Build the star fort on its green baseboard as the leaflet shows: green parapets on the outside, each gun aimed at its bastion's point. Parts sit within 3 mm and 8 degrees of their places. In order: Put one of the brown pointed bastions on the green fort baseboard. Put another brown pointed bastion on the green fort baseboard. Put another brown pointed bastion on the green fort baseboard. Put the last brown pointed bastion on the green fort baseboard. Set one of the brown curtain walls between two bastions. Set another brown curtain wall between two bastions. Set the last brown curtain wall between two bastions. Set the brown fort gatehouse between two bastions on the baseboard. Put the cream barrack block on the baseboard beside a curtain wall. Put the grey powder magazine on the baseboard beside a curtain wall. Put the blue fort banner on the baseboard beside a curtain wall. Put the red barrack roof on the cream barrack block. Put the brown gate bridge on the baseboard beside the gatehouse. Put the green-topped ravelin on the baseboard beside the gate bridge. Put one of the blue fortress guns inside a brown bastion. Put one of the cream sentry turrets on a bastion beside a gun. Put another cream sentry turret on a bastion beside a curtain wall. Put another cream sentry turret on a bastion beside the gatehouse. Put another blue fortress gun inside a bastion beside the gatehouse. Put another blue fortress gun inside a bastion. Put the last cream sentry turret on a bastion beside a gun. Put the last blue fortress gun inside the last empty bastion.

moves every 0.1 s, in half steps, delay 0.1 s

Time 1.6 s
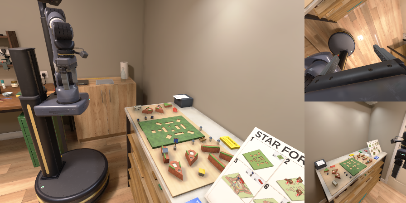C522 R408556426500600500516500401110e363480496

hold
B501498500
B502493502
B505485504
B507477505
B510470506
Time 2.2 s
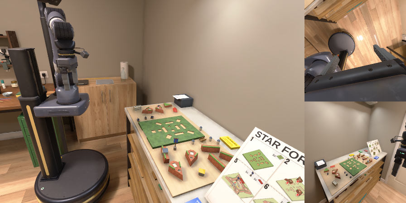C522 R411556422500600499517499401110e366480491

B512464508
B514458510
B515453512
B517448513
B519443513
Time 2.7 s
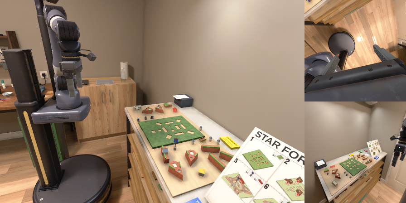C522 R426556402500600499521499402110e378480469

B520439514
B521438515
B522436515
B522433515
B522434515
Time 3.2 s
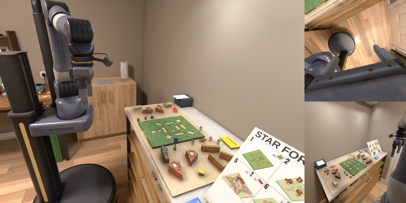C522 R450556375500600500526500403110e398480439

B522434516
B521436515
B521437515
B520440514
B519444513
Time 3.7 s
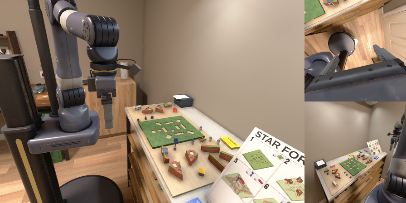C522 R475556349500600500532500405110e420480410

B517448512
B515454511
B513461510
B511466508
B509472506
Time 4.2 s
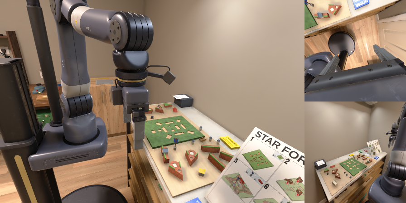C522 R494556332500600500536500407110e436480391

B507479505
B505486504
hold
hold
hold
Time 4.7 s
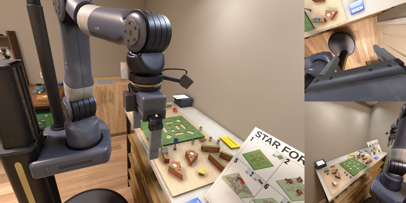C522 R499556327500600500537500407110e440480386

hold
hold
R500490502
R502480504500504500500
R509474513500512500500
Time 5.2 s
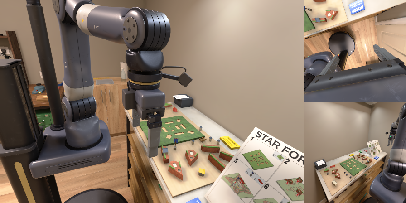C522 R499554328500600500535499406110e440479386

R514476521500522500500
R524488532500534500500
R531506545500544500462
R540526555500554500500
R545540564500564500500
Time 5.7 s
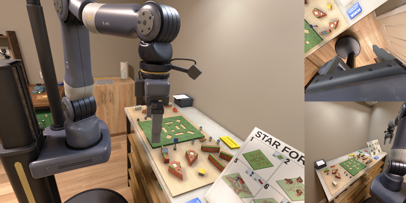C522 R506553338500600499500499400097e440479389

R549552568500570500500
R551558570500574500500
R551560570500572500500
R551560570500572500500
R545560566500568498500
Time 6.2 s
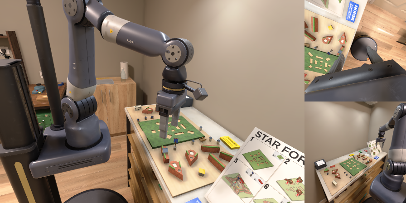C522 R520569357499600499438499422072e448481389

R540560559500562498500
R532560549502550498500
R525560536502538498500
R518560523500526500500
R511560515500514500500
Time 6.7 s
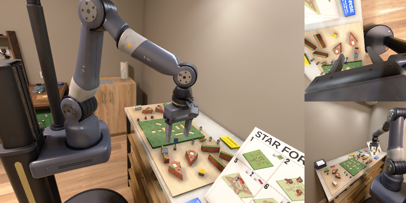C522 R528586369499600500411499455072e459484390

R503560508500506498500
R500560502
R498560500
R498560498500500500500
R498554498
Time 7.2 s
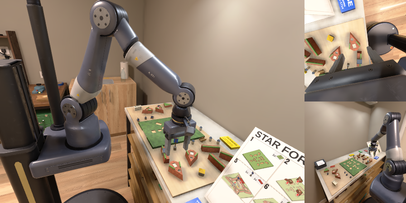C522 R529603370500600500409499458072e468489387

R500548500
R500534500
R498522500
R498508500
hold
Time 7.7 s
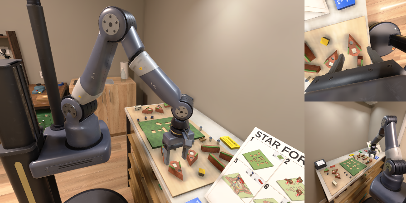C522 R529612370500600500409499458072e473492386

hold
hold
hold
R498498500
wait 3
R501520508500500498500
R503538516
R503540512500498498500
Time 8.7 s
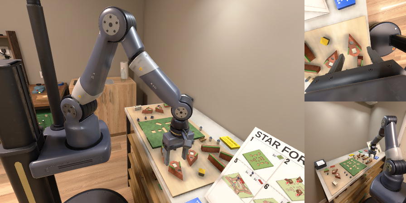C522 R529615371500600500409500458072e476493386

R500534504
R498528500
R498522500
R498516500
R498510500
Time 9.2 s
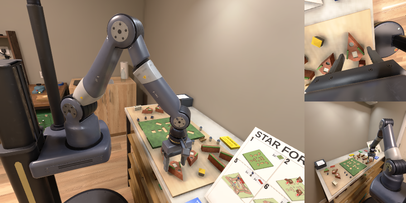C522 R529623372501600500410501457072e480497385

R500504500
hold
hold
R498498500500500500476
hold
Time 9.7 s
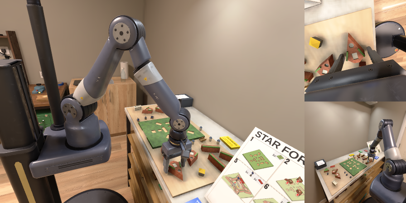C522 R529624372501600500410501457070e481497385

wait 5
R500500500500500500490
hold
hold
hold
hold
R500490502
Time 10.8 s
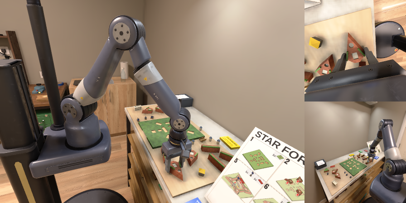C522 R529624372501600500410500457056e481497385

R500478504500502500500
R497460514500506500500
R498442524500510500500
R499428536500516500500
R500426548500522500500
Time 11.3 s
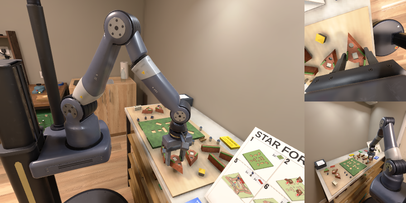C522 R529614376501600500407501462056e473491389

R501432562500528500500
R500444574502532500500
R501464586502536502500
R501480596502542502500
R502498598502544500500
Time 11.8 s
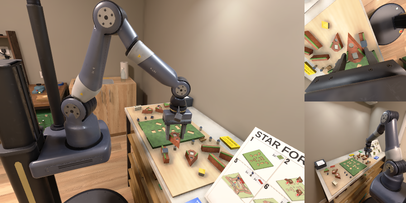C522 R530599397500600500400500492056e465486399

R500510598502544500500
R501526592502540500500
R502540580502534500500
R501552566502530500500
R500556552500524498500
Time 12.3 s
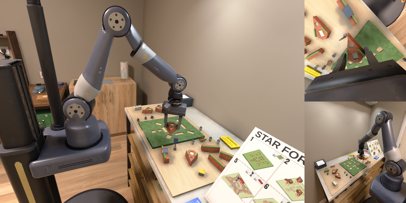C522 R530606422500600501404499529056e471490409

R501556540500518498500
R500548528500512500500
R499534516502508500500
R500520506
R498508500
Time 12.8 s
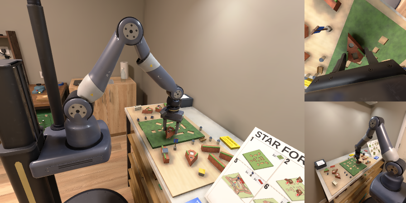C522 R530619431500600501409500541056e479495414

hold
hold
hold
hold
R498500498498500500500
R496500498496500498500
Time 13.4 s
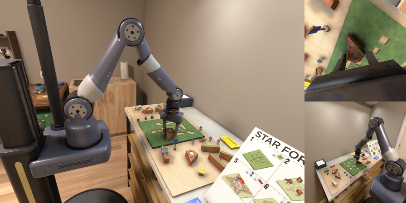C522 R530619430500600501409500541056e479496414

R496502498
R498506498
R500508498
R500508498
R498508498
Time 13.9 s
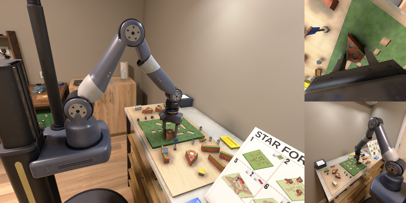C522 R530621430501600500409501541056e480496415

R498508500
hold
hold
R500502500500500500510
hold
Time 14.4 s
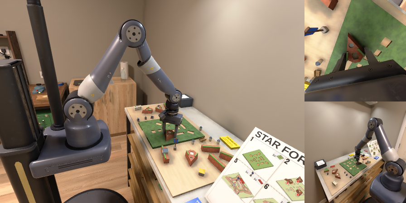C522 R530622430501600500409501541059e480497415

hold
hold
R498496498
R498488498
R498478498
R500460498
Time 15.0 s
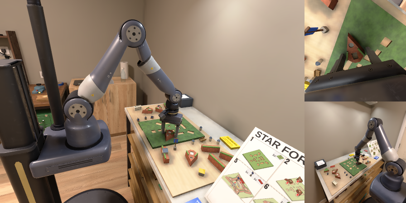C522 R530621430501600500409501541066e479496415

R500444498
R503436490
R510440481500498500500
R519456461500496502500
R530472444500494502506
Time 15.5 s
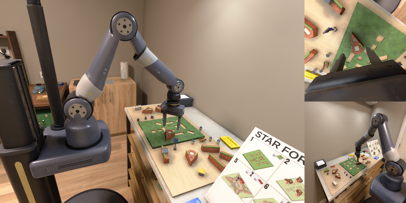C522 R532607427501600500408501540066e472490410

R540488425500492500500
R549496410500490500500
R554500402500490500500
R552504402498492500500
R545516417498492500500
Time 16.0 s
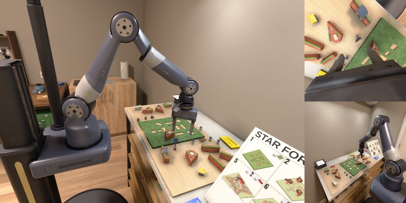C522 R545604404500600500406500533072e479494400

R533528436498494500500
R521538458500496500500
R512542475
R505534488
R500520498
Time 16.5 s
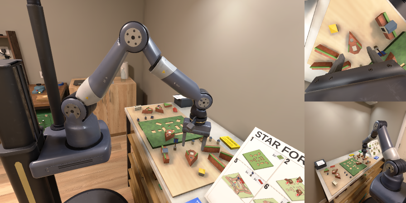C522 R552613391500600500404500529072e488501395

R498508500
hold
hold
R498508502498498498500
R498516504
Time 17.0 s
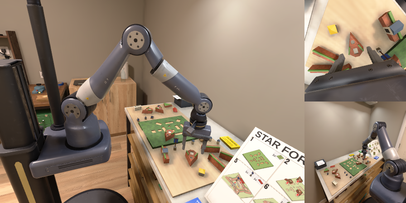C522 R552616391500600499404500529072e488502395

R498526504
R498534500
R498530500
R498520500
R498510500
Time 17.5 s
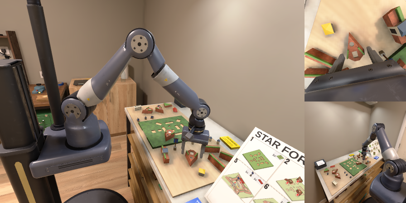C522 R552623392501600499404501528072e492505395

hold
hold
R498498500502500500476
hold
R498498500500500500500
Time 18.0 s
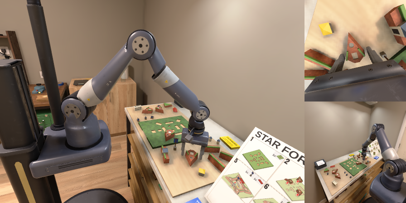C522 R552624392501600499404501528061e492505395

hold
hold
hold
R500490498
R500478500
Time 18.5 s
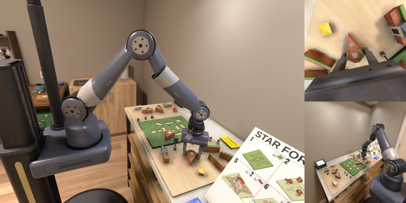C522 R552623392501600499404501528056e492505395

R499458510500492500500
R502442522500480500500
R507432543500464500500
R509432561500448500500
R510444577500436500500
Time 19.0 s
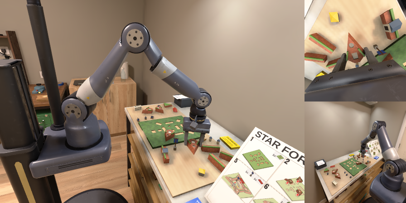C522 R553608401501600499400501501056e485499400

R512466583500430500500
R513492585500428500500
R513514585500428500500
R513534585500428500500
R513548585500430500500
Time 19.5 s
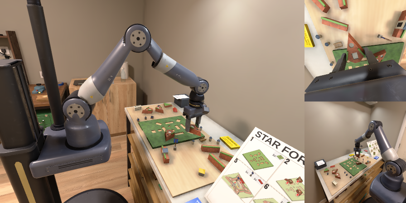C522 R557608424501600499422500438056e488502411

R512552581500434500500
R511548571502440498500
R506534553502456498500
R502520530500474500500
R501506512500488500500
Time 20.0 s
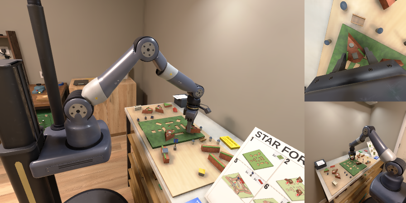C522 R560619441502600499459500409056e494511420

hold
hold
R498498498
hold
hold
hold
R498498498
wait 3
R496500498502502500500
R496504498
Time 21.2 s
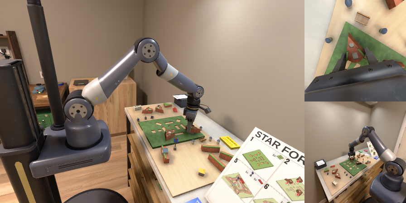C522 R560620442502600500461500408056e494511420

R498508500
R498510500
R498508498
R498506498
hold
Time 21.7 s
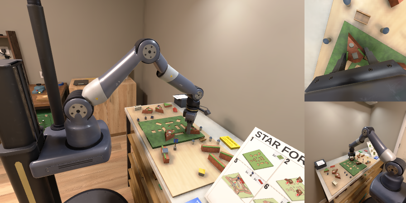C522 R560622442502600500460501408056e495512421

hold
R498500498500500500510
R498500498500500500509
hold
hold
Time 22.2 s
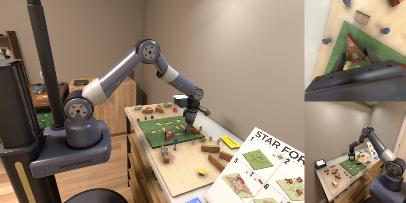C522 R560622442501600500460501408065e495512421

hold
R498490500
R498478500
R498462500
R498452500
R491456507500496500500
R480470521500492500500
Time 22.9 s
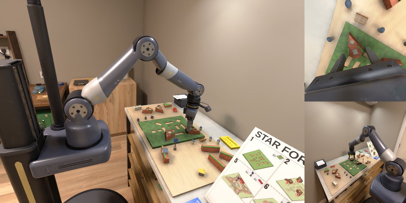C522 R559614442501600500460501408065e491508420

R459484539500484500500
R443494556500476500507
R428498573500470500500
R421498582500468500500
R417498584500466502500
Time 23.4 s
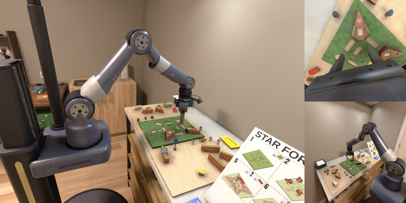C522 R545611457502600500480501402072e482502428

R417498584500466502500
R417498586500466500500
R417498586500466500500
R419498584500466500500
R417500586502466500500
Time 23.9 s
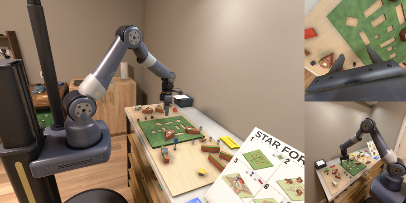C522 R523611481501600500513499401072e471500439

R421498582502468500500
R426500576500470500500
R439508563500474500500
R454516545500480502500
R474518524502488502500
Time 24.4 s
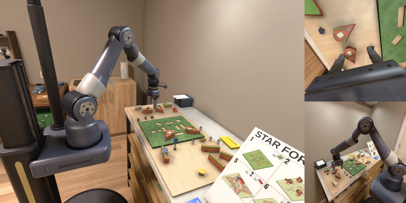C522 R503613502502600500540499408072e463502449

R489516509502496500500
R498508500
hold
R500498498
hold
R500500498
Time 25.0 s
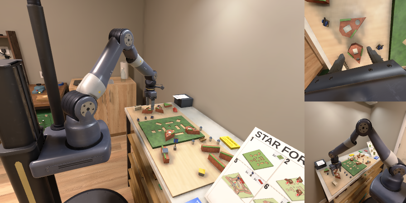C522 R501616504501600500543500410072e463503451

R500506498
R500514498
R500524498
R500532498
R498528498
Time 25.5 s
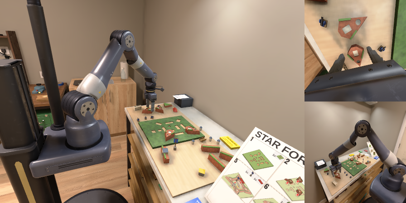C522 R501621504501600500543500410072e465505453

R498518496
R498508496
R500502498
hold
R500498498500500500476
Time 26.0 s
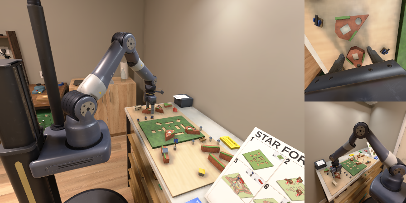C522 R501624504501600500543500410072e465507454

hold
hold
hold
hold
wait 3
R500488498
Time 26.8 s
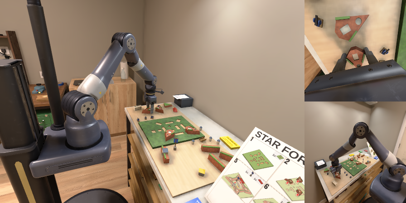C522 R501624504501600500543500410056e465507454

R500478496
R503464484500506500500
R510458469500516500500
R520464443500530500500
R530480418500544502500
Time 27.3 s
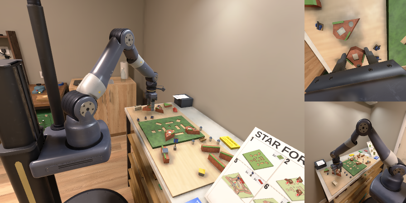C522 R503616498501600500532500405056e464501447

R538492399500554500500
R541498391498560500500
R543498387498562500500
R540500395500556500500
R533510412500548500500
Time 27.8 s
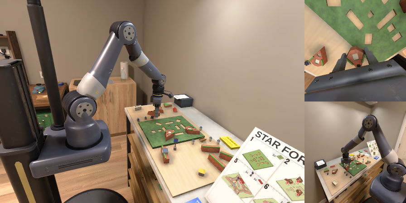C522 R515615469500600500477500403056e469495433

R523516434498536500500
R513518461498520500500
R505516482500508500500
R500508494500502500500
R500502498
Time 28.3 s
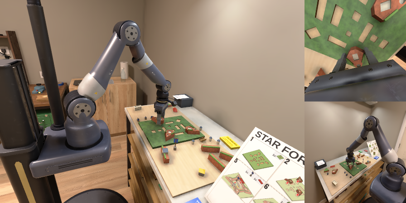C522 R519619459500600499460499408056e473496429

hold
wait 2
R498500500
R498504500
R498508500
R498508500
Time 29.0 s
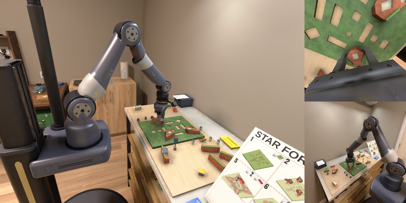C522 R519621460500600499460499408056e474497430

R498508498
R500508498
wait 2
R498500498
hold
R498500498500500500510
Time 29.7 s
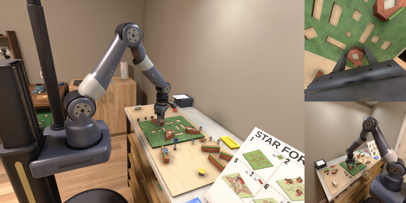C522 R519622460500600499460499408056e475498431

R498500498500500500509
hold
hold
R500498500
R500490500
R500478498
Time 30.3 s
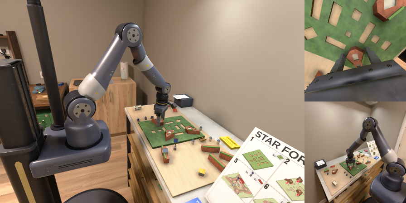C522 R519622460500600499460499408065e474498431

R498462498
R498452498
R498458502502502500500
R499470508
R500484528500508500500
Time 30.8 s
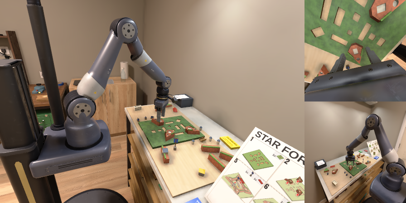C522 R518612460500600500459500409065e469493427

R498494552500514500507
R496500580500522500500
R496498600500528500500
R495498612500530500500
R495498616500530498500
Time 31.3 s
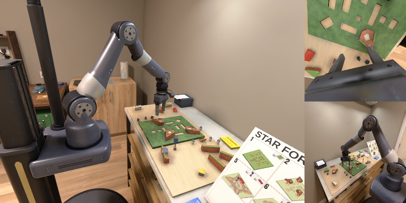C522 R518611481500600499443500418072e470499439

R495500614500530498500
R496502606500530500500
R497508586502524500500
R497516562502516498500
R497518534502510498500
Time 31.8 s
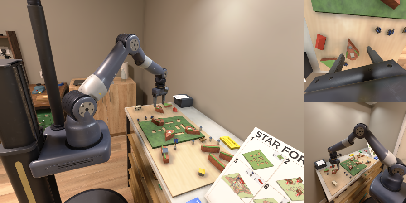C522 R517613509501600499424500435072e471511454

R499516512
R500508502
R500502498500500500500
hold
hold
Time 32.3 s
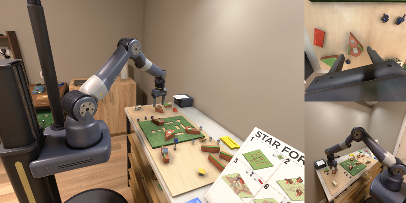C522 R517616512501600499422500438072e472513456

hold
R498496498
hold
hold
R500498496
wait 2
R498506498
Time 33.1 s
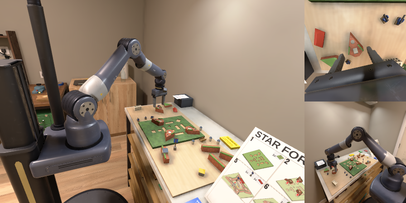C522 R517615512501600499422500438072e472513456

R496516498502502500500
R496526498
R498530498
R500528498
R500520498
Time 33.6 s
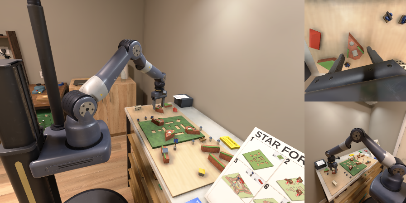C522 R516622512501600500421500438072e473516457

R500508498
hold
R498498496500500500476
hold
hold
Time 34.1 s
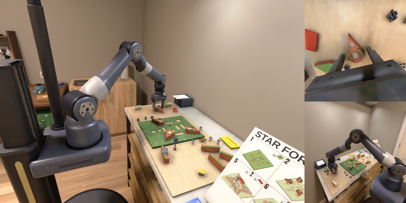C522 R516624512501600500421500438066e474517458

hold
hold
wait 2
R500498498500500500490
hold
hold
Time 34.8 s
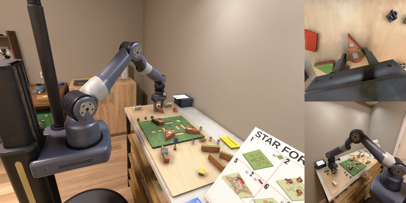C522 R517624512501600499421500438056e474517458

R498498498
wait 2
R500488496500498500500
R503478492500494500500
R509462485502482500500
R514452475500470500500
R523460462500454500500
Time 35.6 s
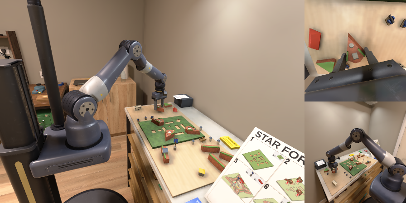C522 R518618510501600500428500431056e473513454

R532474452500440500500
R538486447500432500500
R538494447498428500500
R538498447498428500500
R538498447500428500500
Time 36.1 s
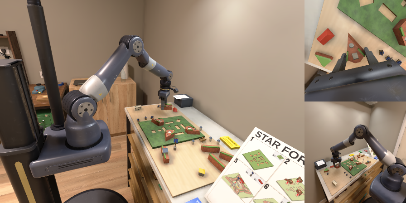C522 R528614497501600499480500402056e477509447

R538498447500428500500
R540498449500426500500
R538498451500426498500
R538498451500426498500
R536498453498428498500
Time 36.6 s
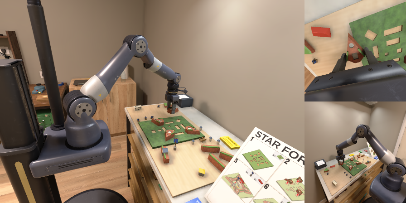C522 R539614484502600500547499412056e482509440

R534502452498430500500
R529512458500438500500
R525522464500446500500
R516524473500462498500
R507518485500478498500
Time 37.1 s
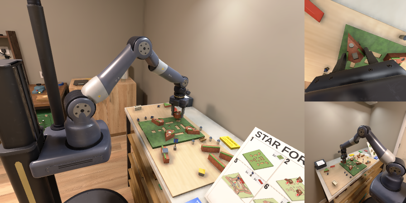C522 R547618473502600500588499453056e487511436

R503506492500490500500
hold
R498498500
hold
hold
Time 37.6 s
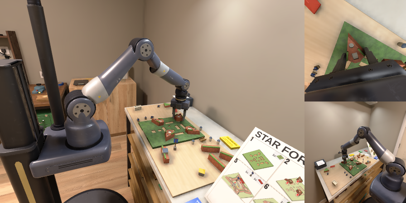C522 R548619472502600500591498459056e488512435

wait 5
R498502500500498500500
R498506500
R500508498
R500508498
R498508498
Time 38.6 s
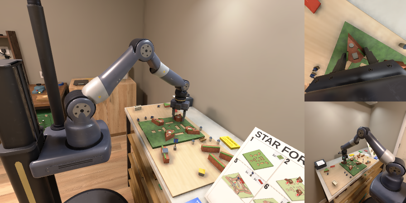C522 R548621472502600500591499459056e489513436

R498506498
hold
hold
R498500498500500500510
hold
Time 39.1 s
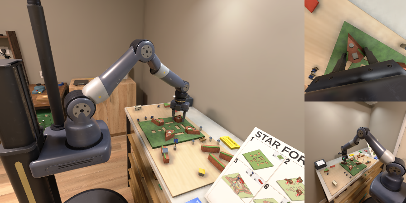C522 R548622472502600500591499459057e489513436

hold
hold
R498494498
R498484498
R500470498
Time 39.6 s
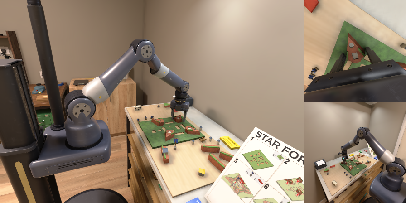C522 R548621472501600500591499459066e489513436

R500454500
R498452498
R500462494502498500500
R510478479500492500500
R519490457500482500500
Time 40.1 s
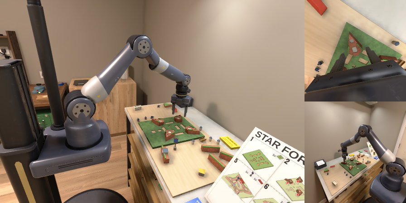C522 R549611470502600500592499462066e486508433

R533496434500468500471
R547498411500458500500
R554500398500452500500
R557498392500450500500
R559498392500448500500
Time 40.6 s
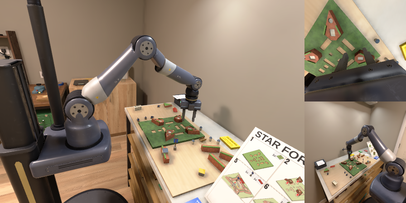C522 R562611446501600501600499500038e493510421

R556498394500448500500
R556498396500448500500
R558498396500448500500
R558500396500448500500
R556498396498448498500
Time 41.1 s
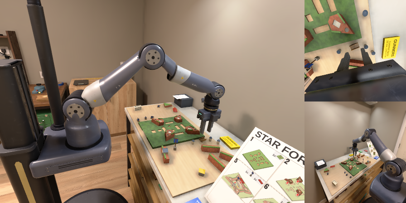C522 R579611418499600502588500548037e502518407

R556498396498450498500
R554498400500450500500
R547504413500456500500
R540512429500464498500
R524518454500476498500
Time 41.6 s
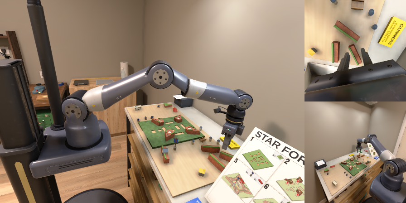C522 R593612393499600501560500580037e511534395

R512518477498488498500
R503512492498496500500
R500504500500498500500
hold
hold
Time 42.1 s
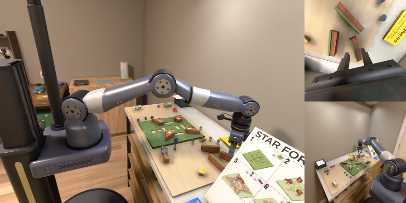C522 R595615389499600501555500584037e512539393

hold
hold
hold
R498498502
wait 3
R498506502
R500516502
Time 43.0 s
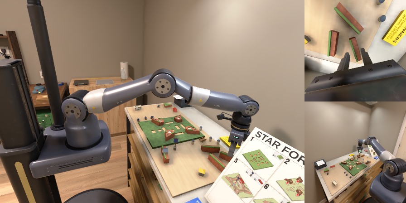C522 R595615390500600501555500584037e512539394

R500526502
R498530500
R496526500
R498516500
R498508500
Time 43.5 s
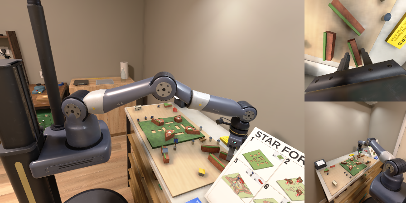C522 R595622390499600501555500584037e514542394

hold
hold
R498496500500500498476
hold
hold
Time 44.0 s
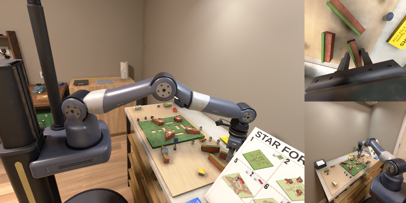C522 R595623390500600501555499584037e513541394

hold
hold
hold
hold
hold
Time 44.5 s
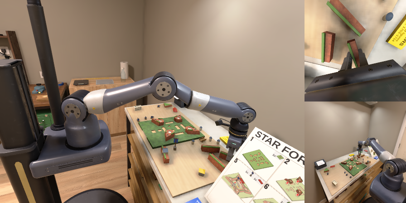C522 R595623390500600501555499584021e513541394

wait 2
R498490500
R498478500
R498458502500502500500
R494444506500506500500
R482444519500518502500
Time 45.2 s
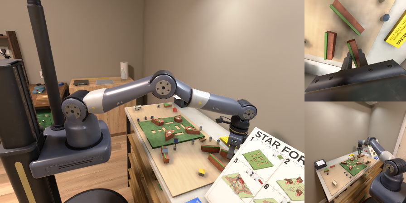C522 R595617390500600501556499583021e512537394

R469452536500530502500
R454468555500546502500
R441482568502560502500
R432492579502568502500
R429496583502572502500
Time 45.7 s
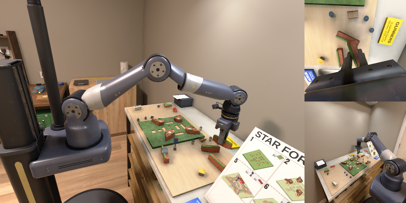C522 R583608404499600502584500554021e503519402

R425498586502574502500
R427498585502572500500
R427498585502572500500
R427498585504572500500
R427498587504572500500
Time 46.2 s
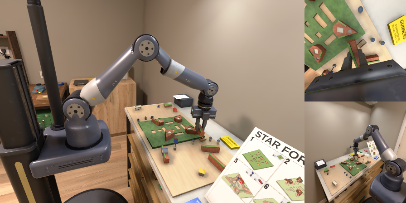C522 R563608428501600504599499488021e490505412

R427498589502574500500
R427498589502574500500
R429498587504572500500
R431498585504570500500
R435500581502566498500
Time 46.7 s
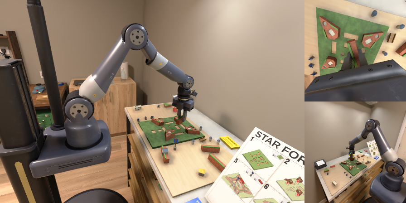C522 R544608452505600504568500427021e479498423

R451508562500552498500
R464514545502538500500
R480518525502522500500
R491516509500510500500
R496508502500504500500
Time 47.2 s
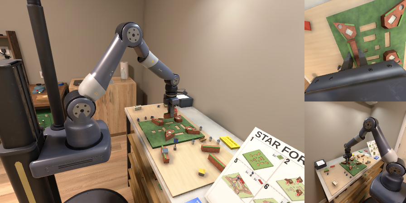C522 R534612466507600503537500407021e476498430

hold
hold
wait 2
R500498496
hold
R500498496
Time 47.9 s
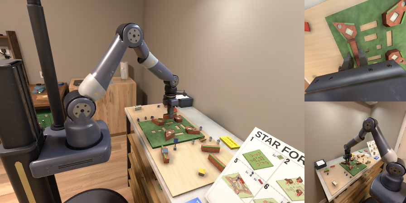C522 R533612466507600503536500407021e476498430

hold
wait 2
R498502498
R498506498
R498508498
R500508500
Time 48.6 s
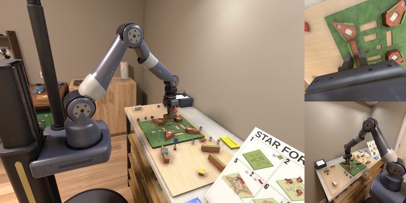C522 R533613466507600503536500407021e476499430

R500508500
R498506498
R496504496500500502500
R496504498500500506500
R498506498497500510500
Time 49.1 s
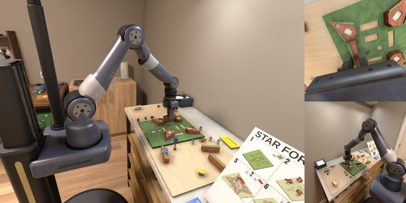C522 R533616465506600503536500407021e478500431

R500508498497500510500
R500508500498500506500
R500508498
R500508498
R498508498
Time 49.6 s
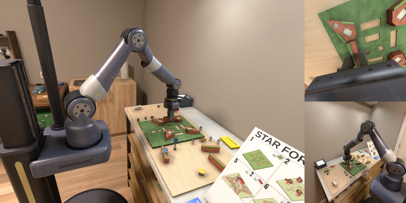C522 R533618466500600500536500407021e481503432

R498508500
R498508500
R500508498
R498508498
R498506498
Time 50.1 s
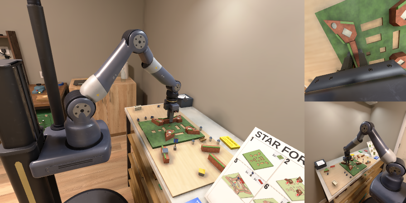C522 R534621466500600500536500407021e482504433

R498502498
hold
hold
R500498498
hold
hold
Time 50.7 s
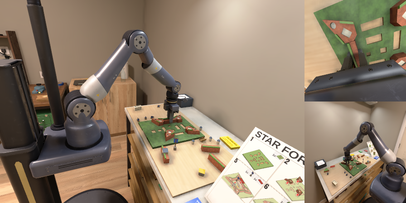C522 R534621466500600501536500407021e482504433

hold
R498498498500500500510
R498498498500500500509
hold
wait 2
R498494500
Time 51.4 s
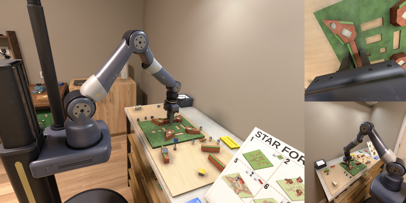C522 R533621466500600500536500407030e482504433

R498486500
R498470498
R498452498
R503452490500504500500
R508462481500508500500
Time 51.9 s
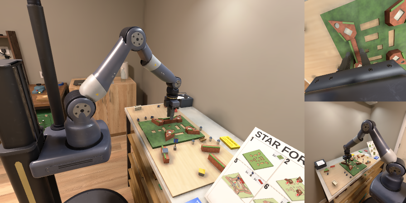C522 R534613465500600500535500406030e478500430

R519478461500518500500
R529492442500530500507
R540498421500540500500
R548498403500548500500
R552498394500554500500
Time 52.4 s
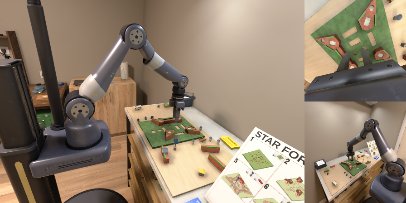C522 R543610447500600501505501400037e481499421

R553498392500554498500
R553498392498554498500
R555500392498556500500
R554500394500556500500
R553498392500554500500
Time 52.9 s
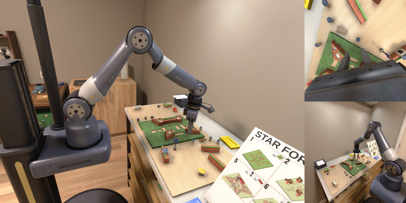C522 R558610418500600500454501411037e489503408

R555498392498554498500
R552500394498554500500
R550500398498554500500
R547500405498550498500
R538508425498540498500
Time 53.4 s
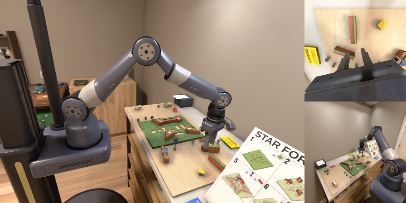C522 R573610390501600499416500446037e498512394

R529522442498528500500
R517524465500516500500
R507518485500508498500
R500510496
hold
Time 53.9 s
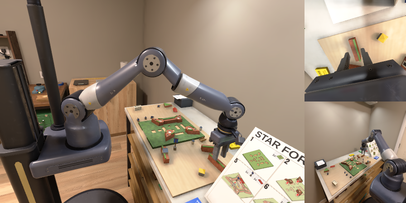C522 R578615381501600499409500459037e502519390

R498500500500500500500
R498498500
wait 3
R498498502
hold
hold
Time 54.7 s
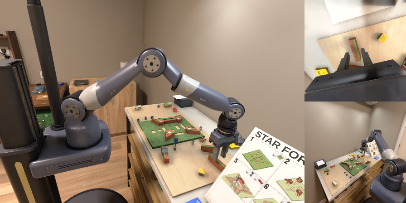C522 R578615381501600499409500459037e502519390

hold
R496504502
R494514502
R496524502
R498528500
R498526500
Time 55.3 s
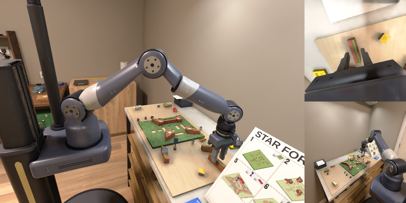C522 R577620381501600499409500459037e503521390

R498518500
R498508500
hold
hold
R498498500500500500476
hold
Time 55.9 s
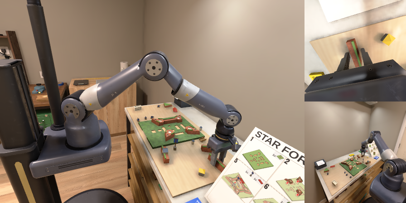C522 R577623381501600499409500459037e504522390

hold
hold
hold
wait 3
R496488500
R494476506500496500500
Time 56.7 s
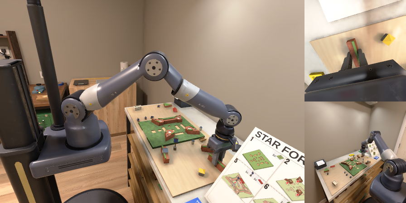C522 R577622381500600499409500459021e504521390

R489458517498486500500
R480444531498474500500
R466444550498460500500
R457450565498446498500
R452468578498436498500
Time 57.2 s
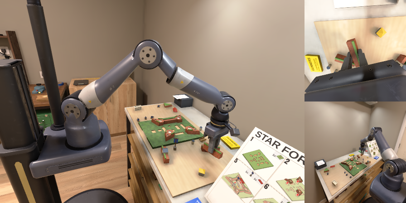C522 R570610392502600497425500434021e496509396

R447484586498430498500
R445494590498428498500
R445496590498428498500
R447498590500428498500
R447498590500430496500
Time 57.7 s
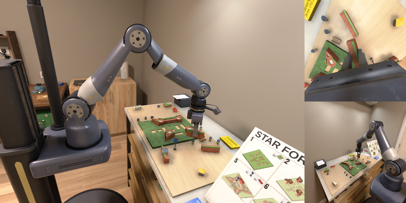C522 R556608417506600498485499401021e485499408

R451498582500436496500
R456500575500442498500
R465508557502454498500
R475516540502468498500
R484518521502482500500
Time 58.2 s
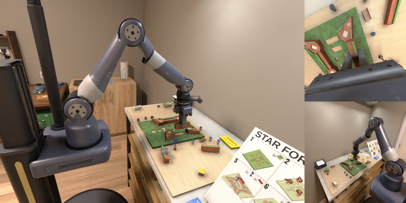C522 R545610435509600502533499406021e479496415

R493516510500492500500
hold
hold
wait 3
R500500498
R500500496500500500490
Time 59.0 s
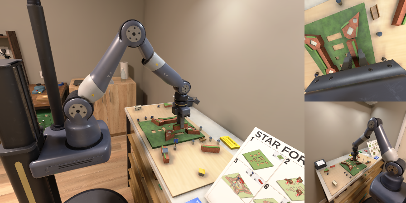C522 R545612436509600502536499407021e480497416

hold
hold
R498498500
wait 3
R498500498502500500500
R498504500502500498500
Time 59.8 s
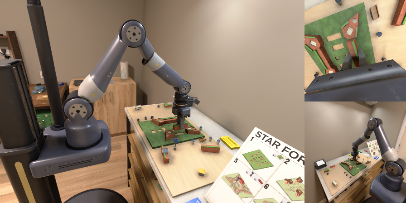C522 R545612436509600503536499407021e480497416

R498508500502500498500
R498510500
R498510498
R498506498
R498504498500500502500
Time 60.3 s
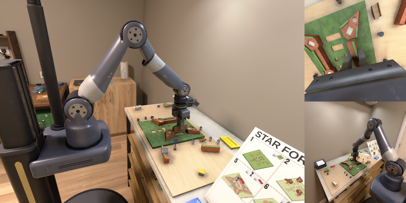C522 R545615436509599504536500407021e481498416

R498504498497500508500
R498506498497500510500
R498508500497500510500
R500508500498500506500
R500508500
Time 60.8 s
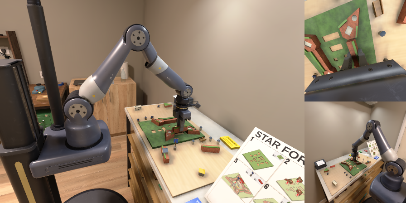C522 R545617436502600501536500407021e485501417

R500508500
R498508498
R498508498
R498508498
R498510500
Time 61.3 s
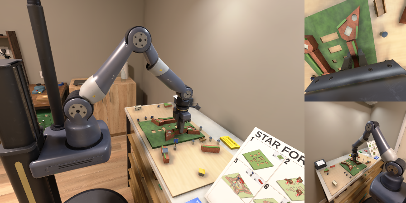C522 R545620436502600501536500407021e486502417

R498510500
R500506500
hold
hold
R498498498
hold
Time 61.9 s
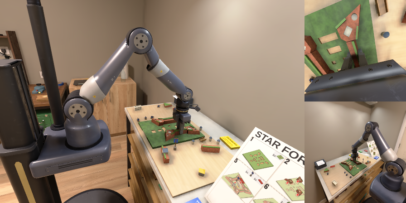C522 R545621436502600501536500407021e487503417

R498498500500500500500
hold
R500500500500500500510
hold
hold
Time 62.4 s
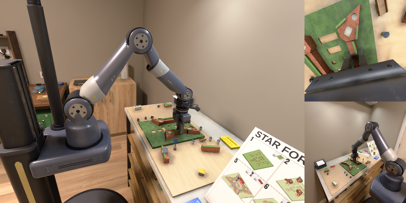C522 R545621436502600501536500407025e487503418

R498498498
R498494498
R498488498
R498478498
R498462498
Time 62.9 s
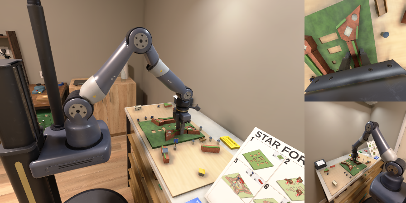C522 R545620436502600501536500407031e486501417

R502454496
R511462489500504500500
R524478474500510500500
R544490453500516500500
R563496437500522500506
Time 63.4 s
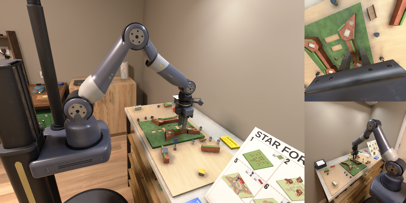C522 R549611432502600501531500405031e485500413

R576500426500528500500
R580500420500530500500
R581498418498530500500
R574502426498528500500
R559512442500522500500
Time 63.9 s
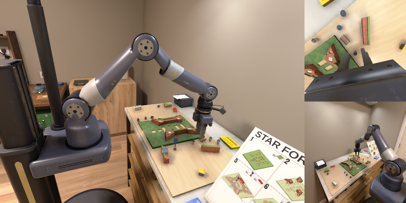C522 R570611412502600500505500400037e498512404

R541518459500514500500
R520518479498508498500
R507514490
R500504498500500500500
hold
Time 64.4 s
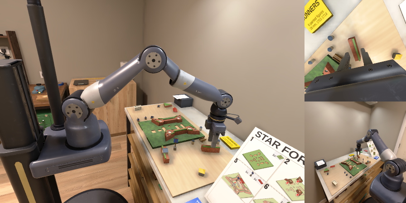C522 R578615404502600499495499400037e502518401

hold
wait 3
R498498502
hold
hold
hold
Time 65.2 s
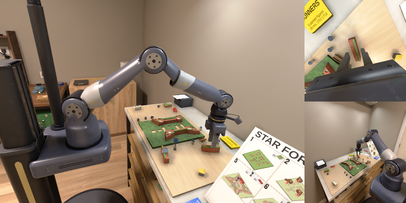C522 R578615404501600499495500400037e502518401

R496506500
R496516500
R498524500500502498500
R498528500
R498526498500500500500
R496520498
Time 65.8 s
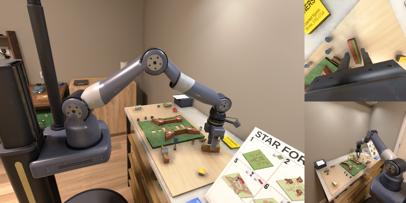C522 R578621404502600499495500400037e504521401

R498508500
R498500500
R498498500500500500476
hold
hold
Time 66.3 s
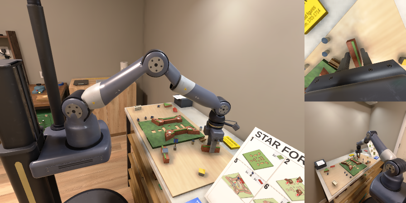C522 R578623404501600499495499400026e504521401

hold
hold
hold
R498490500500498500500
R496478504500494498500
R491458513500484498500
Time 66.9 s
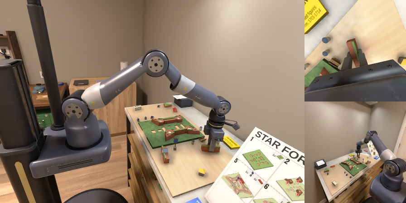C522 R578621405502600499497500400021e503520402

R486444525500474500500
R481444539500458498500
R474456550500444498500
R471474558500434498500
R469488562502430498500
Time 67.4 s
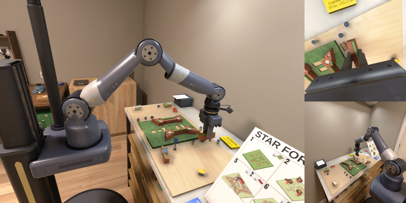C522 R572609416504600500540499409021e496511407

R469496564502430498500
R467498566502428498500
R469498566502426498500
R469498566502426498500
R467498566504428498500
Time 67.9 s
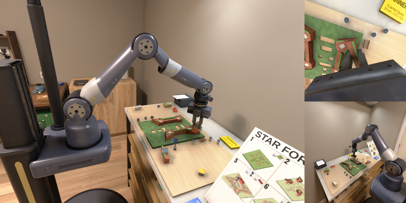C522 R564609434503600505589499455021e492507414

R467496566504428498500
R467498564504428498500
R469498564504432500500
R472498554502442500500
R477498542502452500500
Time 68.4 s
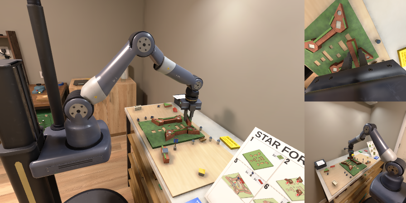C522 R556609452500600508598499518021e489506422

R482504529502466500500
R491510517502480500500
R495514508
R498512500
R498506498
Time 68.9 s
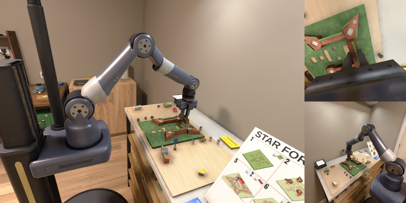C522 R553612457498600509593499536021e489507424

hold
R498498498
hold
hold
hold
R498498496
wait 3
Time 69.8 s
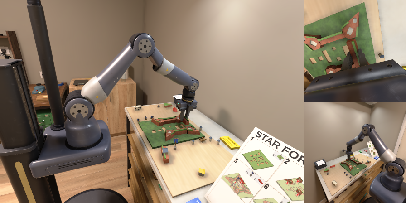C522 R553612456498600509594499535021e489507424

R500500500500498498500
R502504500
R500508500
R500508498498500500500
R498508498
R498506498
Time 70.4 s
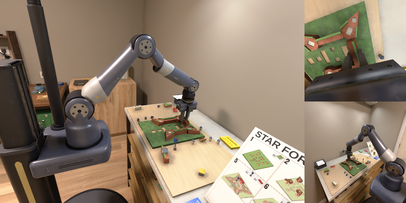C522 R554614457499600508593498536021e490508425

R498506498498500498500
R500506498494500496500
R498506498490500495500
R498506498490500497500
R498508500494500498500
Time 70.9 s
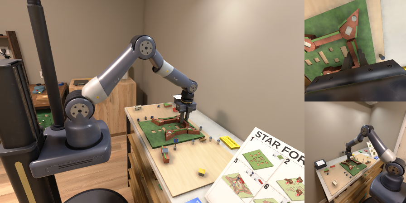C522 R554617456501600502593498536021e490509427

R498508500
R498508498
R498508498
R498508498
R498508498
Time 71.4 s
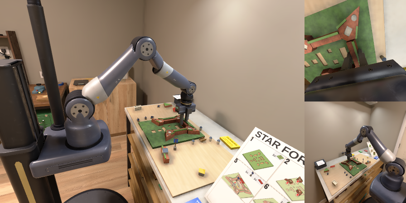C522 R554619457502600501593498536021e491510427

R498508498
R498508500
R498506500
hold
R498502498
hold
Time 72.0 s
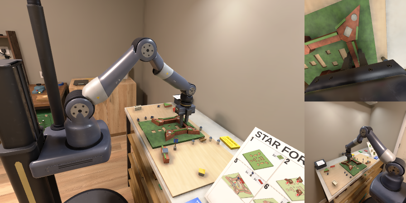C522 R554621457502600501593498536021e491511428

hold
R498498498
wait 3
R500498500500500500510
R500498500500500500509
hold
R498498498
R498496498
R498488498
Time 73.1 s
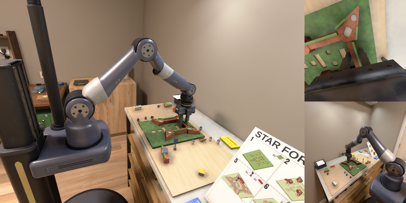C522 R554621457502600501593498536030e491511428

R498476498
R498456498
R494442494
R489436483500502500500
R483448465500504500500
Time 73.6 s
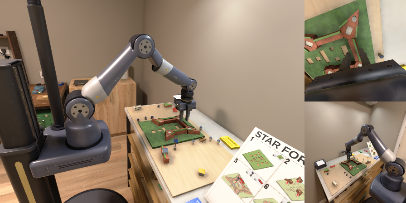C522 R553611456502600501593498536030e486505425

R470466442500506502500
R458482421500508502509
R449492402500510500500
R446496393500512500500
R444498391500512500500
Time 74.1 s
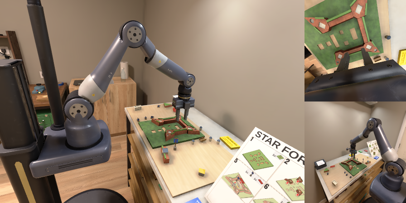C522 R543604436502600502596498529039e477494413

R444498391500510502500
R444498391498512502500
R446500393498512500500
R446504395500510500500
R451512404500510502500
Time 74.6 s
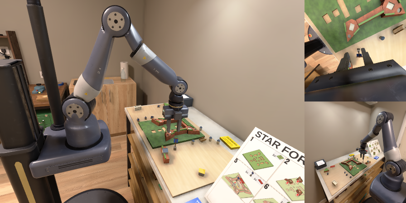C522 R528604406502600502598498518039e466487400

R462526425498508502500
R474532450498506500500
R486526473
R495516488
hold
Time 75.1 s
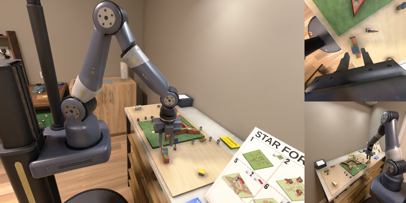C522 R520611391501600501599499513039e467487395

hold
R498500500
hold
R500502500
R502510502
R502522502500502502500
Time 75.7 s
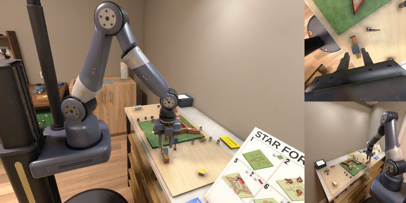C522 R520612391501600501599499513039e468488395

R500534500
R500536500500500500500
R498530500
R498518500
hold
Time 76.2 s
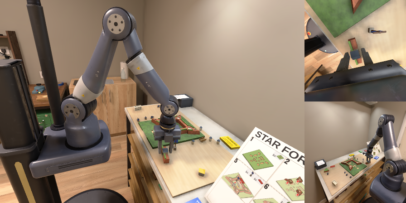C522 R521620391500600501599500512039e474491394

R500502500
R500500500500500500476
hold
hold
hold
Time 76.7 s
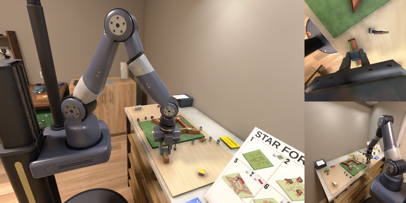C522 R521621391500600501599500512024e475491394

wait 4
R500500500
hold
hold
R500490500
R500478502
R499460508
R501442518502498500500
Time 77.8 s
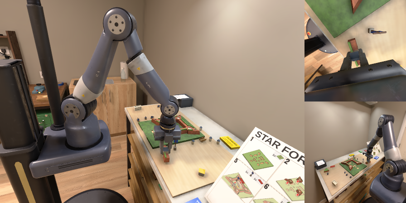C522 R521618391500600501599500512024e471489395

R501430538502494500500
R502428556502492500500
R504436579504490500500
R505452595504488500500
R506474609504486500500
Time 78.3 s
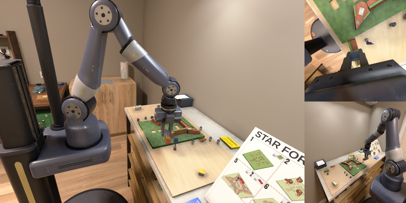C522 R522600407500600503598499519024e460484402

R507496617506484502500
R507518611506484502500
R506534603506486502500
R503544585506490500500
R503546562504492500500
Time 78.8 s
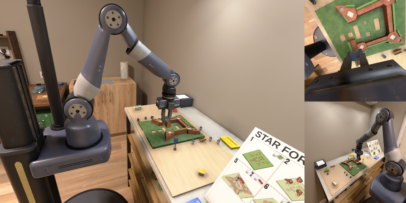C522 R523603437498600506595500533024e467488413

R501536542502494500500
R502522524502496500500
R499510510
hold
hold
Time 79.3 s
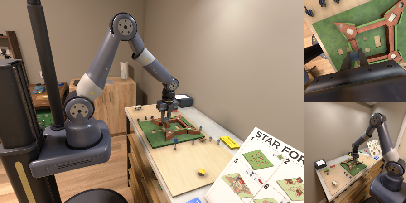C522 R524610445497600508593500536024e471491418

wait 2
R500498498
hold
R500498496
hold
R500498498
hold
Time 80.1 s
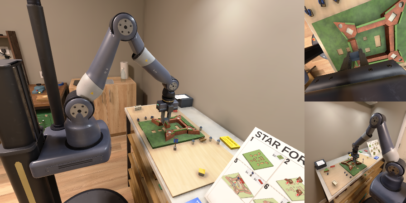C522 R524610445497600508593500536024e471491417

hold
R500502500
R500506500500500498500
R500508500
R500508500
R500508498
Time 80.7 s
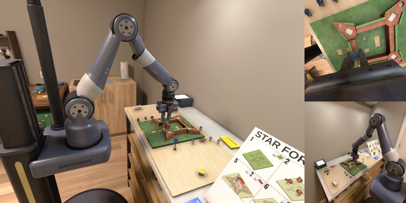C522 R524612445498600508593499536024e472492418

R500506498
R500504498498502498500
R500504498492502495500
R498506500490500495500
R498508500492498497500
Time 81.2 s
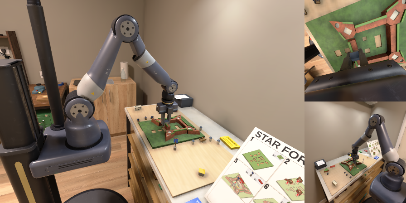C522 R524614445500600503593498536024e473493420

R498508500494500500500
R498508500
R498510500
R498510498
R500508498
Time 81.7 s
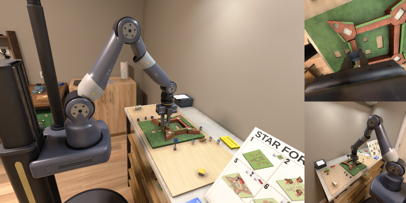C522 R524617445501600501593499536024e474494421

R500508498
R498508500
R498510500
R500498500500500500500
hold
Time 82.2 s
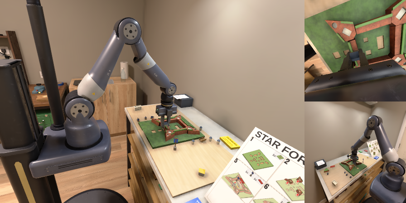C522 R524618445501600501593499536024e475495421

R498500498
hold
hold
hold
hold
R500492500
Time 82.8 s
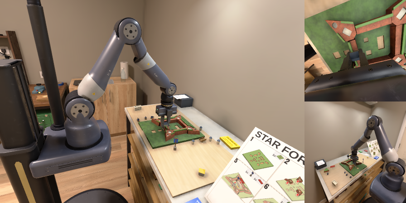C522 R524618445501600501593499536024e475495421

R500488500
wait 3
R498498498
hold
R498500498
R498504500502498498500
R498506500
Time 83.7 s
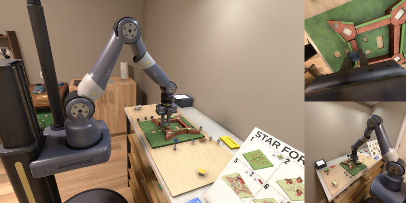C522 R524617445501600501593499536024e474494421

R498508498502500500500
R498508498
R498508500
hold
hold
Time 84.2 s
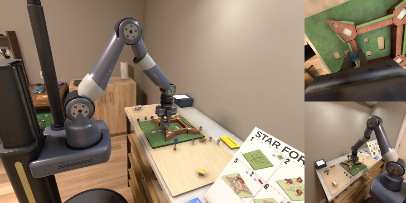C522 R524619445501600502593498536024e475495421

R498502498500500500510
R498502498500500500508
hold
hold
R500498500
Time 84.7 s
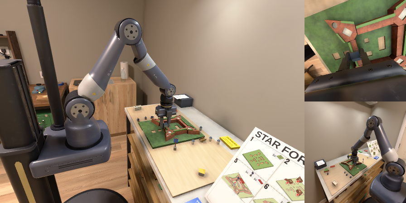C522 R524619445501600502593498536032e475495422

R500490500
R498478498
R498462498
R500452500
R498456502
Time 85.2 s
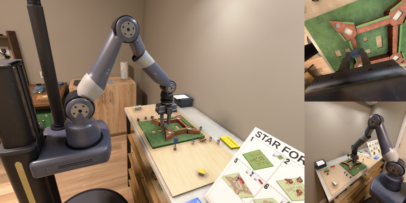C522 R524612445501600502593498536032e471492420

R494470506
R484484519500498500500
R473494536500496500540
R457500559500496500500
R446500576500496500500
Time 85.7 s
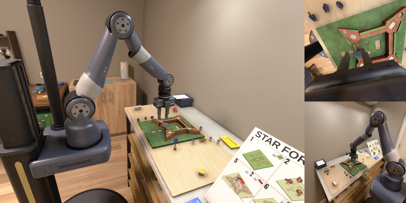C522 R518608454501600502592498538046e466490422

R437498587500494502500
R432498595500494502500
R432498597502494500500
R430498597502494500500
R430498595500494502500
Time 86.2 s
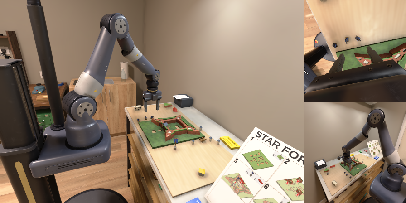C522 R500608480501600502590498543072e458490434

R430500595500494502500
R432506595502494500500
R435512591502494500500
R444524580500494502500
R455532565
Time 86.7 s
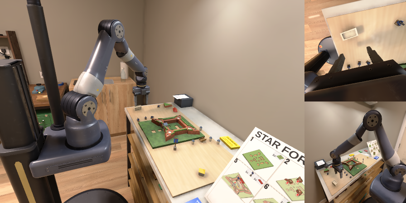C522 R482611505501600501587499549072e453496448

R469528544502498500500
R482518525502498500500
R491508509
hold
hold
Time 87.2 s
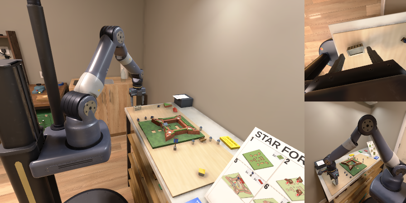C522 R477616512500600501587499550072e452500454

hold
R502506498
R504512498
R504518496
R502522496
R500520498
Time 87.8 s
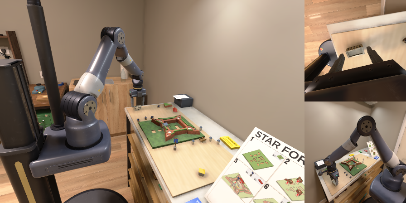C522 R478619512500600501587499550072e453502456

R498514498
R498506498
hold
hold
R500498498502500500476
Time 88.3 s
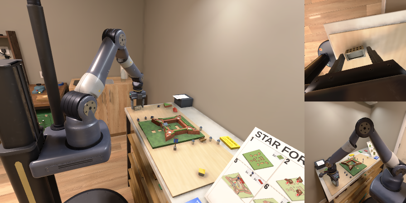C522 R478622512500600501587499550072e453503457

hold
hold
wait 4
R500498498500500500490
hold
hold
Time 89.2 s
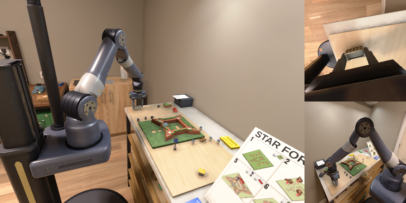C522 R478622512500600502587499550055e453503457

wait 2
R500490498
R504478494500504500500
R517458483500512500500
R528444470500522500500
R545444457500534500500
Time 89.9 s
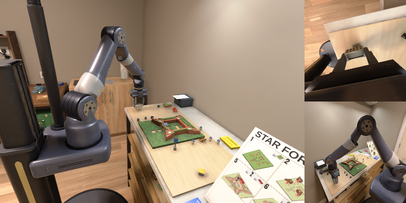C522 R481614509500600502591499541055e453499451

R560454445500544500500
R574470432500554500500
R584484422498562500500
R588494421498564500500
R589498419500566500500
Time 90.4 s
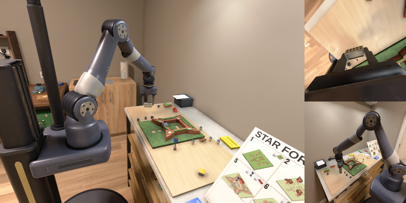C522 R502607491500600501599500490055e461494439

R589498417500566498500
R589498417500566498500
R586500420500566500500
R588500421500566500500
R584500424500562500500
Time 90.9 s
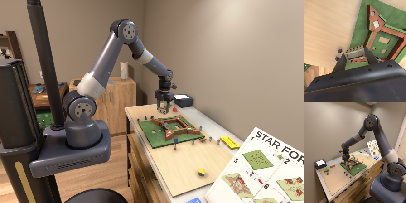C522 R527607468501600501574500432055e472496430

R578500430500558498500
R567512439500550498500
R550524454500538500500
R532536470498524500500
R519540481498514498500
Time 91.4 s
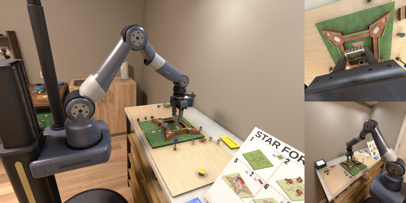C522 R544612454501600501540500408055e483502425

R507532490500508498500
R500518496
R498508500
hold
hold
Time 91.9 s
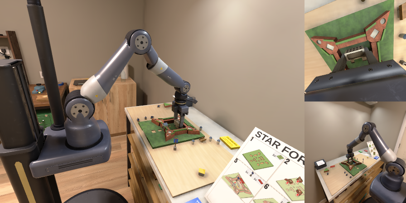C522 R545618453502600501536500407055e485504426

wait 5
R496498498500500502500
R496498498500500504500
R498500498
R500504498
R500506498
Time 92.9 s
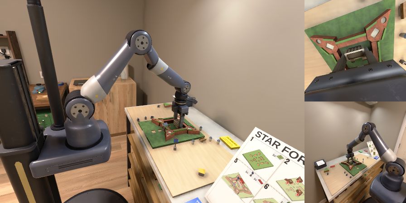C522 R544618453500600500536500407055e486505426

R498508498
R498508500
R498506500
R498504498
R498502498
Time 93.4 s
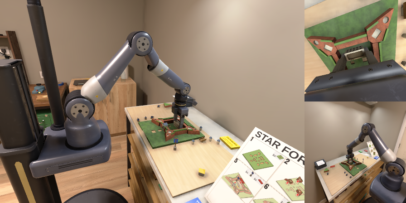C522 R544620453501600500536500407055e487506426

hold
hold
R498502498500500502510
R498502498500500502509
hold
hold
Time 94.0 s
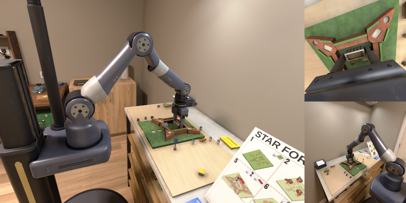C522 R544621453500600500536500407064e487506426

R498492500
R498484500
R500472498
R500462498
R499464492
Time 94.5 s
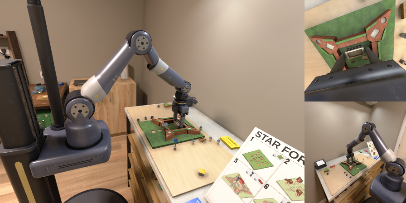C522 R544615453500600500536500407064e485504425

R502478480500504500500
R505490456500512500500
R507496430500518500500
R511498409500524498475
R515498391500528498500
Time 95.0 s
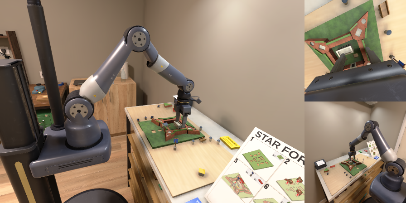C522 R547612439500600500524500403058e484500418

R515498383500530500500
R517498381498530500500
R517498381498530500500
R515498379500530500500
R515498379500532498500
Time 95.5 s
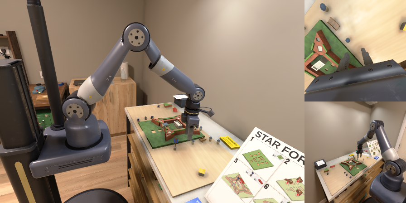C522 R552612406500600500495500400039e486500402

R515498381498532498500
R515500385498530500500
R515500385498528500500
R514504399498524500500
R510512425498520500500
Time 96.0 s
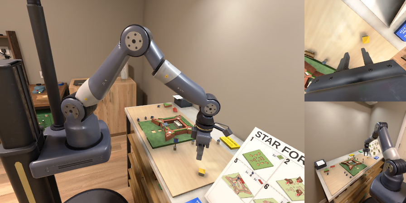C522 R556613375501600500468500405039e489503387

R508516452498514498500
R504516474
R501512490500502500500
hold
hold
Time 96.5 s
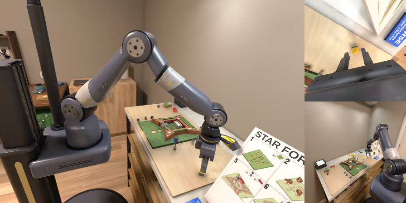C522 R557616368501600499462500408039e491507383

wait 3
R498498502
hold
R498500502
hold
hold
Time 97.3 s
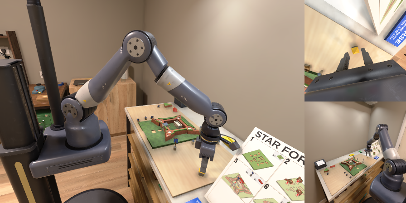C522 R557616368501600499462500408039e491506384

R498506500
R496514500
R496522500
R498526498
R500524500
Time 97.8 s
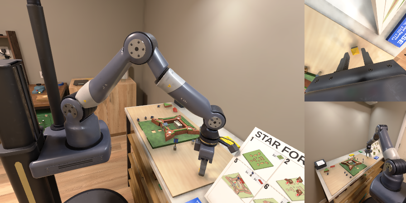C522 R557620368501600499462500408039e493508383

R500518500
R500508500
hold
hold
R498498500500500500476
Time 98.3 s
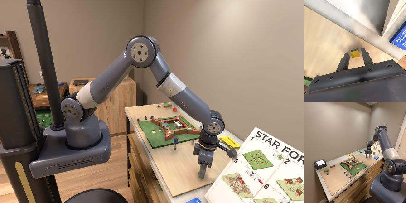C522 R557624368501600499462500408039e494510383

hold
hold
hold
hold
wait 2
R498500500500500498490
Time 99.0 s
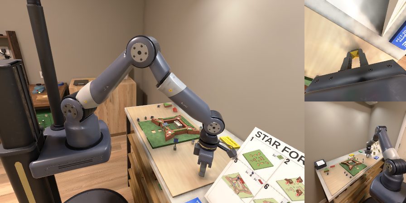C522 R557624368501600499462499408023e494510383

hold
R498500500500500500500
hold
hold
hold
R498490504
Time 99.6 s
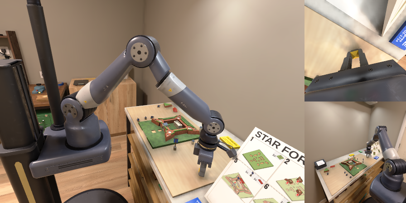C522 R557624368501600499462500408023e494510383

R495478508500498500500
R492458521500492500500
R489442541500488500500
R483432565500482500500
R476432582500476500500
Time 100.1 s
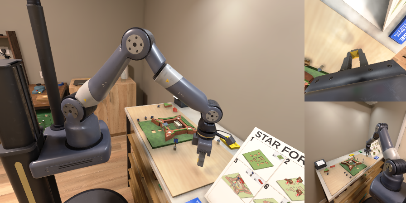C522 R555611377502600499471500404023e487502389

R470446600500472500500
R469462612500468500500
R469480614500466500500
R467492614500466500500
R467498614502468500500
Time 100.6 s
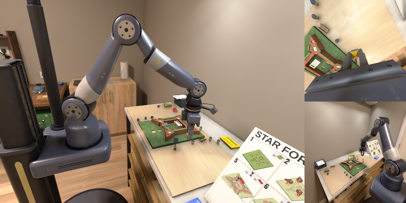C522 R546603407502600498500498400023e478493403

R469498616502468500500
R469500612500468500500
R472502606500468500500
R475510590502474500500
R480520571502480500500
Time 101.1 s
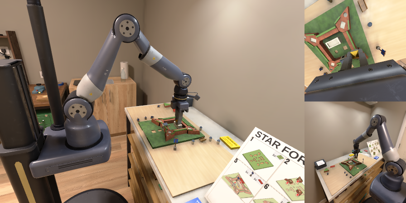C522 R539604437503600499529498404023e475493415

R486536545500486500500
R492548525500492500500
R495552510502496500500
R498548502
R500534498
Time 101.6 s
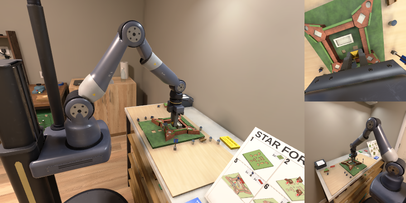C522 R537616444502600500536499407023e480498421

R500520498
R498508498
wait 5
R500498498
hold
hold
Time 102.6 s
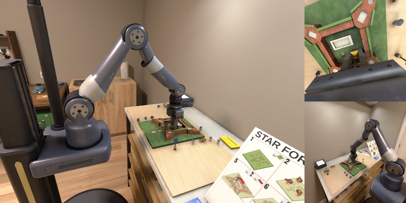C522 R537619444502600500536499407023e481499421

hold
R498500498500500502500
R498502498498500504500
R498504498498498504500
R498506498
R498508498
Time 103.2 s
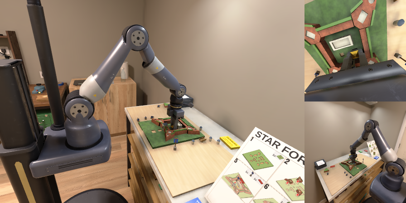C522 R537620444500600499537499407023e483500422

R498508498
R498506500
R498506500
R498504498
hold
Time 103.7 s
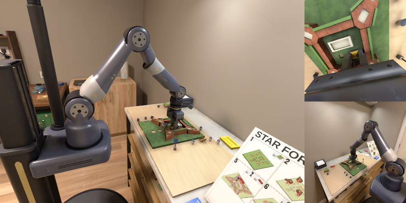C522 R537622444500600499537499407023e484501422

hold
R498502498500502500510
hold
hold
hold
R500494498
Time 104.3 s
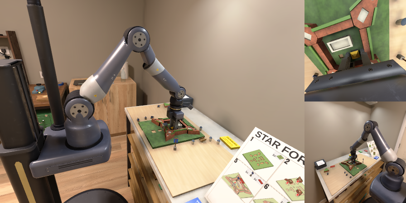C522 R537622443500600499536499407033e484501422

R500484498
R498468500
R498450500
R498440494
R499434484500504500500
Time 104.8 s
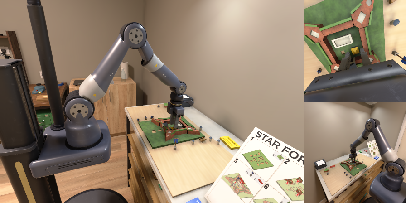C522 R537612443500600499536499407033e479497420

R497444466500510500500
R496462446500518500500
R494480421502526500495
R494490401502532498500
R494496395500534498500
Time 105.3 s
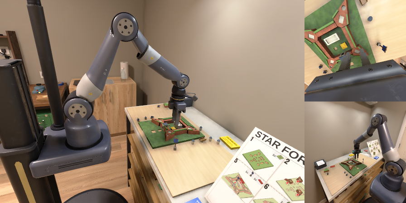C522 R536603426501600500517500402028e472491410

R494498397498534500500
R495502413498528500500
R495508435500520498500
R495512459500514498500
R498514480
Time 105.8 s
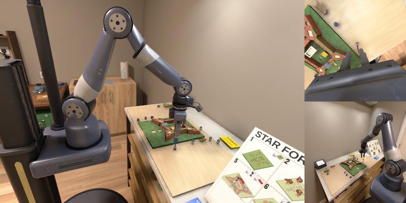C522 R535605405502600500494500400028e471489402

R499512492
hold
hold
hold
R500508502500502500500
R500518502500504502500
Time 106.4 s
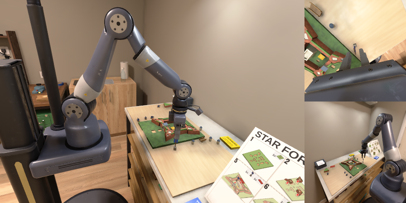C522 R535606404502600499493500400028e473490401

R500528502
R500536500
R498538500
R498538500
R498538500
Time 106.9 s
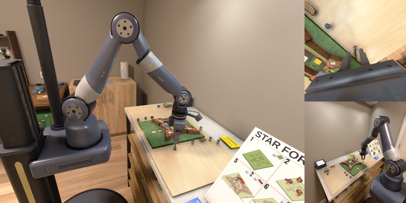C522 R535615405501600499491499400028e479494402

R498536500
R498530500
R500522500
hold
R500502498
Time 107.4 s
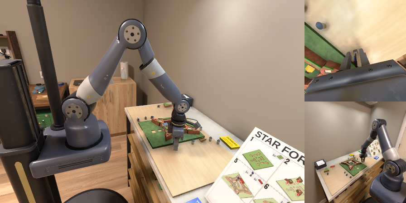C522 R535624405501600499492499400028e484498402

R498498498500500498479
hold
hold
R500500500
hold
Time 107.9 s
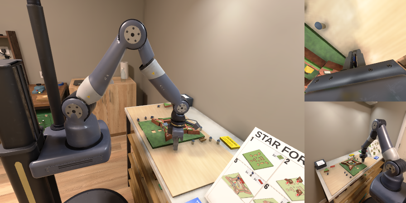C522 R535624405501600499492499400012e483498402

hold
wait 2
R500490502
R500478504500504500500
R499458514500510500500
R498444528500518500500
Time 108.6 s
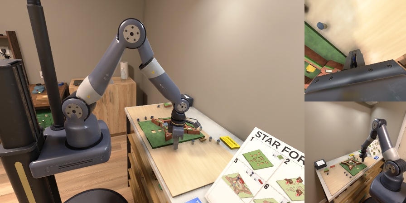C522 R535621406501600499489499401012e480495403

R497436544500530500500
R495434558500540500500
R494448576500548500500
R495466590502558500500
R494484598502564500500
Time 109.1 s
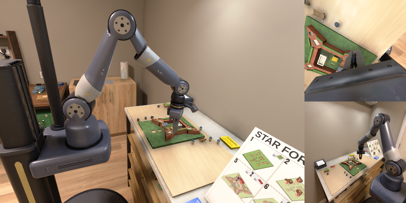C522 R534605422501600499455499411012e472490410

R494496602502566500500
R495508596500562500500
R496518582500554498500
R497532566502544498500
R496544550502534500500
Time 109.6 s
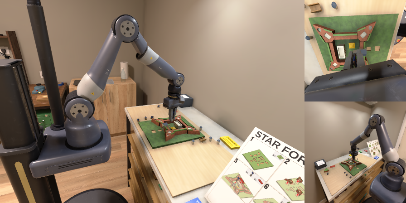C522 R533607447501600498414500449012e474494422

R498550532502524500500
R499548518500514498500
R499534508500506498500
R498520502
R498508498
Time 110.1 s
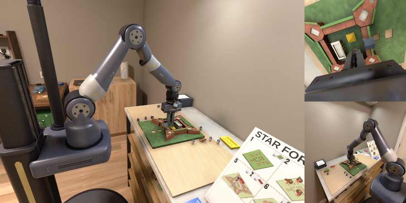C522 R532619454501600499407501463012e480500427

hold
hold
R498500498
R498502500500498502500
R498504500
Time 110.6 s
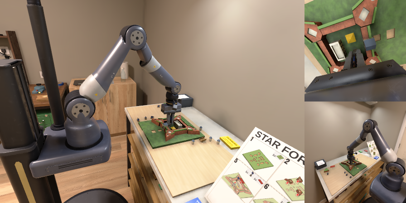C522 R532620454501600499407500463012e480500427

R498506500
R498506498
R498508498
R500508498
R500506498
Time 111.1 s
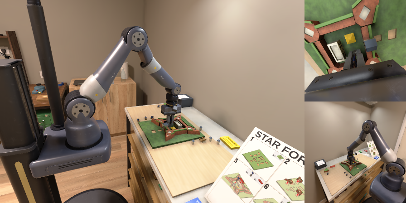C522 R532622454500600499407500462012e481502428

R498504498
hold
hold
R498502498500500500510
R498502498500500500509
hold
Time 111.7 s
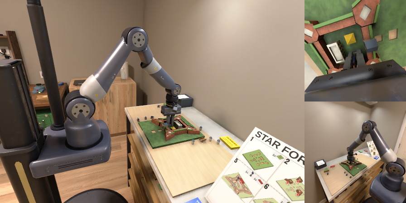C522 R532623454501600499407500462021e482502428

hold
R498492500
R498484500
R500468498
R500450498
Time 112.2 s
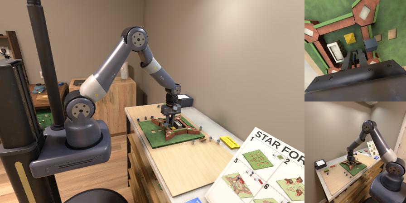C522 R532621454500600499407500462021e480500427

R500436498
R498432500
R500440504
R503456514500504500500
R509472535500508500500
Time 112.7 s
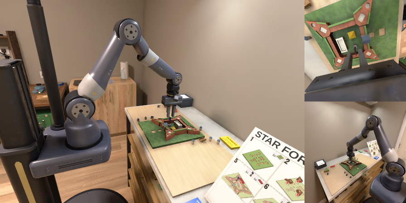C522 R532604455501600499407500463021e473494424

R518488558500510500500
R522498580500514500524
R526500598500520500500
R530504611500522500500
R531514613502522500500
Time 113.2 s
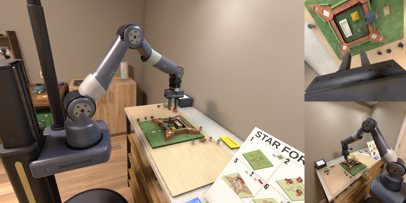C522 R538602476500600498403500476038e479504436

R531526613502522500500
R531540611500522500500
R528550604500520498500
R525552588502516498500
R519542566502512498500
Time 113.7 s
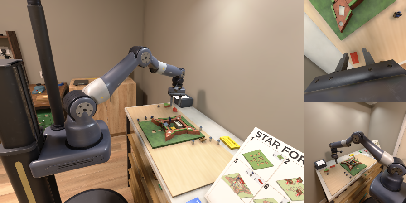C522 R546612507500600498400500496045e488530455

R511526541502508498500
R506512521
hold
hold
hold
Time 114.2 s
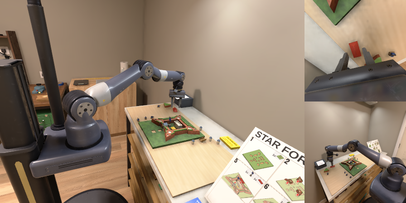C522 R549618515500600499400500501045e490539458

R498498498
hold
R498504500500502500500
R500512502
R500522500
R498528498
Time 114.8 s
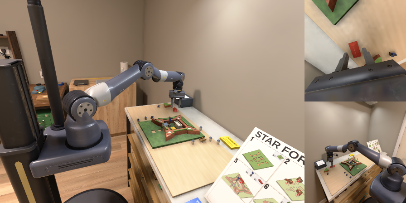C522 R549620516500600499400500502045e490541459

R498526498
R498518498
hold
hold
R500498498502500500476
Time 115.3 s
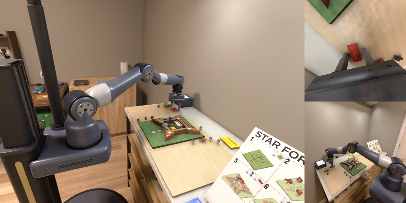C522 R549625515500600499400500502045e490543459

hold
hold
hold
hold
hold
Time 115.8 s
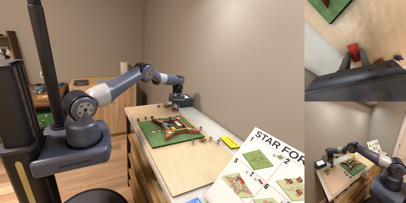C522 R549625516500600499400500502029e490543459

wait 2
R498488494
R497476490
R498458476500496500500
R497442460500492500500
R495436435500490500500
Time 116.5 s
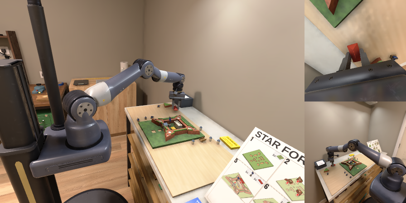C522 R549617511500600499400500499029e489534456

R493442415500486500500
R492460397500482500500
R491478387498480500500
R491490379498478500500
R491496381500478500500
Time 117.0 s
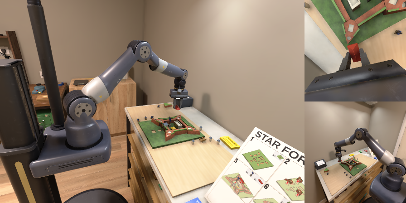C522 R547608483501600499402501482029e485511440

R491500385500480502500
R490502391498482502500
R493512409498484500500
R493522429500488500500
R496524454500492500500
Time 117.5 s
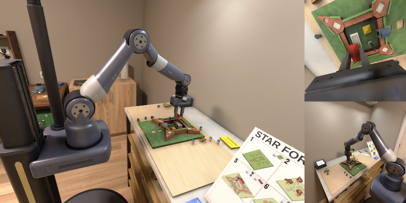C522 R545611456500600499406500466029e484503427

R496516472500494500500
R497508486
hold
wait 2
R498498500500500498500
R498500502498500498500
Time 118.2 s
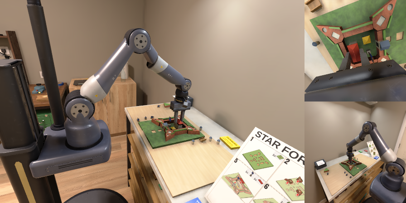C522 R545614453500600499407500463029e484503425

R498502502498502498500
R500504502
R498506500
R498508500
R498508498
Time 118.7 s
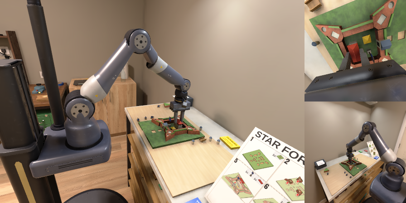C522 R545615453502600498407501464029e485504426

R500506498
R498504498
R498502498
hold
hold
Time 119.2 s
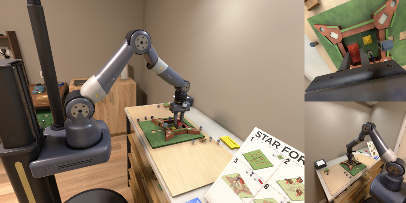C522 R545617453502600499407501464029e485504426

R498500498500500500510
R498500498500500500509
hold
hold
R500494500
R500486500
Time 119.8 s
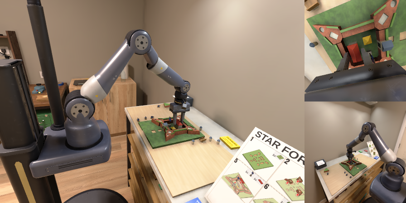C522 R545617453501600499407501464038e485504426

R498472498
R498460498
R502462496500494500500
R505476490500486500500
R514488481500474500500
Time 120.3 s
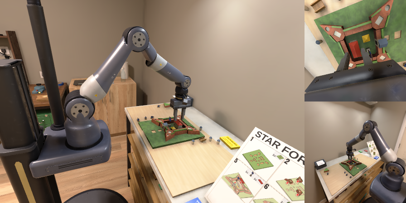C522 R545609453502600498408501461038e482501424

R524494470500458500500
R535498459500442500489
R542500455500432500500
R544500453500428500500
R546498453500428500500
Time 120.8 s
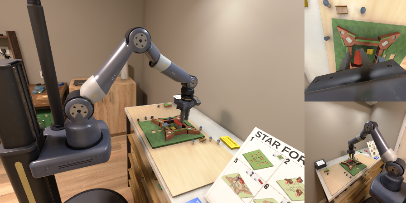C522 R554608444502600499437501422027e487504419

R546498453500426500500
R544500455500428500500
R541504457498428500500
R541514457498426500500
R539526461500430500500
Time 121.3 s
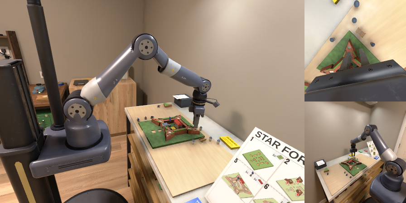C522 R567609432502600500502500400027e495510414

R535536465500438500500
R526534472500450500500
R518526481500466498500
R509514489500482498500
hold
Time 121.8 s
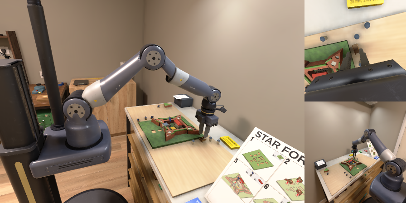C522 R575618424502600500547500412027e501518411

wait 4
R498498500
hold
hold
R498508500498498500500
R496516500
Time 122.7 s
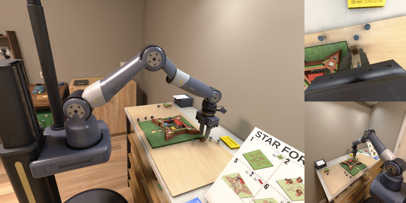C522 R575618424502600500548499412027e501518411

R496520502500498500500
R498518500
hold
R498502498
R498500498500500500484
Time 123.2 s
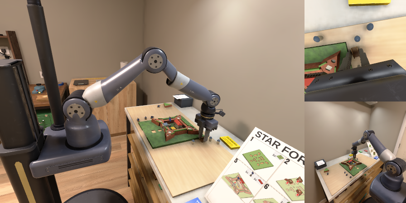C522 R574622424502600500549499413027e502520412

hold
hold
hold
hold
hold
R498488500
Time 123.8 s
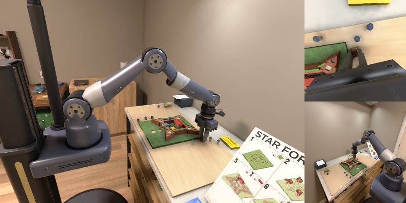C522 R574623424501600500549499413019e503520412

R498476500
R490458503
R477444506500502500500
R455438513500504500500
R436442519500504500500
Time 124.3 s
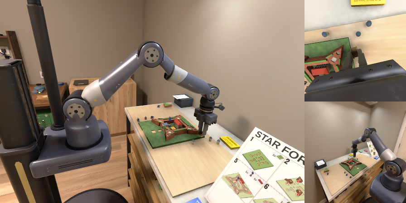C522 R569611426502600500548499412019e496511412

R413456529500504500500
R397476534500506500500
R389490535500508500500
R385496535502508502500
R389498535502508502500
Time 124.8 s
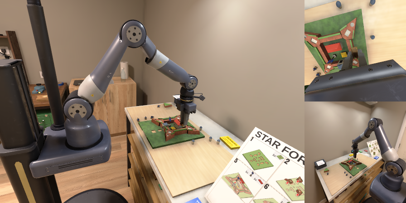C522 R542605435502600500542499409019e477494415

R393498534500508500500
R407498529500506500500
R426500522
R451500514502502502500
R471500508
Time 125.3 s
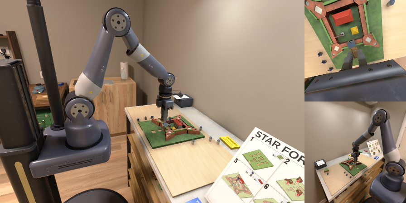C522 R519605442502600500538499408019e464487416

R486510503500502500500
R496518500
R500520498
R500518498
hold
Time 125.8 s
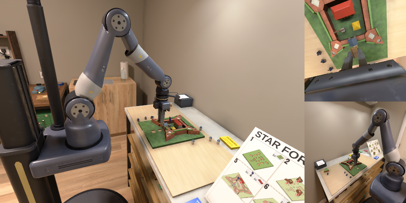C522 R518609443502600500537499407019e465488418

hold
hold
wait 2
R502500498
hold
hold
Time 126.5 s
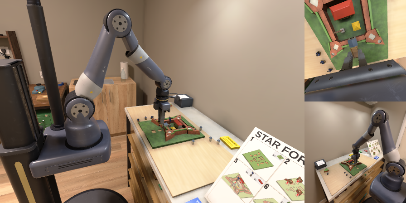C522 R518610443502600500537499407019e466488418

hold
R496500498
R492500497500500502500
R494502498
R496506498
R498508498
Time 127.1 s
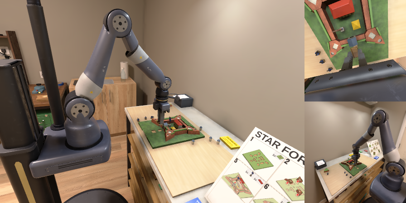C522 R517611442501600500537499407019e466489418

R500510498
R500510498
R500508500
R498508500
R498510498
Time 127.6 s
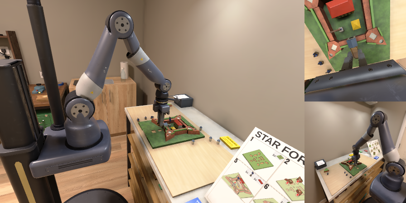C522 R517613442501600500537499407019e468490419

R498510498
R500510498
R500510500
R500508498
R498508498
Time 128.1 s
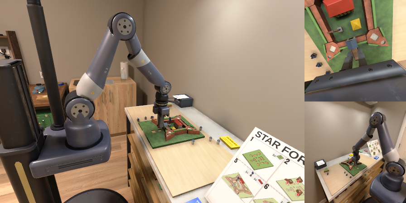C522 R517616442501600500537499407019e470491420

R498510498
R500510500
R500510500
R498508498
R498508498
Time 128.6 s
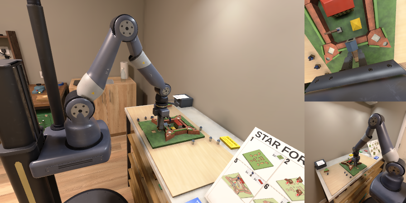C522 R517619442501600500537499407019e472492420

R500508498
R500510500
R498508500
hold
R498502498
hold
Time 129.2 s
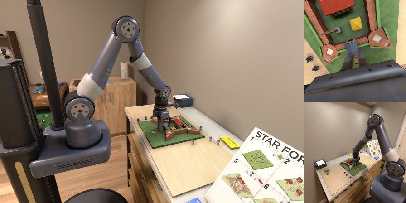C522 R517621442501600500537500407019e473493421

hold
R500500498
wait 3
R498500500500500500510
hold
hold
R500498498
R500494498
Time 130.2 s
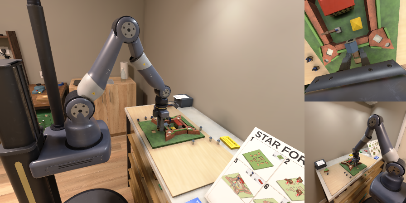C522 R517621442501600500537499407029e473493421

R498488498
R498476498
R500456498
R500440502500498500500
R499440510500490500500
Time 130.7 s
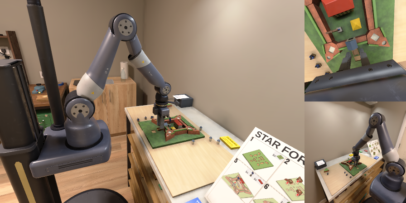C522 R517614442501600500537499407029e467489418

R502448524500476500500
R507464545500458502500
R511482561500444502540
R513494569500434500540
R512498575502428500540
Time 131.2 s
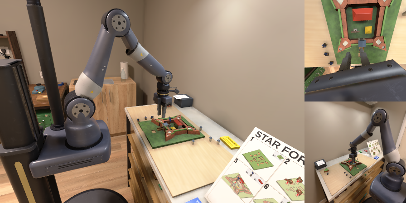C522 R519604454501600500568499427036e465489422

R512498577502428500533
R514500577502428500500
R514500577500428500500
R514498577500428500500
R514498577502428500500
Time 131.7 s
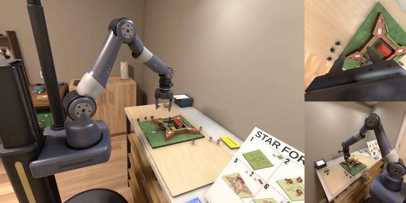C522 R523604476500600500599500488073e470496434

R514498579502428500500
R512498579502428498500
R512498579502428498500
R512498579502428500500
R512502579502428500500
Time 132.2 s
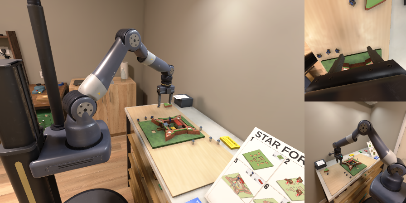C522 R526604498500600501584500554073e474507446

R512506579502428500500
R510516579500428500500
R510532579500428500500
R510542575502430500500
R509546569502436500500
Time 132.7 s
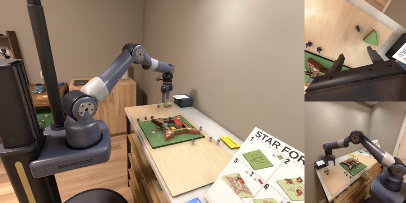C522 R529609521499600500530501595073e479526461

R505542559502446498500
R503530538502462498500
R502514520502478500500
R502504506502492500500
hold
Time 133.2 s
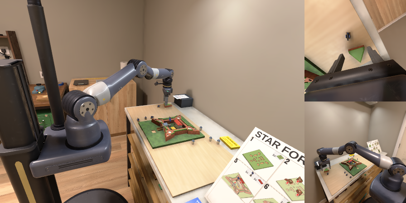C522 R531618533499600500492500600073e481541467

R498498498
hold
hold
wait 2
R498496496
hold
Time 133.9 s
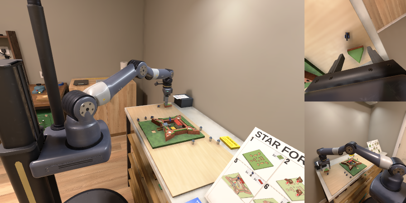C522 R531618533499600500493500600073e481541467

hold
R500498498
hold
R500502500
R500508502
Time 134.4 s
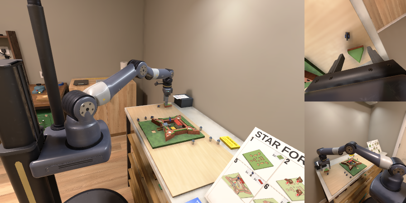C522 R531618533499600500493500600073e481541467

R498518502
R498522500
R498520498
R498514496
R500508498
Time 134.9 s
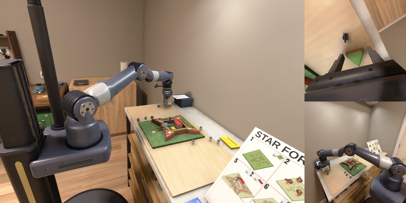C522 R531623533499600500493500600073e481544468

R500502498
hold
R498496498500498498476
hold
R498496498500500500500
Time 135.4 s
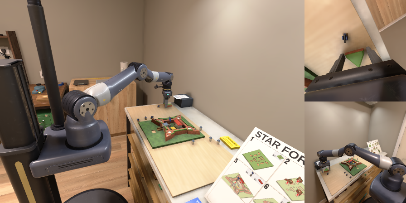C522 R531624534500600500492500600060e481544468

hold
hold
hold
R498488496500502500500
R499476492500504500490
R497458484502512500500
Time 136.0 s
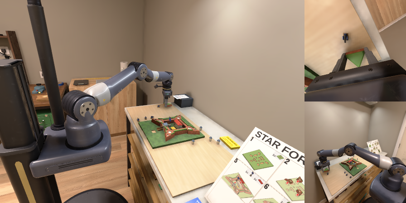C522 R531622533499600500493500600056e481542468

R494444471500524500500
R491436455500536500500
R489444441500546500500
R487462429500558500500
R484478419500568500500
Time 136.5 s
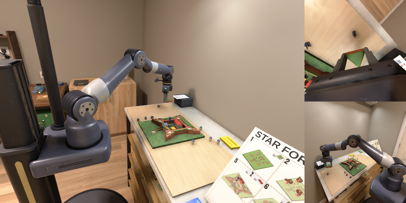C522 R529608520500600501531499595056e477521458

R483490414498570502500
R481494412498572502500
R481498412500572500500
R481498412500572500500
R479498412500572502500
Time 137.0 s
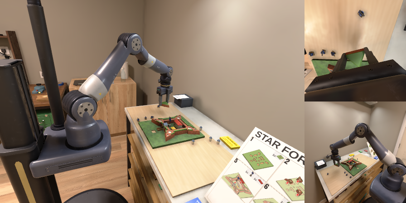C522 R524607497500600502584499554056e473505445

R479498412500574502500
R479496412498572500500
R479496414498572500500
R479498414500574500500
R479498414500574500500
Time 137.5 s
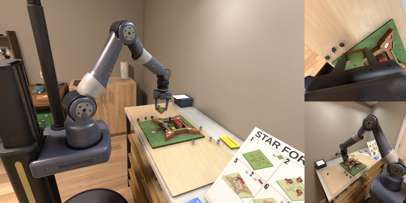C522 R518607473500600502599500486056e468494431

R478498416500572500500
R478498416500572500500
R480498418500572500500
R480500420500570502500
R483502430500562502500
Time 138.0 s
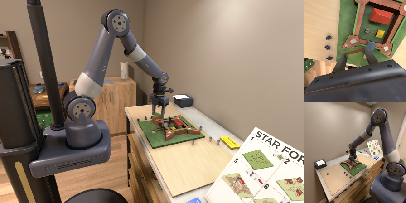C522 R513607451501600502568501426056e462487420

R487506441498550500500
R490518453498540500500
R493530467500528500500
R495542482500516500500
R499544492
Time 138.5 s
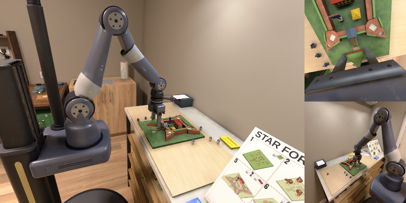C522 R510614440502600501539500408056e464487417

R498534498500502500500
R498520498
hold
R500502500
hold
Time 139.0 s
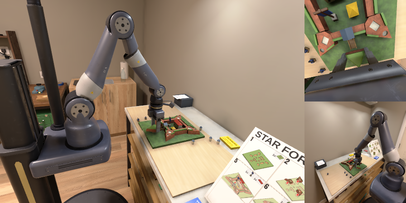C522 R510619439502600501539500408056e468490419

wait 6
R500500500
R502500500
R504502500
R502506500
R500508500
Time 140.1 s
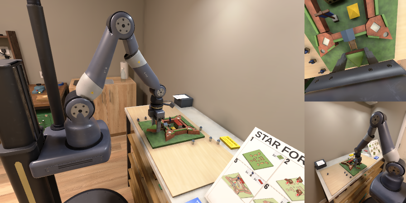C522 R511620440502600501539500408056e469491419

R498508500
R498510498
R498510498
hold
R500502498
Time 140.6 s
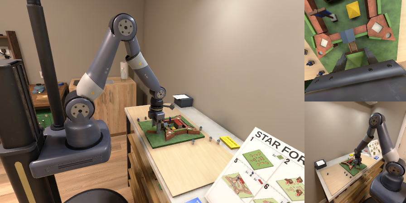C522 R511622440502600501539500408056e471492420

hold
hold
R500500498
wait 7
R500500498500500500510
hold
hold
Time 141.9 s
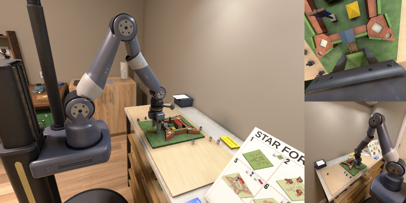C522 R511622440502600501539500408065e471492420

R498498500
R498496500
R498490500
R498482500
R498466500
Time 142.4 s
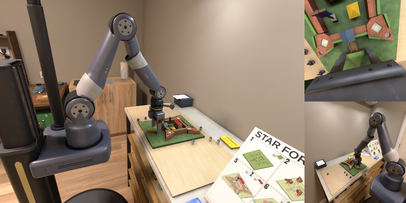C522 R511620440502600501539500408066e469491419

R500456502
R499464510500506500500
R496478524500516500500
R492488550500528500500
R490496573500540500463
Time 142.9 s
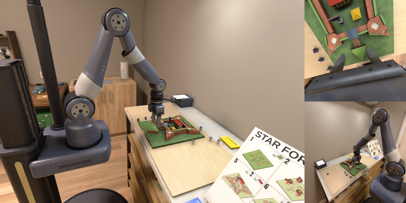C522 R510613446502600501527500404066e463488420

R487498595500554500500
R486498607500560500500
R483500609500560500500
R484504599500556502500
R488516577502546502500
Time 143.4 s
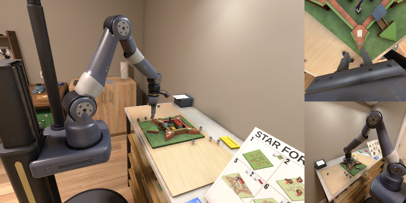C522 R506613474502600499475499403029e463493434

R492524556502532500500
R496522530502518498500
R499516512500508500500
R500508502
hold
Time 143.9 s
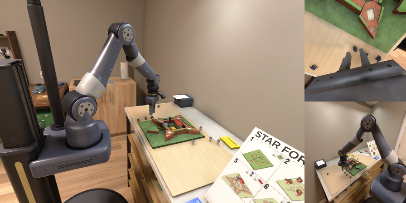C522 R505618483501600499459499409029e466498441

hold
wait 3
R498498496
hold
hold
R500500498
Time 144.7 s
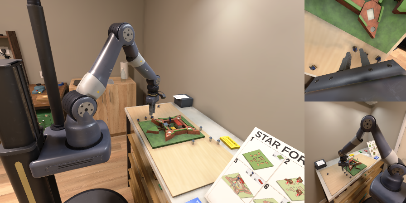C522 R505618482501600499459499409029e465497441

R500504498
R500510498502498498500
R500516498
R500520498
R500518498
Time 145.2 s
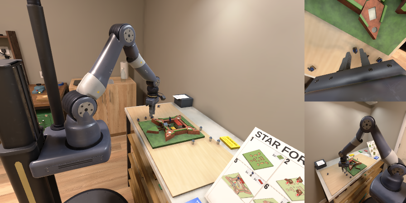C522 R505622482502600500460500408029e467499442

R498512498
R498506498
hold
hold
R500498498500500500479
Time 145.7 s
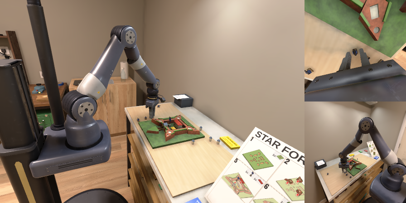C522 R505624482502600500460500408029e468500443

hold
hold
hold
hold
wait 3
R500490498
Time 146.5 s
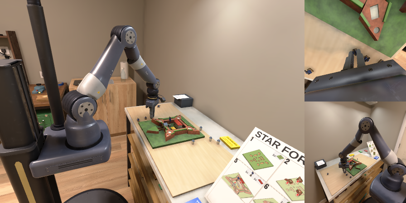C522 R505623482502600499460500408012e468500443

R504478494
R513458487
R526442480
R541430467
R554430456
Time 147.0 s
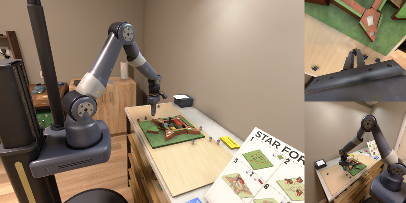C522 R509613479502600500460500408012e465495436

R568440445
R581454436
R590476431
R594490429
R596500427
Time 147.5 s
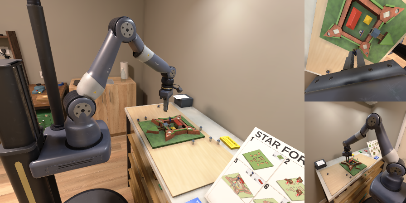C522 R531601463501600500460500408012e473495426

R592504427
R583518434
R573530443
R558540454
R545542463
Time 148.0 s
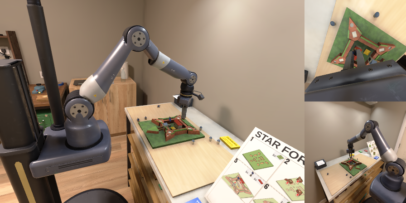C522 R554606446501600499460500408012e487504421

R530534476
R517520485
R507508492
hold
hold
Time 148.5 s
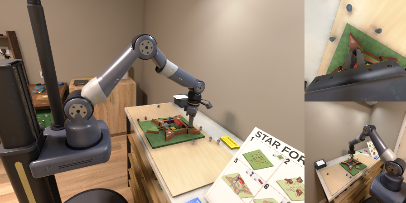C522 R560613441502600499460500408012e492508420

hold
hold
hold
R496498502
hold
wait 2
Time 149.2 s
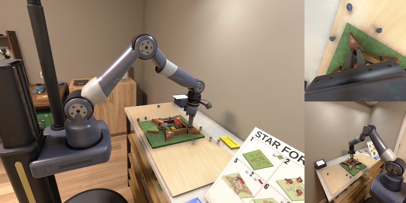C522 R560613442502600499460500408012e492508420

hold
R498502500
R498506500
R498508498500502500500
R498506498
R498506498
R498506500
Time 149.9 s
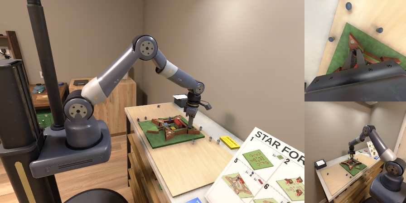C522 R560615442502600499459500409012e492509420

hold
hold
R498500498500500500510
R498500498500500500505
hold
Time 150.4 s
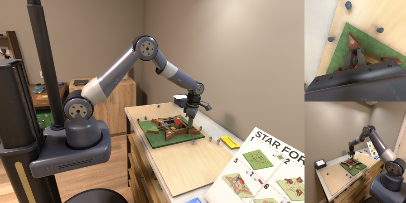C522 R560616442502600499459500409019e493509420

hold
R498496500
R498488500
R500478498
R502464496
R505458492
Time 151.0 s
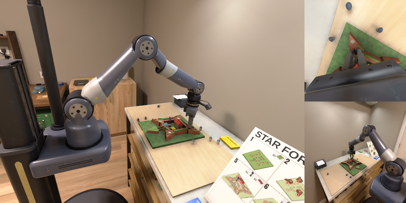C522 R560612442502600499459500409017e491508420

R521466484500502500500
R540482473500506500514
R564504457500510500500
R578520448500512500500
R578534448500512500500
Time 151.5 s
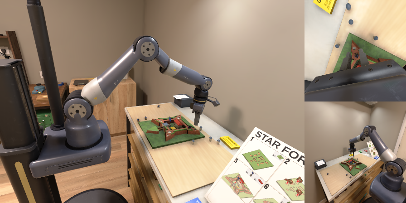C522 R572608434501600499454500411031e498515415

R568540453500510500500
R547532468500506500500
R528520480500504498500
R511508491
hold
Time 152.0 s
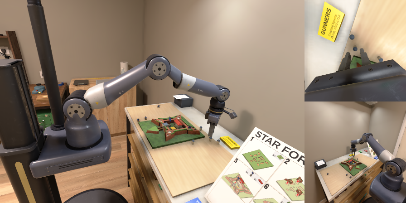C522 R586616425501600499448500414031e507528412

hold
R498504500500492500500
R496512500500486500500
R496518500500490500500
R498522500
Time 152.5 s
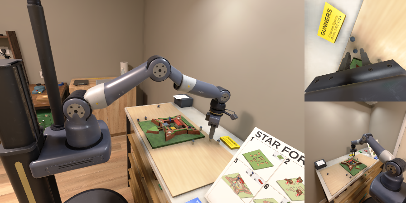C522 R586618425501600499454500411031e507529412

R498520500
R498516500
hold
hold
R498498500500500500478
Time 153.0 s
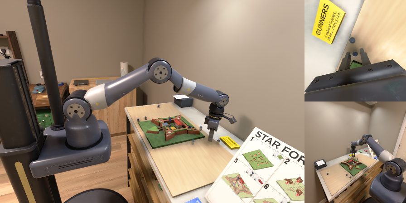C522 R585623425501600499454500411031e508530412

hold
hold
hold
hold
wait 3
R500488498
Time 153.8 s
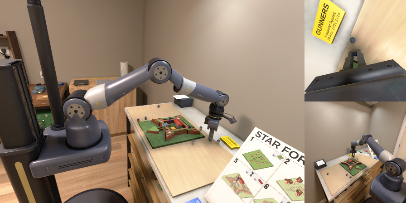C522 R585623425501600499454499411014e508531412

R498476500
R492460503500502500500
R485446509500504500500
R475442516500508500500
R462452525500512500500
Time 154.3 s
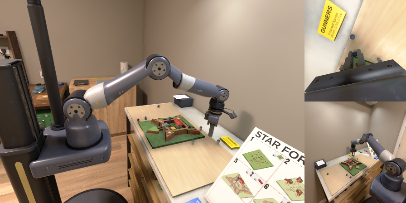C522 R584613427501600499452500412014e504523413

R451470534500514500500
R445486538500516500500
R447504536500516500500
R458516529500514500500
R470520520500510500500
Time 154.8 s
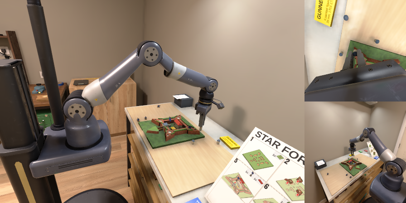C522 R570609436501600498440500420014e496513418

R481516511
R490508503
hold
hold
R500500500
R500502500500502500500
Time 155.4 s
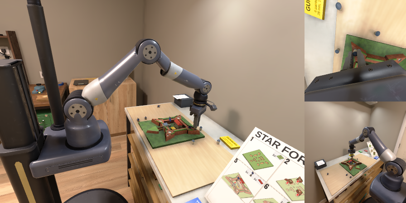C522 R567612438501600498438500422014e496512419

R498504500
R498504500500500500500
R498506500
R498506498
R498506498
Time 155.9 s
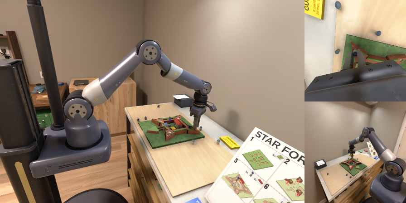C522 R567614439501600498437499422014e496513419

R498506498
R498506500
hold
hold
R498500498500500500510
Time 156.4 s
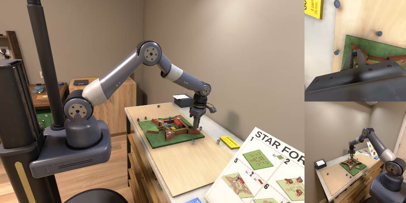C522 R567615439501600498437499422014e497514419

R498500498500500500505
hold
hold
R498496500
R498488500
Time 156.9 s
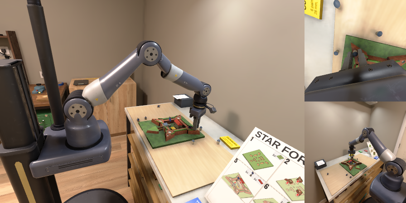C522 R567615439501600498437499422019e497514419

R498480500
R498470498
R500466498
R507476492500504500500
R517488485500510500500
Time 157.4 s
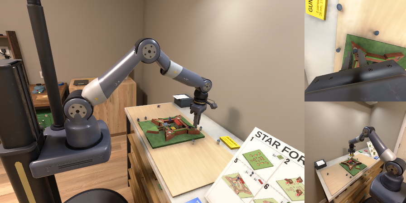C522 R568609438501600498437499423019e495512418

R534494473500520500500
R551498460500530500512
R568506447500540500500
R579514440500546500500
R573526443500544498500
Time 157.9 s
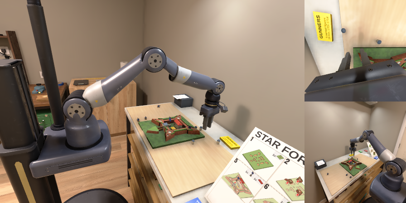C522 R584610427500600498416499446031e505524413

R560534455500534498500
R540528471500522498500
R523520482500514498500
R509506491500508498500
R502500498500502500500
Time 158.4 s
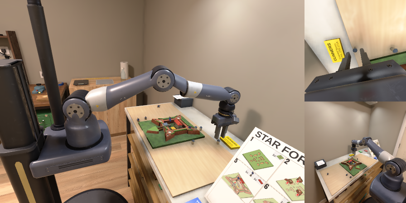C522 R594616419500600498406500465031e512539409

R500498500
hold
hold
R496502502500492500500
R494510502500484500500
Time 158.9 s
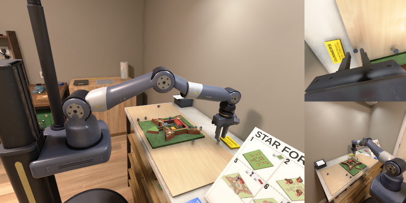C522 R594617419500600498407500462031e512539409

R496520502
R498526500
R498524500
R498514500
R498506500
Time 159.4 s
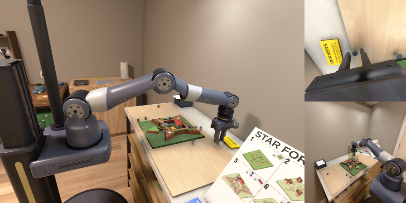C522 R594623419500600498409499458031e513541410

hold
hold
R498498498500498498477
hold
R498498500500500500500
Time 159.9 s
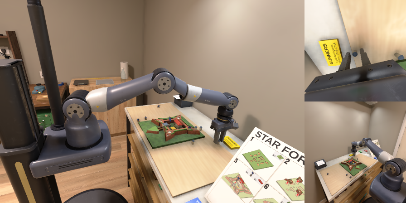C522 R594623419501600498410500457022e513540409

hold
R498498500
hold
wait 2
R496490500
R492478499
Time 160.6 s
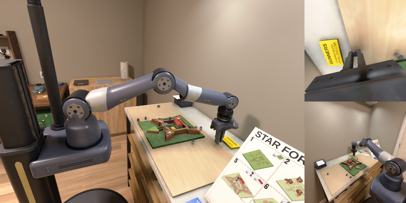C522 R594623419501600498409500458014e513540410

R482458501500504500500
R468444502500506500500
R448442502500506500500
R432452501500508500500
R416470501500512500500
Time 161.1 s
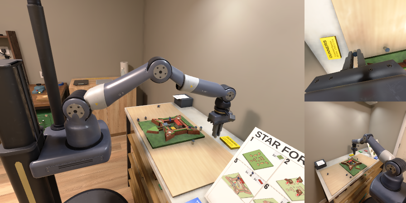C522 R585611420501600498408500461014e504521409

R400486502500514502500
R389494503500516502500
R383498505500518502500
R379500505500516502500
R381500505500516502500
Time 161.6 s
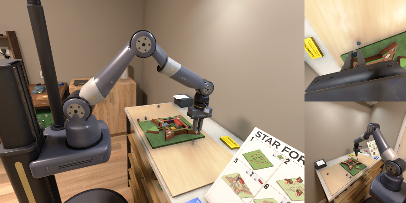C522 R556608421501600498403500475014e485500410

R393498504500514500500
R408500503500512500500
R424510502500512502500
R442518501500508502500
R462520501500504502500
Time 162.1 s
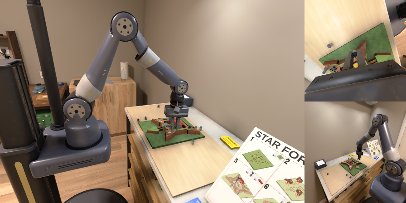C522 R531610422500600498401500488014e473491410

R478516500500504500500
R488508499
hold
hold
hold
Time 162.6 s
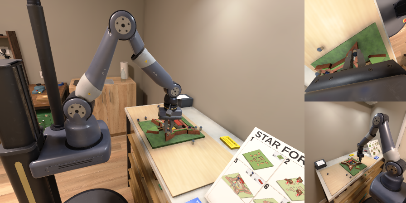C522 R526612422500600498401500490014e472490410

hold
R500500500
R502502498
hold
hold
R498498500
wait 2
R498500500
R498500502500500502500
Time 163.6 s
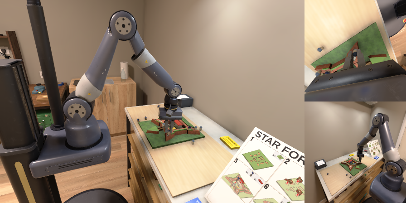C522 R527613422500600498401500490014e472491410

R498504502
R498506500
R498508500
R498508500
R498508498
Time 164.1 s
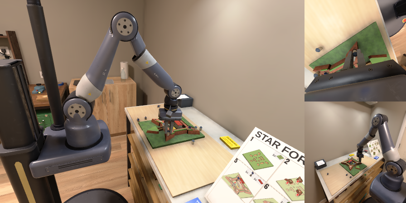C522 R527614423499600498401499490014e474492411

R498508498
hold
R500500500
hold
hold
R500500498500500500510
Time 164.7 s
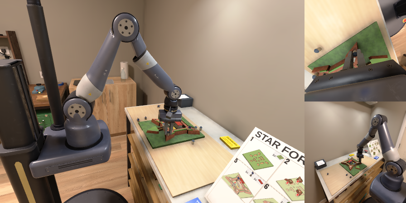C522 R526616423499600498401499490014e475492411

R500500498500500500505
hold
R498498500
R498496500
R498490500
R498480498
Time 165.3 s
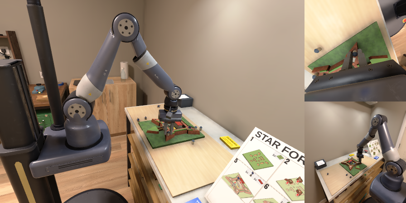C522 R526615423499600498401499490019e474492411

R498468498
R502464498
R510474499
R522486496502498500500
R543494491502496500500
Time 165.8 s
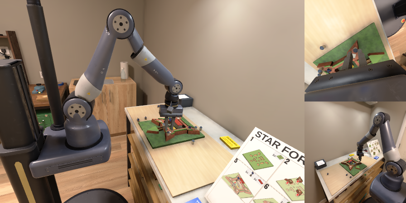C522 R528608422499600498401499489019e471490409

R565500485500494498512
R586510483500494498500
R598518482500494500500
R592528483500494500500
R575536484500494498500
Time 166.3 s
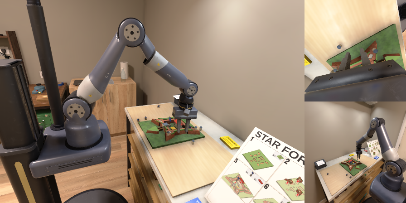C522 R550611419499600498401499484031e487501408

R549530490500496498500
R531520494
R512508497500498498500
R502502498
hold
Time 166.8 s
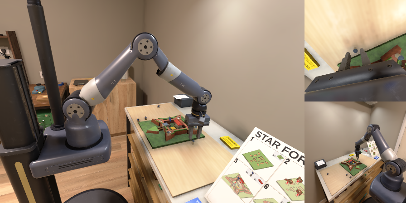C522 R560617417500600498402500481031e493507408

hold
hold
hold
R496498500
R496496500
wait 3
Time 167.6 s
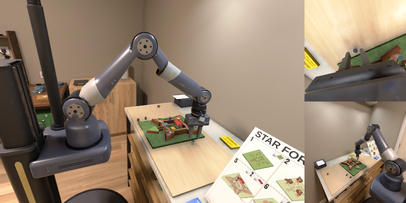C522 R560616417500600498402500481031e493507408

R498506500
R498514500
R498520500
R496524498
R496522498
R498514500
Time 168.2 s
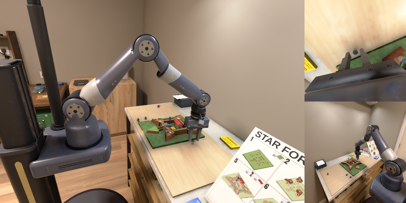C522 R559621417500600498402500481031e495509408

R500506500
hold
hold
R498498498500500500477
hold
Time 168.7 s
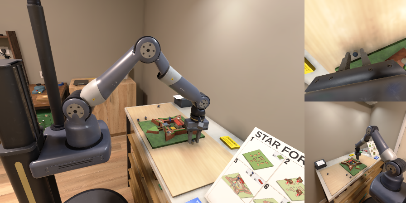C522 R560623417500600498402500481029e496510408

hold
hold
hold
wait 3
R496490502
R494478504500498500500
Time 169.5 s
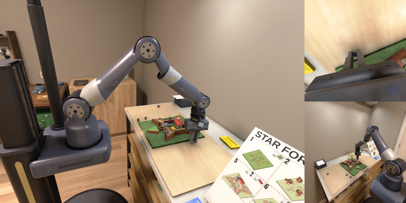C522 R560623417500600498402500481014e495509408

R485458511500496500500
R474442520500494500500
R463434533500490500500
R450438544500488502500
R437452557500484500500
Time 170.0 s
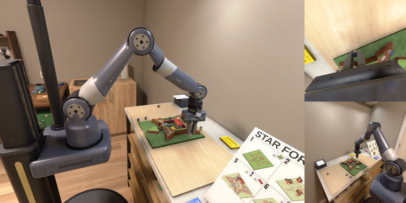C522 R553609423500600498403500475014e484499411

R427468566500482500500
R420484574500480502500
R416494578500478502500
R416498580500478500500
R418500578502480500500
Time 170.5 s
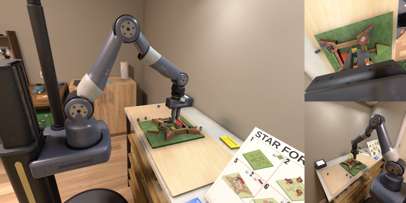C522 R532604443501600497410499457014e470491419

R424508570502480500500
R433516561502482500500
R448528548500486500500
R459536537500490500500
R472532524502494502500
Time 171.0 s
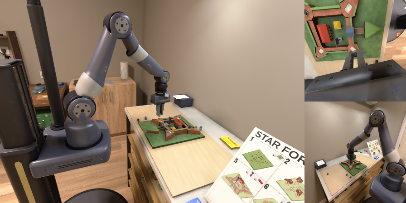C522 R514608460502600497418500443014e465491427

R483520513502496500500
R494508506
hold
hold
hold
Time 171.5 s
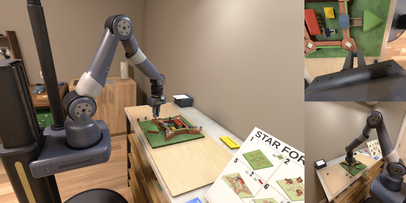C522 R511612463501600498419500441014e465491429

hold
hold
R500500496
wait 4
R498502500498500502500
R498506500
R498506500
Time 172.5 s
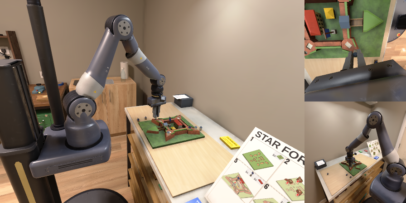C522 R511613463501600497419499441014e466492429

R498506498
R500506498
R500506498
R500506500
R498504498
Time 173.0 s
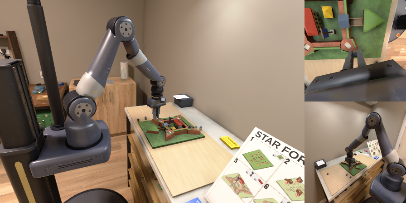C522 R511615463501600497419499441014e467493430

R498502498
hold
hold
R500500498500500500510
R500500498500500500505
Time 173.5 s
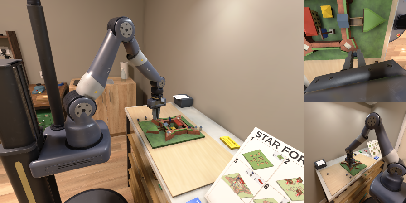C522 R511616463501600497419499441015e467493430

hold
hold
R498494500
R498484500
R500472498
R500460498
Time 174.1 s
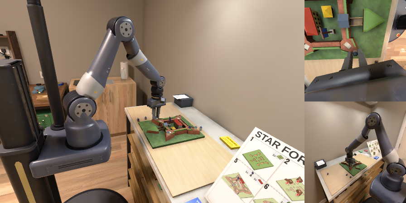C522 R511614463501600497419499441019e465492429

R494462500
R486474503500504500500
R471488506500510500500
R455498511502514500500
R434508517502520500509
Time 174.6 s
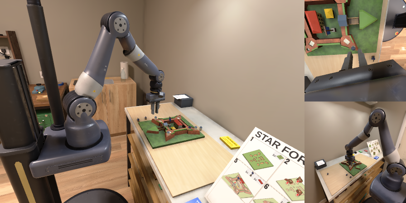C522 R506607464501600497417499445019e459488427

R420522522502526500500
R418532522500526500500
R428542518500522500500
R447540514502516500500
R465528507502512500500
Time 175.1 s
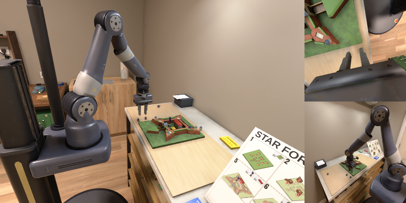C522 R486615470500600498407500464028e454489433

R482514503
R492504499
hold
hold
hold
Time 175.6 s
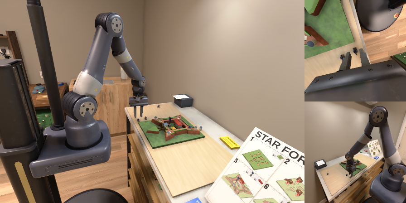C522 R483618471500600499405500468028e454489434

R502504500500502500500
R502510502
R500518502
R500522500
R500518498
R500512498
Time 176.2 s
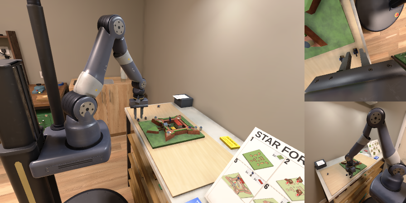C522 R483622471500600498405500468028e457492437

R500506498
hold
hold
R498498498500500500479
hold
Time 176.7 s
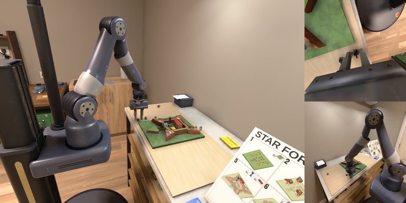C522 R483623471500600498405500468025e457492438

hold
hold
hold
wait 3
R502490498500498500500
R506478496500496500500
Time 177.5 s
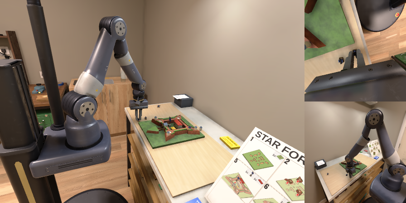C522 R483623471500600498405500468012e457492438

R515460493502490500500
R527444488500482500500
R544436481500472500500
R558438478500462500500
R572450474500450500500
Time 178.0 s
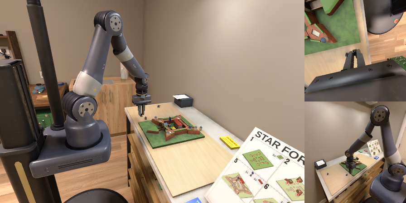C522 R491610469501600499412500452012e454486428

R583468470498444500500
R583486470498444500500
R578498474500446500500
R562508479500456498500
R547516484500466498500
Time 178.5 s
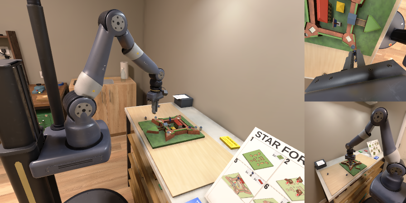C522 R512604462501600499447499416012e463489425

R531528488500478498500
R519536491500486500500
R506530496
R500520498
R498508498
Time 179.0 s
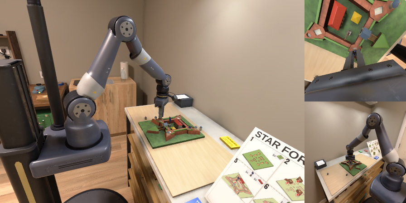C522 R519612460501600499460499408012e469493427

hold
hold
R498500500
R498502500
R498506500500500498500
R498508498
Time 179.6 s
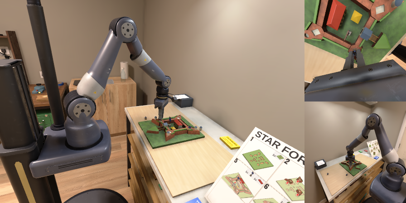C522 R519613460502600499460499408012e470494428

R498508498
R500506500500500500500
R500506500
hold
hold
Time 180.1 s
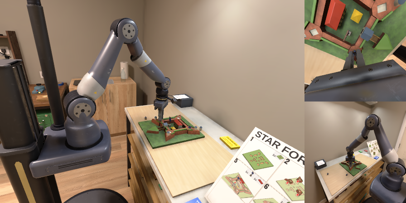C522 R518615460502600498460499408012e470494429

R500500498500500500510
R500500498500500500505
hold
hold
R498494498
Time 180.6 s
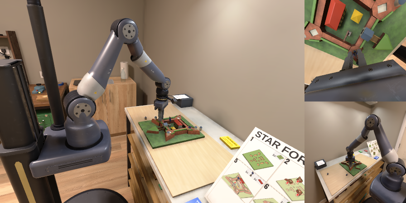C522 R519616460502600498460499408017e471494429

R498486498
R498474500
R500462504
R499466516
R497480534500498500500
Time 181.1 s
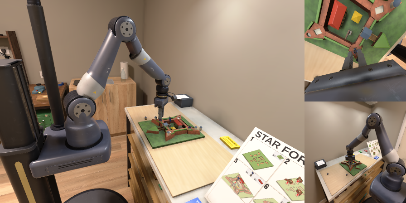C522 R519609461502600499460499408017e467492427

R499492560500494500511
R499498584500494500500
R498500604500494500500
R497498614502492500500
R499498616502490500500
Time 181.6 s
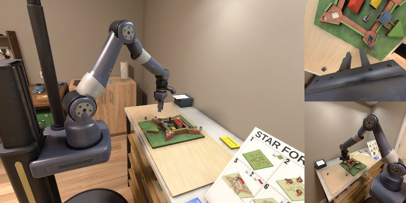C522 R518608483502600498465499406028e469498439

R499500618502492500500
R499508616502492500500
R499516616502492500500
R498528606500492500500
R497538592500494500500
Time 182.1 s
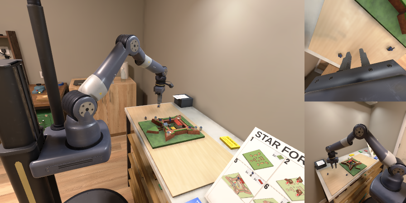C522 R518610515502600499473499404028e472515458

R499538568502496500500
R501526542502496500500
R500512520
R500504506
hold
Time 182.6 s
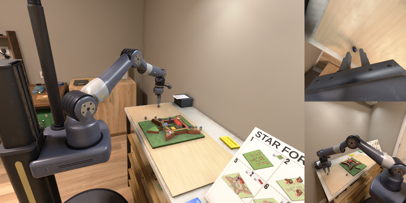C522 R518618529501600498476499403028e473527466

hold
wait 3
R498496498
hold
hold
hold
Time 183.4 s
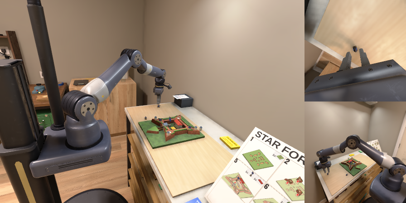C522 R517618530501600499476499403028e473526466

R500508496502500500500
R500518496502502498500
R498522496
R498522498
hold
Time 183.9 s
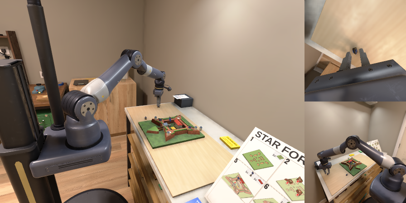C522 R518623529502600500475500403028e473528466

R500502498
R498498498502500500479
R498498498
hold
hold
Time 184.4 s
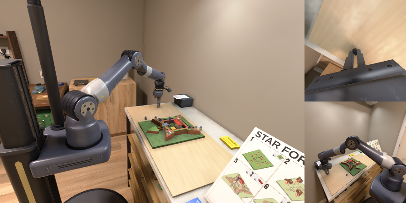C522 R517623529502600500475501403012e474528466

hold
hold
R500488498
R500476496500498500500
R505458486500492500500
R512448471500482500500
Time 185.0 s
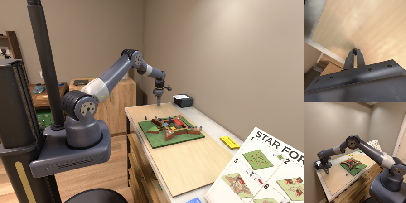C522 R518619528502600500478501402012e473525465

R524448446500466500500
R536458425500450502500
R547472405500438502500
R552486396498430500500
R552494394498428498500
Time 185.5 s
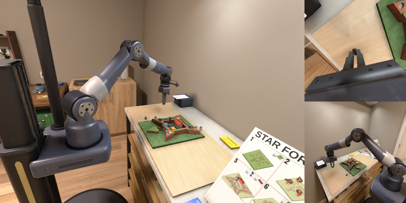C522 R529609507501600501527500404012e477513451

R550498398500428500500
R552500394500426500500
R552498398500428500500
R545498407500434500500
R538500419498442500500
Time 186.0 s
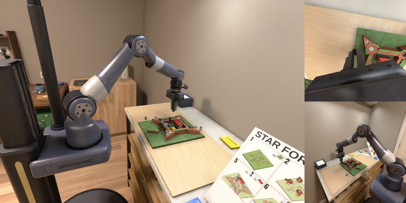C522 R543609480500600502581501441012e483508437

R527504442498458498500
R517510465500474498500
R507514483500488500500
R500514494
R498508500
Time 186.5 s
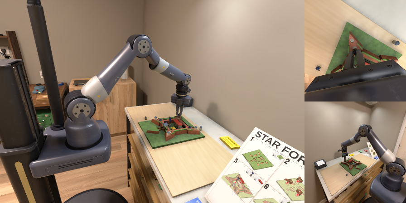C522 R548612471501600501592500460012e486509434

hold
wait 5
R496498500
hold
R498498498
hold
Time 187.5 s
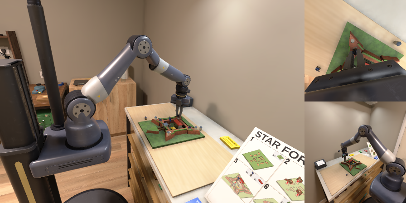C522 R548613471501600501592500460012e486509434

hold
R500500498500500498500
R500502498
R500506500
R500508500
R498506498
R498506498
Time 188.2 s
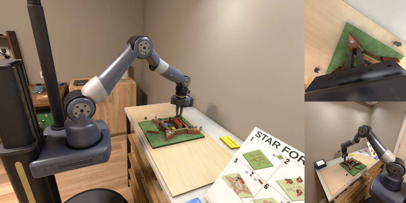C522 R548615472501600501592499460012e487510434

hold
hold
hold
R498498498500500500510
R498498498500500500505
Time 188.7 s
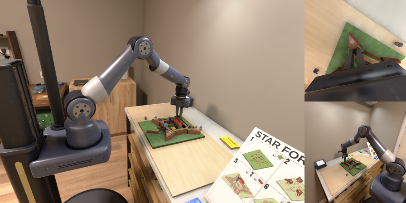C522 R548615472501600501592499460012e487510435

hold
hold
hold
R498490498
R498480498
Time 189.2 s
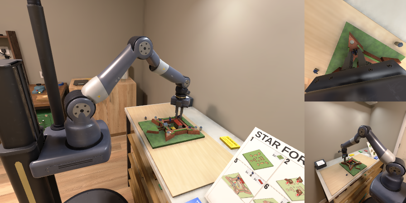C522 R548615472501600501592499460017e487510434

R500470496
R506468494500502500500
R519478485500506500500
R532492474500512500500
R551498462502518500500
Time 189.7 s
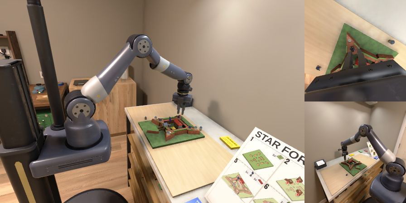C522 R552609469501600501590499456017e487509432

R568500453502520500514
R581504444500524500500
R585510440498526498500
R576520448500524498500
R559530458500518500500
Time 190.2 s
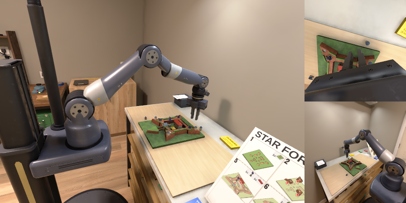C522 R573612455502600501578499437017e499521426

R538528473500512500500
R521518484500508498500
R509506491
R502502496
hold
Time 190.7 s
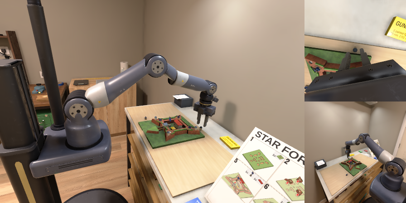C522 R579616451502600501573499432031e504527425

hold
R498504502
R500510502
R500520500
R500524498
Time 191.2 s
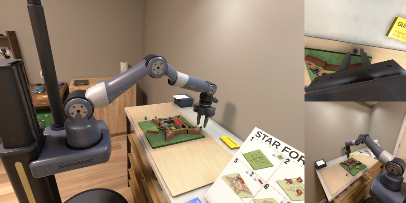C522 R580619451502600501573499432031e504529425

R498520498
R498514500
hold
hold
R498498498500500500478
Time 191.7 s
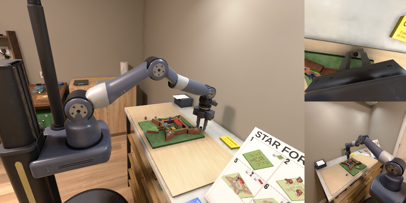C522 R580623451502600501573499432031e505531425

hold
hold
hold
hold
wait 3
R498488500
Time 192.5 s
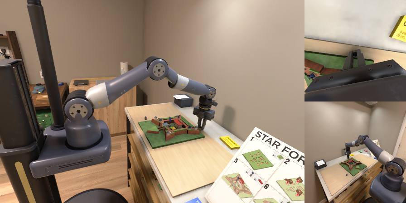C522 R580623451502600501573499432014e505531425

R498476500
R494460506
R485446511
R472442524500498500500
R459452539500496500500
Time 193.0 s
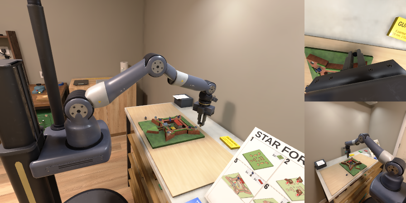C522 R578613453502600501573499432014e501523426

R444470554500496500500
R433486563500496500500
R428494569500494500500
R429500567500494500500
R440510555502496500500
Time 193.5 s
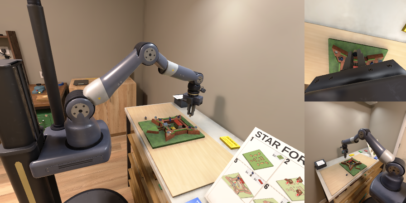C522 R561608470502600500577498436014e491514434

R453518542
R470518528500498500500
R481514517500498500500
R489508507
hold
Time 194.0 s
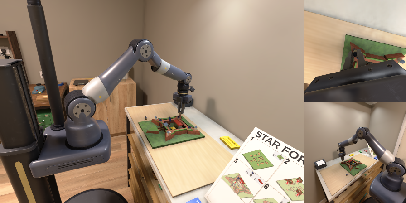C522 R551612479502600501578499437014e488513438

hold
hold
R498500498
R500502498
R500504498502500500500
R500504498
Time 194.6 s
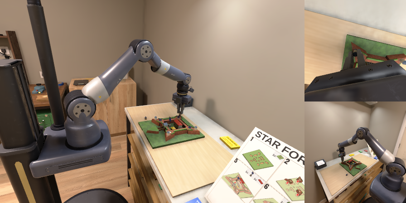C522 R551613479502600501578499437014e488514438

R498506498
R498506498
R498506498
R498504498
R498504498
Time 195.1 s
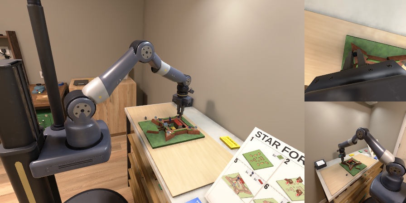C522 R551615479502600502578500437014e489514438

hold
hold
hold
R498498498500500500510
R498498498500500500505
hold
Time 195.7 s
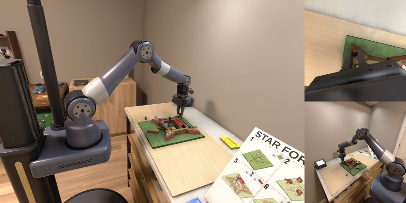C522 R551615479502600502578500437020e489515438

hold
hold
R498490498
R498478498
R498466498
R498462498
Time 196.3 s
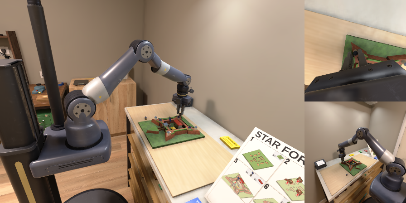C522 R551612479502600502578500437019e487513438

R490472497500496500500
R478486498500490500500
R458494499500484500500
R436498499500476500509
R414498499500466500500
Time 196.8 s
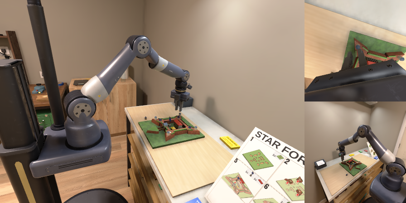C522 R545608479502600502583499445020e482506437

R396498500500458500500
R386498501500454500500
R382500501500454500500
R386510499500454500500
R392522498498458502500
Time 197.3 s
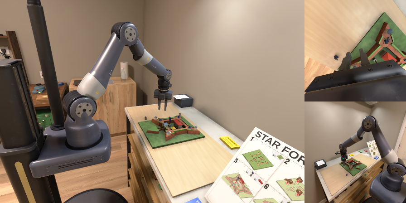C522 R515608480502600502599499483028e465494435

R410534499498464502500
R430540501500472502500
R452534498500480502500
R472520498500488500500
R486508499
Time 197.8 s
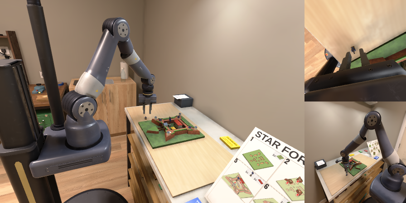C522 R495617480501600501599499511028e460493438

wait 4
R500500498
hold
R502500498
hold
hold
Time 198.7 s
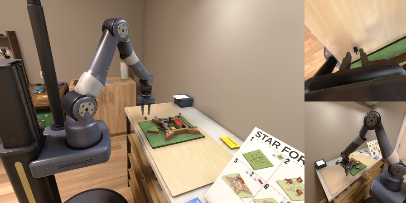C522 R494618480501600501599499512028e460494439

hold
R500508498
R500518498502502500500
R500524498
R500522498
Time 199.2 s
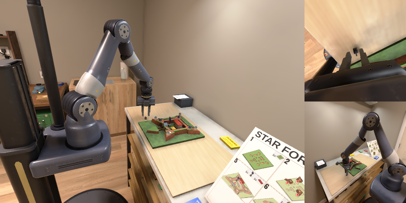C522 R494622480501600502599499511028e462495440

R498512498
hold
hold
R500498496500500500479
hold
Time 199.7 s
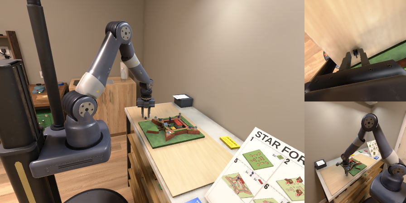C522 R494623480501600502599499511026e463496441

R500500498
hold
hold
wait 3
R500490498
R500478498
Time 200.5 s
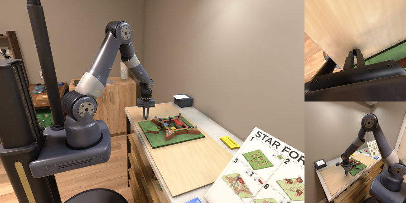C522 R494623480501600502599499511012e462496441

R507460489500502500500
R516442473500508500500
R534430450500516500500
R550430428500520500500
R561440412500526500500
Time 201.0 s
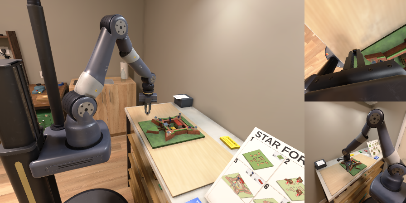C522 R500609472501600502600499503012e458488428

R566454403500530500500
R568476401498530500500
R568496401498530500500
R568518401498530500500
R565532407498528500500
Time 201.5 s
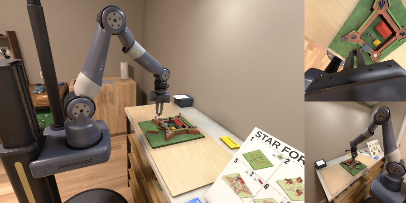C522 R518602446501600502597500475012e463487416

R554542422498524500500
R541546443500518498500
R523536468500510498500
R509522487
R502510496
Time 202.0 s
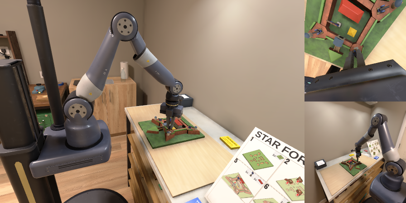C522 R530612430501600502591500460012e474492413

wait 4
R498500500
hold
hold
R498498500
hold
hold
R500500498
R500502498500502500500
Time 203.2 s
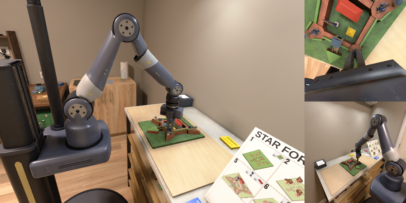C522 R530613430501600501592500460012e474492413

R500506500
R500508500
R500508498
R498508498
hold
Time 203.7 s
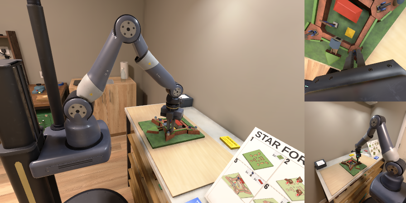C522 R530615430501600501591500459012e476493413

R498502500
hold
hold
R500500498500500500510
R500500498500500500505
hold
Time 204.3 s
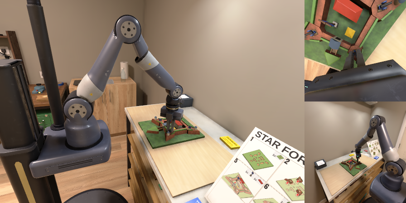C522 R530615430501600501591499459017e476493413

hold
R498494500
R498486500
R498470500
R498450498
R500434498
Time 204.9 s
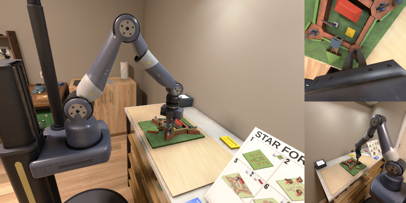C522 R530611430501600501591499459017e472491412

R500426498
R496424502500498500500
R492422505500492500500
R483428511500484500500
R473434518500474500500
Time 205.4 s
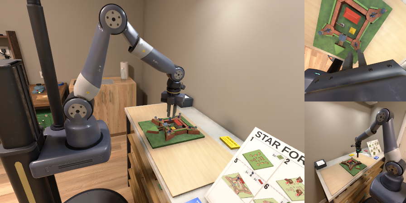C522 R529590431501600501593499463017e460484409

R462450525500464500540
R451468534500452500540
R445484540500444500540
R445494542500444500540
R449504536500450502540
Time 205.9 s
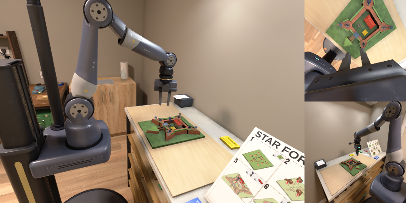C522 R517580440501600501600498504039e448481409

R458514529500458502540
R470520520502470500540
R481520513502480500540
R490514505500490500539
hold
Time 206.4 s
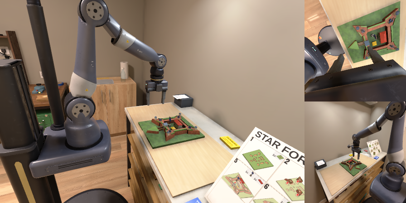C522 R508585447500600502594499535084e446480410

R500500500
hold
hold
hold
hold
R500500496
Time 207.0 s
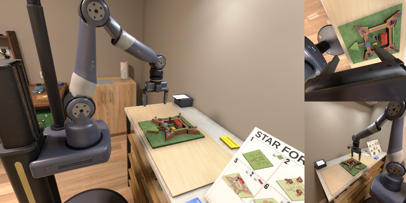C522 R508585447501600501594499535110e446480411

hold
hold
hold
hold
hold
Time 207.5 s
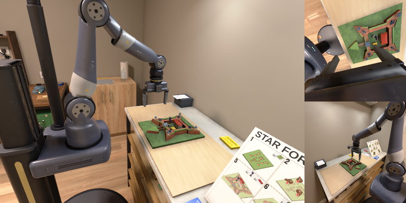C522 R508585447501600501594499535110e446480410

hold
hold
hold
hold
hold
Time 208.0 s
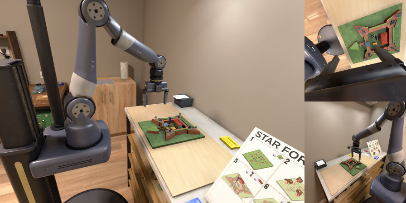C522 R508585447501600501594499535110e446480410

done
